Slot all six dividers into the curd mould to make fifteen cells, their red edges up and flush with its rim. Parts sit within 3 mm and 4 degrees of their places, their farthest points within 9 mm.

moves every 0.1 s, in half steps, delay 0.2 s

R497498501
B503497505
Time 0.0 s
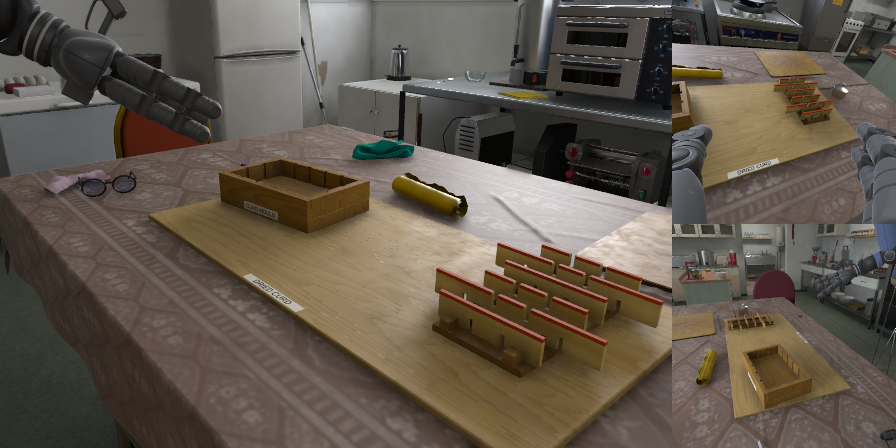C522 R455536432586549514525484404152t500408677i515590678m485590678e418393428

B510490519
B519481536
B526473551
B532468560
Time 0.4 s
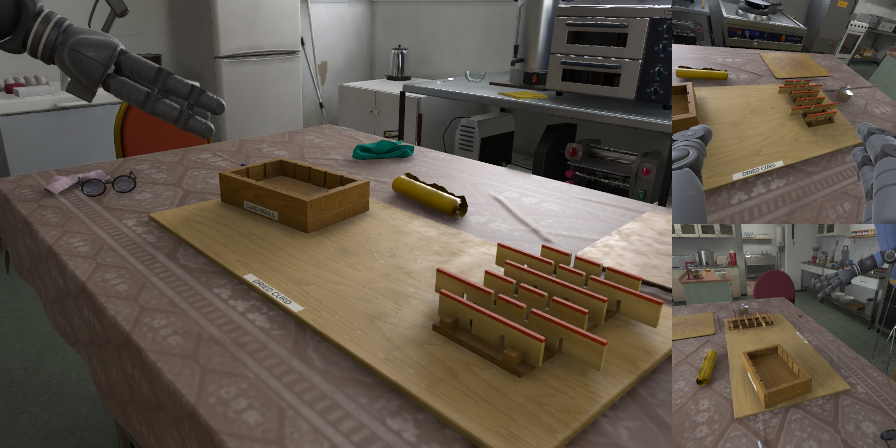C522 R455535437585549518529484406152t500408677i515590678m485590678e420393430

B535466564
B533468562
B528472554
B521479540
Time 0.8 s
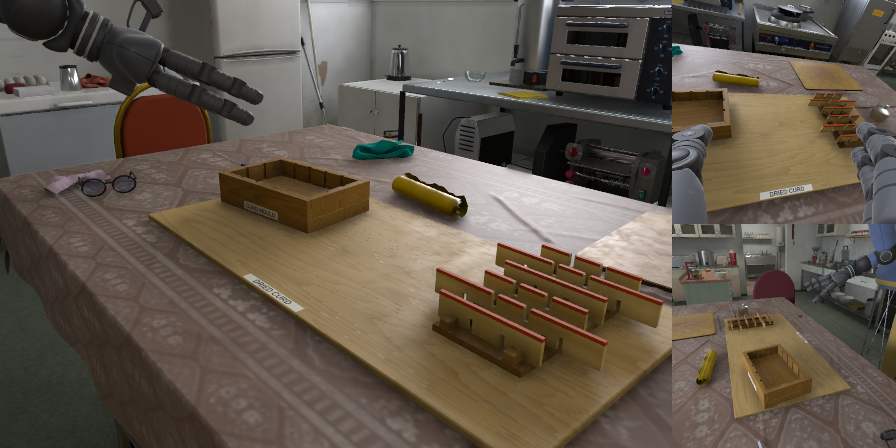C522 R460536457581550531543484411152t500408677i515590678m485590678e425393445

B512488522
hold
hold
R497496497
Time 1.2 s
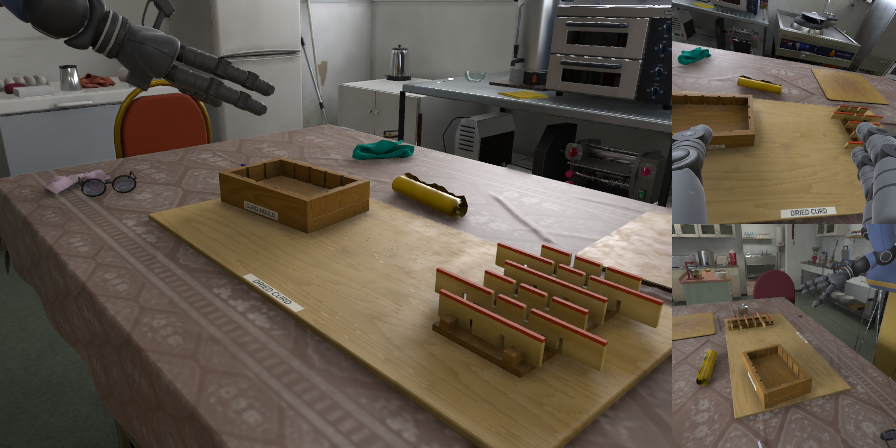C522 R459536473577549540554484417152t500408677i515590678m485590678e425393457

hold
hold
hold
hold
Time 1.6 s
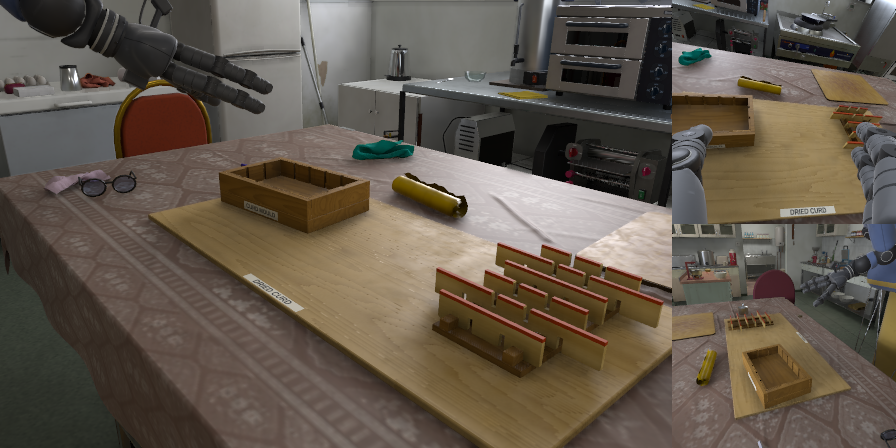C522 R459536473577549540553484417152t500408677i515590678m485590678e426393457

hold
R513506490496500500500t500504500i500496500m500496500
R531516480491500501500t500512500i500488500m500488500
R552528471486502503500t500512500i500489500m500489500
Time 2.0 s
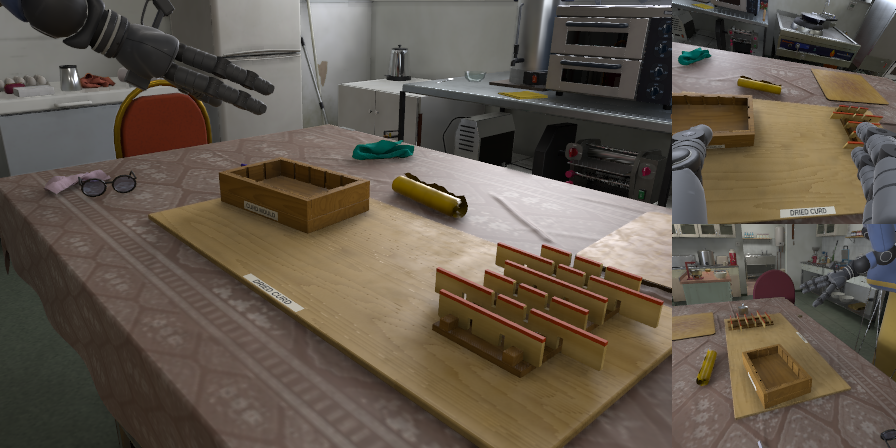C522 R459536473577549540554484417152t500408677i515590678m485590678e426393457

R568534464481504504500t500510499i500490499m500490499
R576536459480504503500t500507499i500490499m500490499e636526458
R577536457480504503500t500506500i500489500m500489500e658540446
R579536456481508504500t500506500i500488500m500488500e658544435
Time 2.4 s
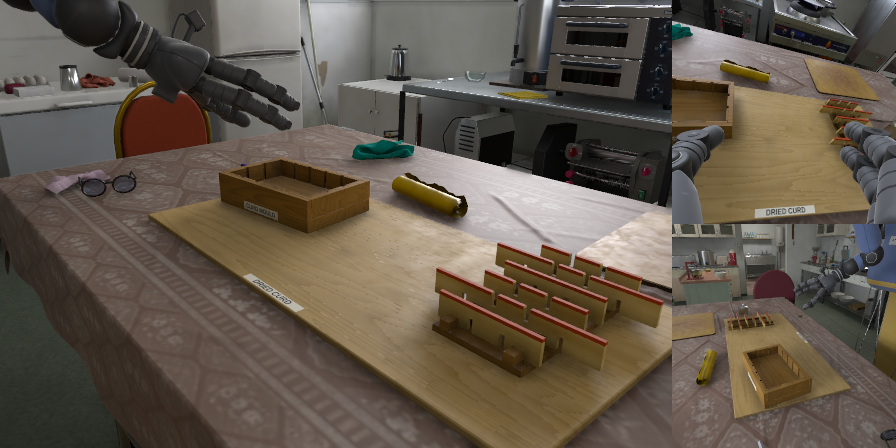C522 R472543466577555533552475418130t500423677i515575678m485575678e440395453

R581534456480510503500t500507500i500488500m500488500e646544428
R582532459480510501500t500507500i500488500m500488500e632542425
R584530460482512502500t500508500i500488500m500488500e615542425
R587530459482516502500t500508500i500488500m500488500e604540425
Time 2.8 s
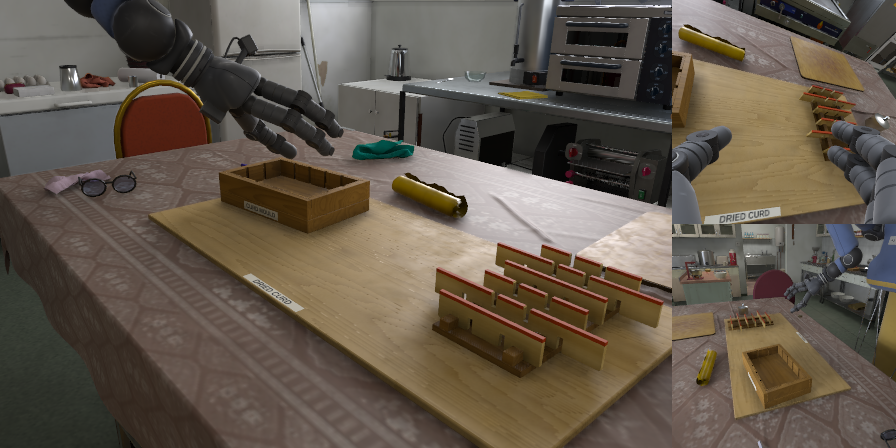C522 R490551456577561519548464420107t500431677i515560678m485560678e472403440

R588526461482518502500t500509500i500488500m500488500e593540427
R587522463487520501500t500509500i500488500m500488500e581538429
R589518464489524502500t500510500i500488500m500488500e572532431
R588514466492530503500t500510500i500488500m500488500e558528439
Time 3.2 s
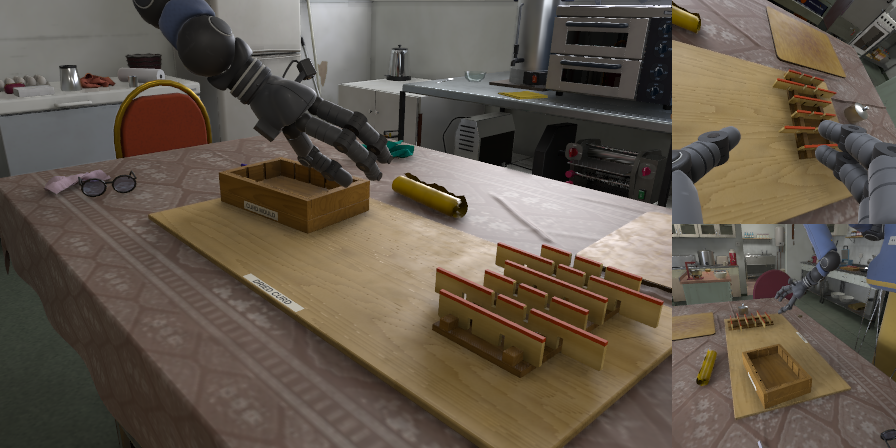C522 R510558446577564501539454420082t500441677i515546678m485546678e494411425

R587512469497534503500t500512500i500488500m500488500e549526446
R577508474502534501500t500512500i500488500m500488500e542524452
R564502478506534502500t500512500i500495500m500495500e534520457
R554498482509534504500t500512500i500495500m500495500
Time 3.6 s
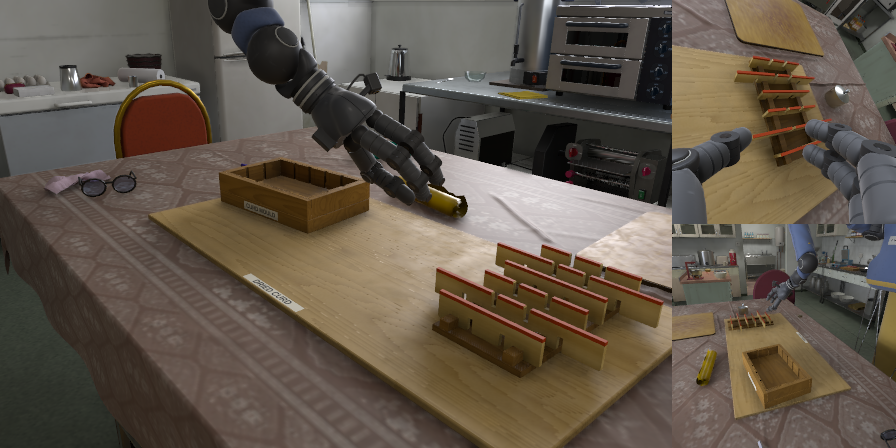C522 R530562438573565480521450416054t500455677i515531678m485531678e507417412

R546498486511534504500t500512500
R540498490513532505500t500502499
R535500492515532506500t500508497i500491498m500491498
R531500493517532507500t500502500i500499500m500499500
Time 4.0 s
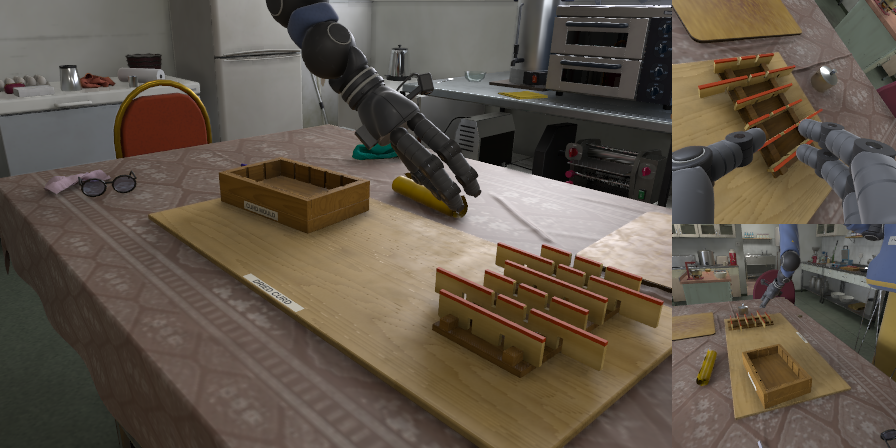C522 R541563434565569467499457410033t500470677i515525678m485525678e513419402

R529500492519530507500t500509498i500495498m500495498
R526502493521528508500t500499502i500503501m500503501
R522502493520528510500t500500501i500501500m500501500
R520504493520528510500t500499501i500504501m500504501
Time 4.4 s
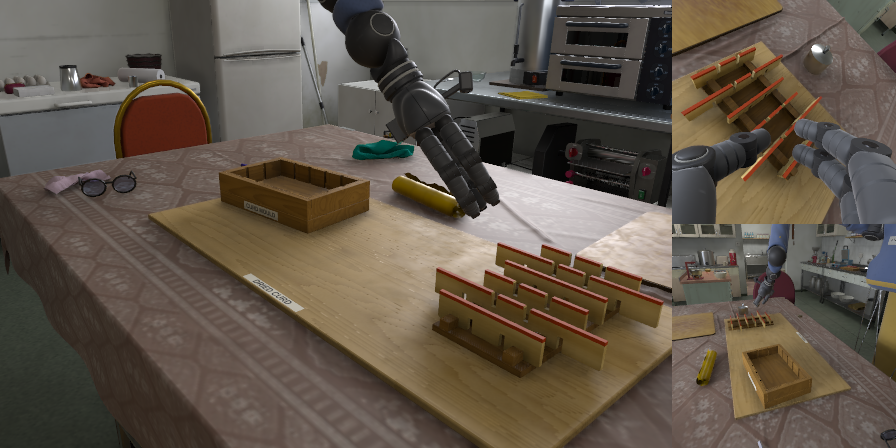C522 R549564432552576462480468408022t500475675i515520677m485520677e519421392

R520504493520528510500
R517506494522526511500e523512440
R517508494521526512500
R516510493523526513500
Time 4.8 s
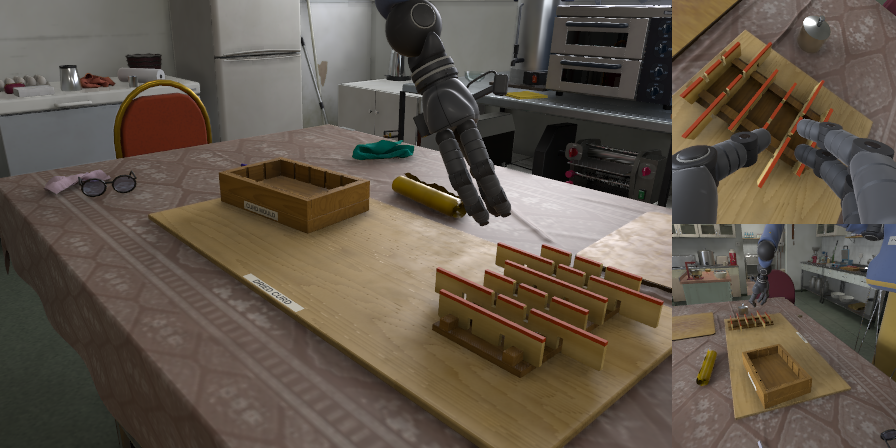C522 R553566431540584464464478409027t500474676i515523678m485523678e524423380

R516510493523526513500
R514510491523526513500
R514512492523524513500e524542421
R514516492525524514500e525556413
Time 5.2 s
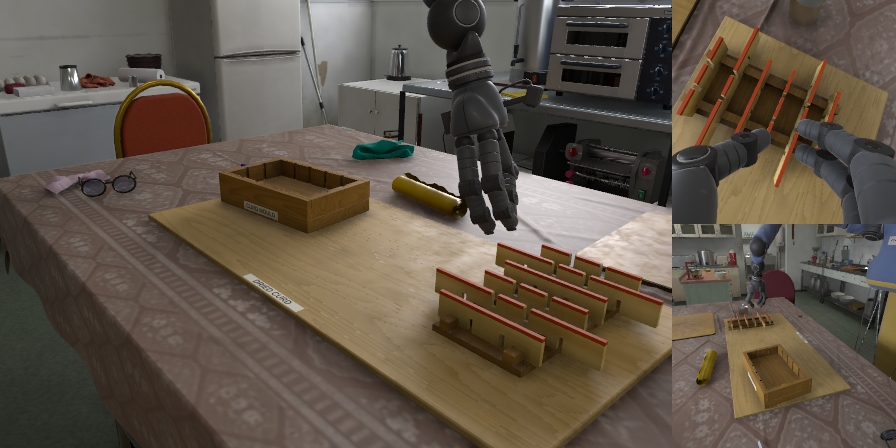C522 R557570429524593473446489417027t500474676i515524678m485524678e529426366

R514518491525524514500e521554414
R513518490525524514500e514546424
R512520492525522514500e511550421
R513524490521518512500e510562424
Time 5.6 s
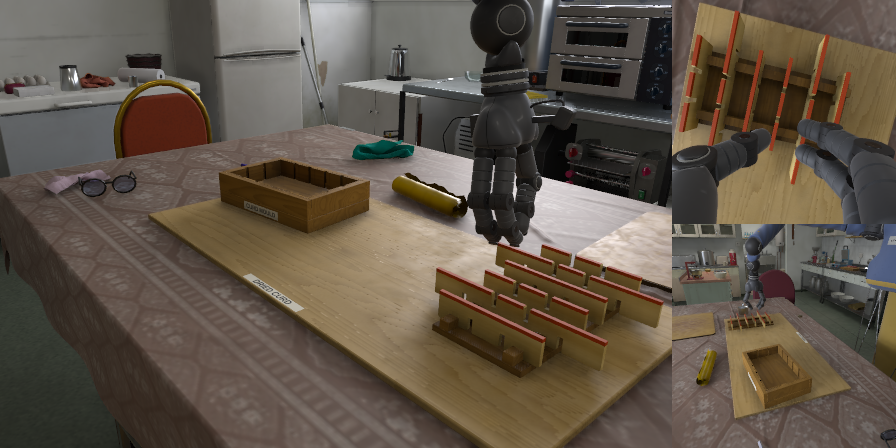C522 R560574428510598486432497427027t500474676i515524678m485524678e534435348

R515532484517514511500
R516538487510508506500
R513534490506504502500
R504520495
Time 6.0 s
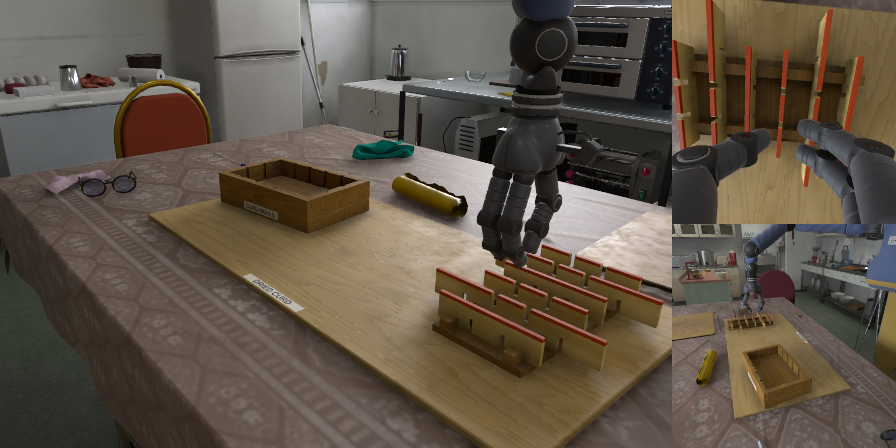C522 R563581425500600499423500436027t500474676i515524678m485524678e536445333

hold
R498496499
hold
hold
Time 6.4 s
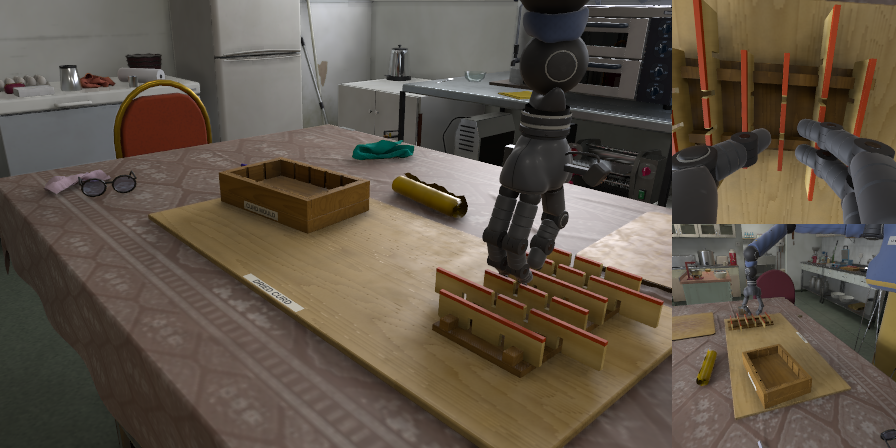C522 R564586425500600500423500437027t500474676i515524678m485524678e536448331

hold
R496496500
R494494500
R496492500
hold
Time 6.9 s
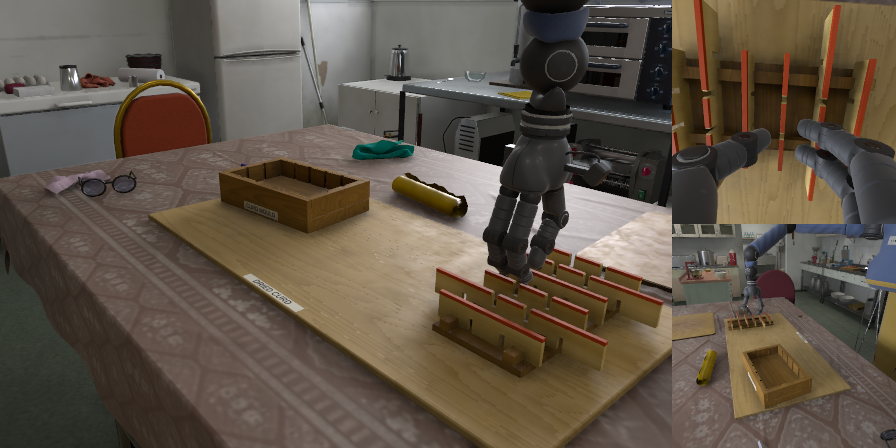C522 R564585425500600500423500437027t500474676i515524678m485524678e536448331

hold
hold
R502504494
R509512488498500499500
R512516485
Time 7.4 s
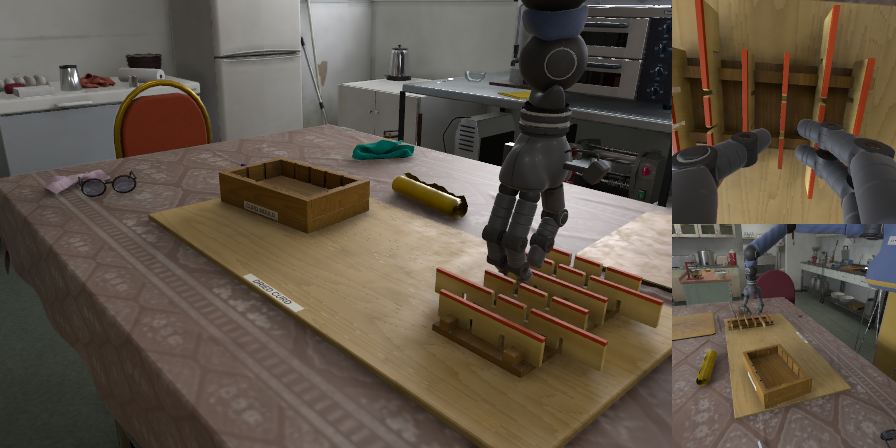C522 R564585425500600500423500437027t500474676i515524678m485524678e536448331

R510514487
R504508491
hold
hold
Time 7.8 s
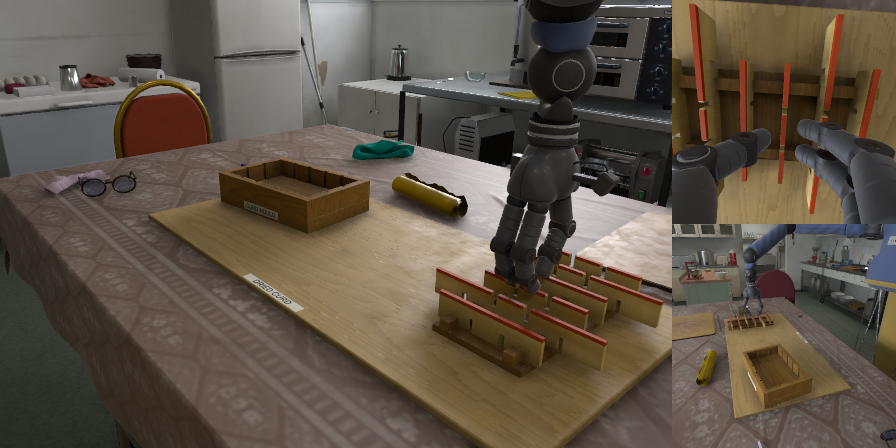C522 R567588422500600499423500437027t500474676i515524678m485524678e536450331

R498510499t500504500i500496500m500496500
R498524499
R498526499t500504500i500495500m500495500
R497518501t500504500i500495500m500495500
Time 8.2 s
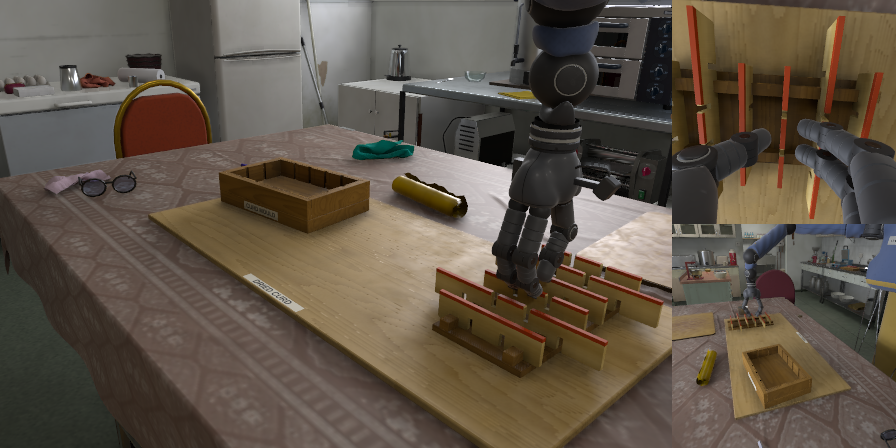C522 R567590422500600500423500437026t500475676i515523678m485523678e536450331

Rt500504500i500495500m500495500
Rt500504500i500495500m500495500
Rt500504500i500495500m500495500
Rt500504500i500495500m500495500
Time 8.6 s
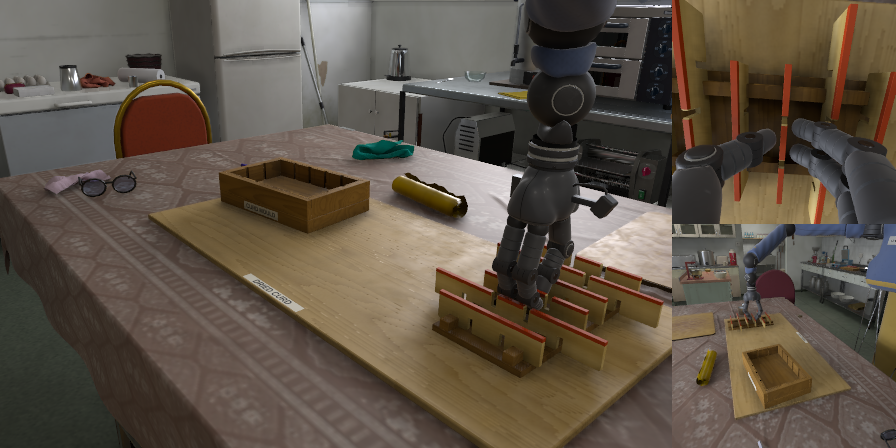C522 R567595422500600499423500437014t500480676i515517678m485517678e536453332

R498498499t500504500i500495500m500495500
Rt500504500i500495500m500495500
Rt500501500i500499500m500499500
Rt500510495i500492496m500492496
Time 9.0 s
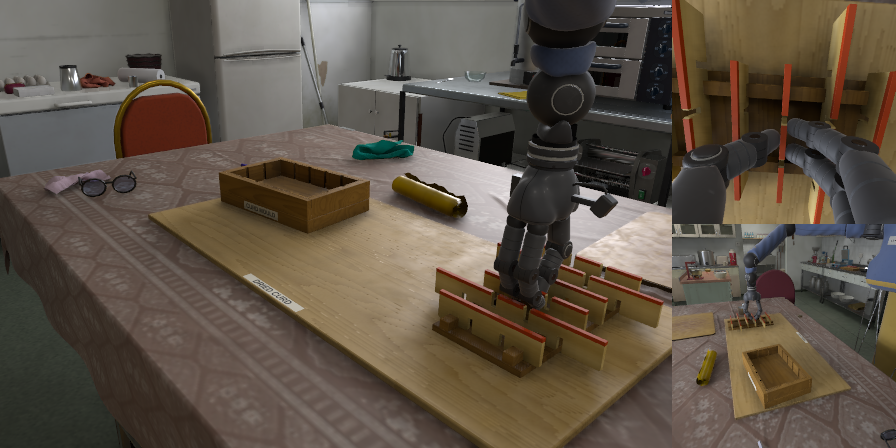C522 R567595422500600500423500437004t500485676i515512678m485512678e536453332

Rt500519490i500485493m500485493
Rt500524487i500481491m500481491
R498490499m500482491
R498470499
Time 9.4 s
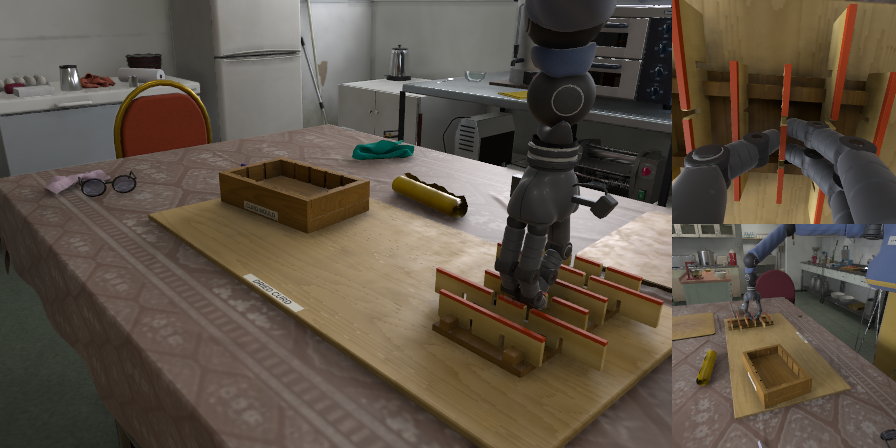C522 R567595422500600499423500437001t500487676i515510678m485510678e536453332

R496448500m500482491
R492424503500502500500e498468489
R486410514500508500500e497462501
R468418539499512502500
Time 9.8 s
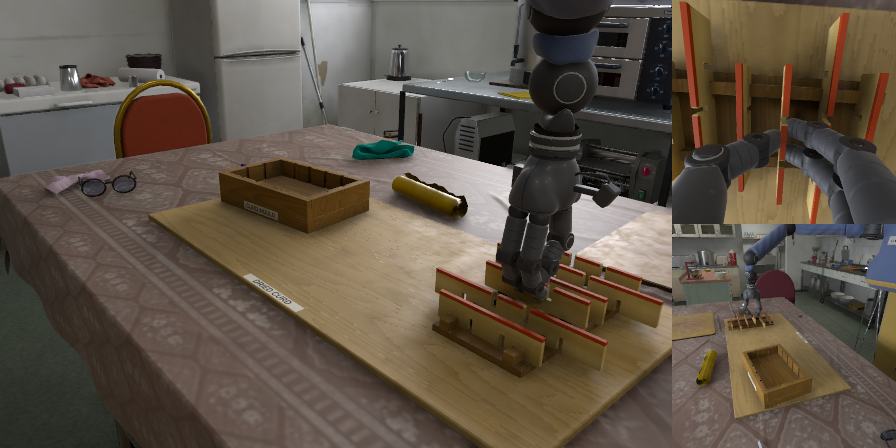C522 R567590422500600500423500437000t500487675i515510678m485510677e536451330

R449440560499516502500
R437468574499520502500
R435486580501522503500
R431494583501522503500e498502572
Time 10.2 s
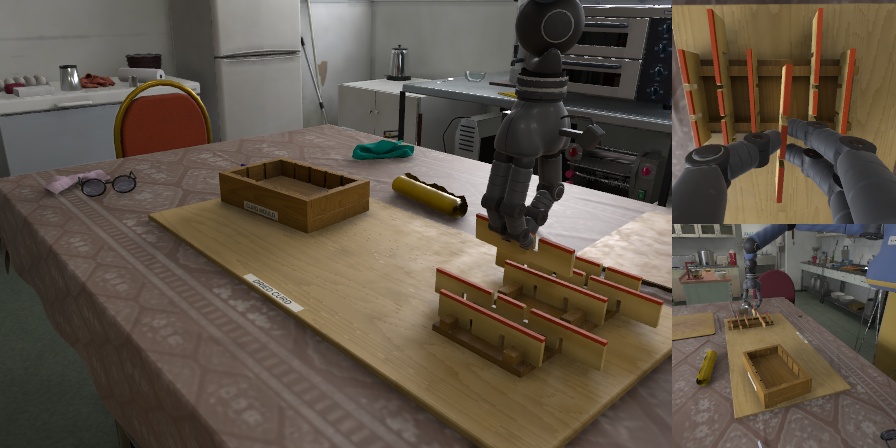C522 R561574429500600500418500443000t500488675i515510678m485510677e535444332

R430494582502522501500
R430494582502524501500
R432496581501526503500
R432498581501526503500e491510572
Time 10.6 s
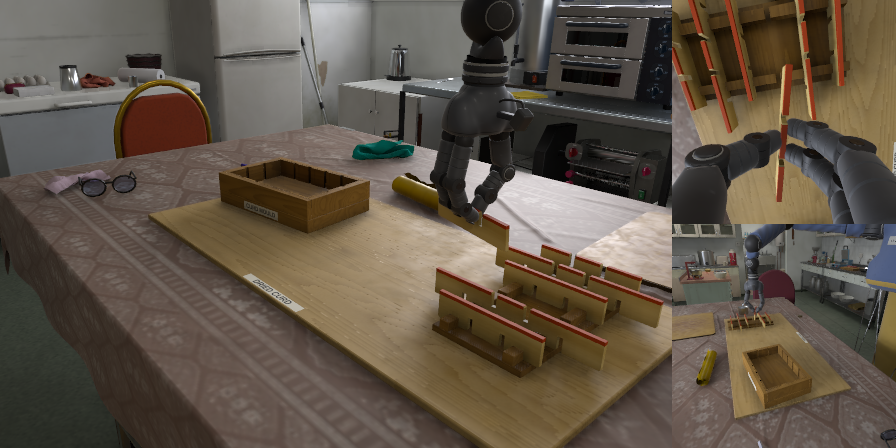C522 R549572445499600501410499456000t500488675i515510678m485510677e535444346

R432498581502528501500
R430496580502528501500
R430496580503528503500
R431496583503528503500e482516574
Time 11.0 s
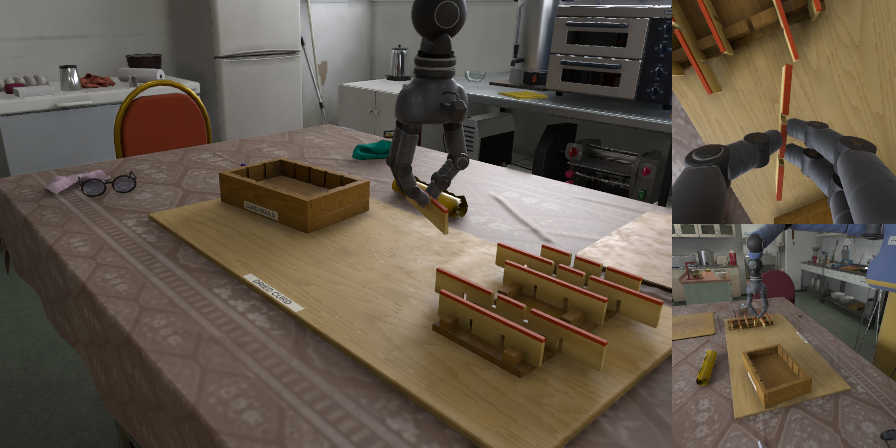C522 R533572465499600502403499477000t500488675i515510678m485510677e533445362

R432496581501528503500e478512579
R431496583502530501500e477518577
R430496580502530501500e472518577
R432496581502528501500e470520578
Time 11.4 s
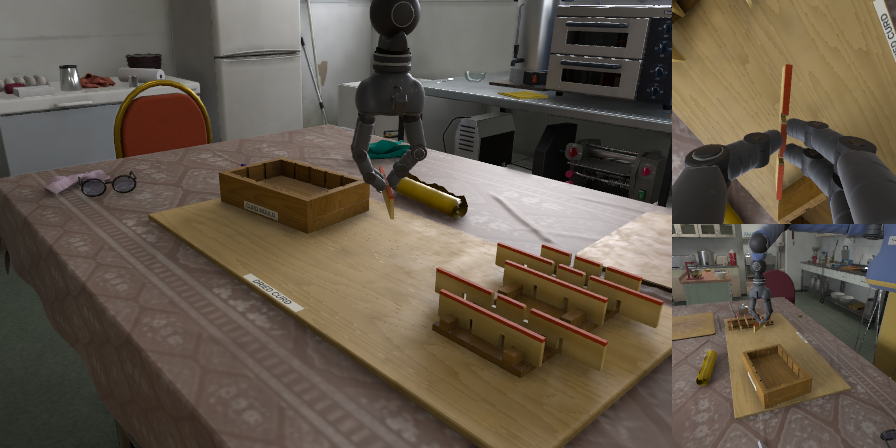C522 R519572483498600503400498498000t500488675i515510678m485510677e529448379

R432496581504528501500e469518574
R432496581504528501500t500522489i500481490
R432498581502528501500
R432498581502528501500
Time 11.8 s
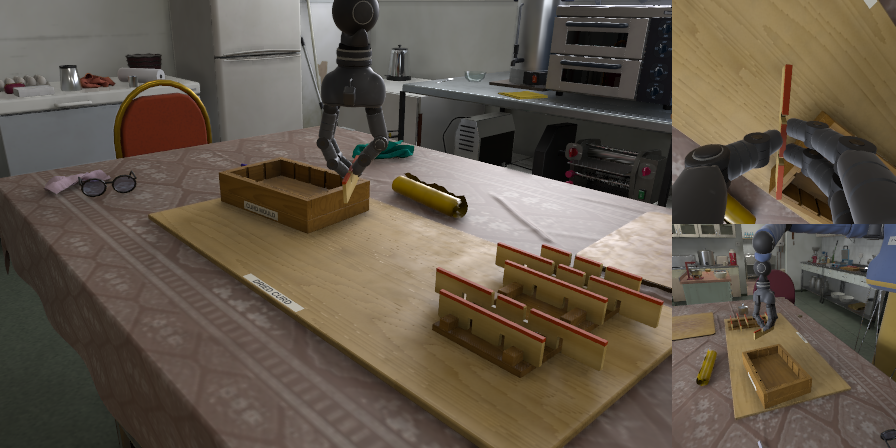C522 R505572501498600505402497520000t500488675i515510678m485510677e523451395

R430496582504526501500
R430496580502526501500e451518577
R432496581502526501500e445514580
R432496581502524501500
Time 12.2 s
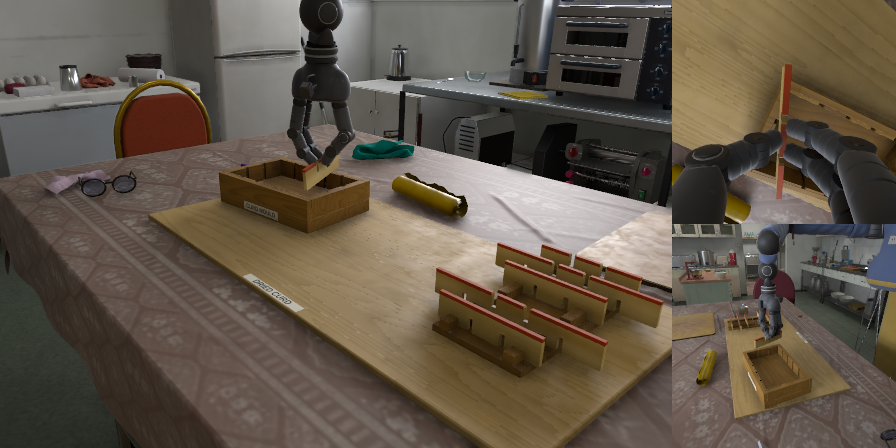C522 R492572517499600506408497538000t500488675i515510677m485510677e514455412

R432496581502522501500
R430500580502520501500
R432500581502520501500e421488581
R436504576502518501500e421490577
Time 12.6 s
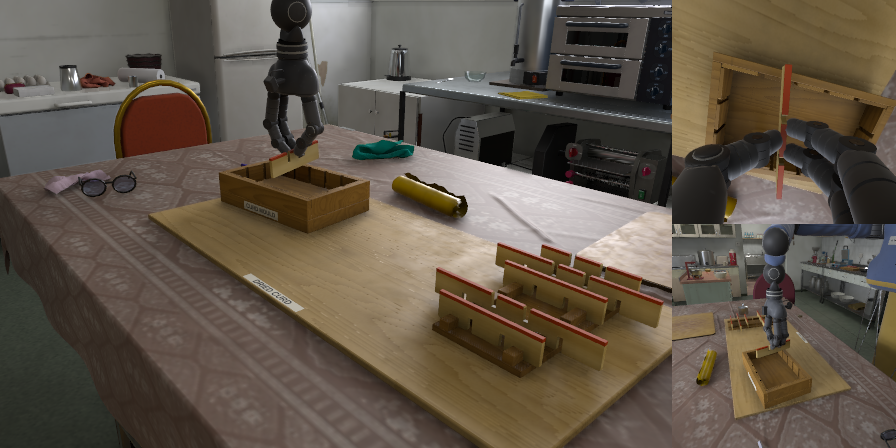C522 R476573537499600507417495556000t500488675i515510677m485510677e501458429

R444506566503514499500e429510562
R462520543503510499500
R481518522503506499500
R493510506
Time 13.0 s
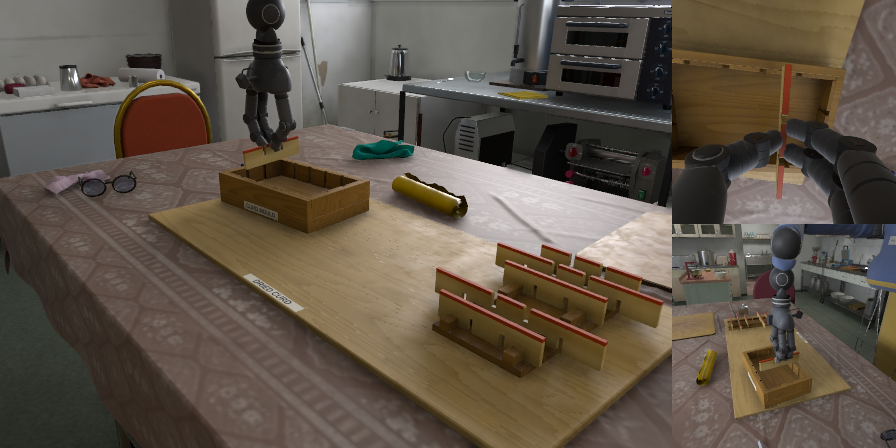C522 R464573552499600507425495566000t500488675i515510677m485510677e485457444

hold
hold
hold
hold
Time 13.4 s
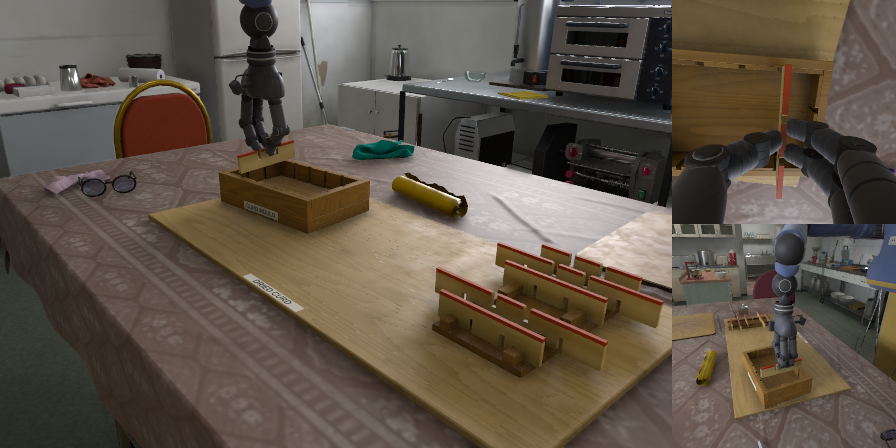C522 R461577556500600508428494569000t500488675i515510677m485510677e482460447

hold
hold
hold
R503496497504500501500
R508494495506500502500
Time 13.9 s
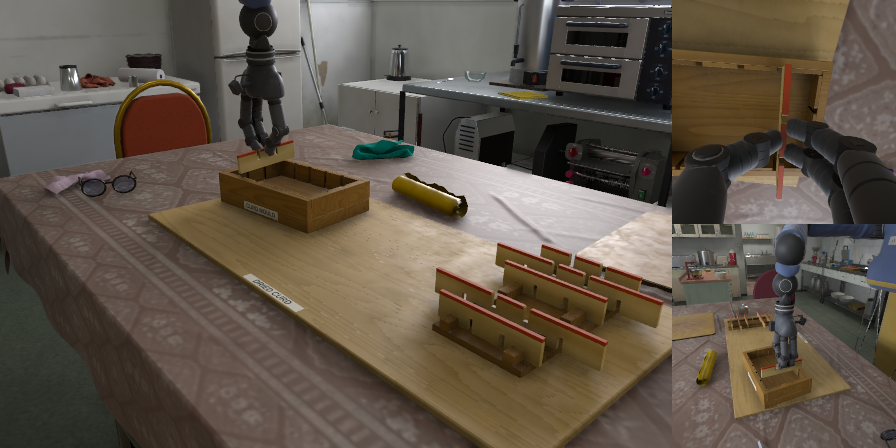C522 R460577556500600508427494568000t500488675i515510677m485510677e482460447

R507502494
R499510497
R496514500
R496510500
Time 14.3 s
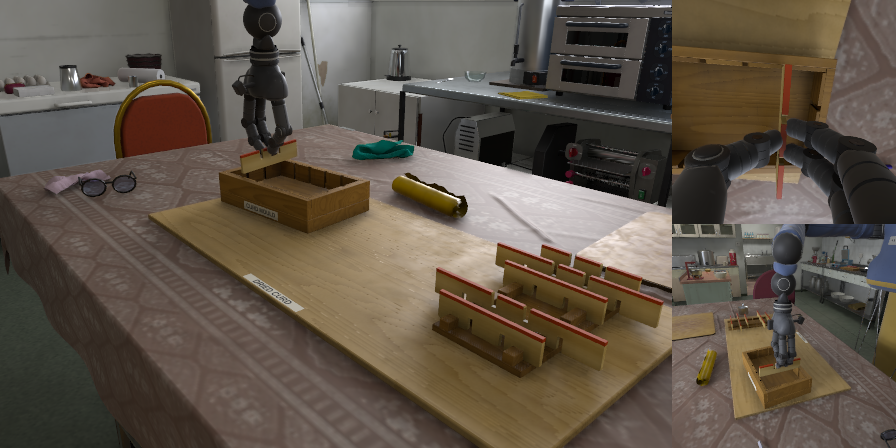C522 R462577556499599511427492568000t500488675i515510677m485510677e485460444

R496506499
R495504496
R497504497
R498504499499500502500
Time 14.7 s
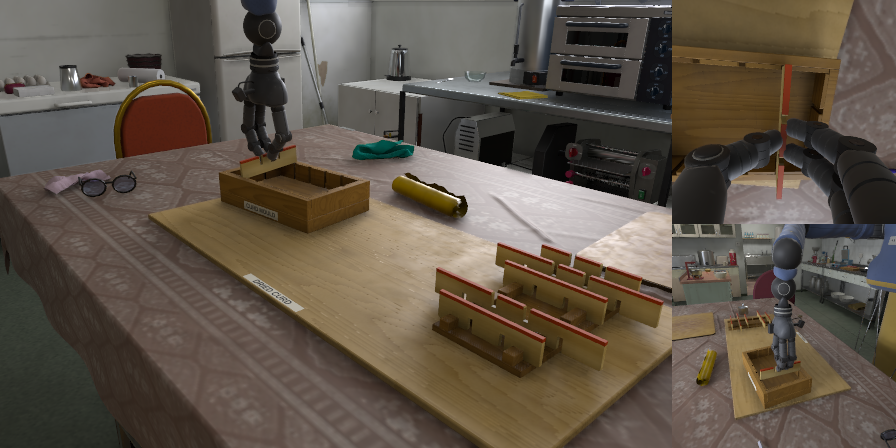C522 R462580556499599511427492568000t500488675i515510677m485510677e485462444

R498508499497500503500
R499512502494500504500
R501516503494500504500
R500520500497500503500
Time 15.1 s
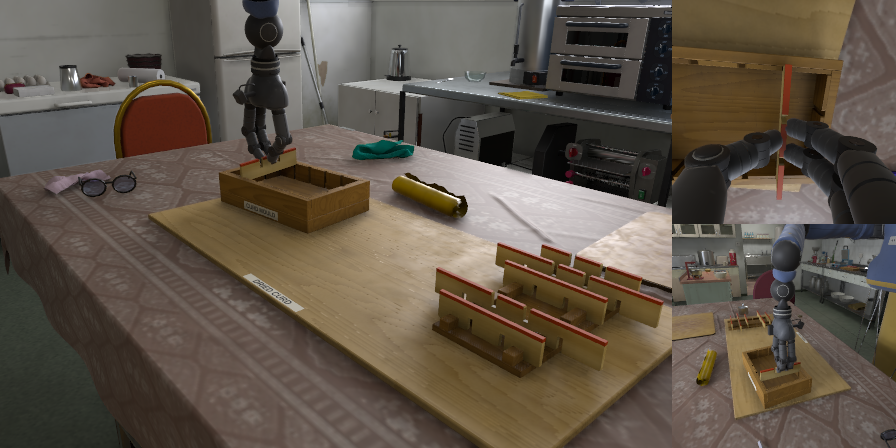C522 R462582556498599510428491568000t500488675i515510677m485510677e484463445

R498522499
R498522499
R500518500
R498512499
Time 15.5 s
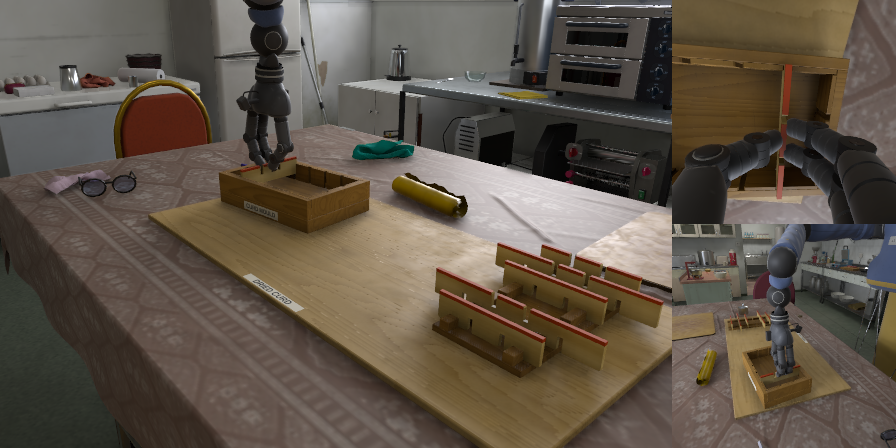C522 R462586556495600507428492569000t500488675i515510677m485510677e482467447

R499506497
hold
hold
R498500499t500511496i500490496m500490496
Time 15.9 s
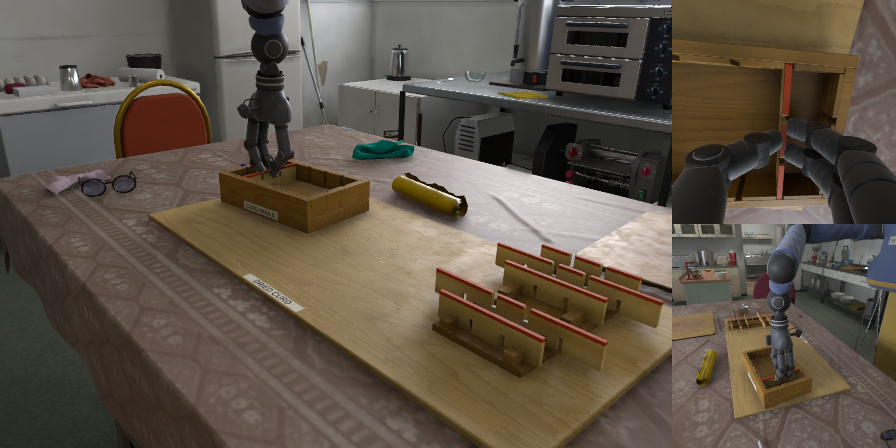C522 R462590556495600507428492569000t500488675i515510677m485510677e481469447

Rt500499500i500499500m500499500
Rt500499500i500501500m500501500
R499500497t500498500i500502500m500502500
R499496497t500497500i500503500m500503500
R496488499t500491500i500509500m500510500
R496466499t500491501i500513500m500513500
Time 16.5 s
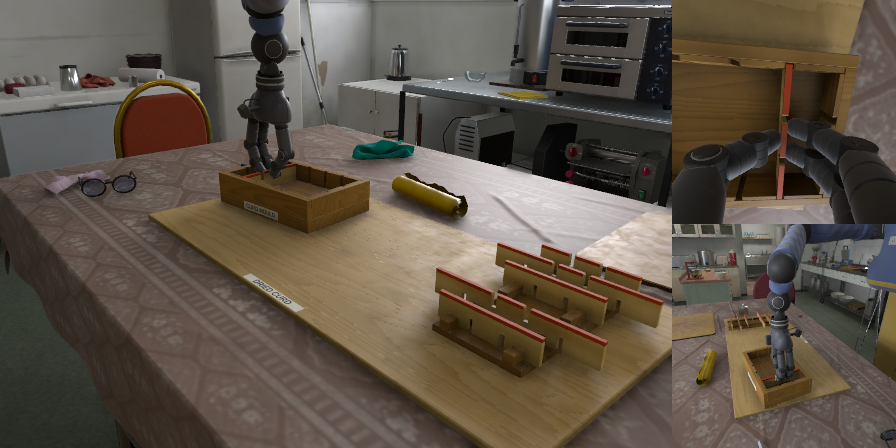C522 R462590556495600507428492569004t500486676i515512678m485512678e481469447

R500444496500498500500t500493501i500509500m500509500e503466503
R521432478500492500500m500504500
R546434458498486499500t500498500
R570456441498482499500
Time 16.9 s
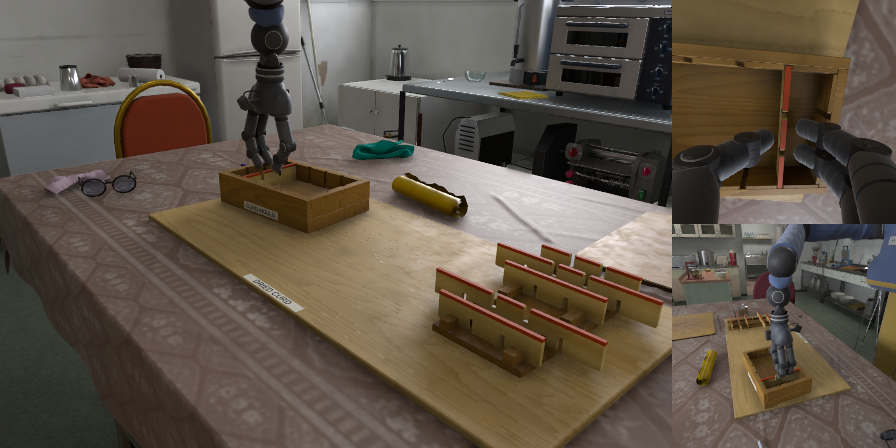C522 R463584556495600507427491568024t500477676i515523678m485524678e483465446

R579480434498480499500
R582494431499478497500e558486445
R581496430499478497500e551484445
R581498430499476497500e550486444
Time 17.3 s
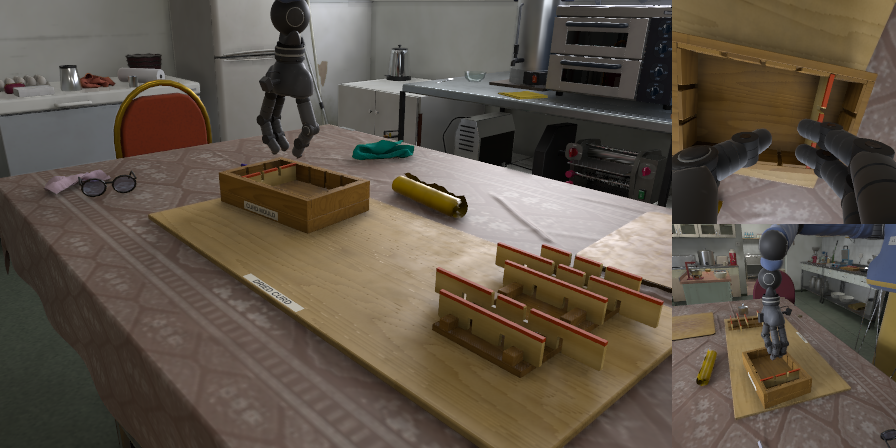C522 R476574544495600506419492559027t500475676i515524678m485524678e495457435

R582496431499476497500e545490445
R582496431499474497500e543486444
R583498429498472499500e537486448
R581496430498472499500
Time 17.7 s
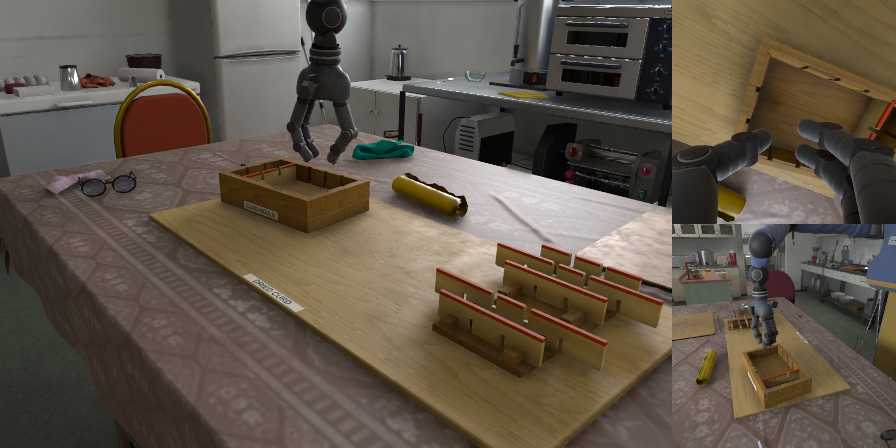C522 R494574530496600505410494543027t500475676i515524678m485524678e507453421

R582498431499472497500
R581498430499472497500
R581498430499472497500
R580496432500472496500e522482455
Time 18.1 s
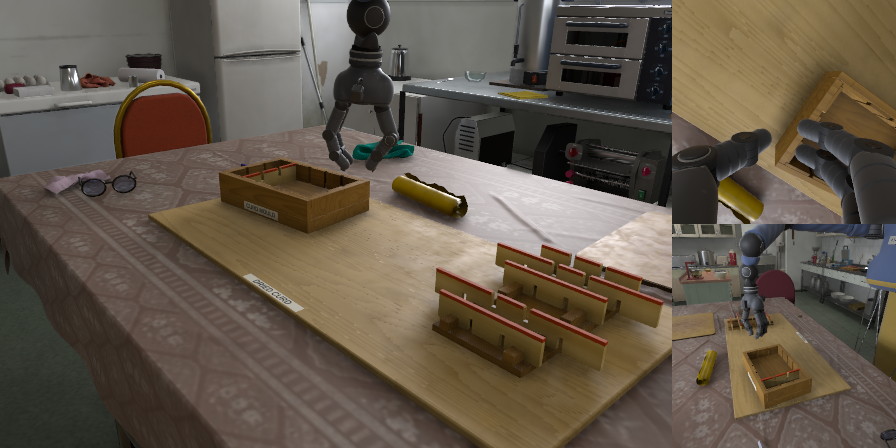C522 R513574514495600504403495524027t500475676i515524678m485524678e516449408

R582496431500470496500
R582494431499470497500
R583494429499470497500
R581498430499472497500
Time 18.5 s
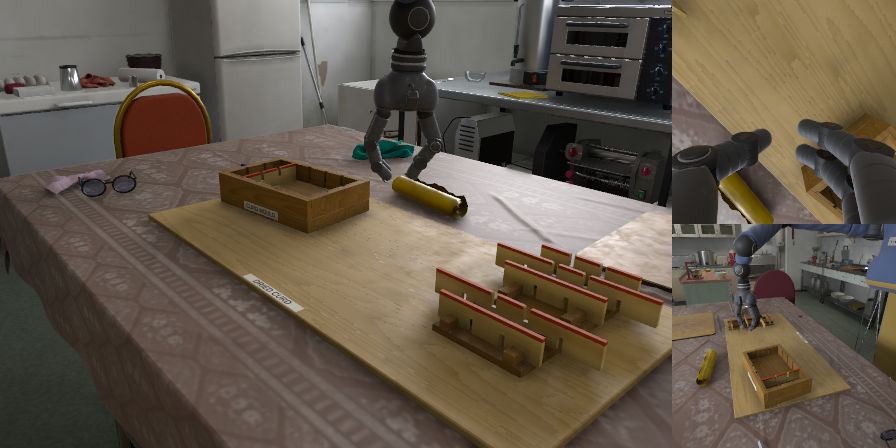C522 R531574499496600503400496502027t500475676i515524678m485524678e522445396

R581498430499472497500e514490463
R582496431500472496500e513492466
R582494433500472496500e517512457
R581498430499474497500e517522457
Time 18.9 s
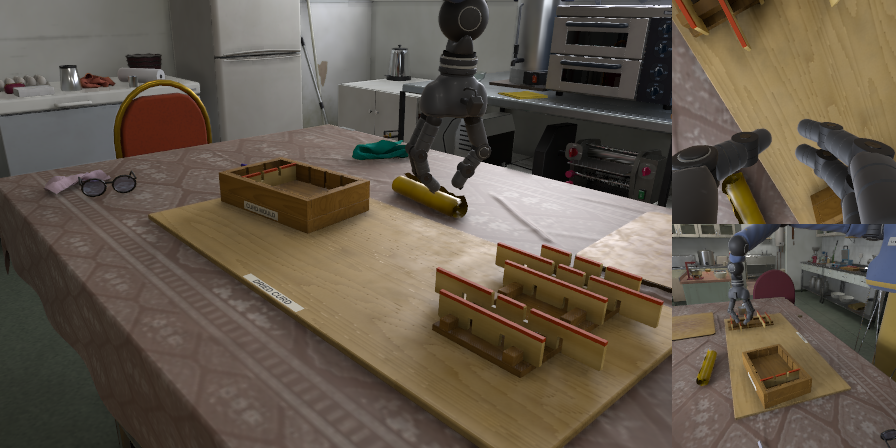C522 R549574484497600502402497480027t500475676i515524678m485524678e526442385

R582498431499474497500e512518468
R582496431498474495500e512524468
R581498430500476496500
R581502430500478496500
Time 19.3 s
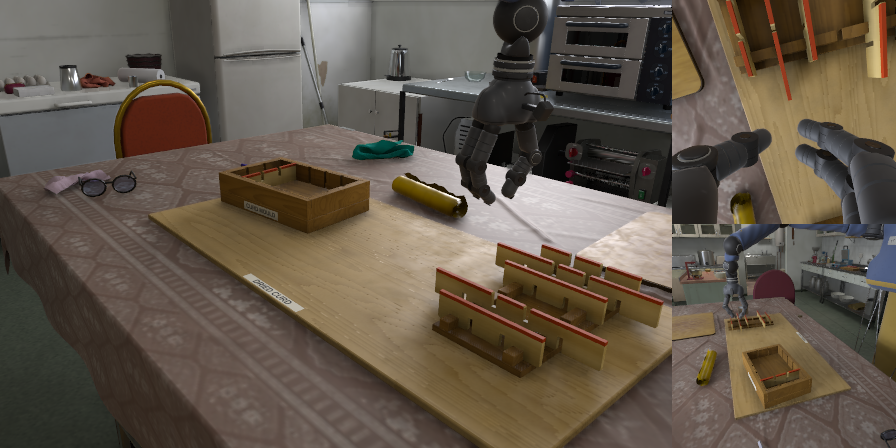C522 R568574469498600501408498460027t500475676i515524678m485524678e530443375

R581508430499480497500e507530481
R576522437499480497500e507542488
R568538441499482497500
R542546463499488497500
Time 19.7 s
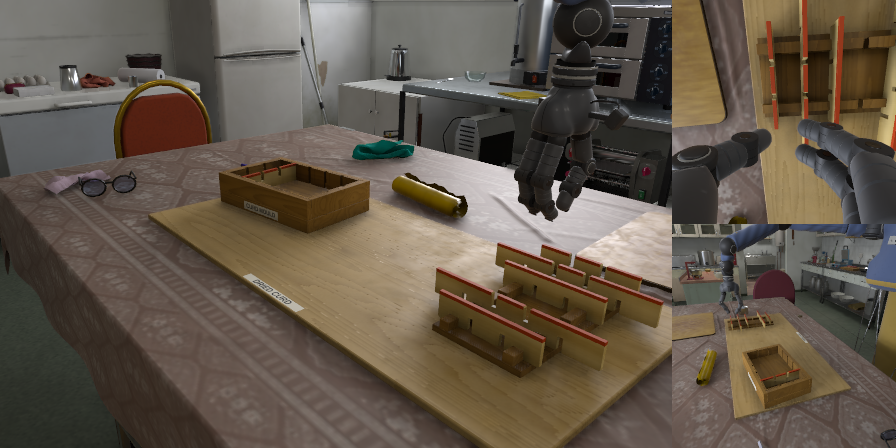C522 R586575454499600500416499445027t500475676i515524678m485524678e532447366

R520544482499492497500
R504526495
hold
hold
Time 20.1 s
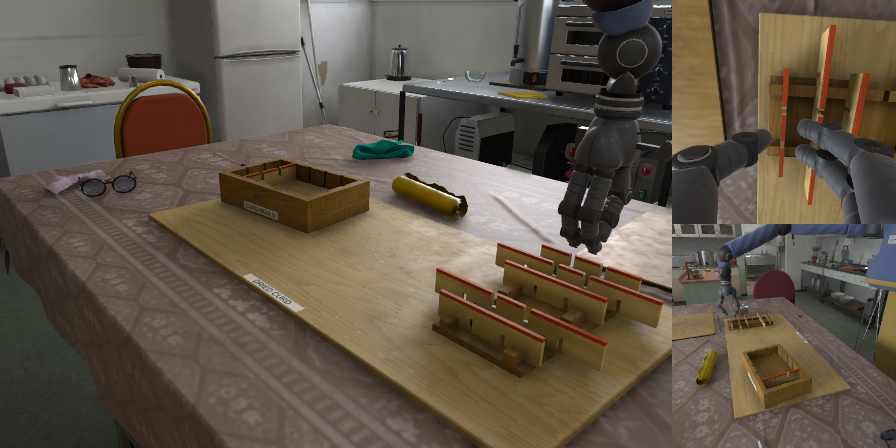C522 R596585445499600499423499437027t500475676i515524678m485524678e533453366

R496496499501500498500
hold
R495504502t500504500i500495500m500495500
R492516503
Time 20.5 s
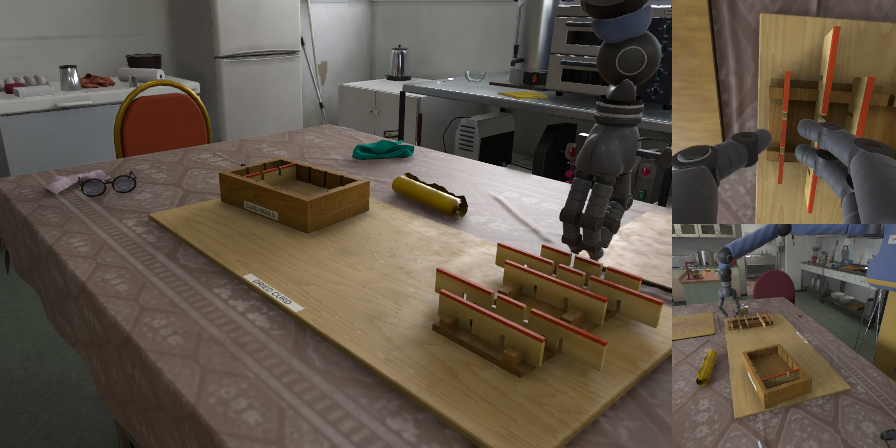C522 R597586445500600500423500436027t500475676i515524678m485524678e533454366

R490526503t500504500i500495500m500495500
R494528500t500504500i500495500m500495500
R496522499503500499500t500504500i500495500m500495500
R498514499t500504500i500495500m500495500
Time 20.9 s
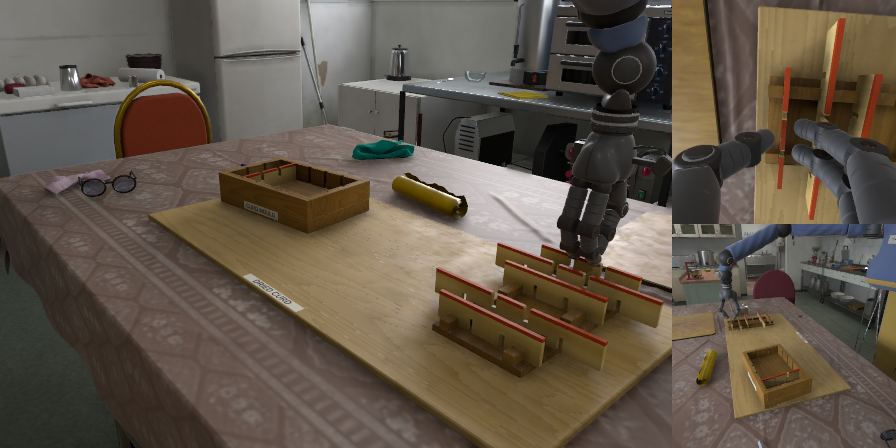C522 R596590446500600499423500436019t500479676i515520678m485520678e533456367

R498508499t500504500i500495500m500495500
Rt500504500i500495500m500495500
Rt500504500i500495500m500495500
Rt500504500i500495500m500495500
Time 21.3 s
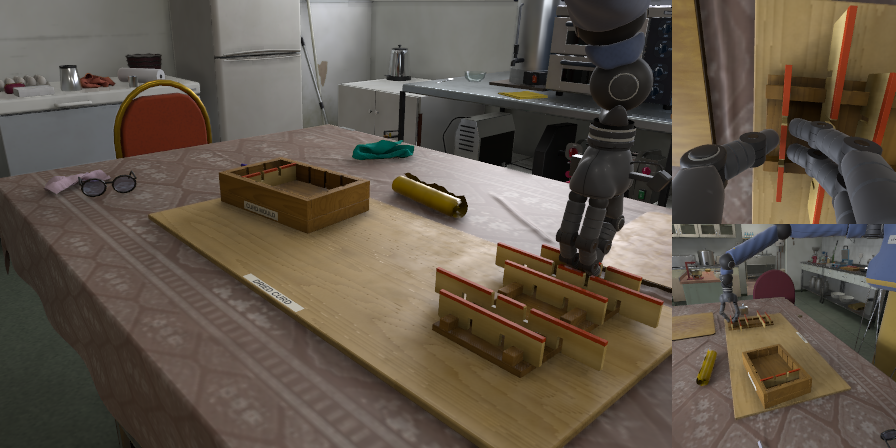C522 R596595446501600500423501436008t500483676i515514678m485514678e533459367

Rt500504498i500496498m500496498
R496496499t500513494i500490495m500490495
R496494499t500522488i500483491m500483491
R496476499t500524487i500481491m500482491
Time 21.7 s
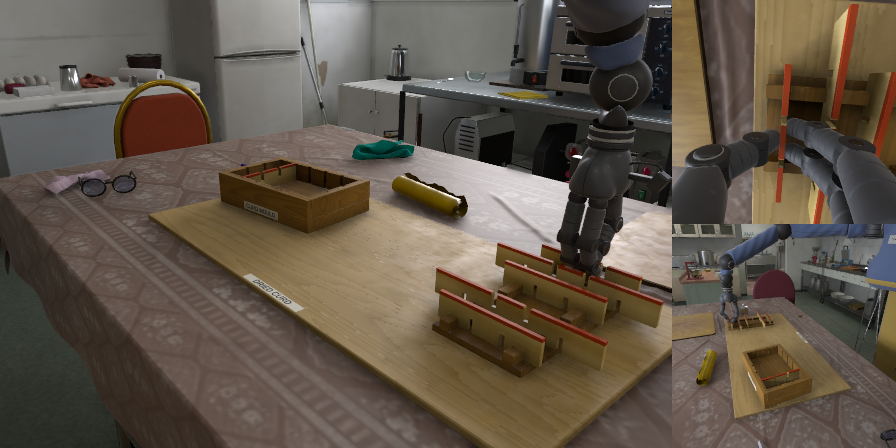C522 R596595446501600501423501436003t500485677i515511679m485511679e533459367

R496454499500502500500m500481491
R493428502500504500500t500523488
R486412508500508500500
R465416525500514500500
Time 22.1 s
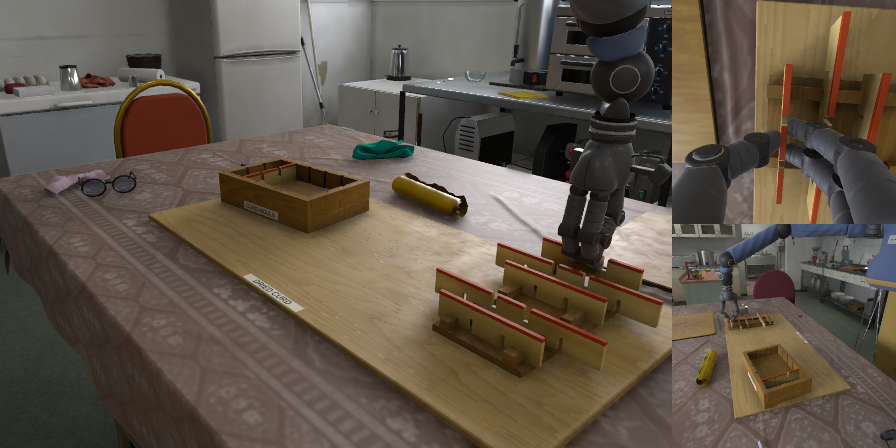C522 R596590446501600501423501437000t500487675i515510678m485510678e533456365

R441434541499522502500
R424462556499526502500e494490526
R418482563501526503500e492500538
R413494565500528504500
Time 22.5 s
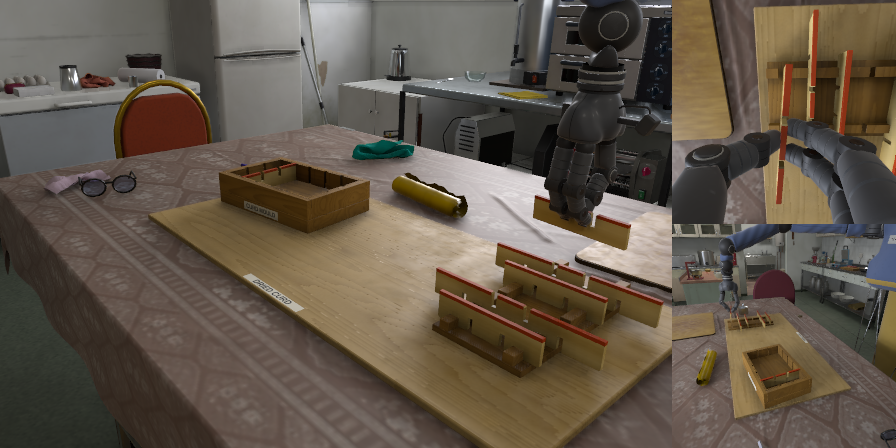C522 R589574451501600501416501445000t500487675i515510678m485510678e533448362

R413496563501530503500
R413496565501532503500
R415494564503534503500
R415496564503536503500e490514541
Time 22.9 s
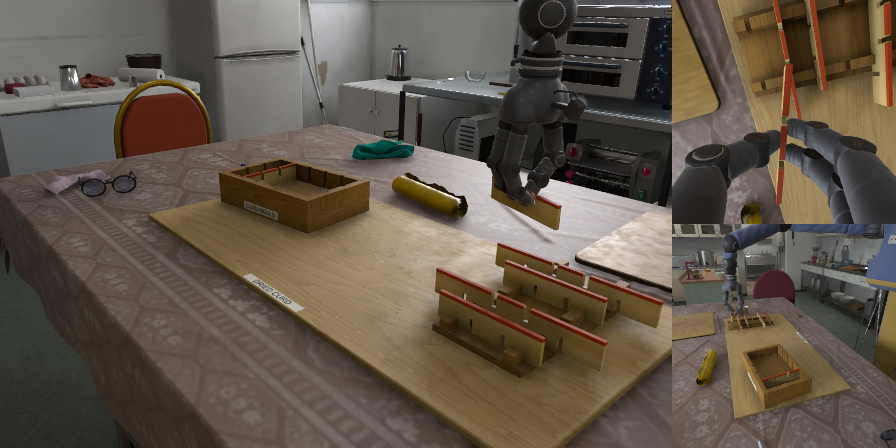C522 R572573465500600501407501464000t500487675i515510678m485510678e532448368

R415498564501536503500
R415496564501534503500
R413498563503534503500
R416496562503536503500
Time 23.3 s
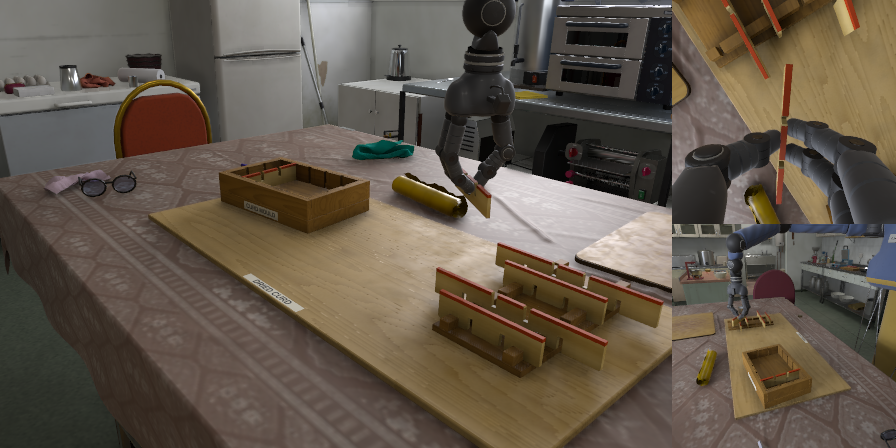C522 R554572479500600503400500490000t500487675i515510678m485510678e530450376

R416496562503536503500
R415496564501536503500e479516559
R415496564501534503500e476510562
R415494566501534503500e472492566
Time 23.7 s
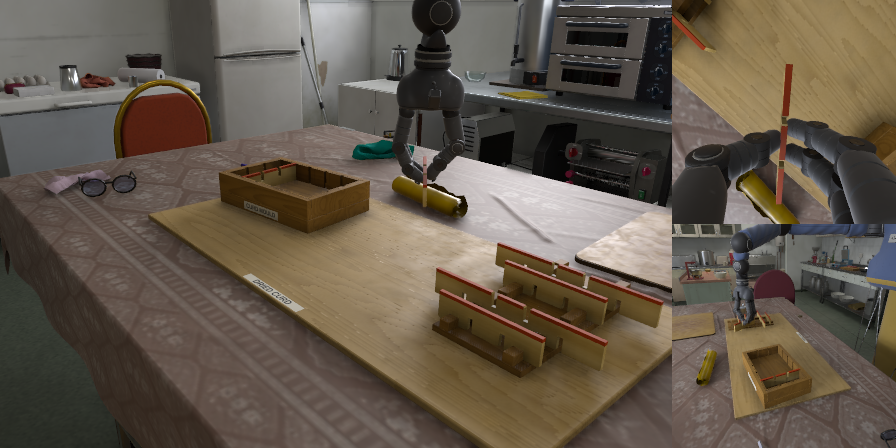C522 R536572493499600504401498516000t500487675i515510678m485510678e527455385

R413496563503534503500
R413498563504532501500
R416500562501530503500
R415498564501528503500e462512569
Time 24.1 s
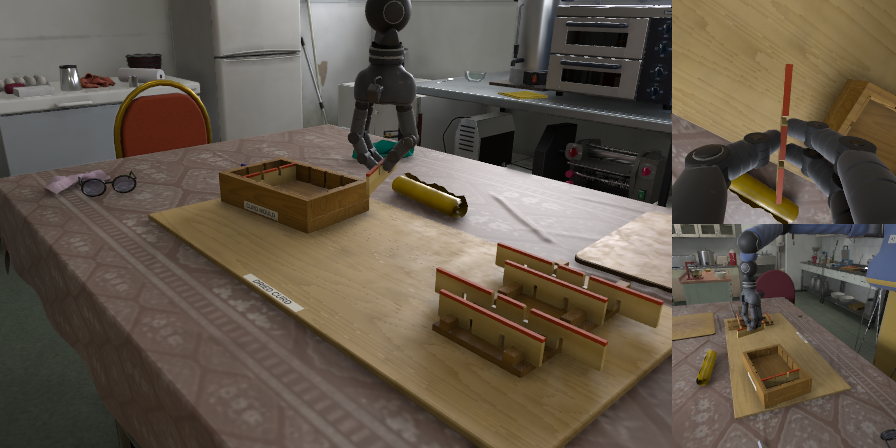C522 R518572507499600506409497541000t500487675i515510678m485510678e522454398

R415500564502526501500
R419502561502524501500
R426506553502520501500
R448514535502512501500
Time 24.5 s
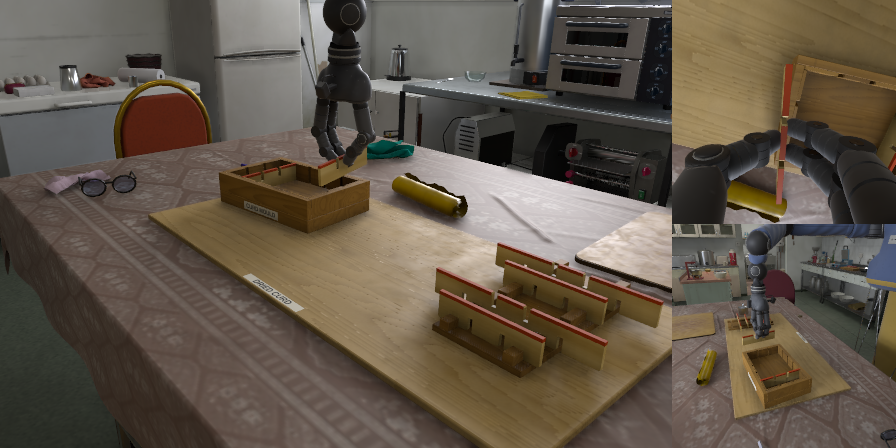C522 R501573521500600507420496560000t500487675i515510678m485510678e514457411

R471520519500508500500e475486537
R488512508
hold
hold
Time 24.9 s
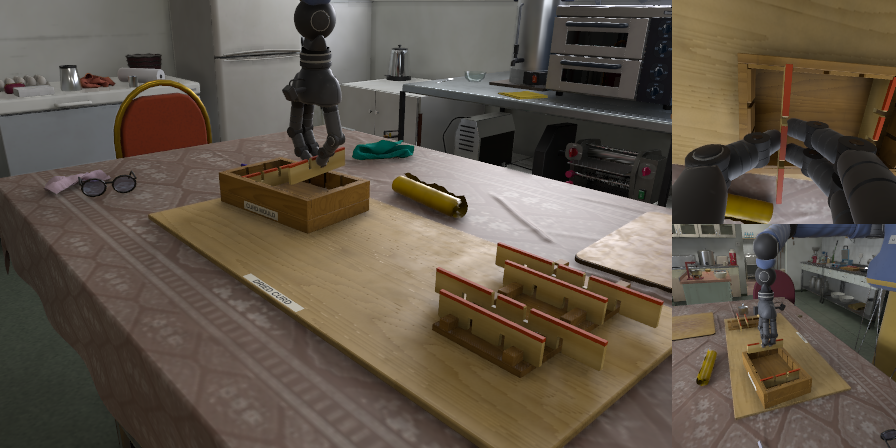C522 R489577529500600507427496568000t500487675i515510678m485510678e507458421

hold
R498508499
R497518501500498500500
R497518501
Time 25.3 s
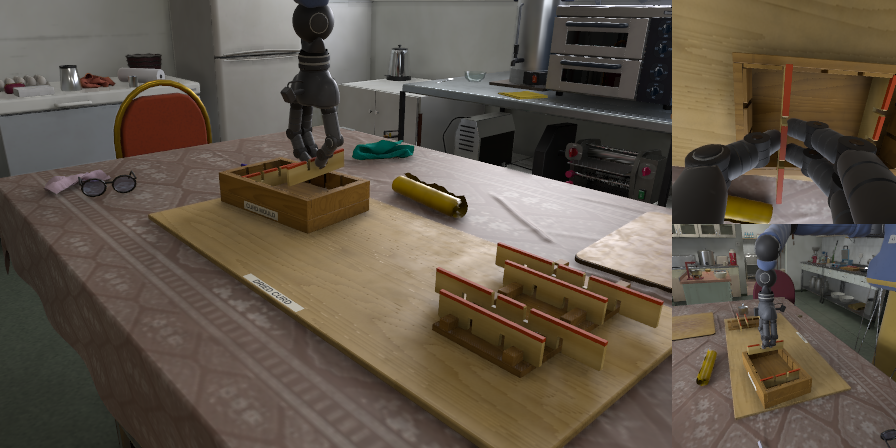C522 R489577530500600507427495569000t500487675i515510678m485510678e507457422

R498512499
R497506497
R495504496
R494504498
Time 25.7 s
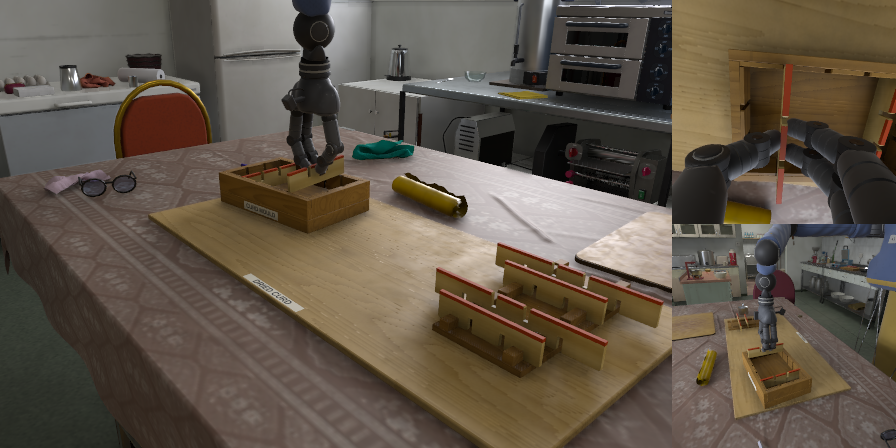C522 R489581530500600507427495568000t500487675i515510678m485510678e506459422

R496506500500500500500
R499508502497500503500
R501510503494500504500
R499514502496500505500
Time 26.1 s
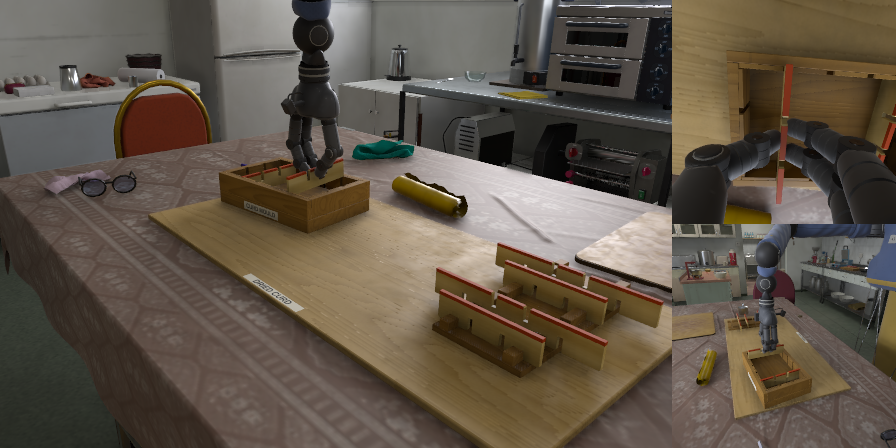C522 R489582530500600507427495568000t500487675i515510678m485510678e506460422

R500520500497500503500
R498522499
R498522499
R498518499
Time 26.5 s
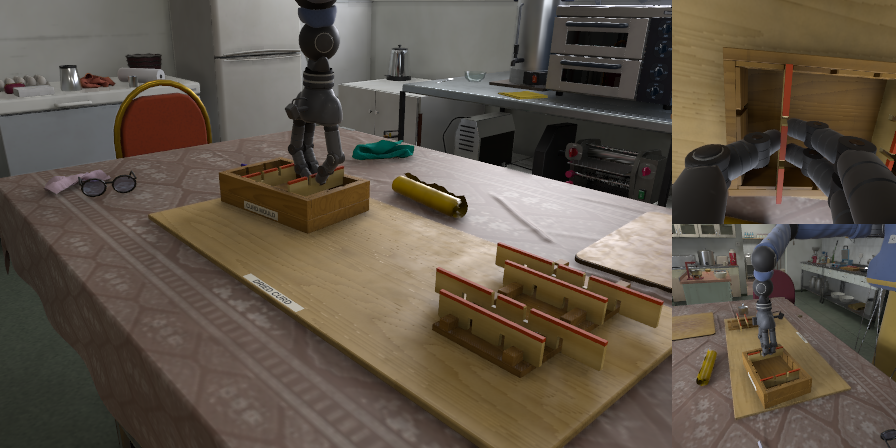C522 R489586530496600504427495568000t500487675i515510678m485510678e504463425

R498512499
hold
hold
hold
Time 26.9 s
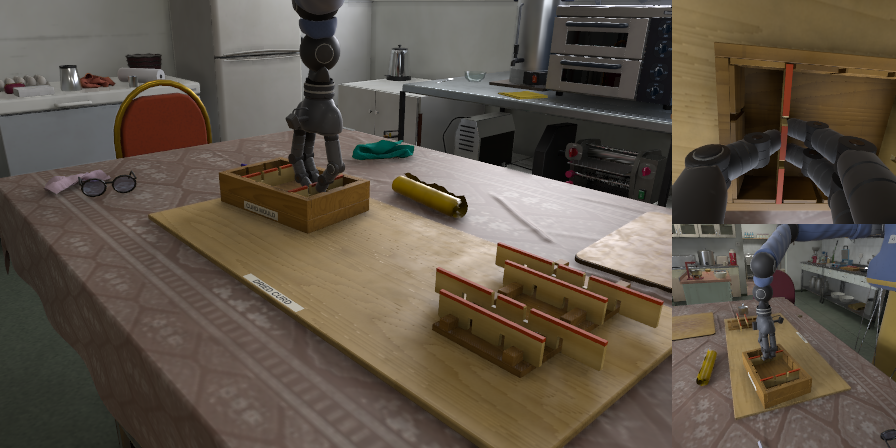C522 R489591530496600503427495568000t500488675i515510678m485510678e503466426

R498500499t500517492i500485493m500486493
Rt500506498i500495498m500495498
Rt500499500i500501500m500501500
R498498499t500498500i500502500m500502500
R496496499t500497500i500503500m500503500
R496488499t500496500i500504500m500503500
R496466499t500489500i500511500m500512500
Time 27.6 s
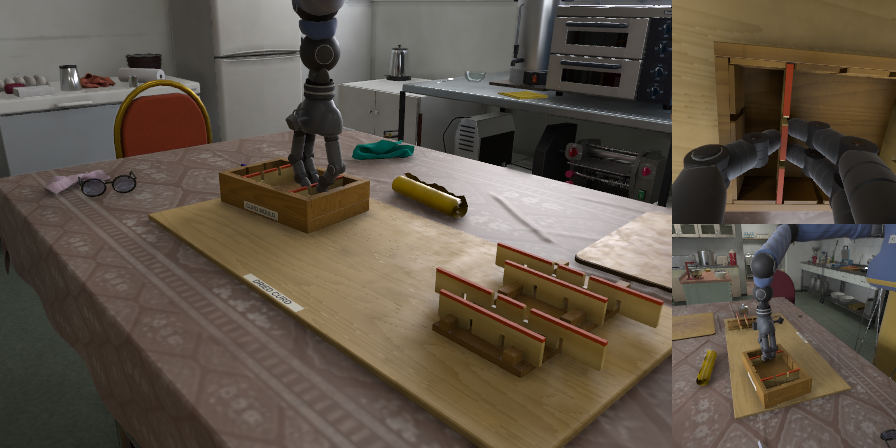C522 R489591530497600503427495568004t500486676i515512678m485512678e503466426

R500446496500498500500t500492501m500510500e504468495
R513434473500490500500t500494501
R527436446498482499500m500503500
R542454426498478499500
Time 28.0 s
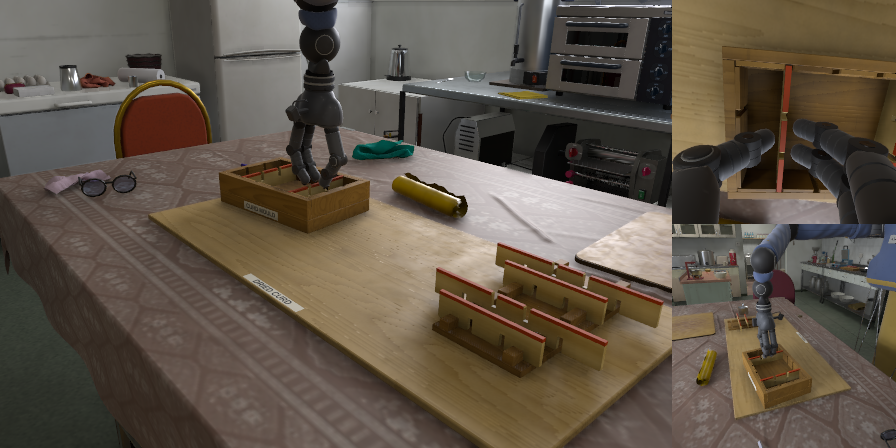C522 R490585530497600504427495568022t500477676i515521678m485521678e505462424

R549478414498474499500
R551494408500472500500e547484424
R551498408501470498500
R551496408499468497500
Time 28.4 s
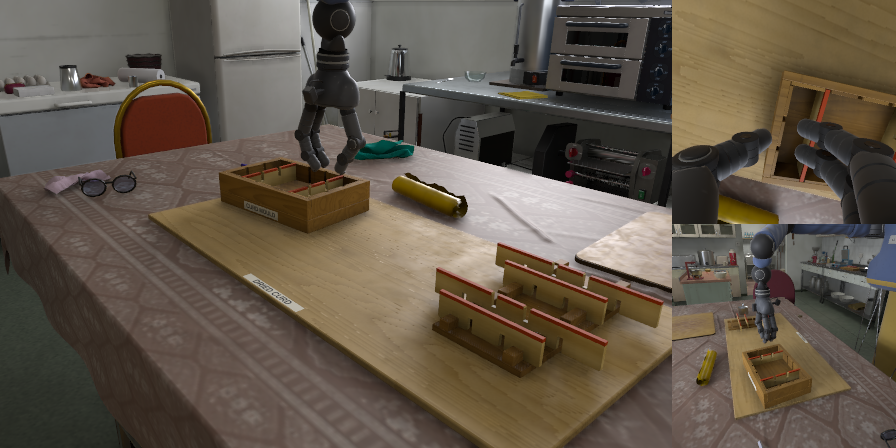C522 R498576516497600503417496555026t500475677i515524678m485524678e515454411

R550500406498468499500
R553496409498466499500e532484422
R553498409499464497500e530482424
R550496410499464497500e525486424
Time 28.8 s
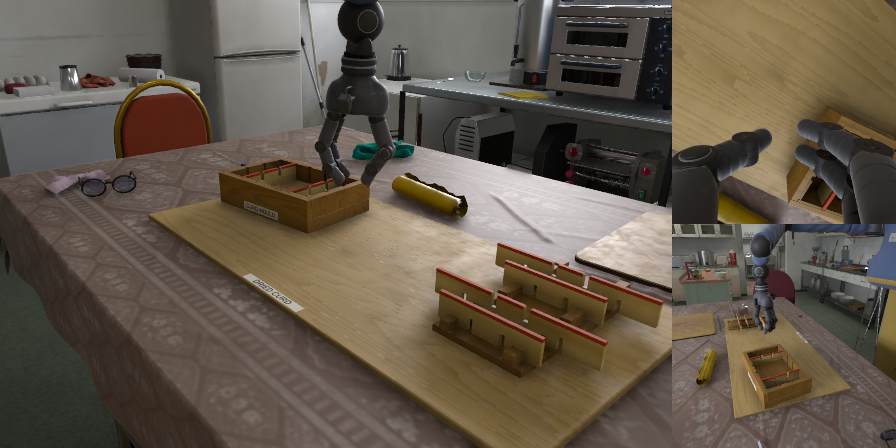C522 R509576496497600502406496535026t500475677i515524678m485524678e524450392

R550494410499464497500e524484421
R549500407498464499500e521492424
R552494411499464497500
R550498410499464497500
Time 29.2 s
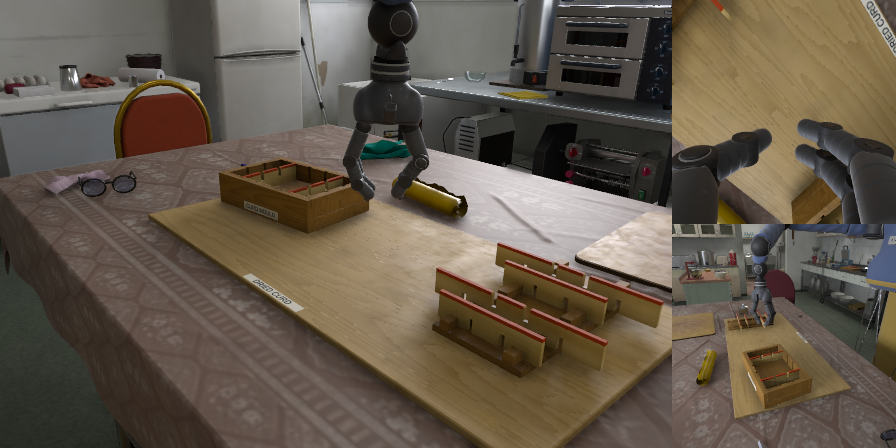C522 R521576476498600502400498508026t500475677i515524678m485524678e530446374

R550498410499466497500
R551496408499466497500e510490424
R551498408499466497500e507490426
R550496410499468497500e506496425
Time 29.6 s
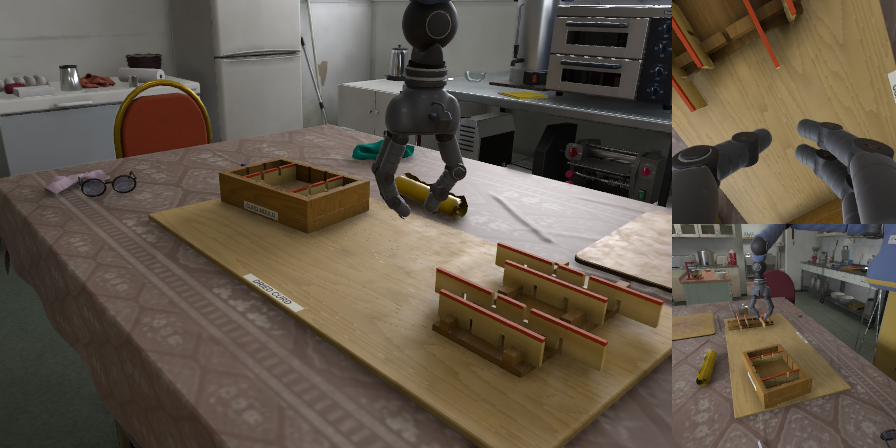C522 R532575456498600501402499481026t500475677i515524678m485524678e534444356

R551498408499468497500e504502424
R553502409499470497500e501500425
R552508411499472497500e500510423
R549518414499474497500e499534425
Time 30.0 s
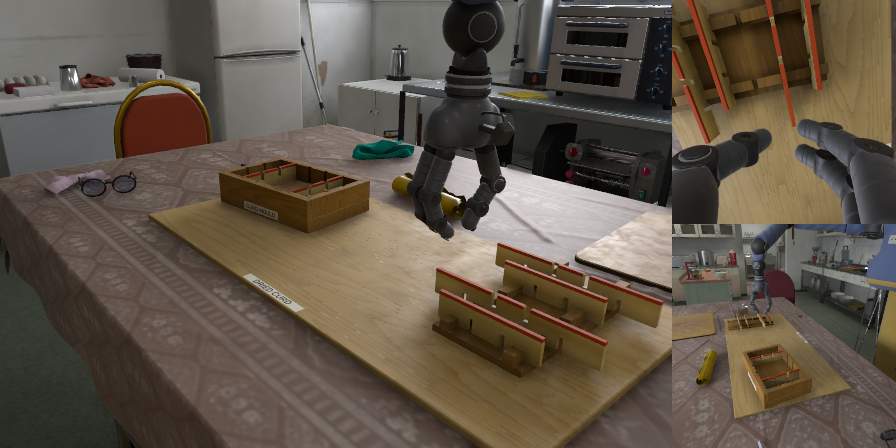C522 R544576436499600500410500457026t500475677i515524678m485524678e535442338

R543528422499478497500e499538437
R529540447498484499500
R514540475500490500500
R503526493
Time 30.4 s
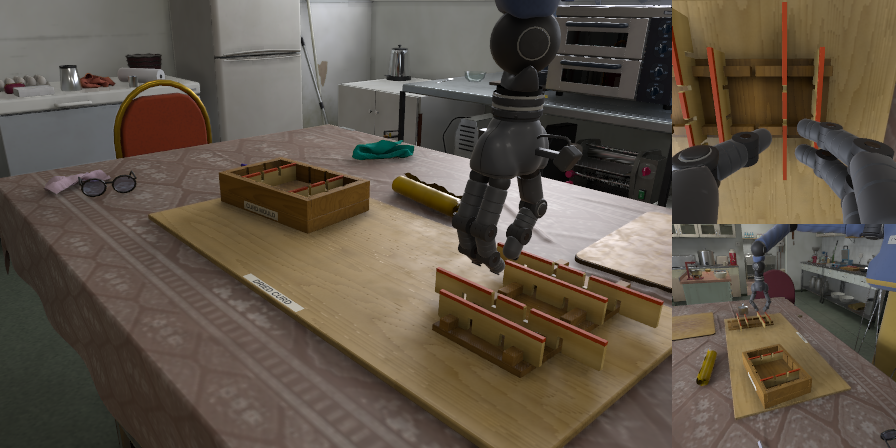C522 R555580417500600500420500440026t500475677i515524678m485524678e535446321

hold
R496494499501500498500
hold
R498498499t500504500i500496500m500496500
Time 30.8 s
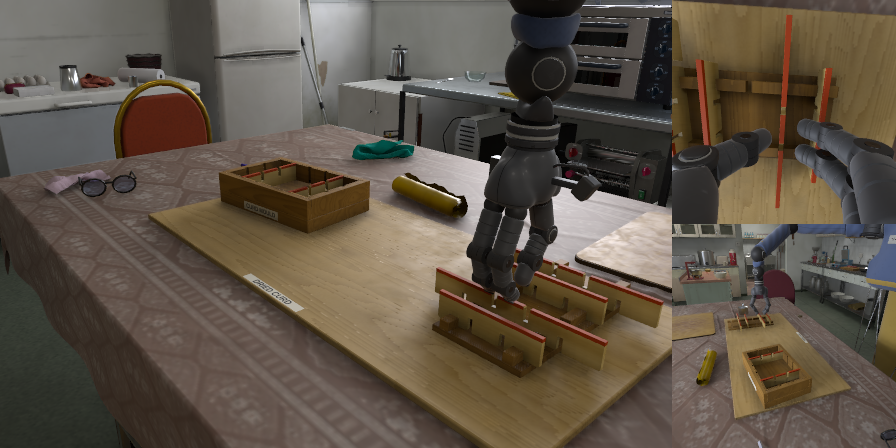C522 R557586414500600500423500437026t500475677i515524678m485524678e535449320

R500512500t500505500i500495500
R502524501499500497500t500505500i500495500m500495500
R500530500t500505500i500495500m500495500
R498528499t500505500i500495500m500495500
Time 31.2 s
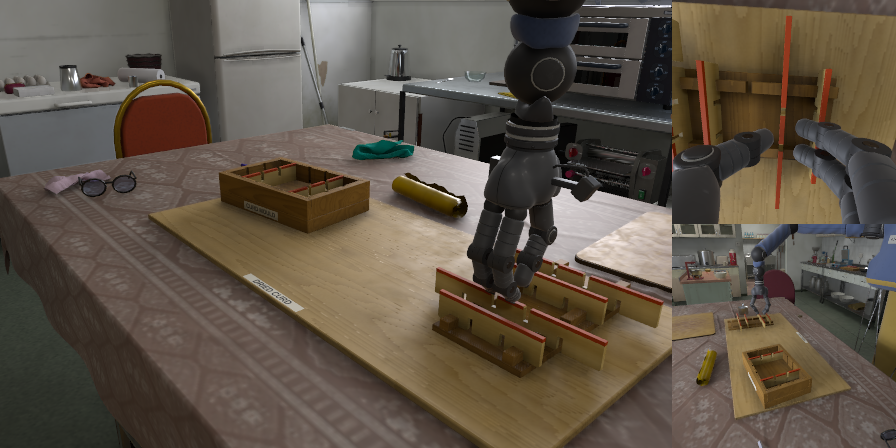C522 R557587414500600500423500437021t500478677i515521678m485521678e535449320

R498520499t500505500i500495500m500495500
R498510499t500505500i500495500m500495500
Rt500505500i500495500m500495500
Rt500505500i500495500m500495500
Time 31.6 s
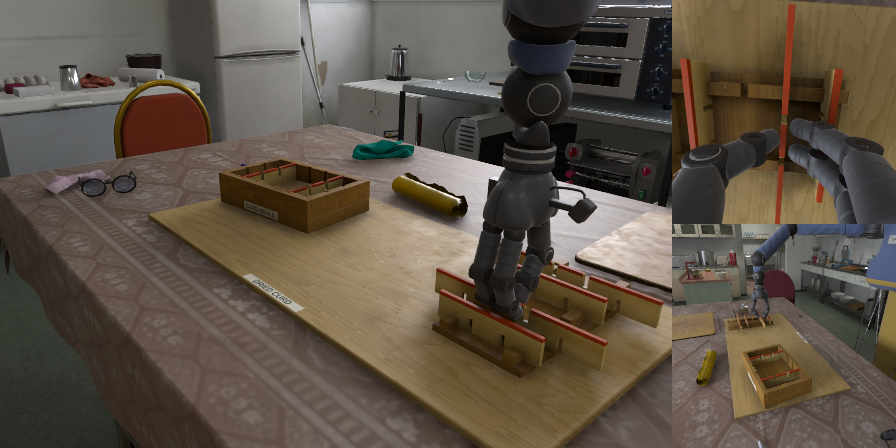C522 R558594414501600499423500437009t500484677i515515678m485516678e535452322

R497498501t500501500i500499500m500499500
Rt500510495i500492496m500493496
R496494499t500519490i500485493m500486493
R496476499t500525486i500480490m500481491
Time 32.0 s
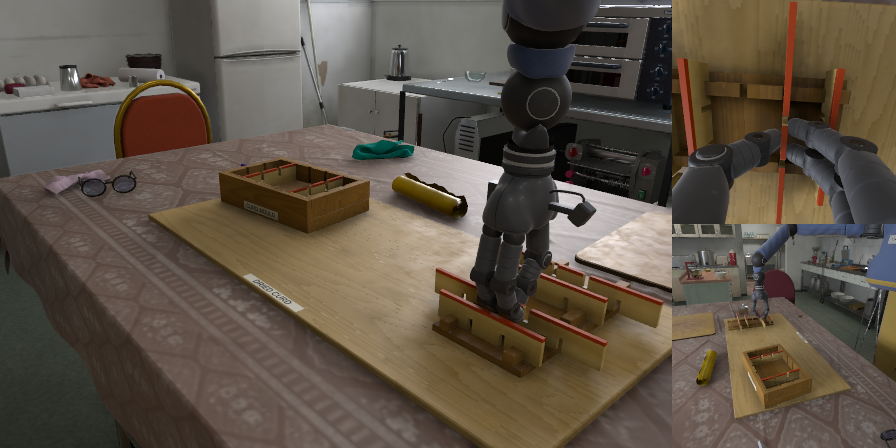C522 R558594414501600500423501437003t500487677i515512679m485512679e535452322

R497452501i500481491e498480493
R494426504500498500500e498470495
R488408515i500481491e498468495
R471418542e500470522
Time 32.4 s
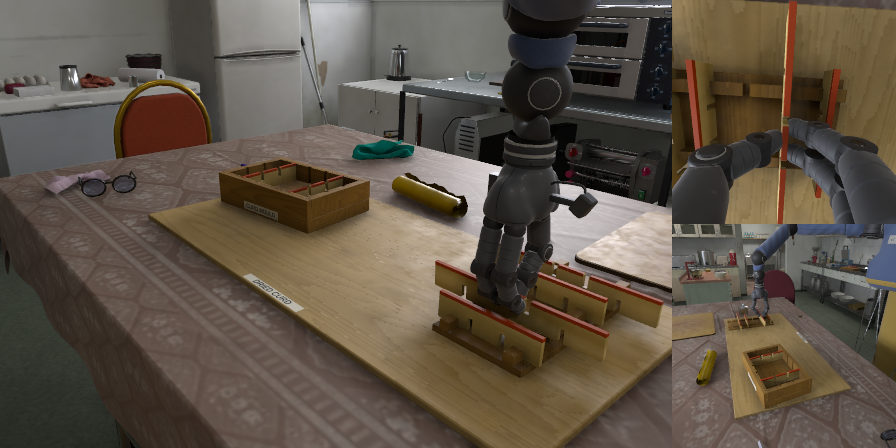C522 R558590414501600500423501437000t500489676i515511678m485511677e535450321

R456442569499498502500e503476559
R447468587
R444486594499498502500
R442496593499498504500
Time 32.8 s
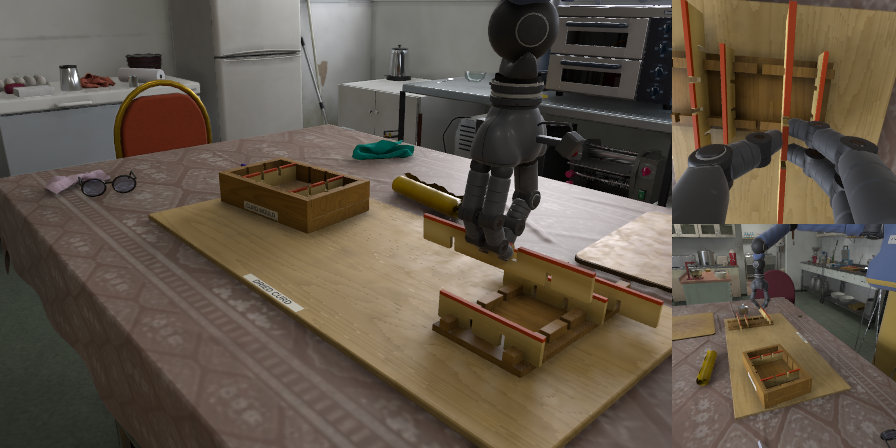C522 R554575420501600500423501436000t500489676i515511678m485511677e535443324

R443494592
R441496591499498502500e494498594
R440496593499496502500
R442496593
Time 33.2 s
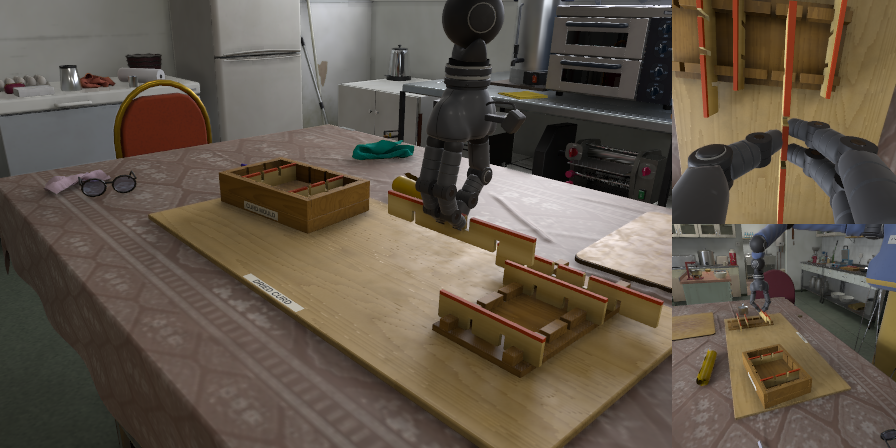C522 R541573443499600499424499435000t500489676i515511678m485511677e535443343

R442496593500498500500
R443496592501496503500e480508595
R442496593e476506596
R442496593502498501500e472506594
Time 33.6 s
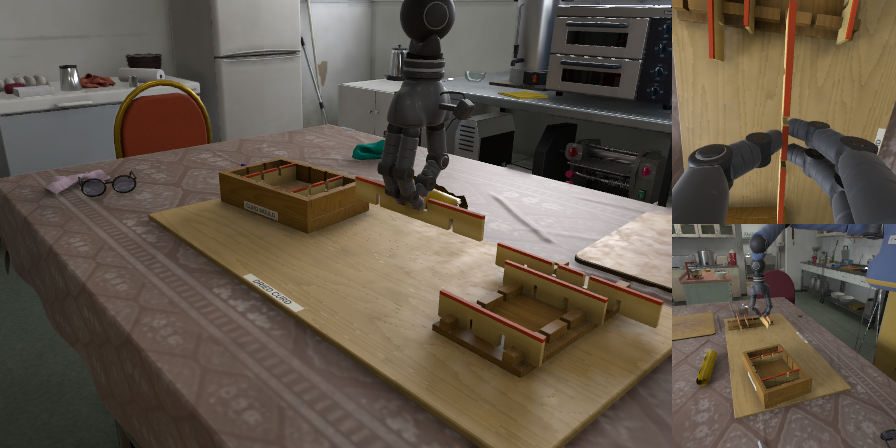C522 R531573460498600498425498433000t500489676i515511678m485511677e532443365

R441498591500498500500
R443494592499496502500
R442496593
R444496594502498501500
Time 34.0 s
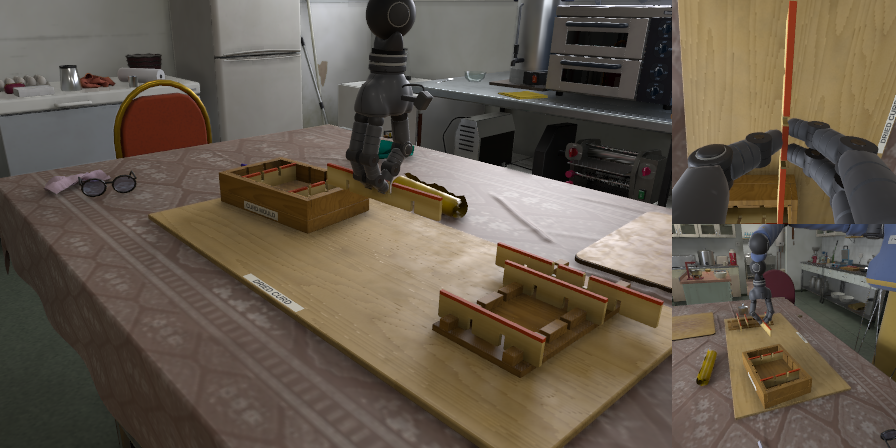C522 R517573484497600498427496432000t500489676i515511678m485511677e527443385

R443496592502496501500
R443496592e446512595
R442496593500498500500e442512593
R442496593502498501500e436512593
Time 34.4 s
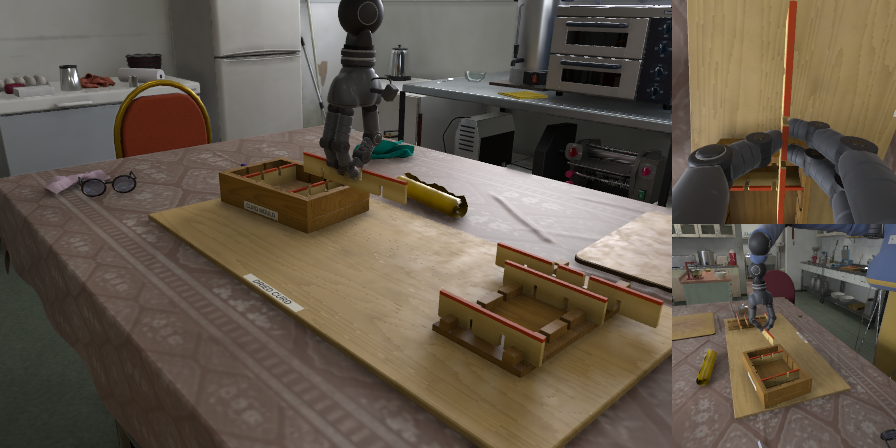C522 R505573504495600498429495430000t500489676i515511678m485511677e518446405

R442498593502498501500e433518590
R442496593502498501500e427518590
R443500592500498500500e417524592
R444504588500498500500
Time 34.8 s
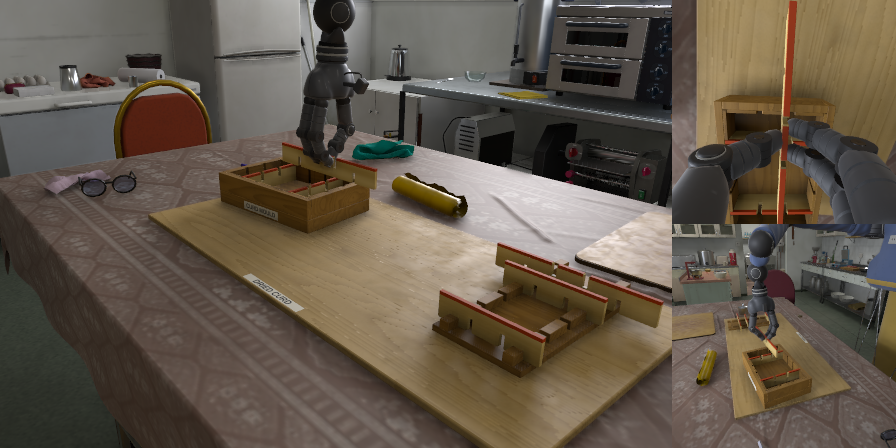C522 R493573525494600497430494429000t500489676i515511678m485511677e504447424

R450508579
R465514557503498499500
R480520531
R492512510
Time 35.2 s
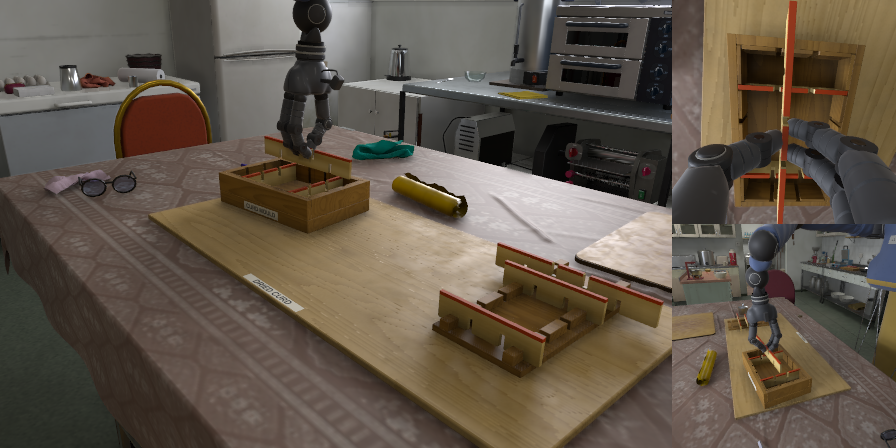C522 R482574544493600497431493428000t500489676i515511678m485511677e487451442

R497502501
hold
hold
R500496500498502499500
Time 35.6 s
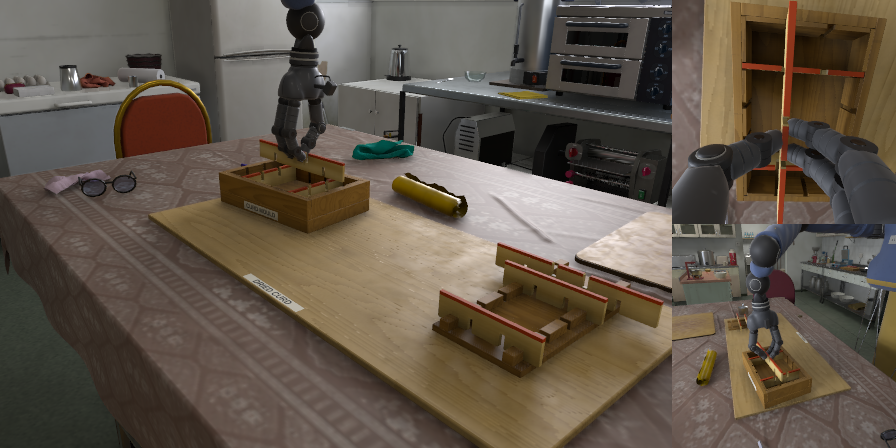C522 R480577548494600497432494427000t500489676i515511678m485511677e483454446

R503496499497504501500
R501502498
R499510497
R496512499
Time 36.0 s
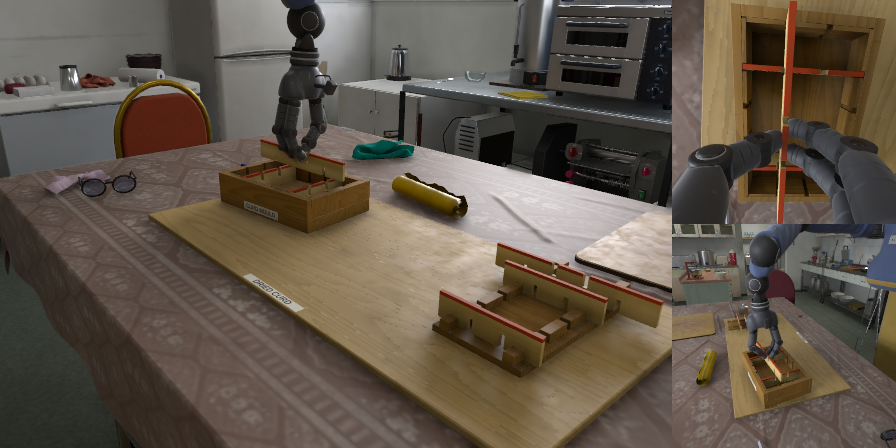C522 R480577548493600497431493428000t500489676i515511678m485511677e482455447

R496510499
R497506497
R500506496
R500504496
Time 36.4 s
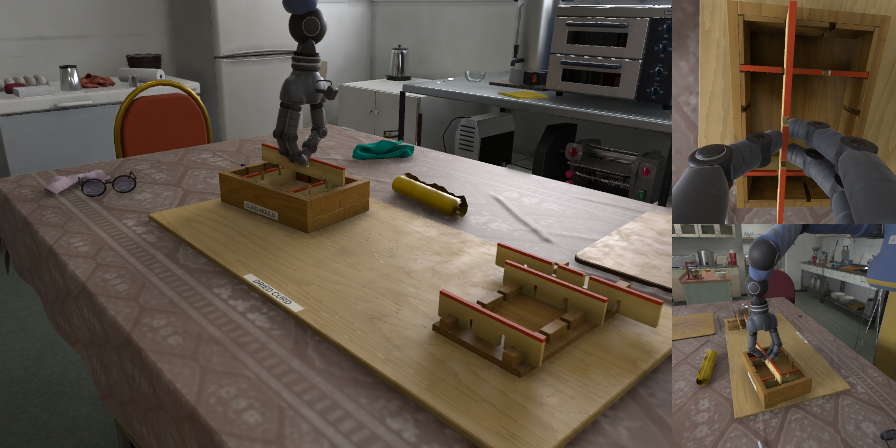C522 R480580548493600496430493429000t500489676i515511678m485511677e482456447

R499506497499500497500
R498508499497500497500
R496512500497500497500
R496516500497500497500
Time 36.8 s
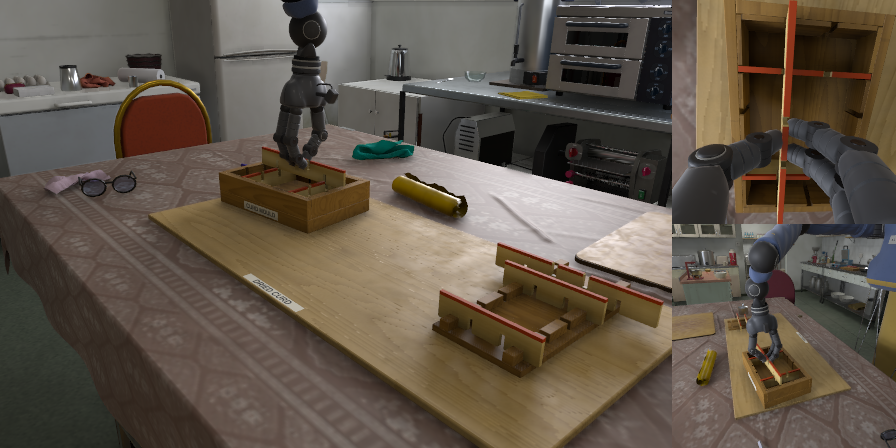C522 R481582548494600496430493429000t500489676i515511678m485511677e482457447

R498518499
R496520499499500497500
R497522497
R499520497t500522488i500480490m500481491
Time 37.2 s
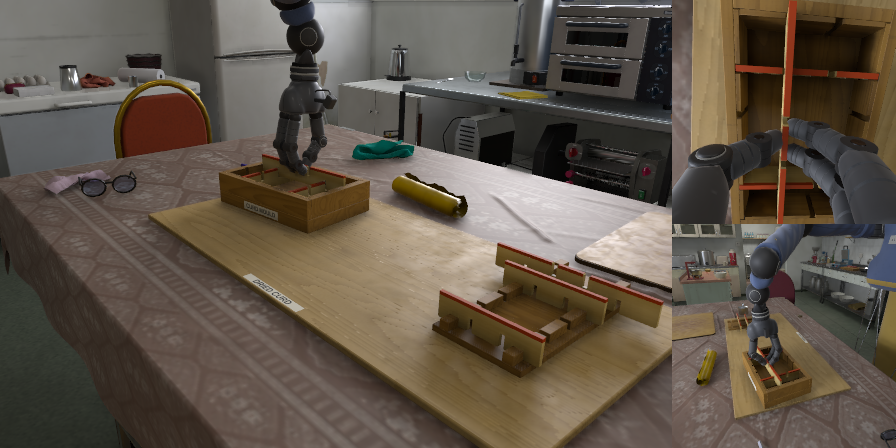C522 R480586548495600494430492429000t500489676i515511678m485511677e478460449

R498514499
hold
hold
hold
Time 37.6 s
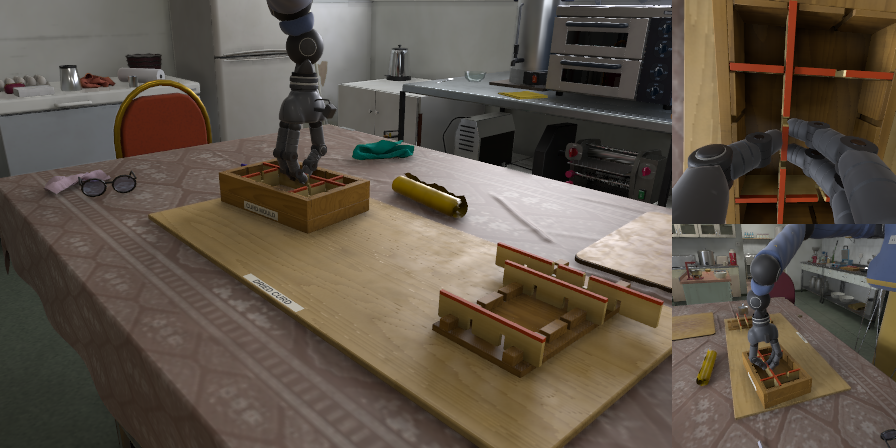C522 R480590548496600494430493429000t500489676i515511677m485511677e477463450

R499498497t500517492i500485494m500485494
Rt500506497i500495498m500495498
Rt500499500i500501500m500501500
Rt500498500i500502500m500502500
R496494499t500497500i500503500m500503500
R496486499t500496500i500504500m500504500
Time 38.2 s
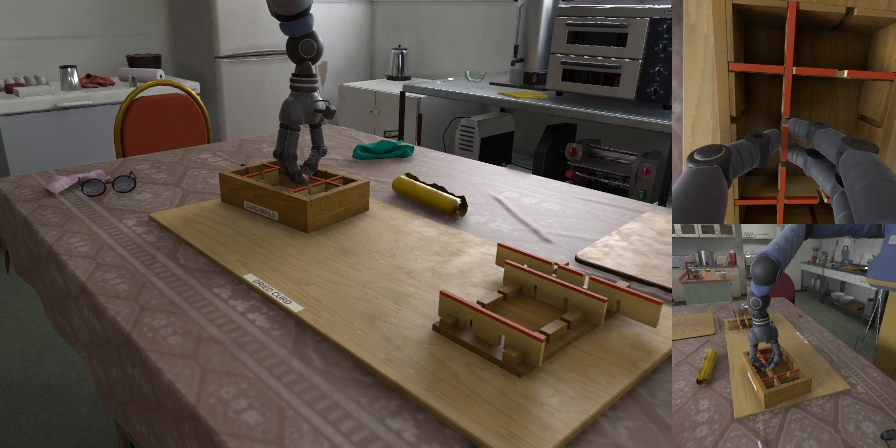C522 R480590548496600494430493429003t500487676i515513678m485513678e477463450

R496466499t500489500i500510500m500510500
R500448494
R517436479
R536438458500502500500i500503500
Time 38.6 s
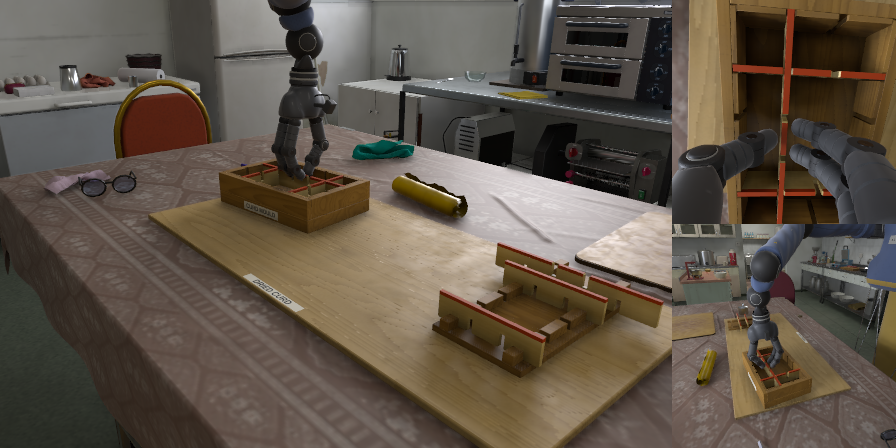C522 R481586548496600494430493429018t500479676i515519678m485520678e478461450

R554454439e560464450
R564476428500502500500
R569490426
R569496426500502500500
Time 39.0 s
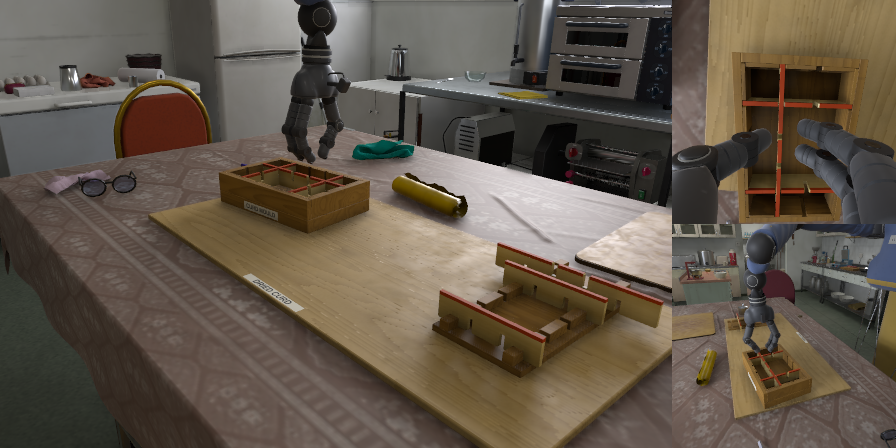C522 R490575538497600495429494430026t500475676i515524678m485524678e489452441

R568496425
R569496426502502501500
R570496424503502499500
R570498424501502498500e543496439
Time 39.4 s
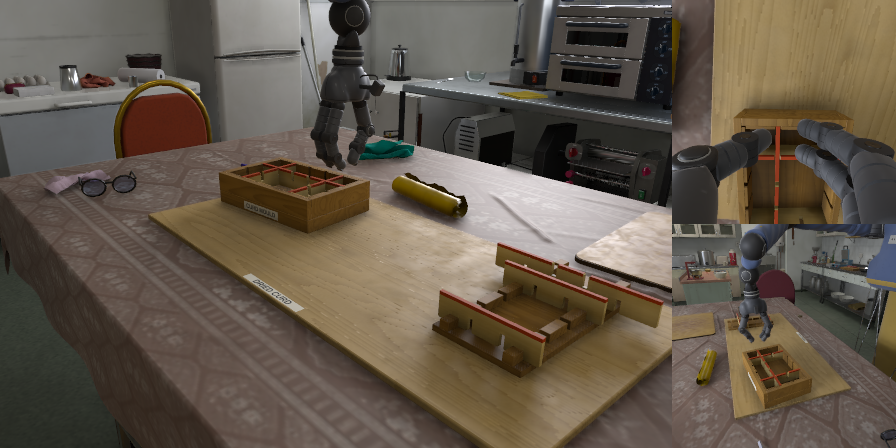C522 R505575522497600495429494430026t500475676i515524678m485524678e504449425

R568498425e538492442
R568496425500502500500e537494439
R570496424501504498500
R569496426
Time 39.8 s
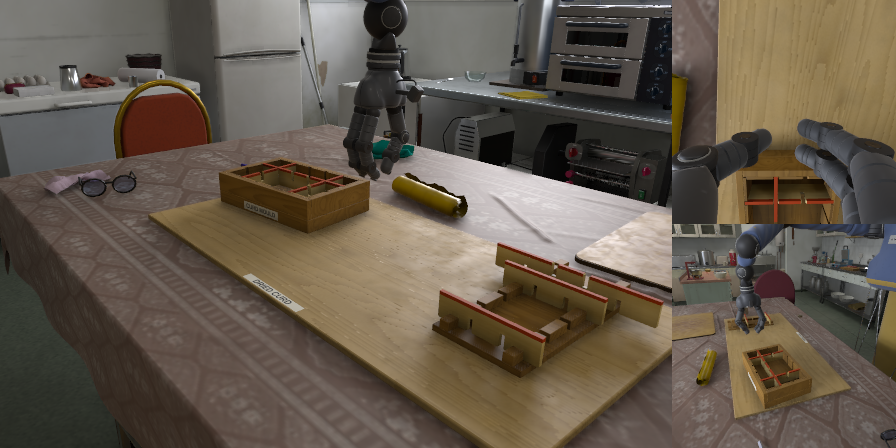C522 R521575506497600496428496431026t500475676i515524678m485524678e515446409

R568498425501502498500
R569498426
R570496424501502498500
R569496426501504498500e523500440
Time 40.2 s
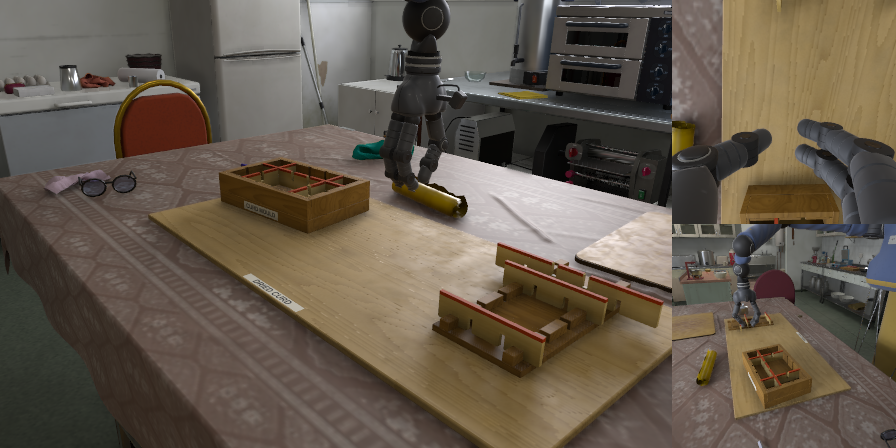C522 R537575489498600498426497433026t500475676i515524678m485524678e523445393

R570496424e521498441
R569496426500502500500e518500443
R569498426501502498500e517506446
R571498427501502498500e515504446
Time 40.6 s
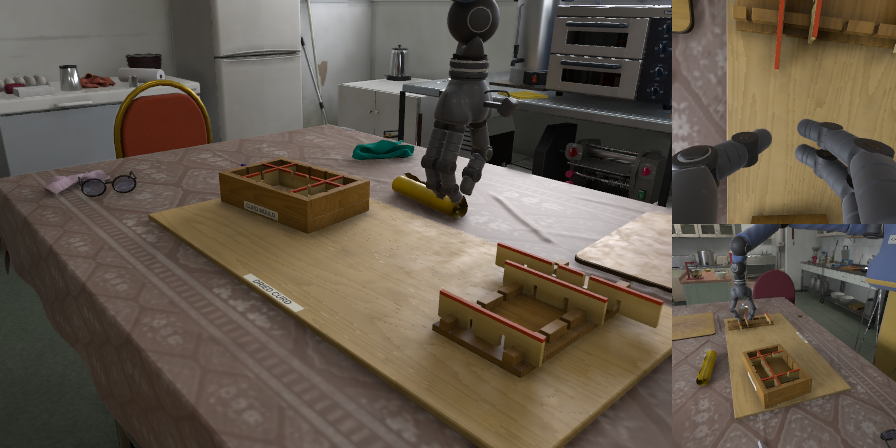C522 R552575473499600498425498434026t500475676i515524678m485524678e529444378

R569496426503502499500
R568498424501502498500
R570500424501502498500
R569508428501502498500
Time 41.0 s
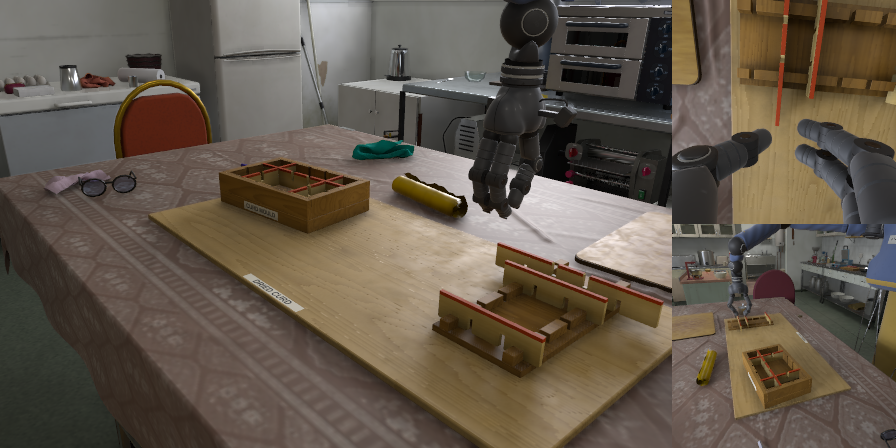C522 R568575457499600500424499435026t500475676i515524678m485524678e533443364

R565520431
R555532440
R537542461501502498500
R516542481e503548499
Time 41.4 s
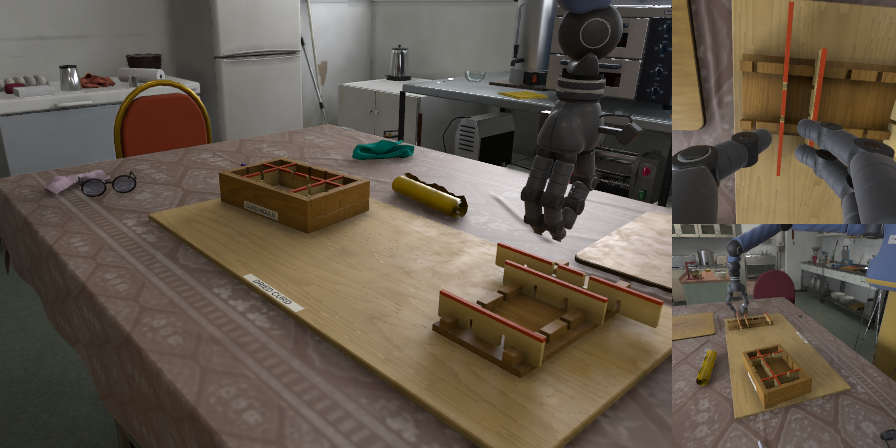C522 R583579442499600500423500436026t500475676i515524678m485524678e535446354

R503524493
R499506497
hold
hold
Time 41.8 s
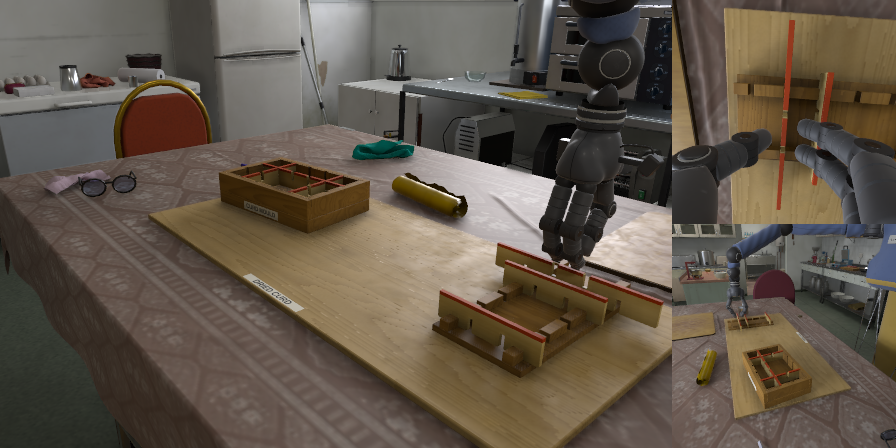C522 R587586437500600500423500436026t500475676i515524678m485524678e535452351

hold
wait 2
R497494501
hold
hold
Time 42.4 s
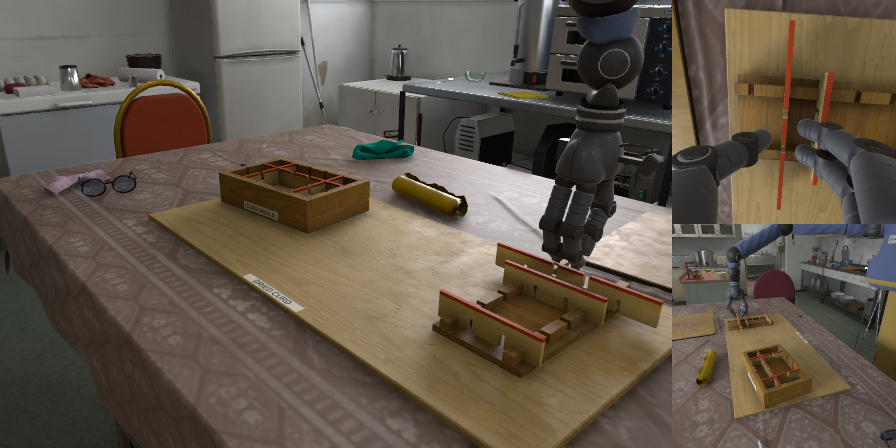C522 R587586437500600500423500436026t500475676i515524678m485524678e535452351

R496496499
hold
R496504500t500504500i500495500m500496500
R493520502498500499500
R494530500t500504500i500495500m500496500
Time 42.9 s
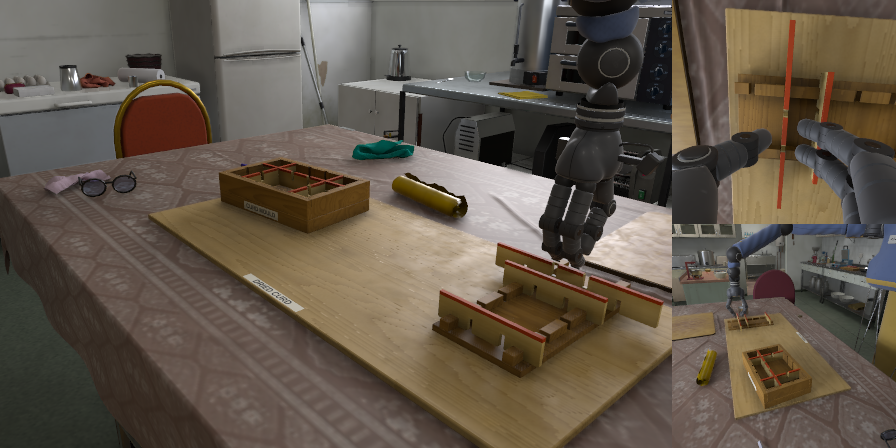C522 R587586438500600500423500436026t500475676i515524678m485524678e535452351

R496528500t500504500i500495500m500496500
R496522500t500504500i500495500m500496500
R496516499t500504500i500495500m500496500
R498508499t500504500i500495500m500496500
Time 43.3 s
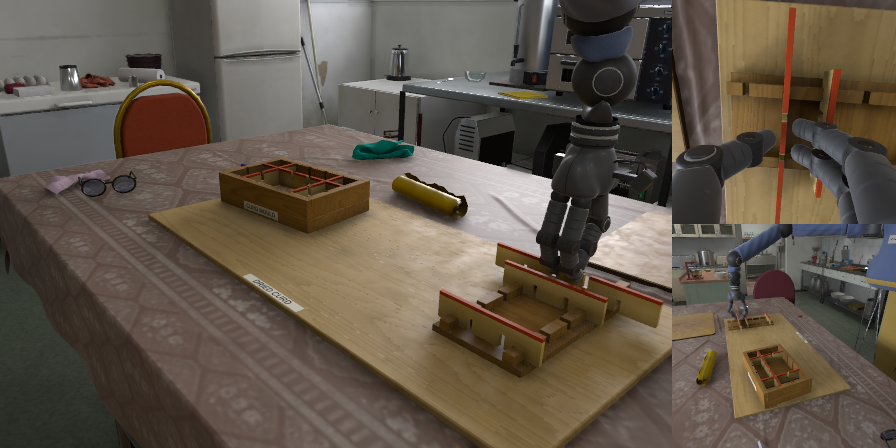C522 R586593438500600499423500436015t500481676i515517678m485519678e535456353

Rt500504500i500495500m500496500
Rt500504500i500495500m500496500
Rt500501500i500498500m500496500
Rt500499500i500500499m500496500
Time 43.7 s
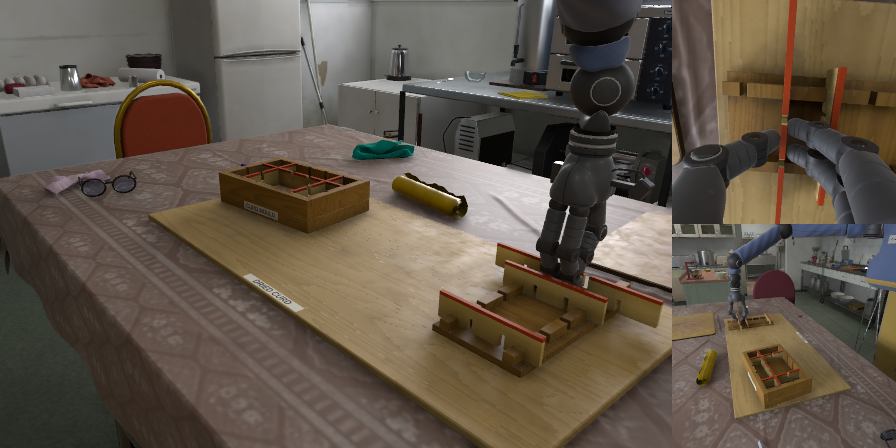C522 R586595438500600500423500436005t500485676i515512678m485514678e535457354

R496486499m500495500
R496466499t500506498i500495498m500497499
R496438500t500516493i500487495m500492495
R492412505t500524488i500481492m500485492
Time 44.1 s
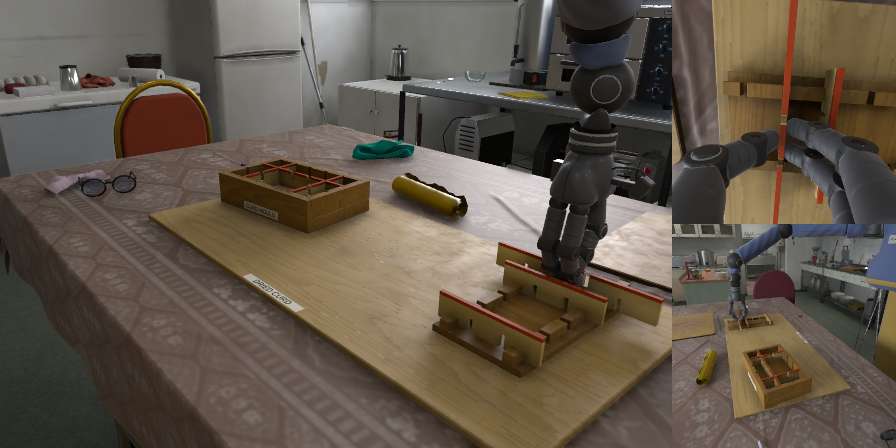C522 R586593438500600500423500436004t500484677i515512678m485510678e535457354

R474408518t500524487i500481491m500482491
R451422539499498502500e495462524
R433448558t500523488
R422474568497498501500
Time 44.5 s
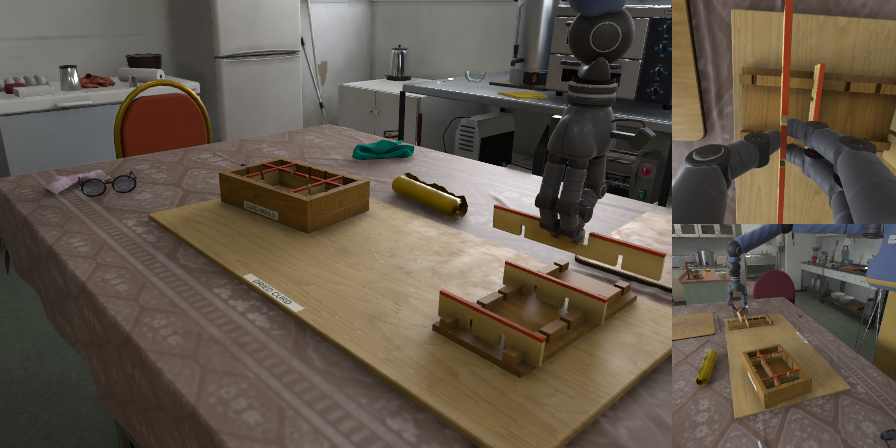C522 R583577441501600500423500436000t500488675i515510677m485510677e535449350

R415492570i500481491
R415496570499498502500
R416496568500498504500
R415494570500496504500e487502561
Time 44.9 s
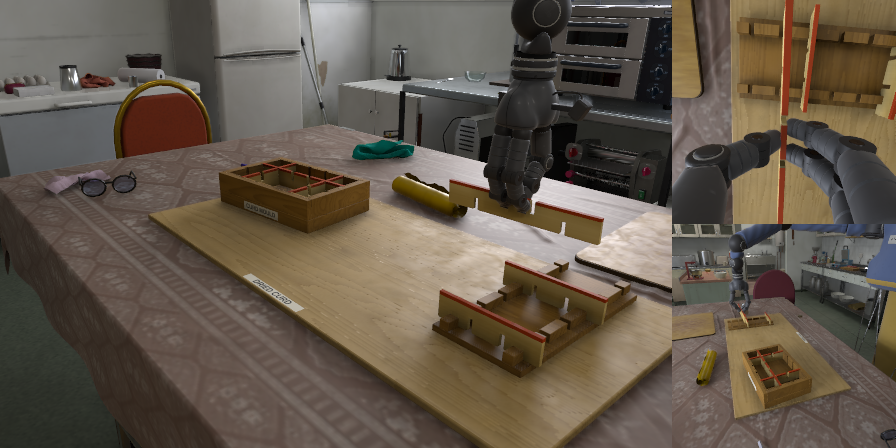C522 R567572455500600499424499435000t500488675i515509677m485510677e534445358

R414494572
R414496572499498502500
R415498570499498502500
R418496569499496502500
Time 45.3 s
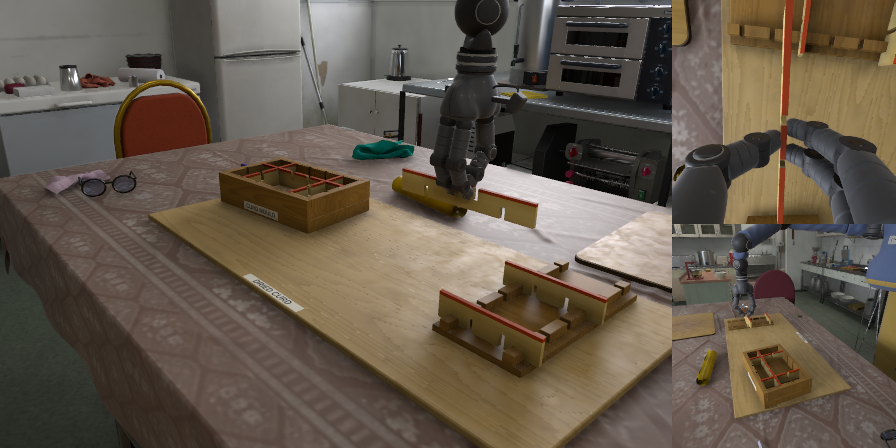C522 R549572471498600499425498434000t500488675i515509677m485510677e531445370

R417496571e478508569
R415498570501498503500e474508572
R415496570501496503500e472510573
R417496571499496502500e466508577
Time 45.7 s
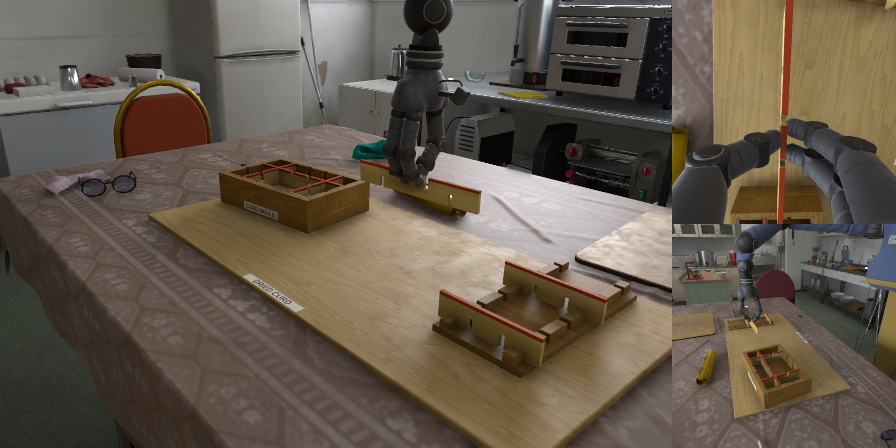C522 R534572484497600498426497432000t500488675i515509677m485510677e527446384

R417496571
R415498570499498502500
R417492571501496503500
R416498568
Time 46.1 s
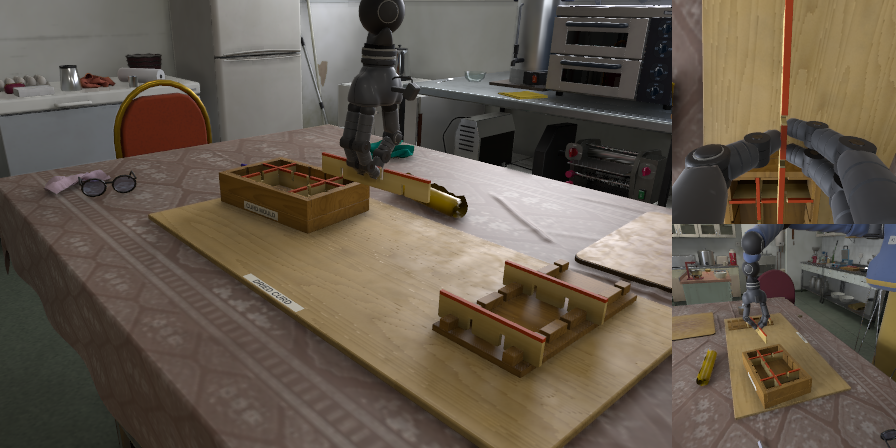C522 R514572502496600498428495431000t500488675i515509677m485510677e521447399

R416498568
R415498570499498502500e445510580
R417496571
R417498571500498500500
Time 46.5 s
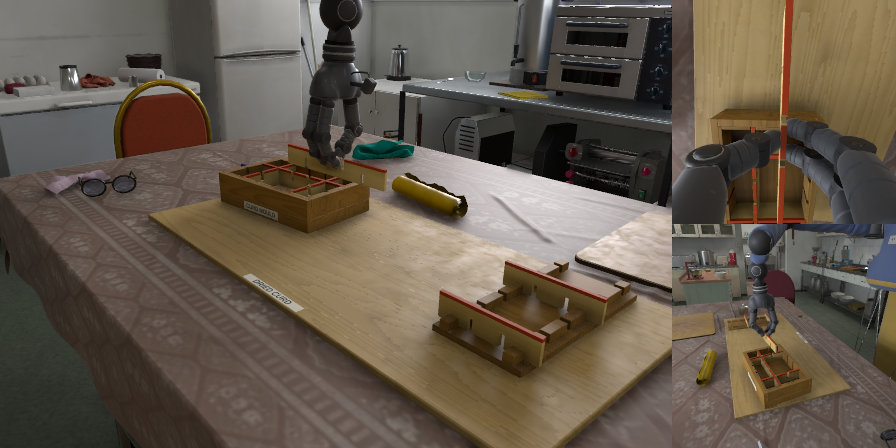C522 R496572517495600497429494429000t500488675i515509677m485510677e512449414

R418502567502498501500
R421504566502498501500
R437512553
R459520533500498500500
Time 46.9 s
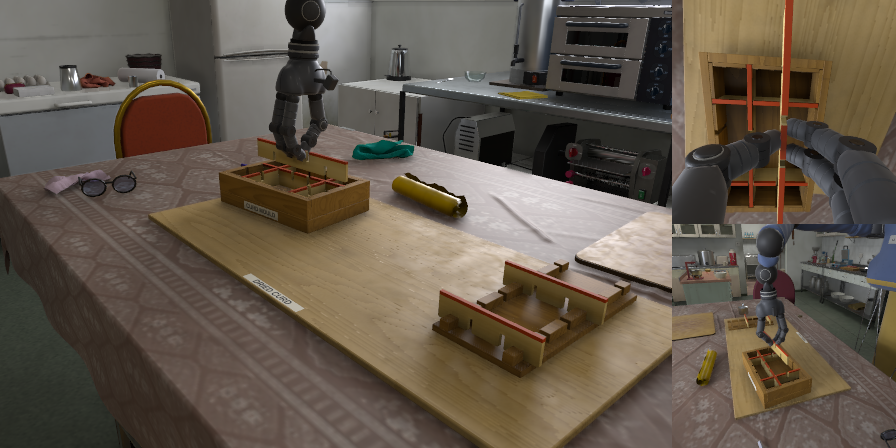C522 R479573532493600497431493428000t500488675i515509677m485510677e500451430

R482516514
R492506503
hold
hold
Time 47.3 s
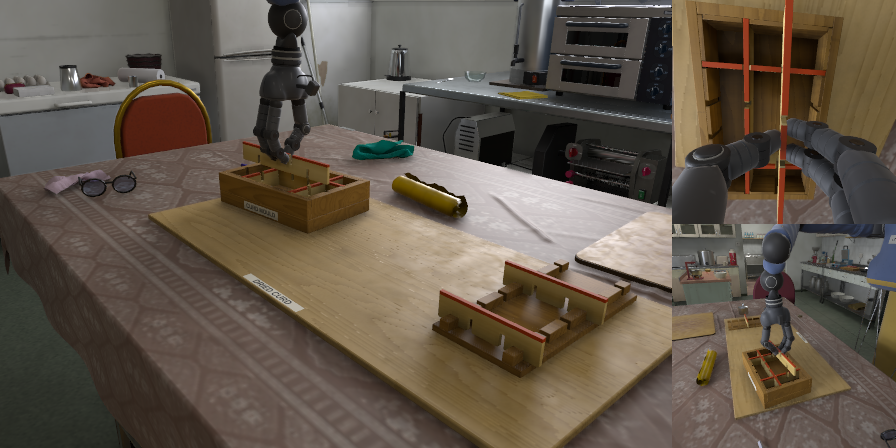C522 R471576539493600497431493428000t500488675i515509677m485510677e491454439

R496500500502504501500
R496504500502506501500
R496510499
R499514497500502500500
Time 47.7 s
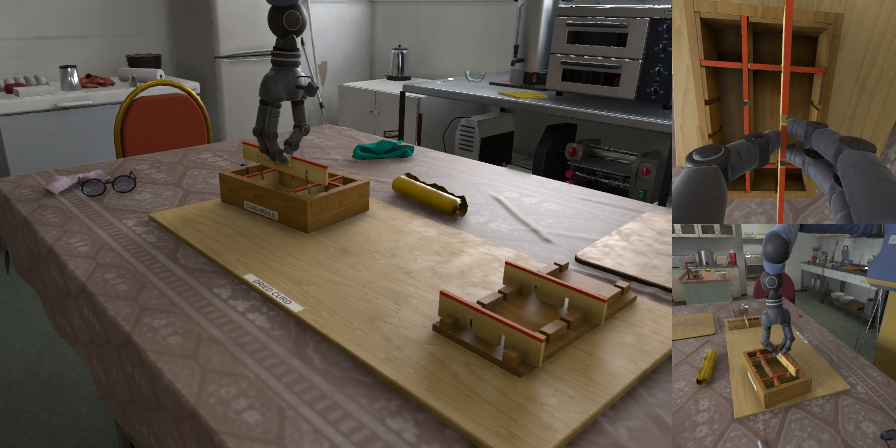C522 R471577539493600498430493429000t500488675i515509677m485510677e492455438

R499512497
R498508499
R499506497t500522489i500480490
R500504496
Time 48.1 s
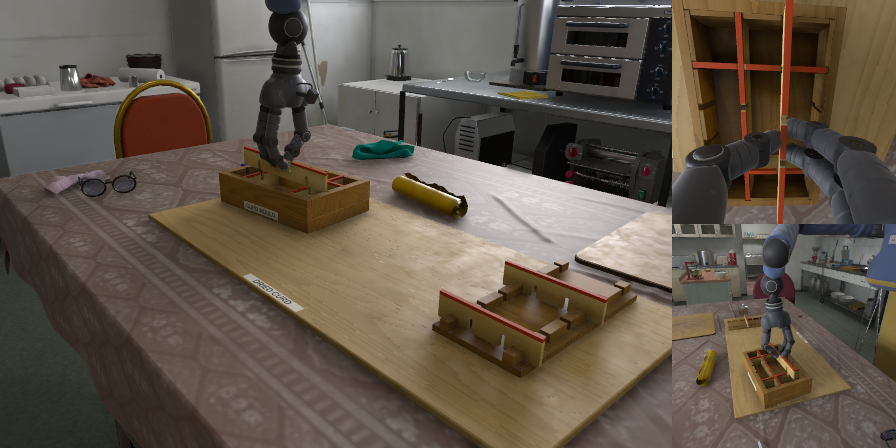C522 R471580539493600498429493430000t500488675i515509677m485510677e492457438

R499504497
R498506499498500499500
R496510500497500497500
R496512500498500495500
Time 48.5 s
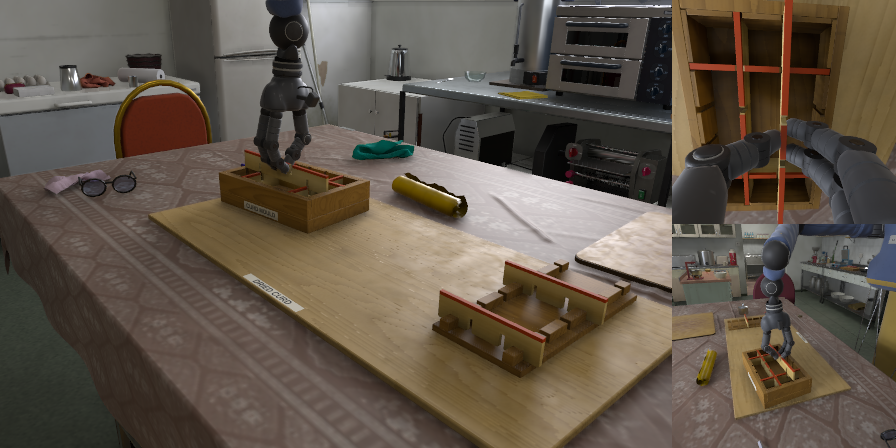C522 R472581538493600498429493430000t500488675i515509677m485510677e492458438

R496516500497500497500
R496518499
R496520499499500497500
R496520499
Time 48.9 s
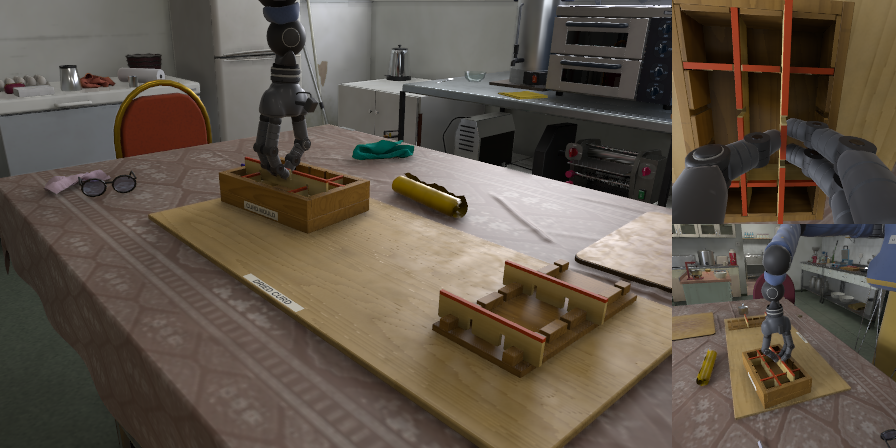C522 R471585539495600495429493430000t500488675i515509677m485510677e489460440

R498518499
R498514499
hold
hold
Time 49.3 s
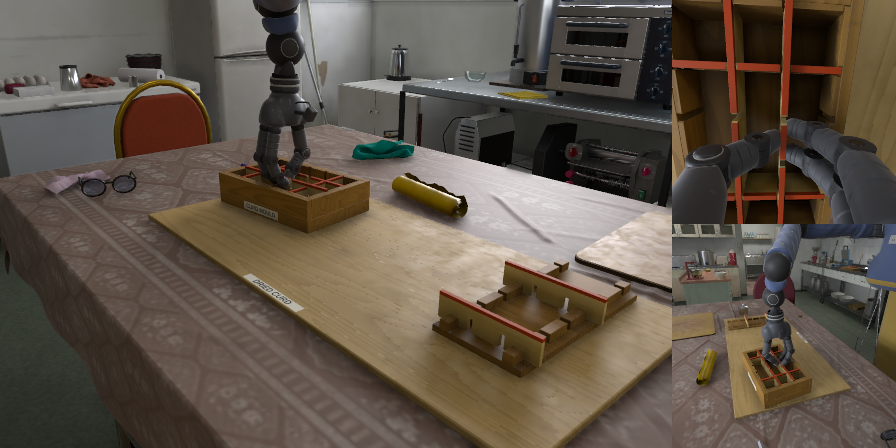C522 R471590539496600495429493430000t500488675i515509677m485510677e488463442

hold
R498498499t500511495i500490496m500491496
R498500499t500500499i500499500m500499500
Rt500499500i500501500m500501500
R496496499t500498500i500503500m500503500
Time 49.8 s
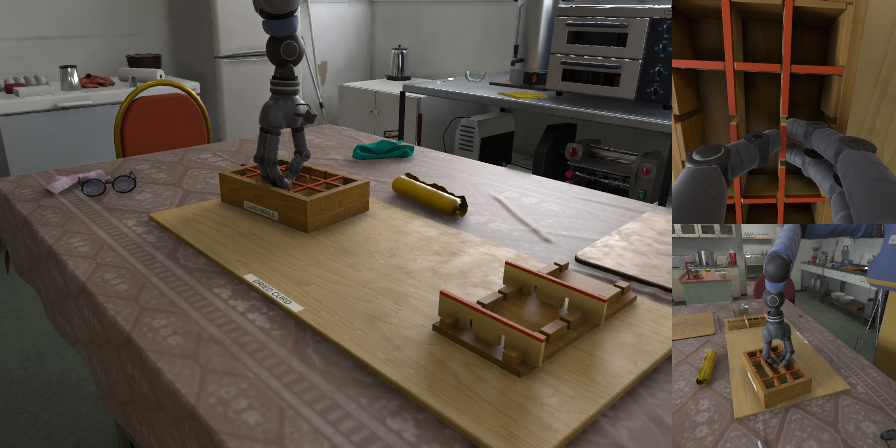C522 R471590539496600495429494430000t500487675i515509677m485510677e488463442

R498494499t500497500i500504500m500504500
R498488499t500492500i500510500m500509500e494494504
R496474499t500491500i500511500m500510500e496484505
R496458499t500493501
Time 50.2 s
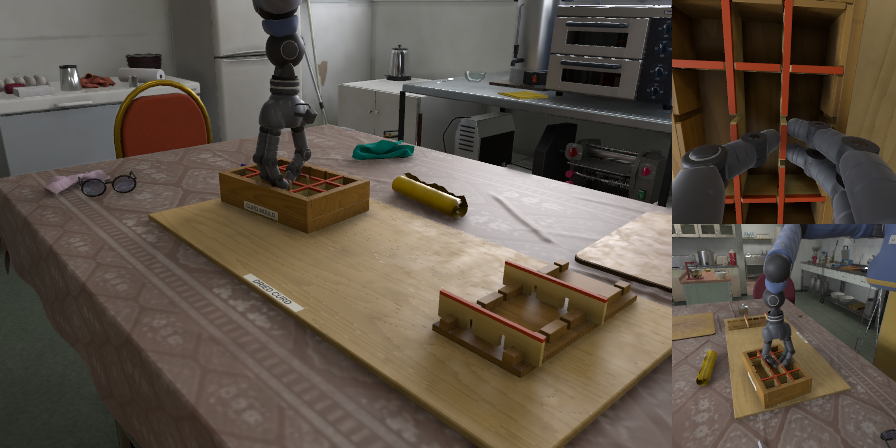C522 R471590539496600495429494430005t500484676i515512678m485513678e488463442

R502444494
R507442488m500502501
R516456481
R520476476
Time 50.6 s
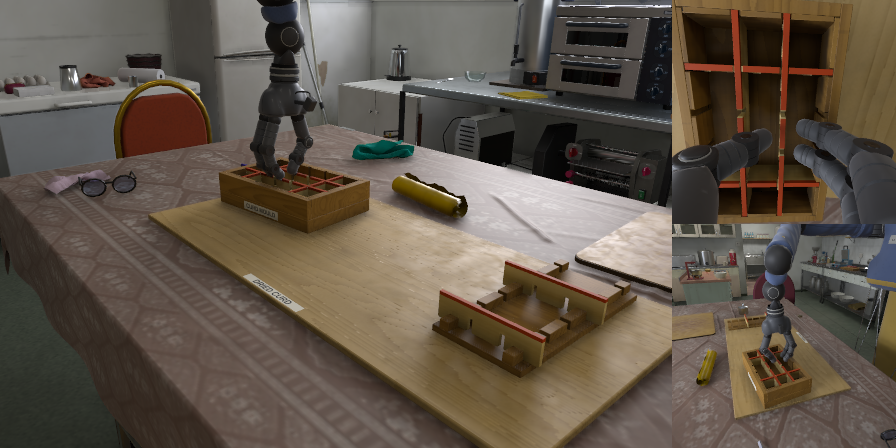C522 R472583538496600495429494430025t500475676i515523678m485523678e490458440

R514490482
hold
hold
hold
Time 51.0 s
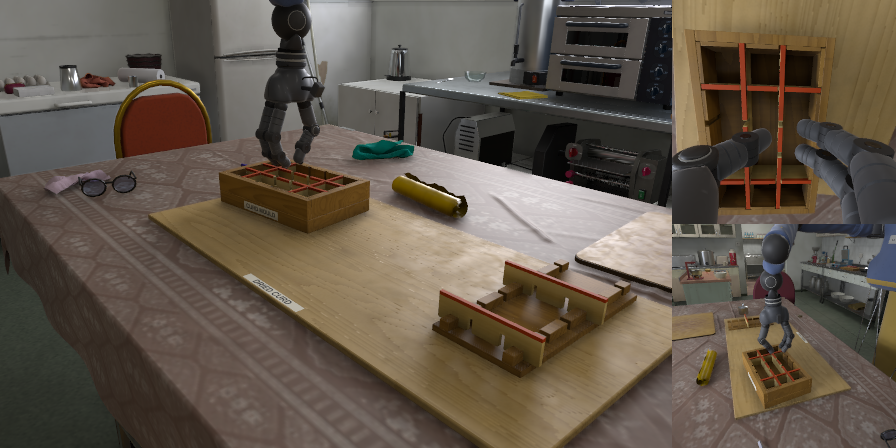C522 R476577534496600495429494430026t500475677i515523678m485524678e494454436

Rt500499500i500501501m500501500
Rt500490504i500510504m500510503
Rt500471506i500531506m500531505
Rt500452504i500546503m500546503
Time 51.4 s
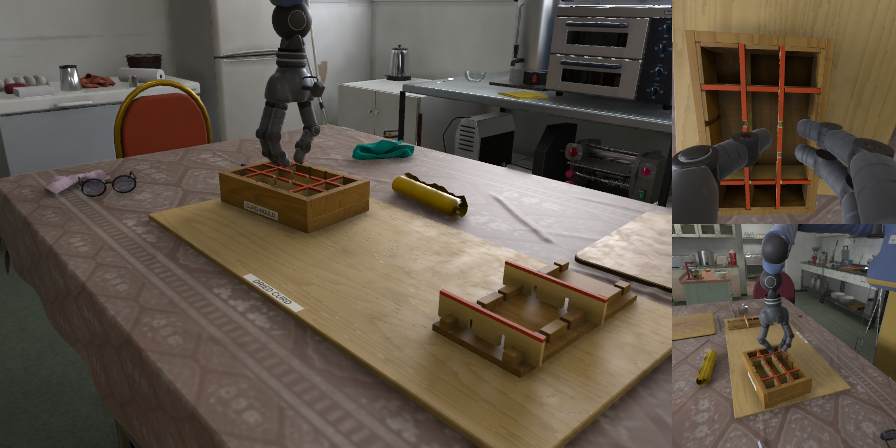C522 R475577534496600495429494430027t500475677i515524678m485524678e494454436

Rt500447496i500554496m500553496
Rt500465494m500537494
Rt500482495i500520495m500520495
Rt500491497
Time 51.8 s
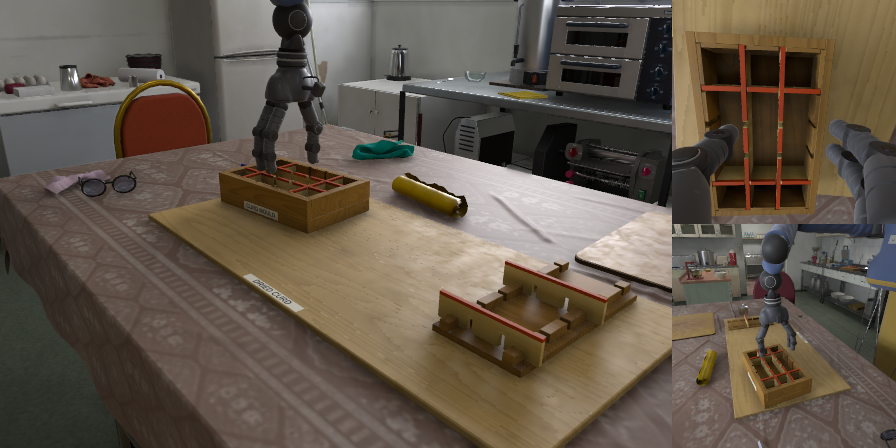C522 R476577534496600495429494430103t500436683i515561684m485562684e494454436

hold
R499498497t500503500i500496500m500496500
R510498487t500513500i500488500m500488500
R523498475i500489500m500488500
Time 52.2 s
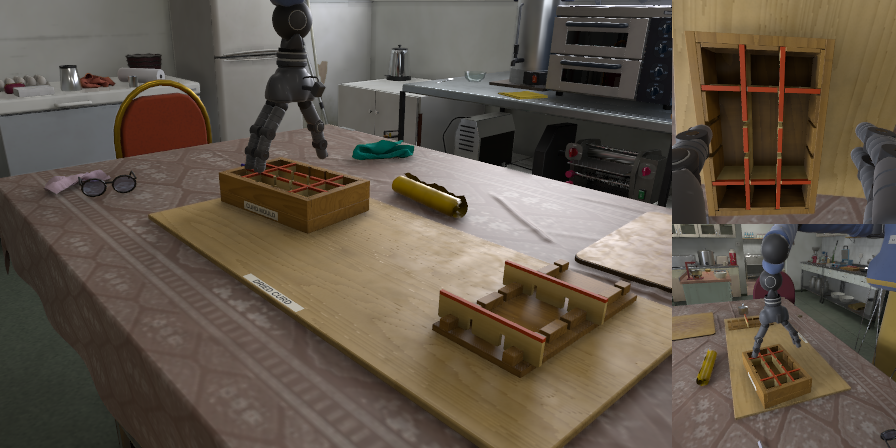C522 R476577534496600495429494430152t500407676i515590678m485590678e494454436

R538496457t500510499i500490499m500489499
R550496444t500507500i500490500m500489500
R559496437502502501500t500507500i500489500m500489500
R562498434t500506500i500489500m500488500e550496438
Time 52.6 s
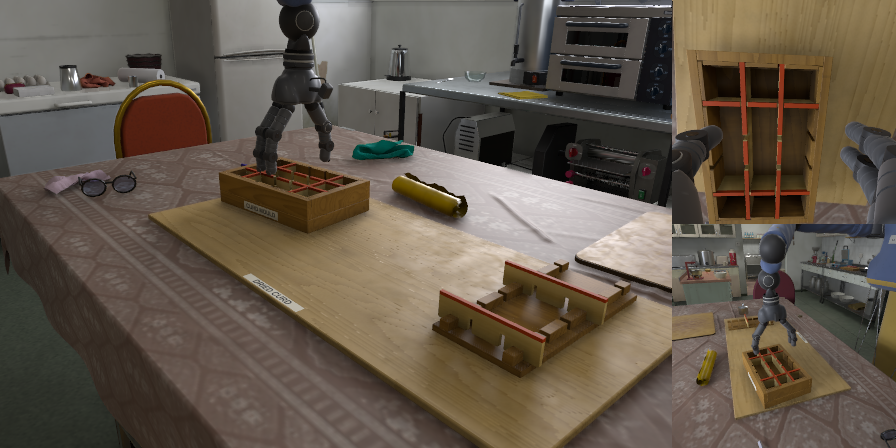C522 R481577529496600495429494430133t500421677i515577678m485576678e499453431

R563498432500502500500t500507500i500489500m500489500e545494440
R561496431t500507500i500489500m500488500e543494439
R562498430501502498500t500508500i500489500m500488500
R564496430501502498500t500509500i500489500m500488500
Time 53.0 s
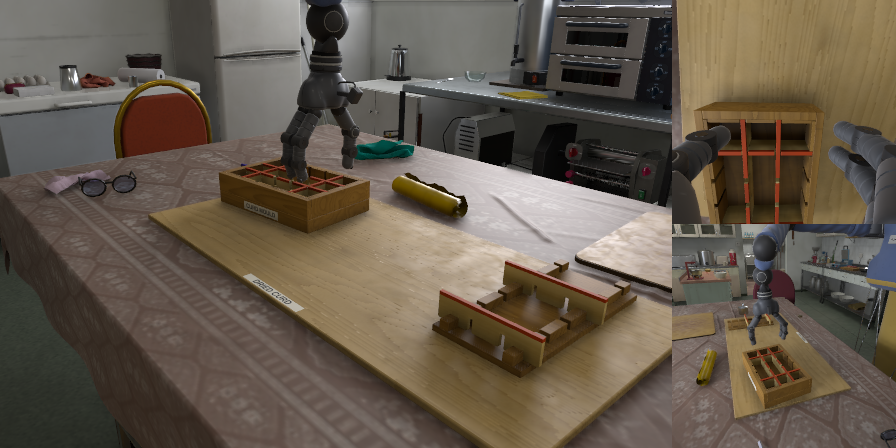C522 R494577515496600497428495431110t500430677i515563678m485561678e511451416

R564498430t500509499i500488496m500488493
R565496433500502500500t500509500i500488492m500488488
R563496432t500509500i500488485m500488484
R563496432501502498500t500510499i500488486m500489489e525494441
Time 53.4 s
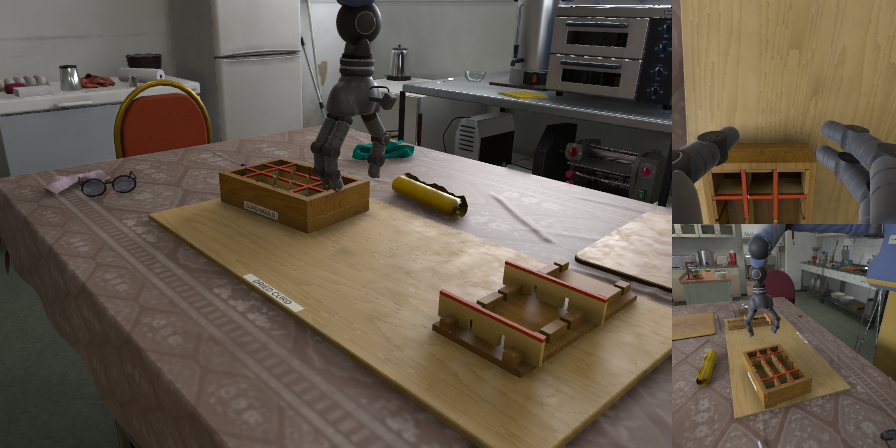C522 R509577500497600497427495431084t500440677i515548677m485546676e520450401

R563498432t500512492i500490491m500490494
R563496432501502498500t500512487i500490496m500491498
R565494433501504498500t500512484i500494499
R564498430t500511490i500494500m500495500
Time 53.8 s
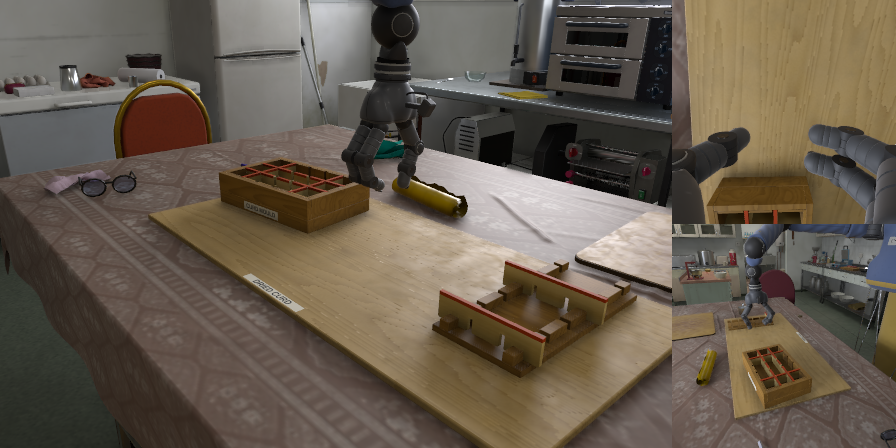C522 R523577485497600498427496432055t500454674i515532661m485531661e527449386

R564498430t500508495i500495500m500496500e518498443
R563498432501502498500t500506499e515498444
R563498432t500505500e514502443
R561500431501502498500t500506500e512504442
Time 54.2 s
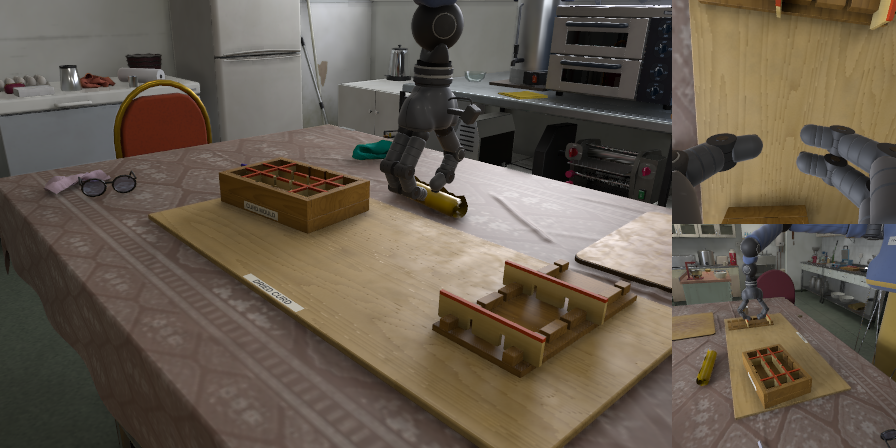C522 R537577470497600498425497433033t500468659i515524660m485523660e531448371

R565494433501502498500t500503499i500499499m500499499
R563498432501502498500t500504498i500497498m500497498
R563500432501502498500t500500499i500499500m500499500
R563502432501502498500t500502500i500498500m500498500
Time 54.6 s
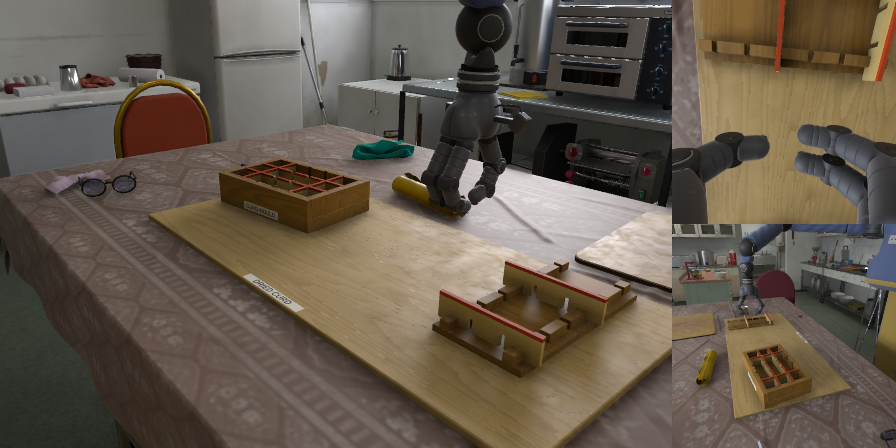C522 R551577455498600499424498435025t500475658i515522660m485522660e534447357

R563508432501502498500t500501501i500501501m500502501
R562514434t500501501e503510465
R556524438e502512473
R547532450501502498500
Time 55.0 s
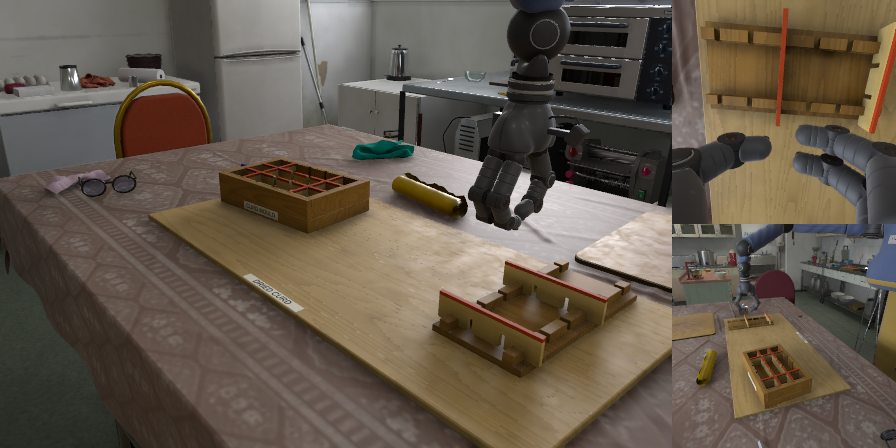C522 R566578440499600500423499436021t500477658i515520659m485520659e536448344

R528538468
R511534487
R499520497
hold
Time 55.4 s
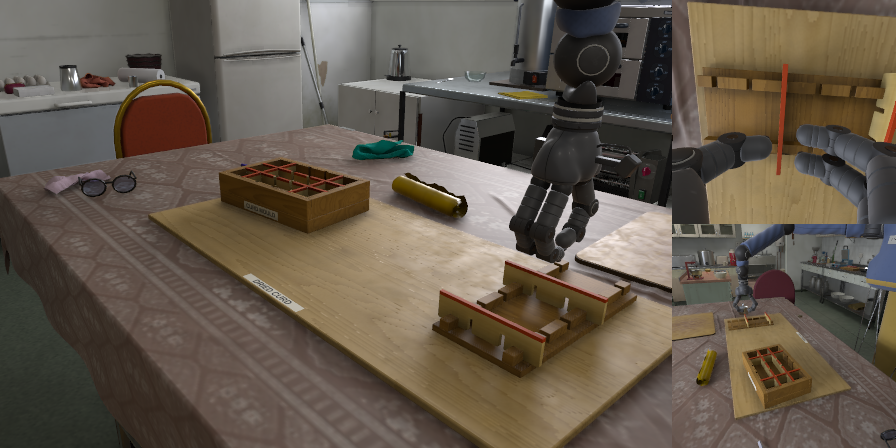C522 R576586430499600500423499437022t500477658i515521660m485522660e536451339

R496496499
hold
R498498499t500504500i500496500m500496500
R497510501499500497500t500505500i500495500m500495500
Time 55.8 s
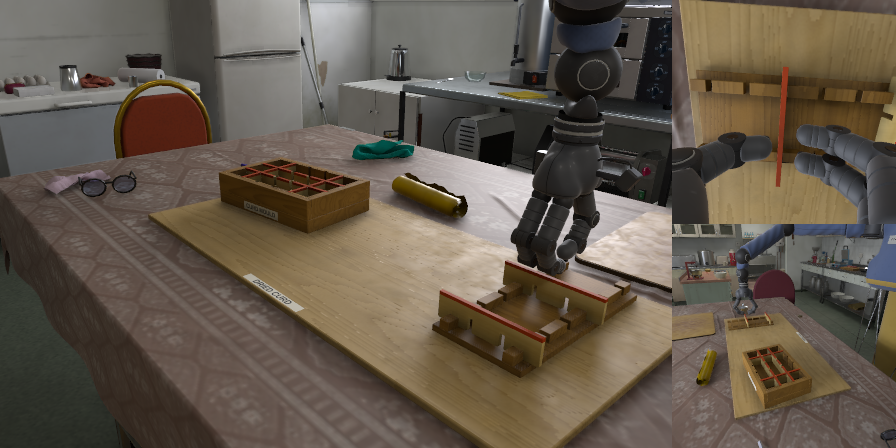C522 R576589429499600500423500436022t500477658i515521660m485522660e536453339

R497524503i500495500m500495500
R497528501t500503500i500495500m500495500
R498522499t500503500i500495500m500495500
R498512499t500503500i500495500m500495500
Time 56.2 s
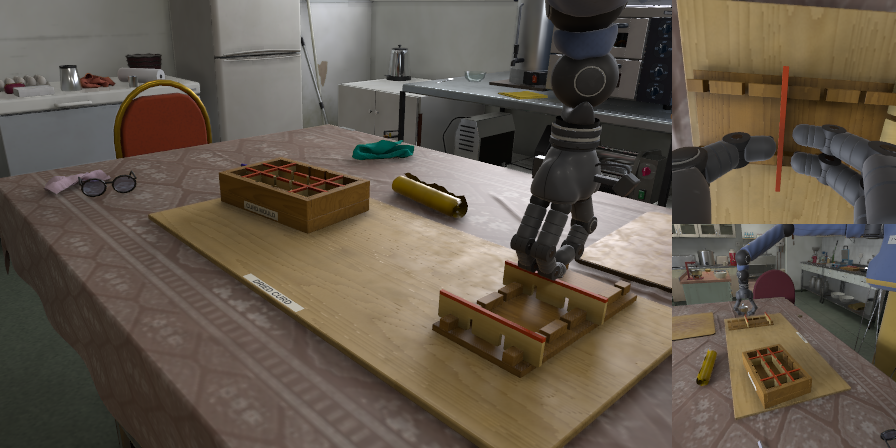C522 R576592429500600500423500436014t500481658i515517660m485518660e536454340

R496506499t500504500i500495500m500495500
R496502499t500504500i500495500m500495500
Rt500504500i500495500m500495500
Rt500499500i500500499m500500499
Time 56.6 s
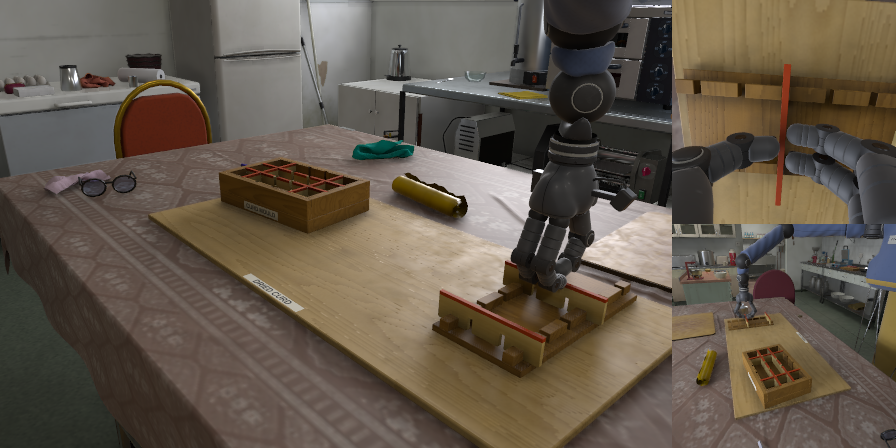C522 R577595430500600500423500436006t500484659i515512660m485513660e536456341

Rt500501499i500499499m500500499
Rt500502498m500499499
R498494499t500503498i500498499m500498499
hold
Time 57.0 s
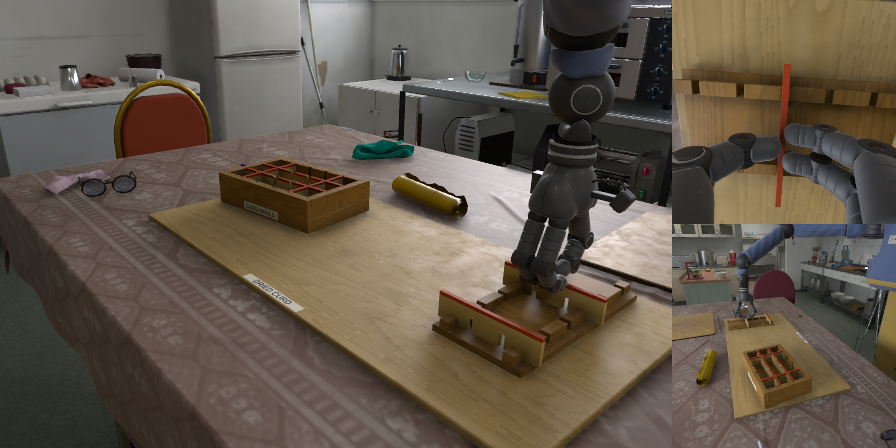C522 R576596429500600500423500436001t500486658i515509660m485510659e536457341

R496490500
R496484500i500498499
R498478499t500503499i500497499m500498499
R498474499m500497499
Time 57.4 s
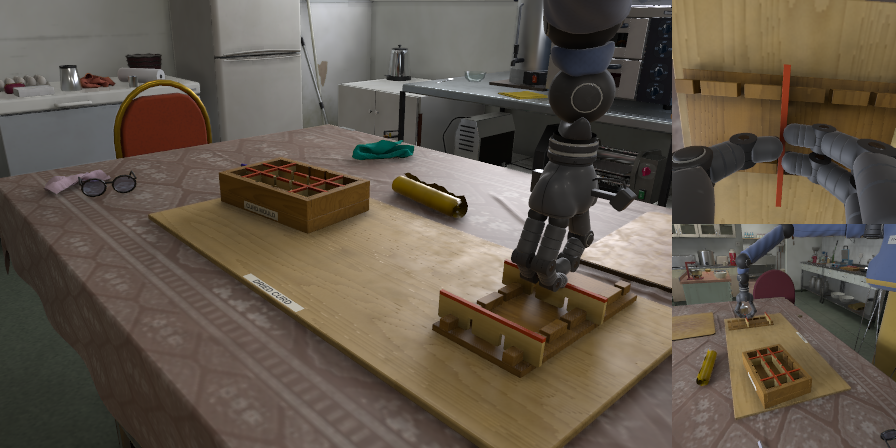C522 R576595430500600500423500436000t500487658i515509659m485509659e536456341

R496460499t500504499i500496499e500482500
R495444502500502500500t500504498
R486424514500508500500i500496498m500496498
R469418529500514500500t500505497
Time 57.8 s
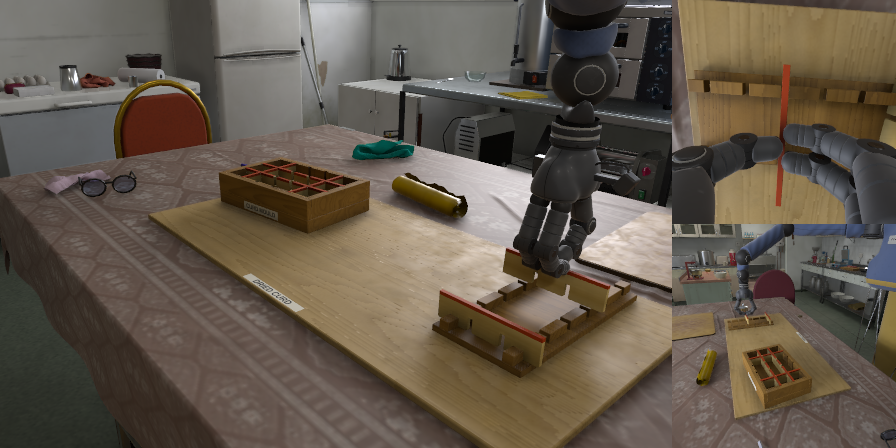C522 R576588429500600500423500437000t500487659i515509660m485509660e536453340

R450434551500518500500
R434458571500520500500e498492551
R427482579500524500500e496500565
R426494581500526500500e495506569
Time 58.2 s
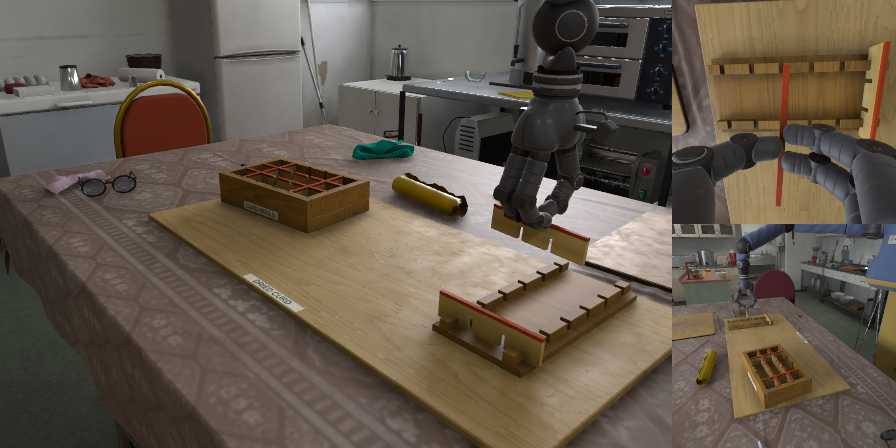C522 R569574438501600501416501445000t500487659i515509660m485509660e536447340

R425498578500526500500e494512564
R424494580502526501500e492510564
R422496579502528501500
R423496577502530501500
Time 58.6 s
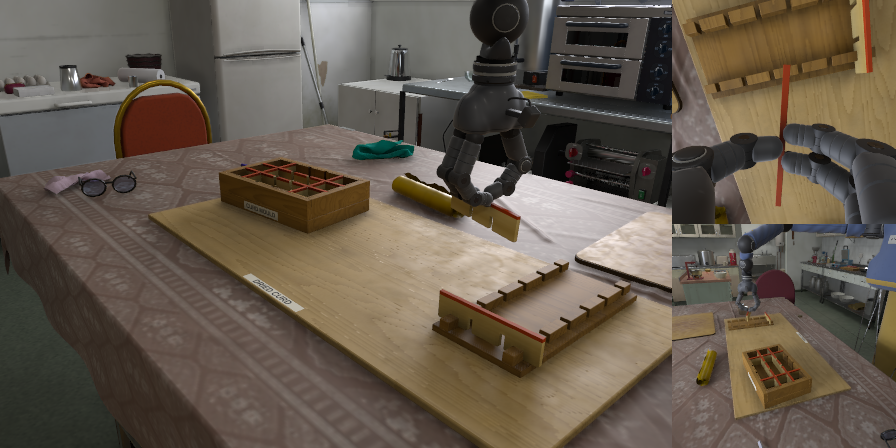C522 R554573455502600500407502463000t500487659i515509660m485509660e535447353

R424496580502532501500
R426496581502532501500
R424496580502532501500e480514580
R424496580502532501500e476512579
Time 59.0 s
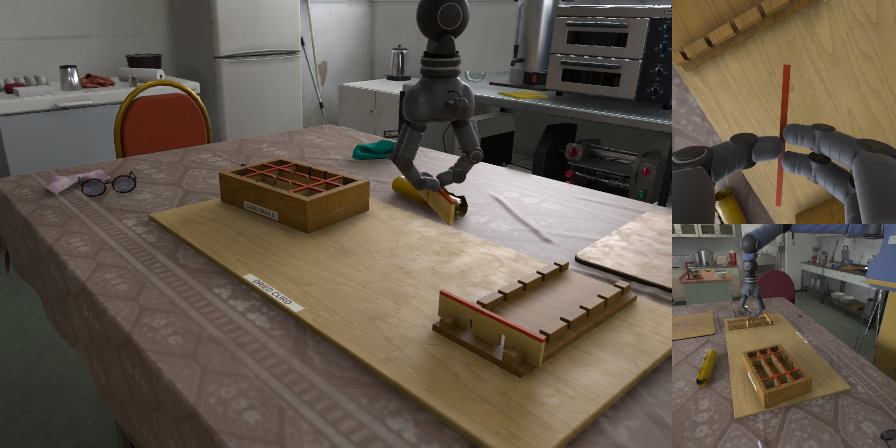C522 R538573473502600501401502485000t500487659i515509660m485509660e532450367

R424496580502532501500e473510580
R423502577502532501500e467496586
R425492582503530499500e464488587
R424496580502530501500e460504587
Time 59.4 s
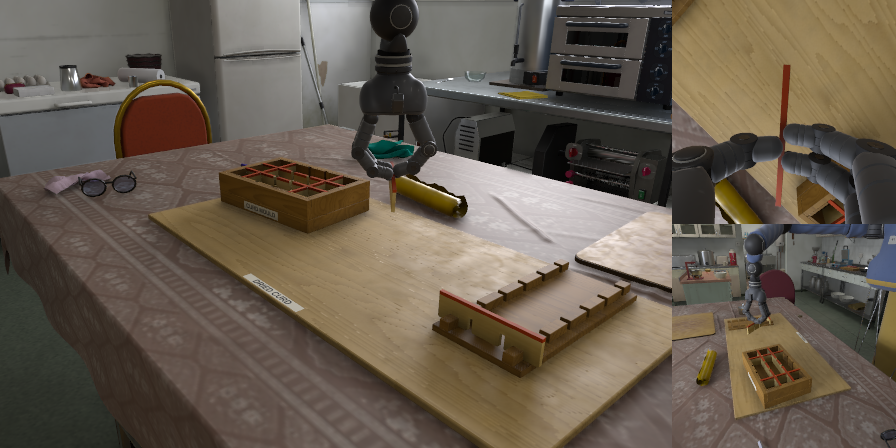C522 R522574490502600501400502509000t500487659i515509660m485509660e527452384

R424496580502532501500
R425500576502530501500e452506584
R427496579503530499500e447492587
R425496578503528499500e443500587
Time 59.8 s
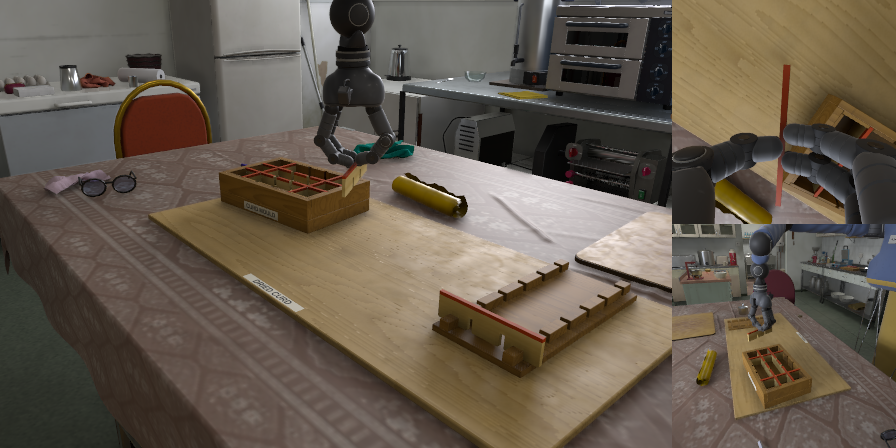C522 R506573508503600502405502532000t500487659i515509660m485509660e519451403

R424492580503528499500
R425500578502526501500
R426498581502524501500e428500586
R427502579500522500500e421498587
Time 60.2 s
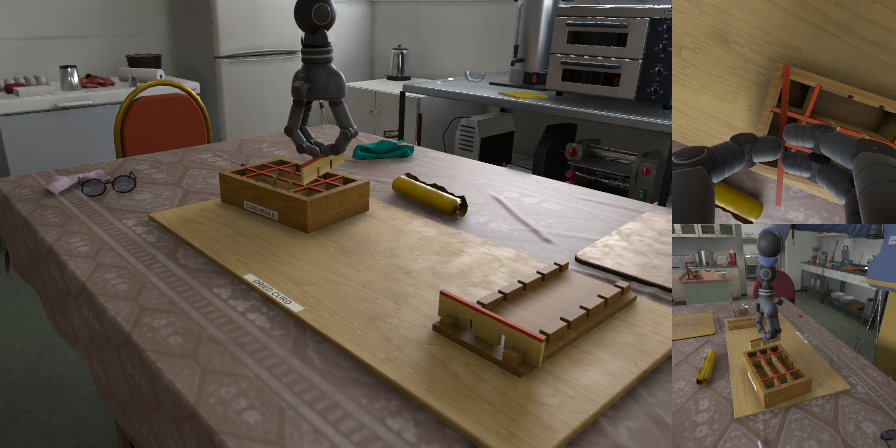C522 R491573525504600502415502552000t500487659i515509660m485509660e508450420

R427500577503520499500e419512580
R433508568503518499500e429524567
R454514547503512499500e446530550
R475516527503508499500
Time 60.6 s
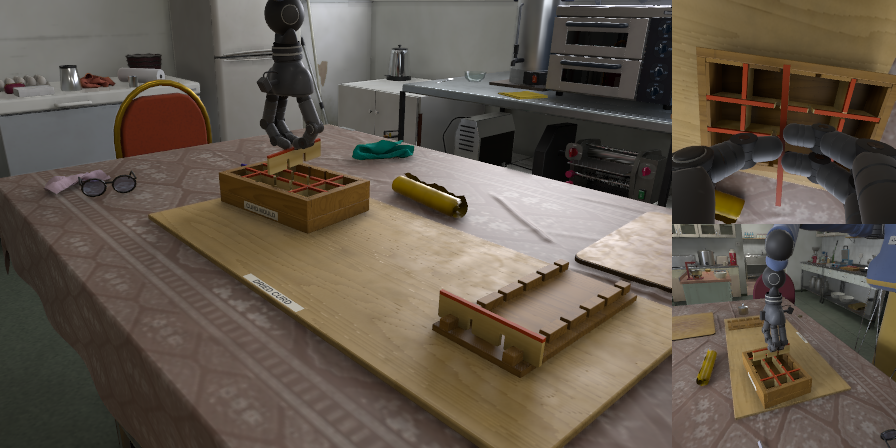C522 R475575542504600501424502565000t500487659i515509660m485509660e492451438

R489520506
hold
hold
hold
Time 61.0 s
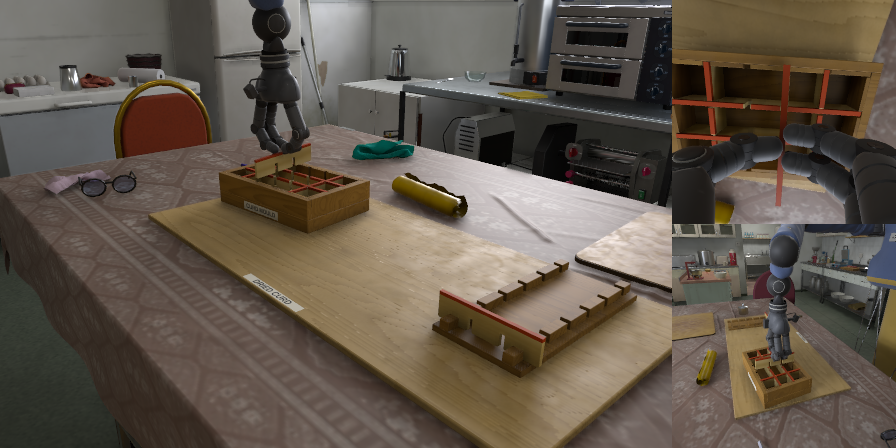C522 R471578548505600502428502569000t500487659i515509660m485509660e485455445

R496504500495500496500
R496512500492502493500
R496512500
R496510499499500497500
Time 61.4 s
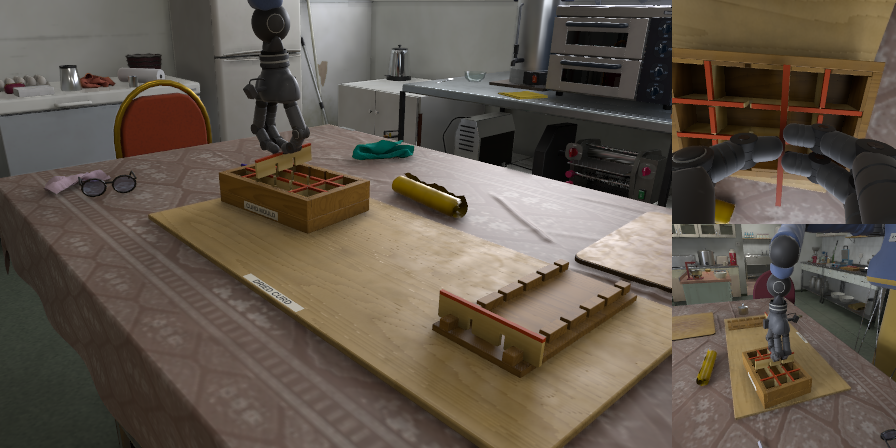C522 R470579548506600500428505569000t500487659i515509660m485509660e483455446

R498506495
R496506494
R497504497
R496506500498500499500
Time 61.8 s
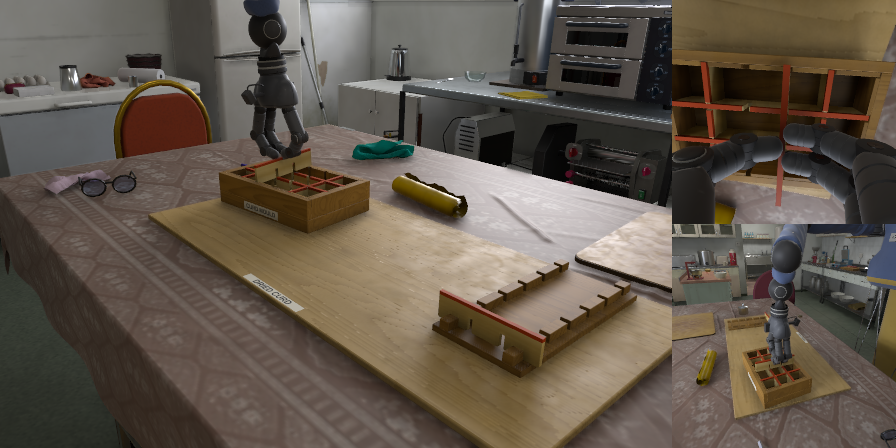C522 R470581547508600499428507569000t500487659i515508660m485509660e481457448

R497510501495500502500e474512518
R499512502494500504500e471510521
R499514502496500505500e475508516
R500518500500500506500e487512510
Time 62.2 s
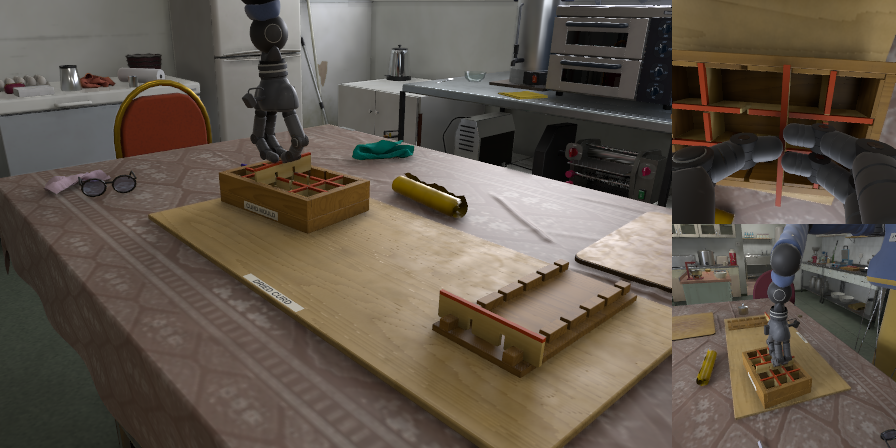C522 R470584548507600496428507569000t500487659i515508660m485509660e479458449

R501520498502500505500e497516501
R499520497504500506500
R496516499
R498510499504500501500
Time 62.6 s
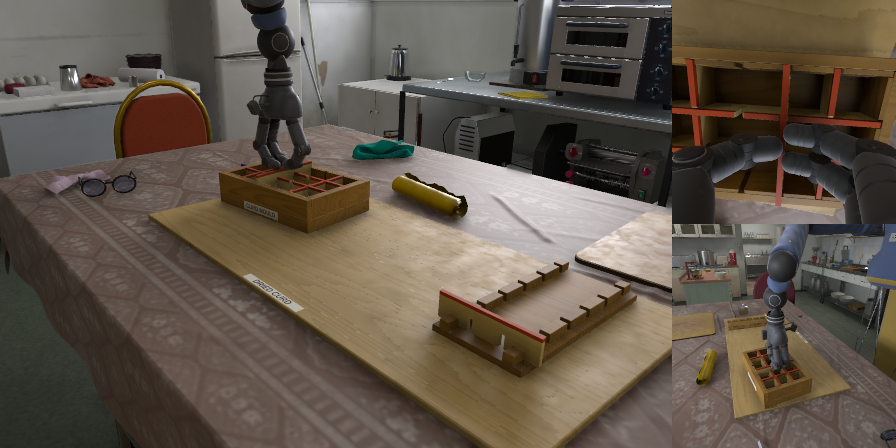C522 R471588548503600496428504569000t500487659i515508660m485509660e477459450

hold
hold
hold
hold
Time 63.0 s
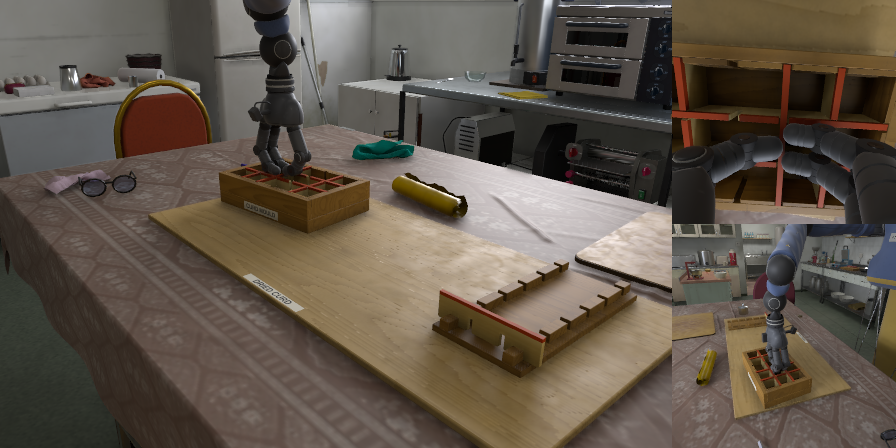C522 R471591548501600498428502569000t500487659i515509660m485509660e479461449

hold
Rt500503498m500497498
Rt500501499i500499499m500499499
Rt500499500i500501500m500501500
Rt500498500i500503500m500503500
Rt500496500i500504500m500504500
Rt500495500i500505500m500505500
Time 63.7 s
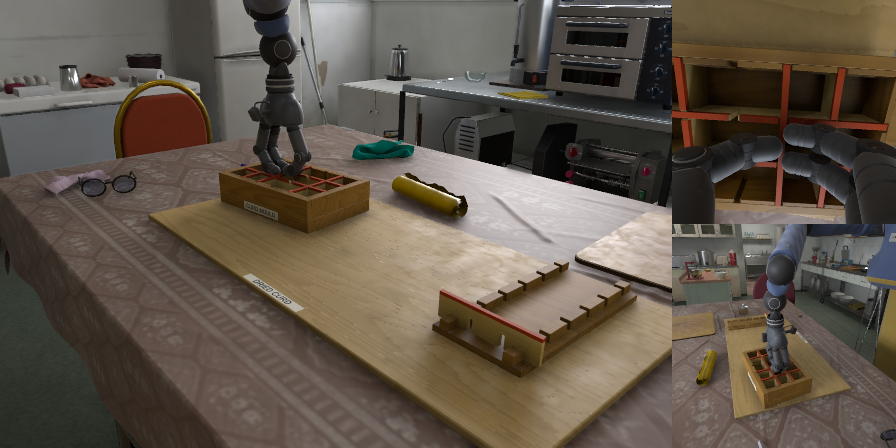C522 R471591548501600498428502569000t500487659i515509660m485509660e479461449

Rt500491500i500511500m500511500
Rt500493500
hold
hold
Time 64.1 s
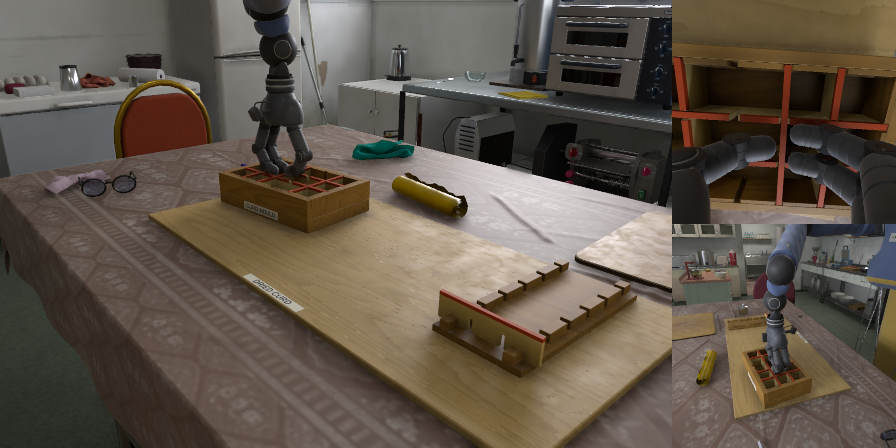C522 R471591548501600498428502569016t500479659i515517660m485518659e479461449

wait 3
R498494499
R498490499
R500472494500496500500
R505454482500492500500
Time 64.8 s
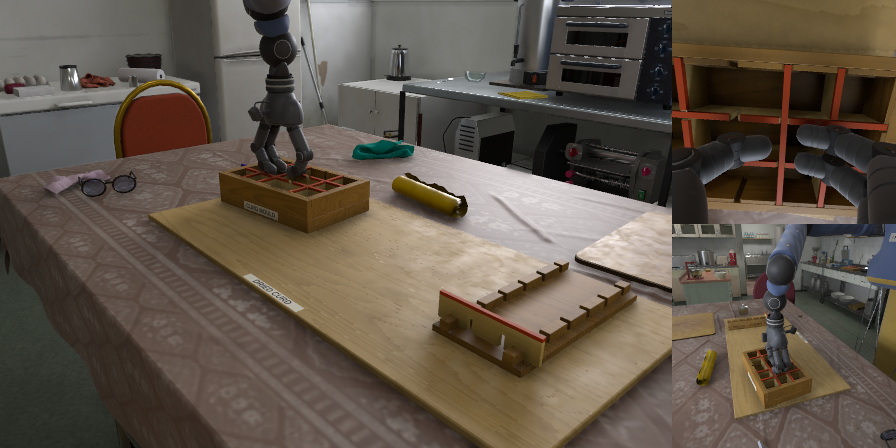C522 R471590548501600498428502569023t500476659i515522660m485522660e479461448

R519448456500488500500
R534458429499484502500
R547474413499480502500e573468434
R549490407500478500500e567472432
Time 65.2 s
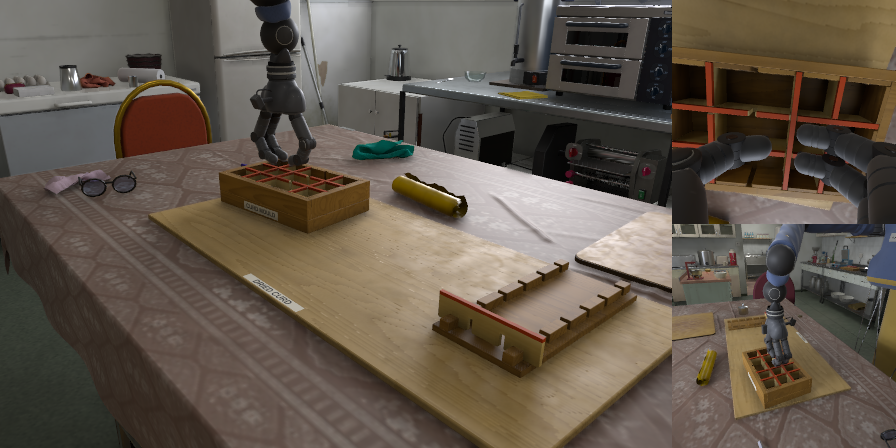C522 R473583543501600498424502565023t500476659i515522660m485522660e486455444

R547496407498476499500
R545498406497476501500
R548494409499474502500
R548498405499472502500
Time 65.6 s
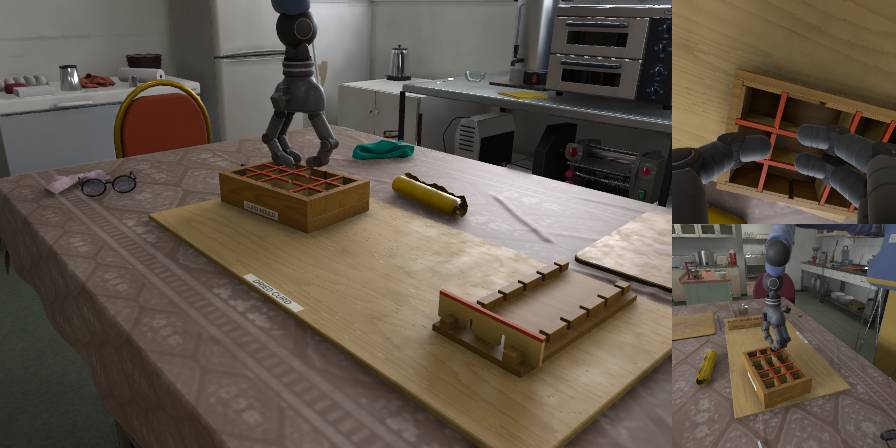C522 R482580527502600499416502554023t500476659i515522660m485522660e502447428

R547498407498472499500e550482425
R548496409498472499500e542476430
R548498409498470499500
R547500407500470500500
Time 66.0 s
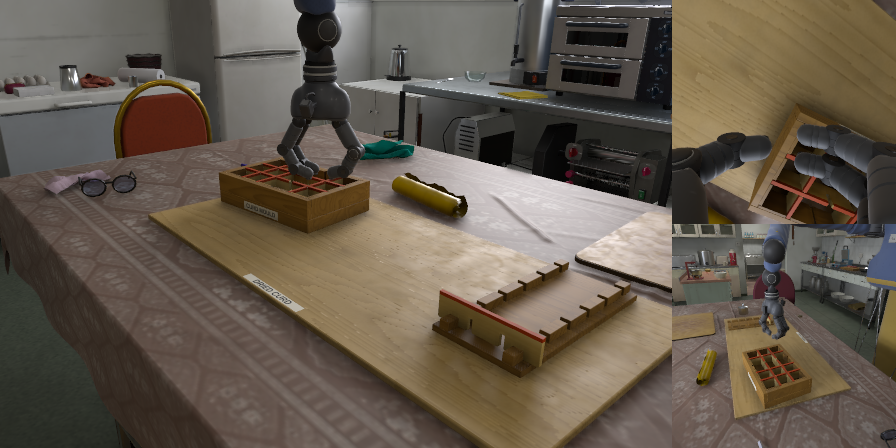C522 R494580504501600499406501534023t500476659i515522660m485522660e515443410

R549496407500470500500
R550496406497470501500e533484421
R547498407497470501500e529482421
R545496410500468500500e529490415
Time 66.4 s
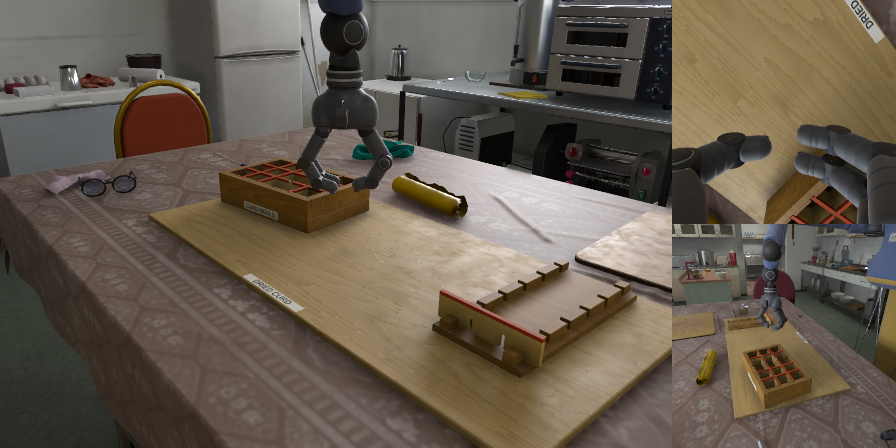C522 R504580487501600500401501514023t500476659i515522660m485522660e524439391

R546498409500468500500e534520402
R551496408500470500500e529522402
R550498406498472499500e522510404
R546498409498472499500e520524398
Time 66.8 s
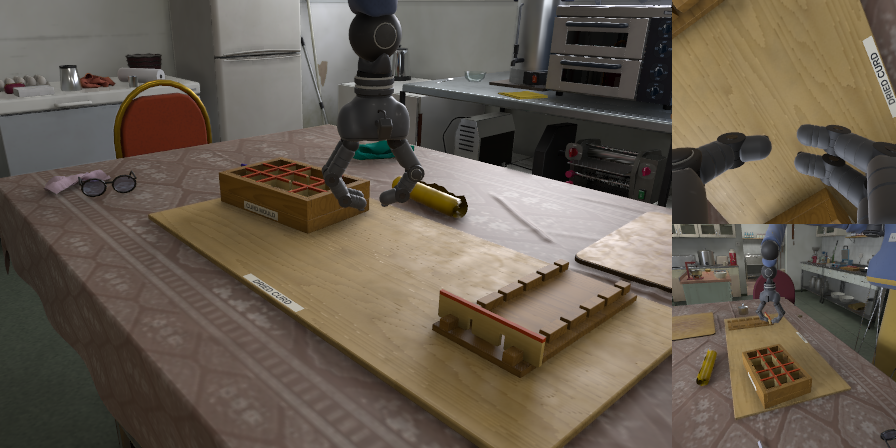C522 R516579464501600500401501488023t500476659i515522660m485522660e531437372

R547496411500472500500e516524397
R549496407500472500500
R549498407499474497500e507518404
R548498409499474497500e504528401
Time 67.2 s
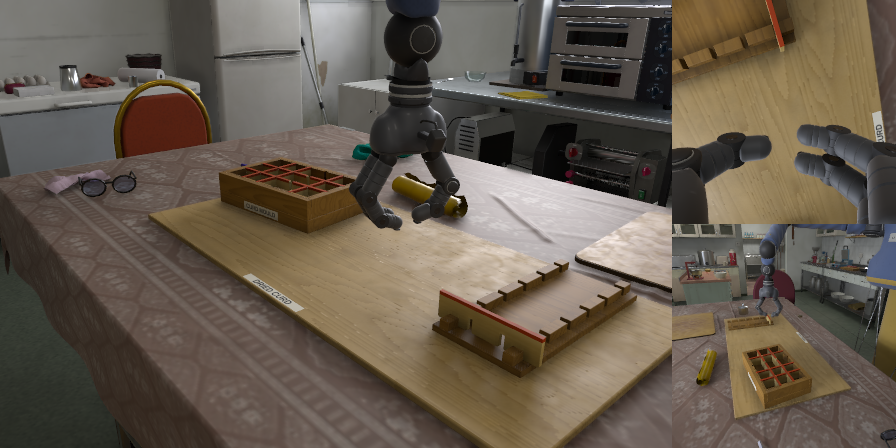C522 R527580444500600500406500467023t500476659i515522660m485522660e535440349

R548500409498476499500
R548504409500478500500
R547512413500480500500e493532407
R542522420498482499500e493536424
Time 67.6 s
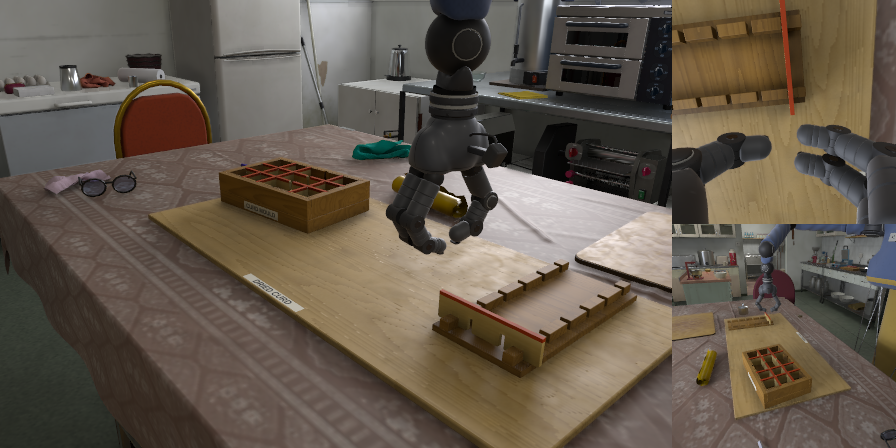C522 R538580424500600499414500449023t500476659i515522660m485522660e536444327

R529534441499488497500
R516534470501492498500
R502524488
hold
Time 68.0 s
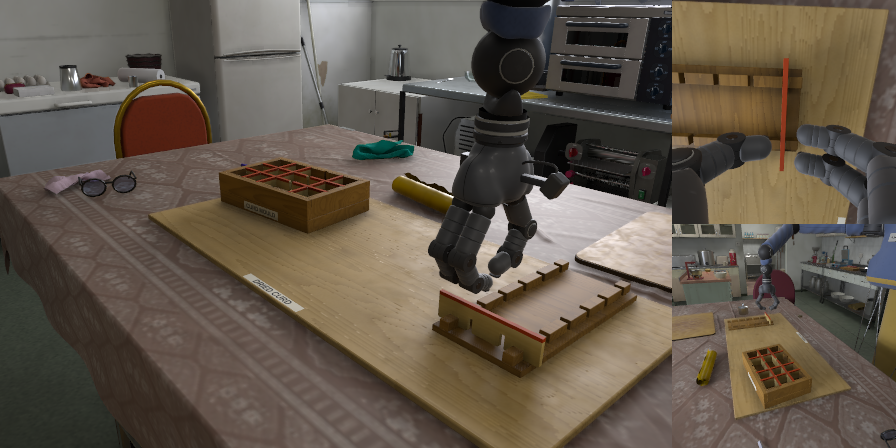C522 R547585407500600500422500438023t500476659i515522660m485522660e534449311

hold
hold
hold
R499512502t500506500i500496500m500496500
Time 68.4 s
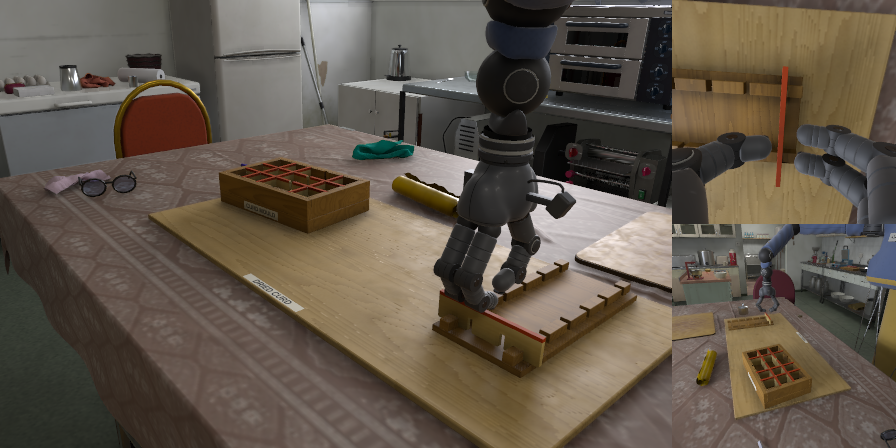C522 R547588405500600500423500436023t500476659i515522660m485522660e534451310

R499524502i500495500
R499528502t500505500i500495500m500496500
R499522502500498500500t500503500i500495500m500496500
R496514499t500503500i500495500m500496500
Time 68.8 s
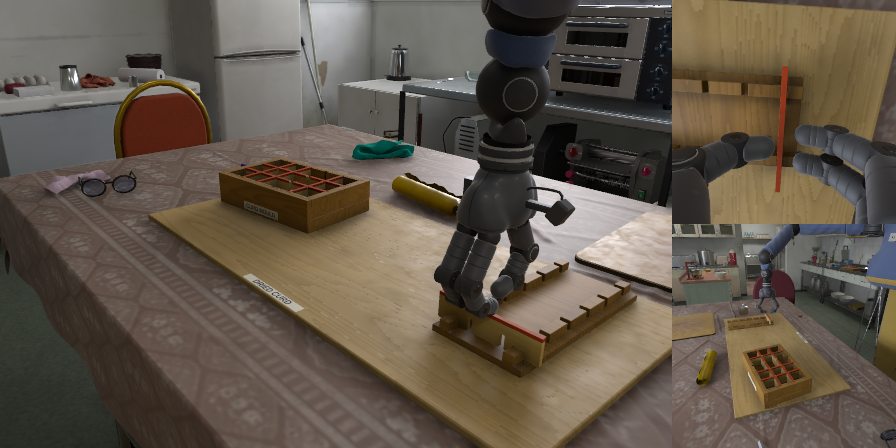C522 R548591405500600500423500437016t500480659i515519660m485519660e534452312

R496506499t500503500i500495500m500496501
Rt500504500i500495500m500496501
R497498501t500504500i500495500m500495500
Rt500504500i500495500m500495500
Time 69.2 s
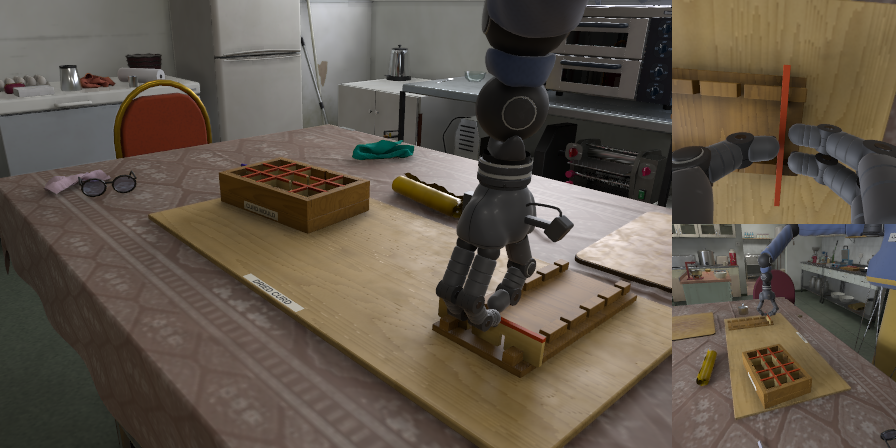C522 R548596405500600499423500436007t500484659i515513660m485515660e534454313

Rt500499500i500499500m500495500
Rt500501499i500499499m500500499
Rt500503497i500498498m500499498
Rm500500499
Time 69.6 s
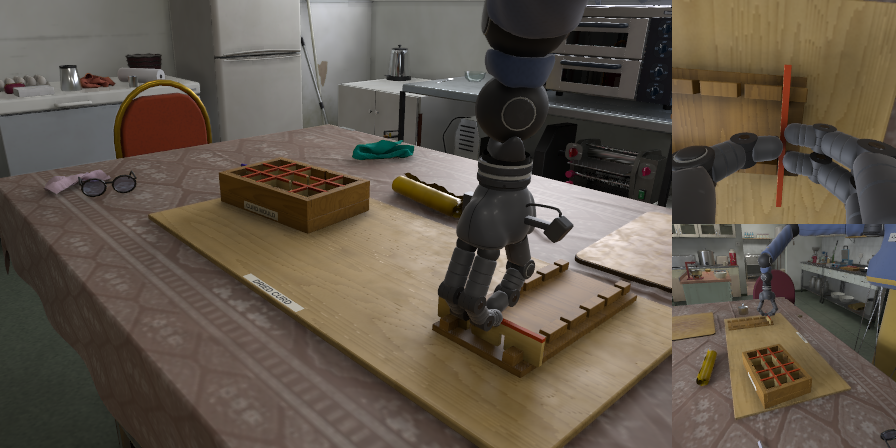C522 R548596406500600500423500436001t500487659i515510661m485510661e534454313

Ri500497498m500499499
R498494499t500503499i500497499
R498490499
R496484499i500497499m500499500
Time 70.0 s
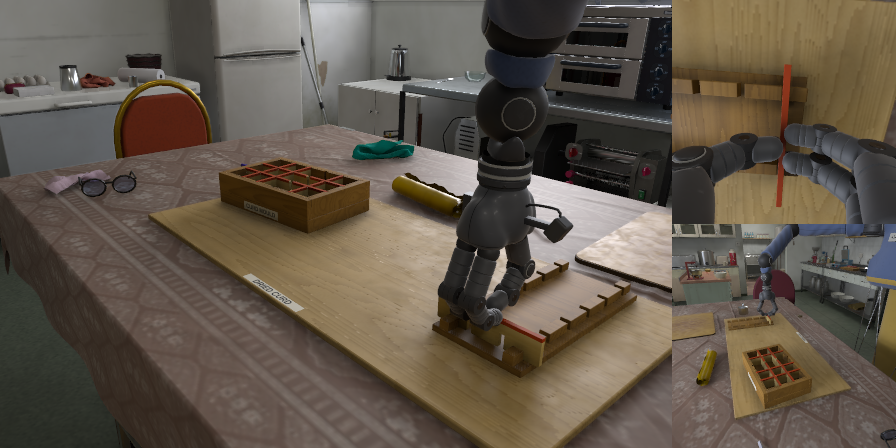C522 R548596406500600500423500436000t500487658i515509660m485510659e534454313

R496480499
R496474499t500504498i500496498m500498499
R496462499i500495498m500497499
R497448503500502500500e498478493
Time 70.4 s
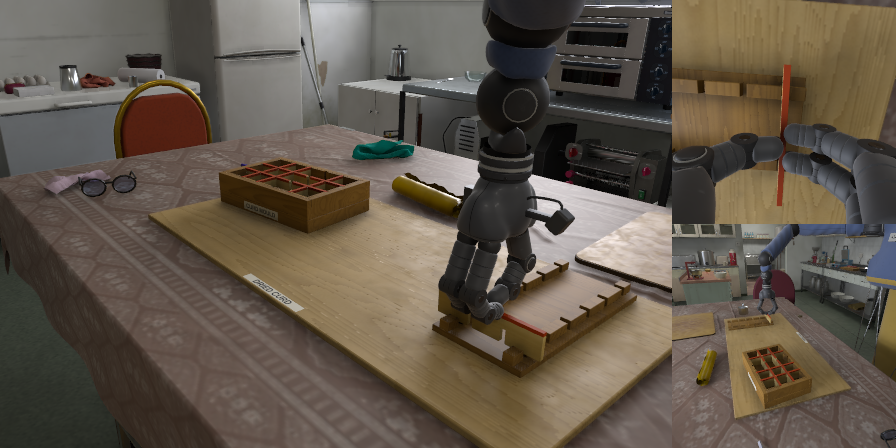C522 R548593405500600500423500436000t500488658i515509660m485510659e534453312

R490430513500508500500
R483420528500514500500
R468434554500518500500t500505497
R458456576500520500500
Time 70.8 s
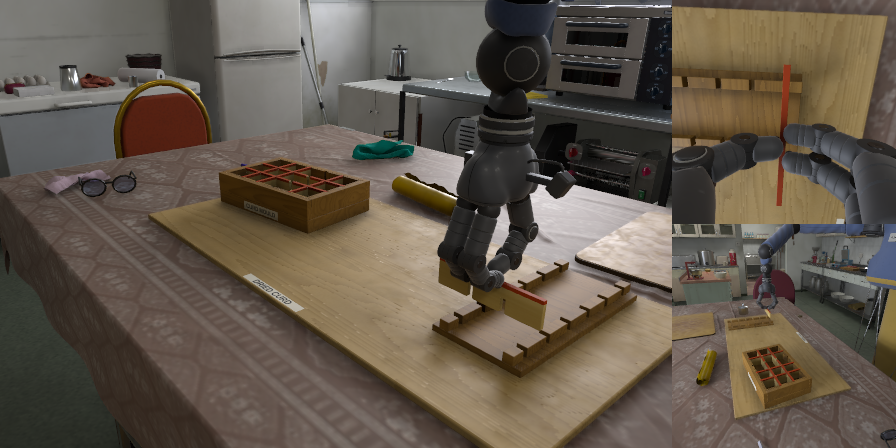C522 R547581408500600500421501439000t500487659i515509660m485509660e534449310

R450478590499522502500e511490583
R449490592499526502500e508494589
R449494592500528500500e506500590
R448496589500528500500e503506591
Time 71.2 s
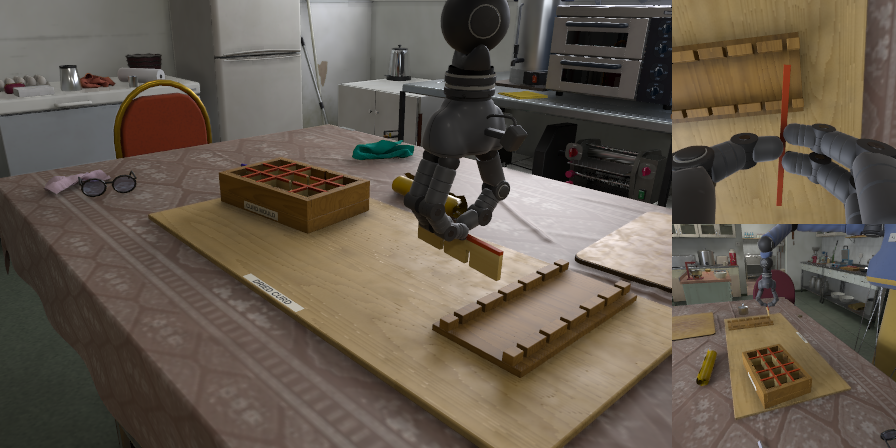C522 R540573421500600501413501450000t500487659i515509660m485509660e535445321

R450496590502528501500e499506590
R450498590503530499500e496510587
R450496590503530499500e493510590
R449494592502530501500
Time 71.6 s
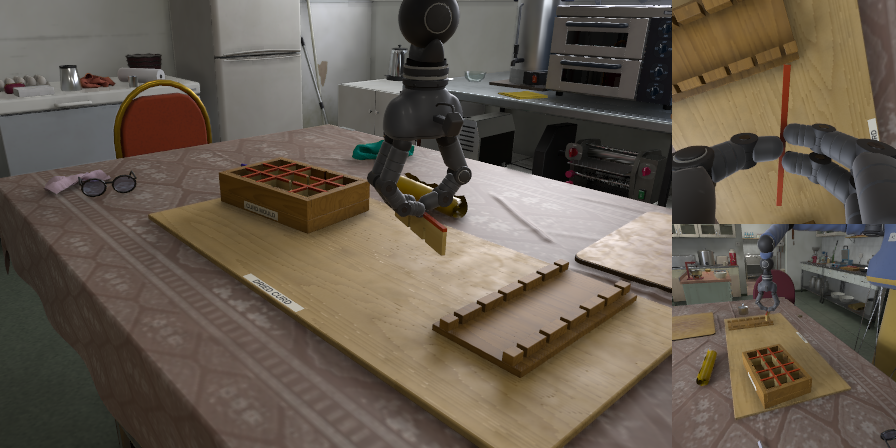C522 R528573444501600500404501473000t500487659i515509660m485509660e536445341

R449496592502532501500
R448500589503534499500
R450496590503532499500e479512588
R450496590503532499500e475508591
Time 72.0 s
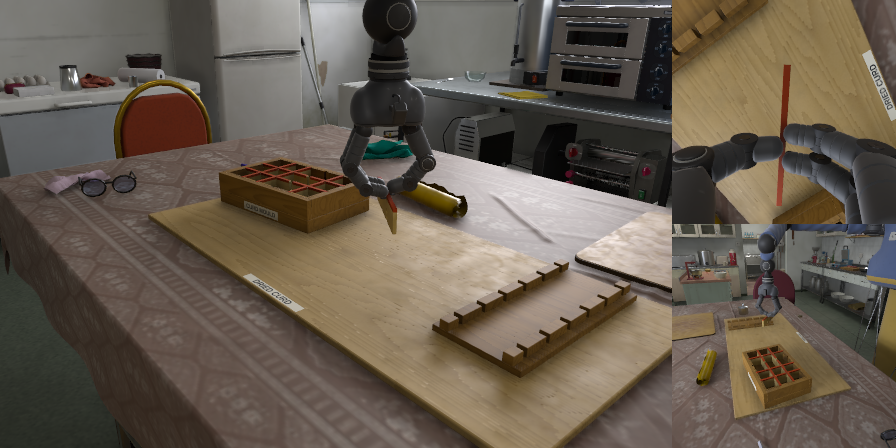C522 R518573464501600501400501496000t500487659i515509660m485509660e534447361

R449494592503532499500
R449494592503532499500
R450500590502532501500
R449498592502530501500e460500592
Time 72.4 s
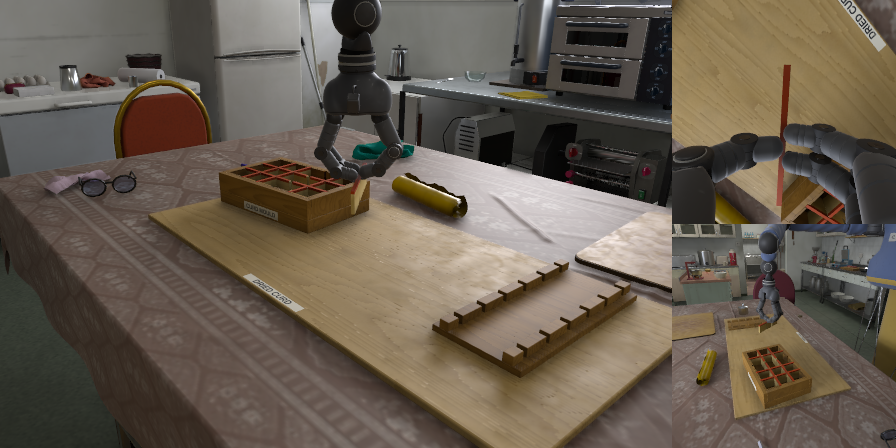C522 R508573484503600502402502521000t500487659i515509660m485509660e529448381

R450496590503530499500e451480599
R449494592503528499500e452492591
R450496590503528499500e450514586
R450500590503526499500e448524583
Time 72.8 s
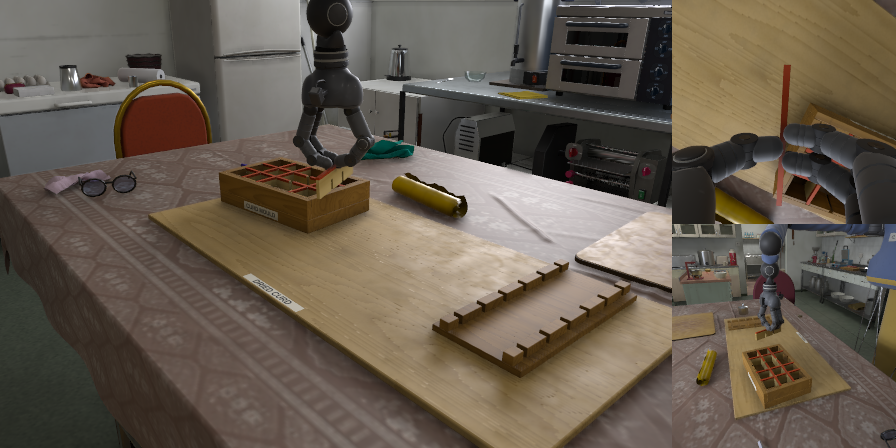C522 R498573504503600502410502543000t500487659i515509660m485509660e520448402

R452498591503524499500e442522583
R452498591503524499500e434502586
R450504584503520499500e427498588
R456500580503516499500e431502578
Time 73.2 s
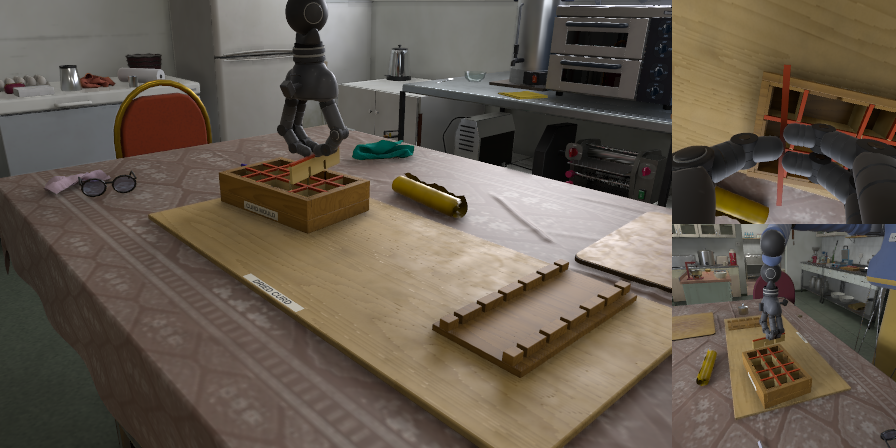C522 R487574524504600502420502560000t500487659i515509660m485509660e508450420

R469516552503512499500
R483524528503508499500i500495496m500498499
R495518509
hold
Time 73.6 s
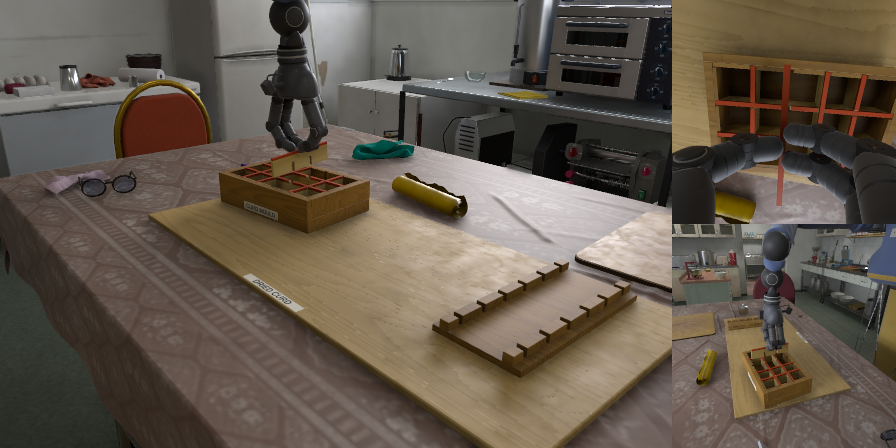C522 R480576538505600502427502569000t500487659i515509660m485509660e495451435

hold
hold
R496498499496500494500
R496498499493502491500
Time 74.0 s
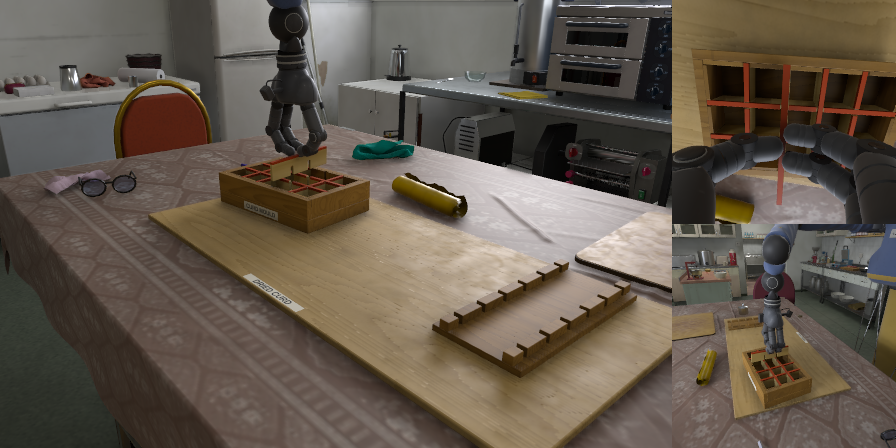C522 R480578539505600503428502569000t500488659i515509660m485509660e494453436

R496504500494502493500
R496510499
R499512497
R499510497
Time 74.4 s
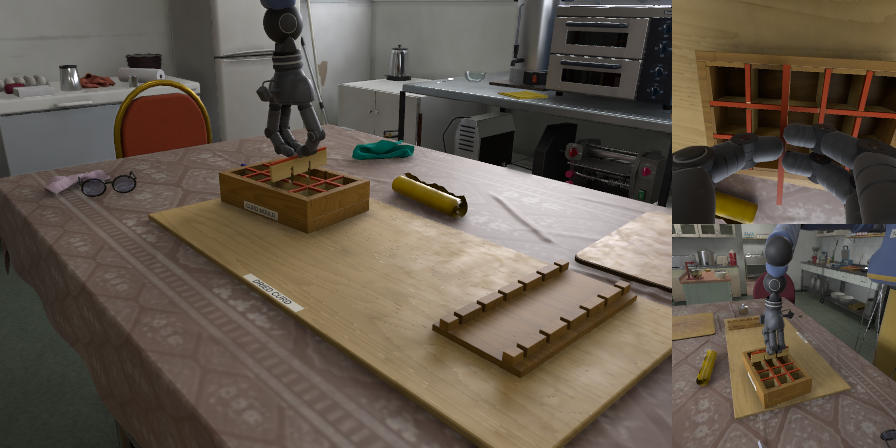C522 R480579539509600499428507569000t500488659i515509660m485509660e490453440

R497506497
R493504497
R494504498
R496506499497500501500
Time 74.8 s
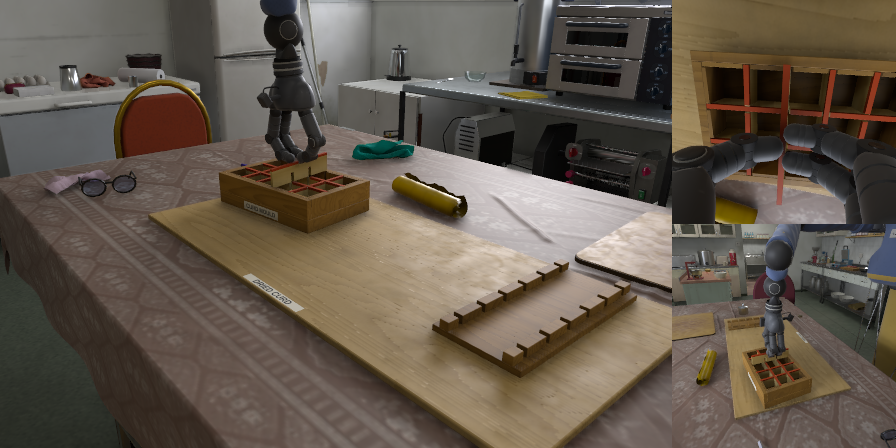C522 R480581539509600499428507569000t500487659i515509660m485509660e490455440

R498508499495500502500
R499512502494500504500
R499516502498500506500
R500518500500500506500
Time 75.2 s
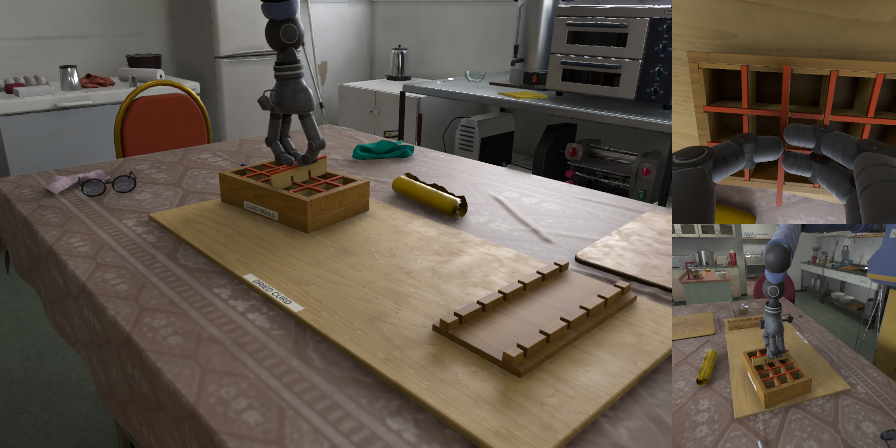C522 R479583539508600496428508569000t500487659i515509660m485509660e489456441

R501520498502500505500
R500520500504500506500
R498518499
R496512499503500503500
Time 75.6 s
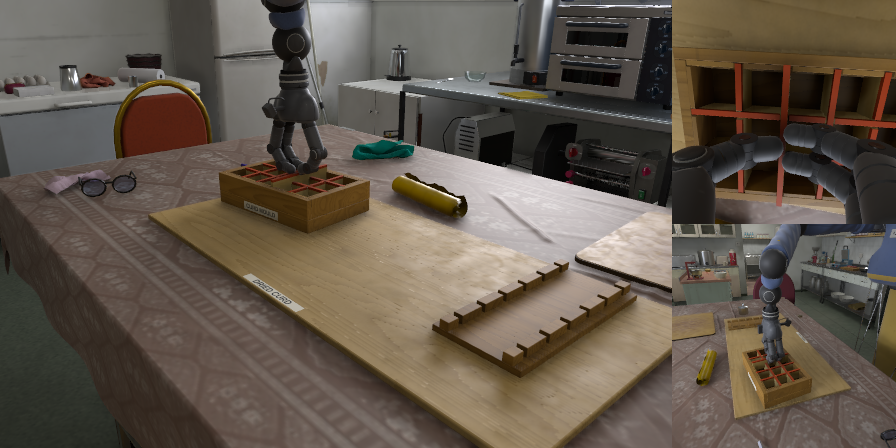C522 R480588539503600497428505569000t500487659i515509660m485509660e488460441

R496506499
hold
hold
Rt500502499i500497499m500499500
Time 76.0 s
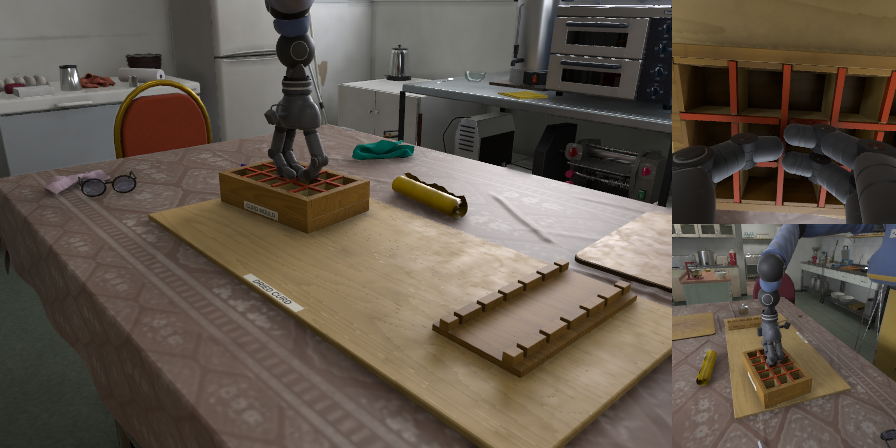C522 R480591539501600498428502569000t500488659i515509659m485509660e489462440

Rt500499500i500499500m500499500
R496498499t500498500i500502500m500502500
Rt500497500i500503500m500504500
Rt500496500i500505500m500505500
Rt500493500i500510501m500509500
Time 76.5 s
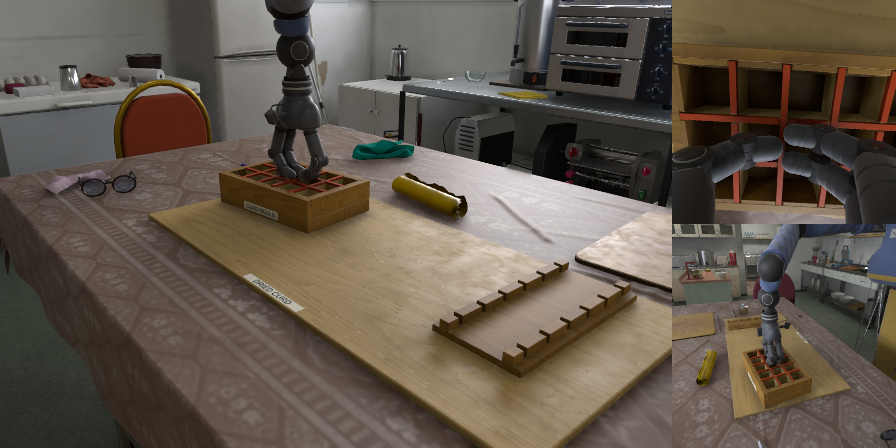C522 R480591539501600498428502569000t500487659i515509659m485509660e489462440

Rt500487501i500516501m500514500
Ri500519501
Ri500516501
Rt500498499i500512501
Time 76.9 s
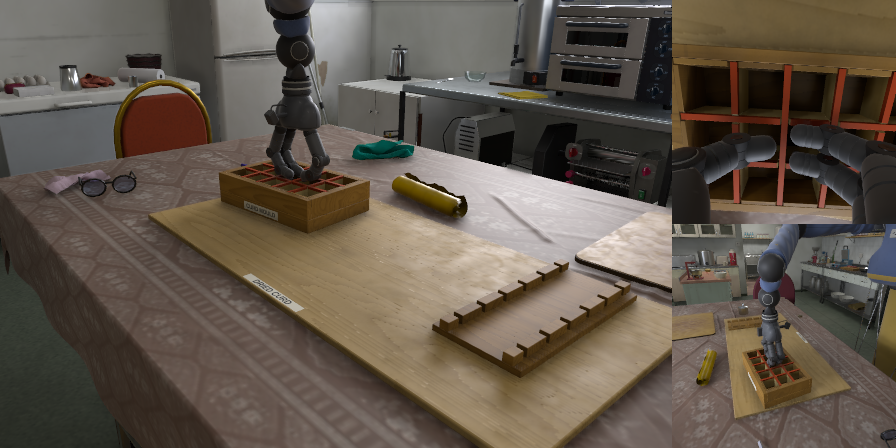C522 R480591539501600498428502569013t500481659i515515659m485517660e489462440

hold
Ri500504502
Ri500501502
R498496499i500499502
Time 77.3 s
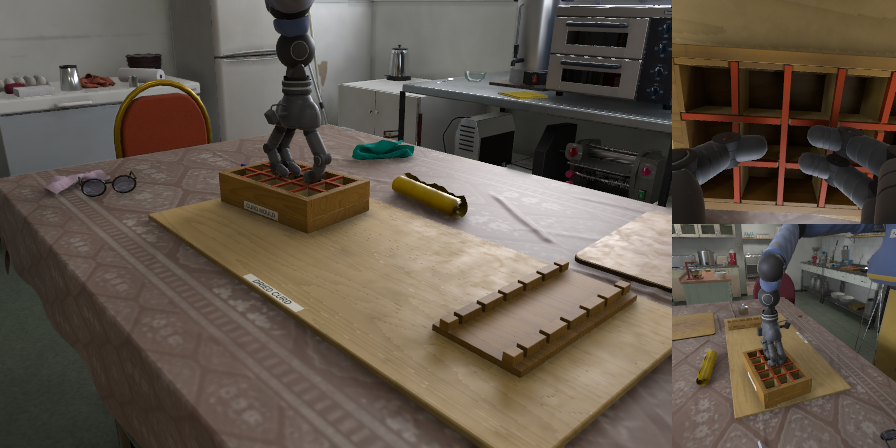C522 R480590539501600498428502569035t500472659i515533659m485526660e489462440

R498486499i500498502
R496470499i500497502
R496450500i500495500
R497430501e500458504
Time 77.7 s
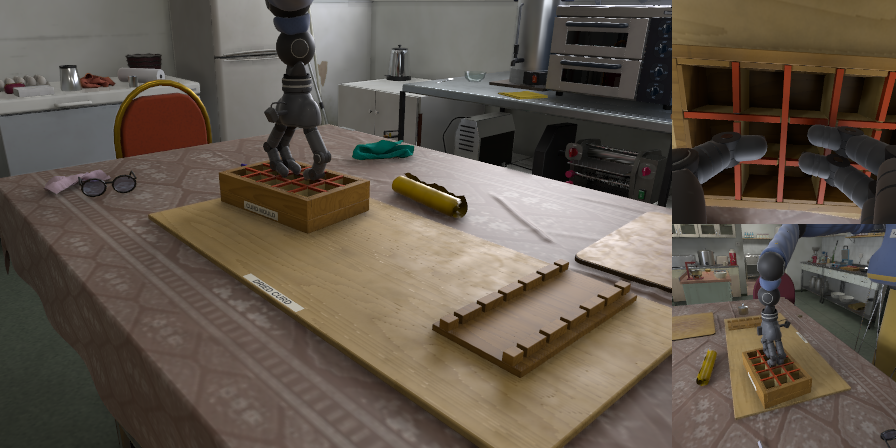C522 R480589539501600498428502569035t500472658i515532661m485526660e490462440

R495418507i500497499e492438510
R493412512e485428516
R488414519e478442519
R489420522e475458520
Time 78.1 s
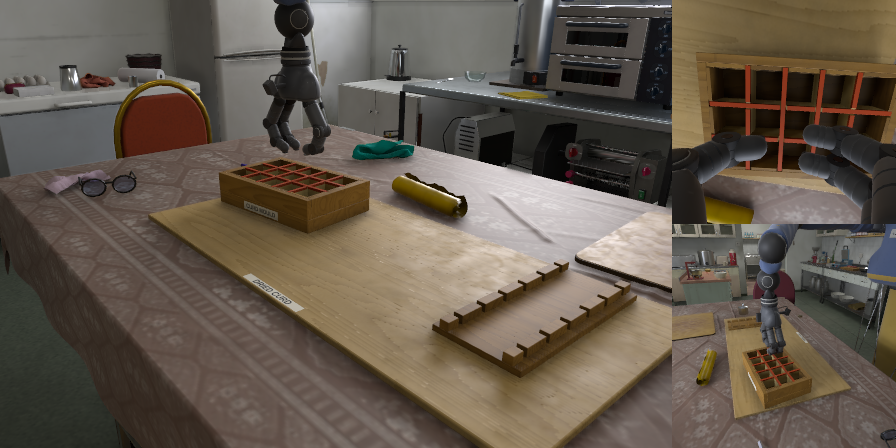C522 R479574540501600499428501569033t500472658i515528660m485526660e491452439

R491432522e472464521
R493448519e470462523
R492468510e474472518
R496484505
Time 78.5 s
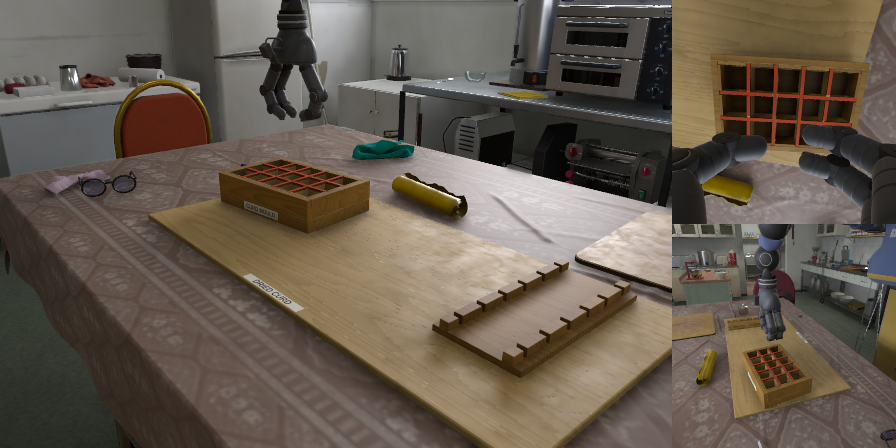C522 R478558545501600499428502570032t500472658i515527660m485526660e488439442

R496496499
hold
hold
hold
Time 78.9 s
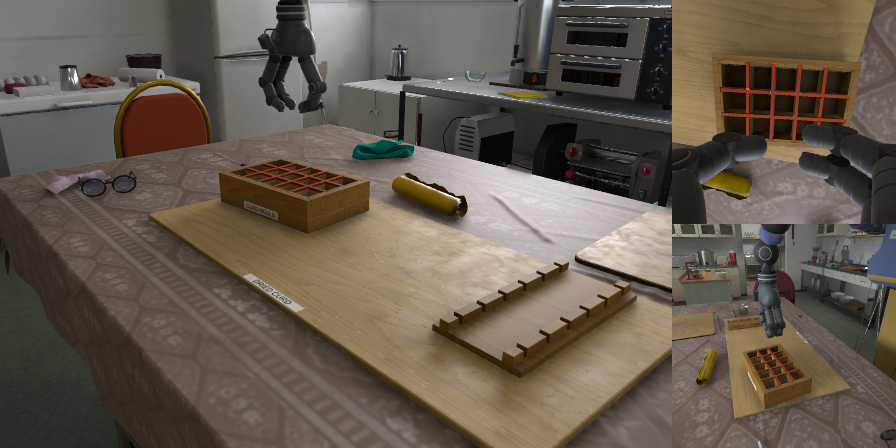C522 R478556546501600498428502570032t500472658i515527660m485526660e485435443

hold
hold
R496498499
hold
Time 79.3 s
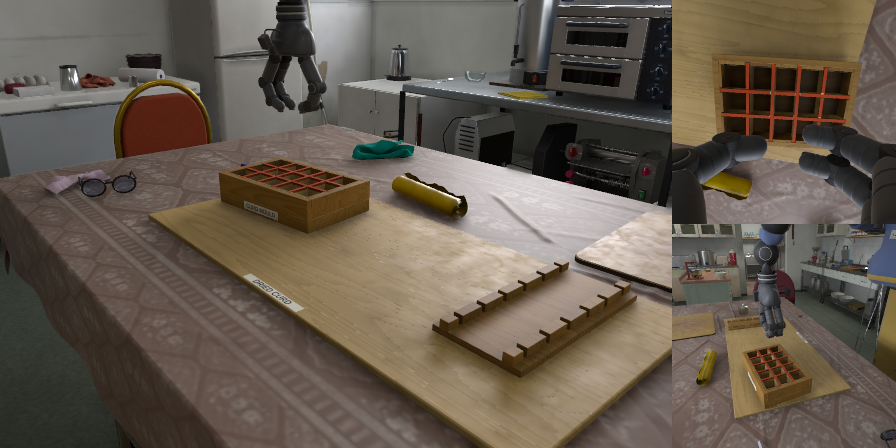C522 R478556546501600498428502570032t500472658i515527660m485526660e485435443

hold
hold
hold
hold
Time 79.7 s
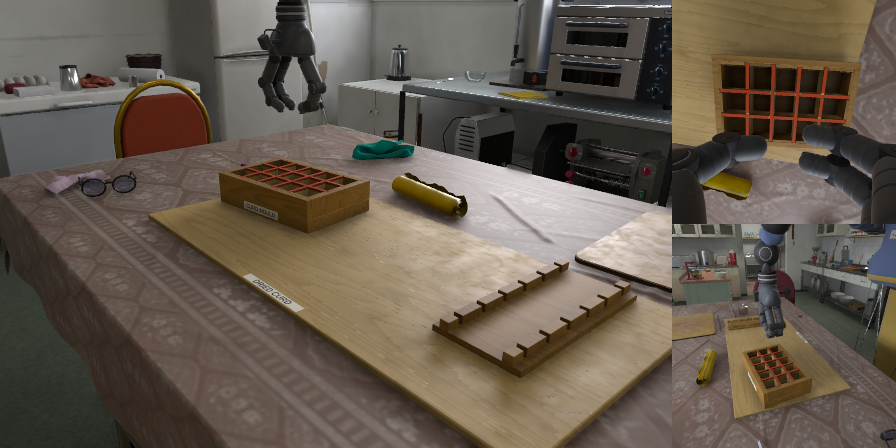C522 R478556546501600498428502570032t500472658i515527660m485526660e485435443

done
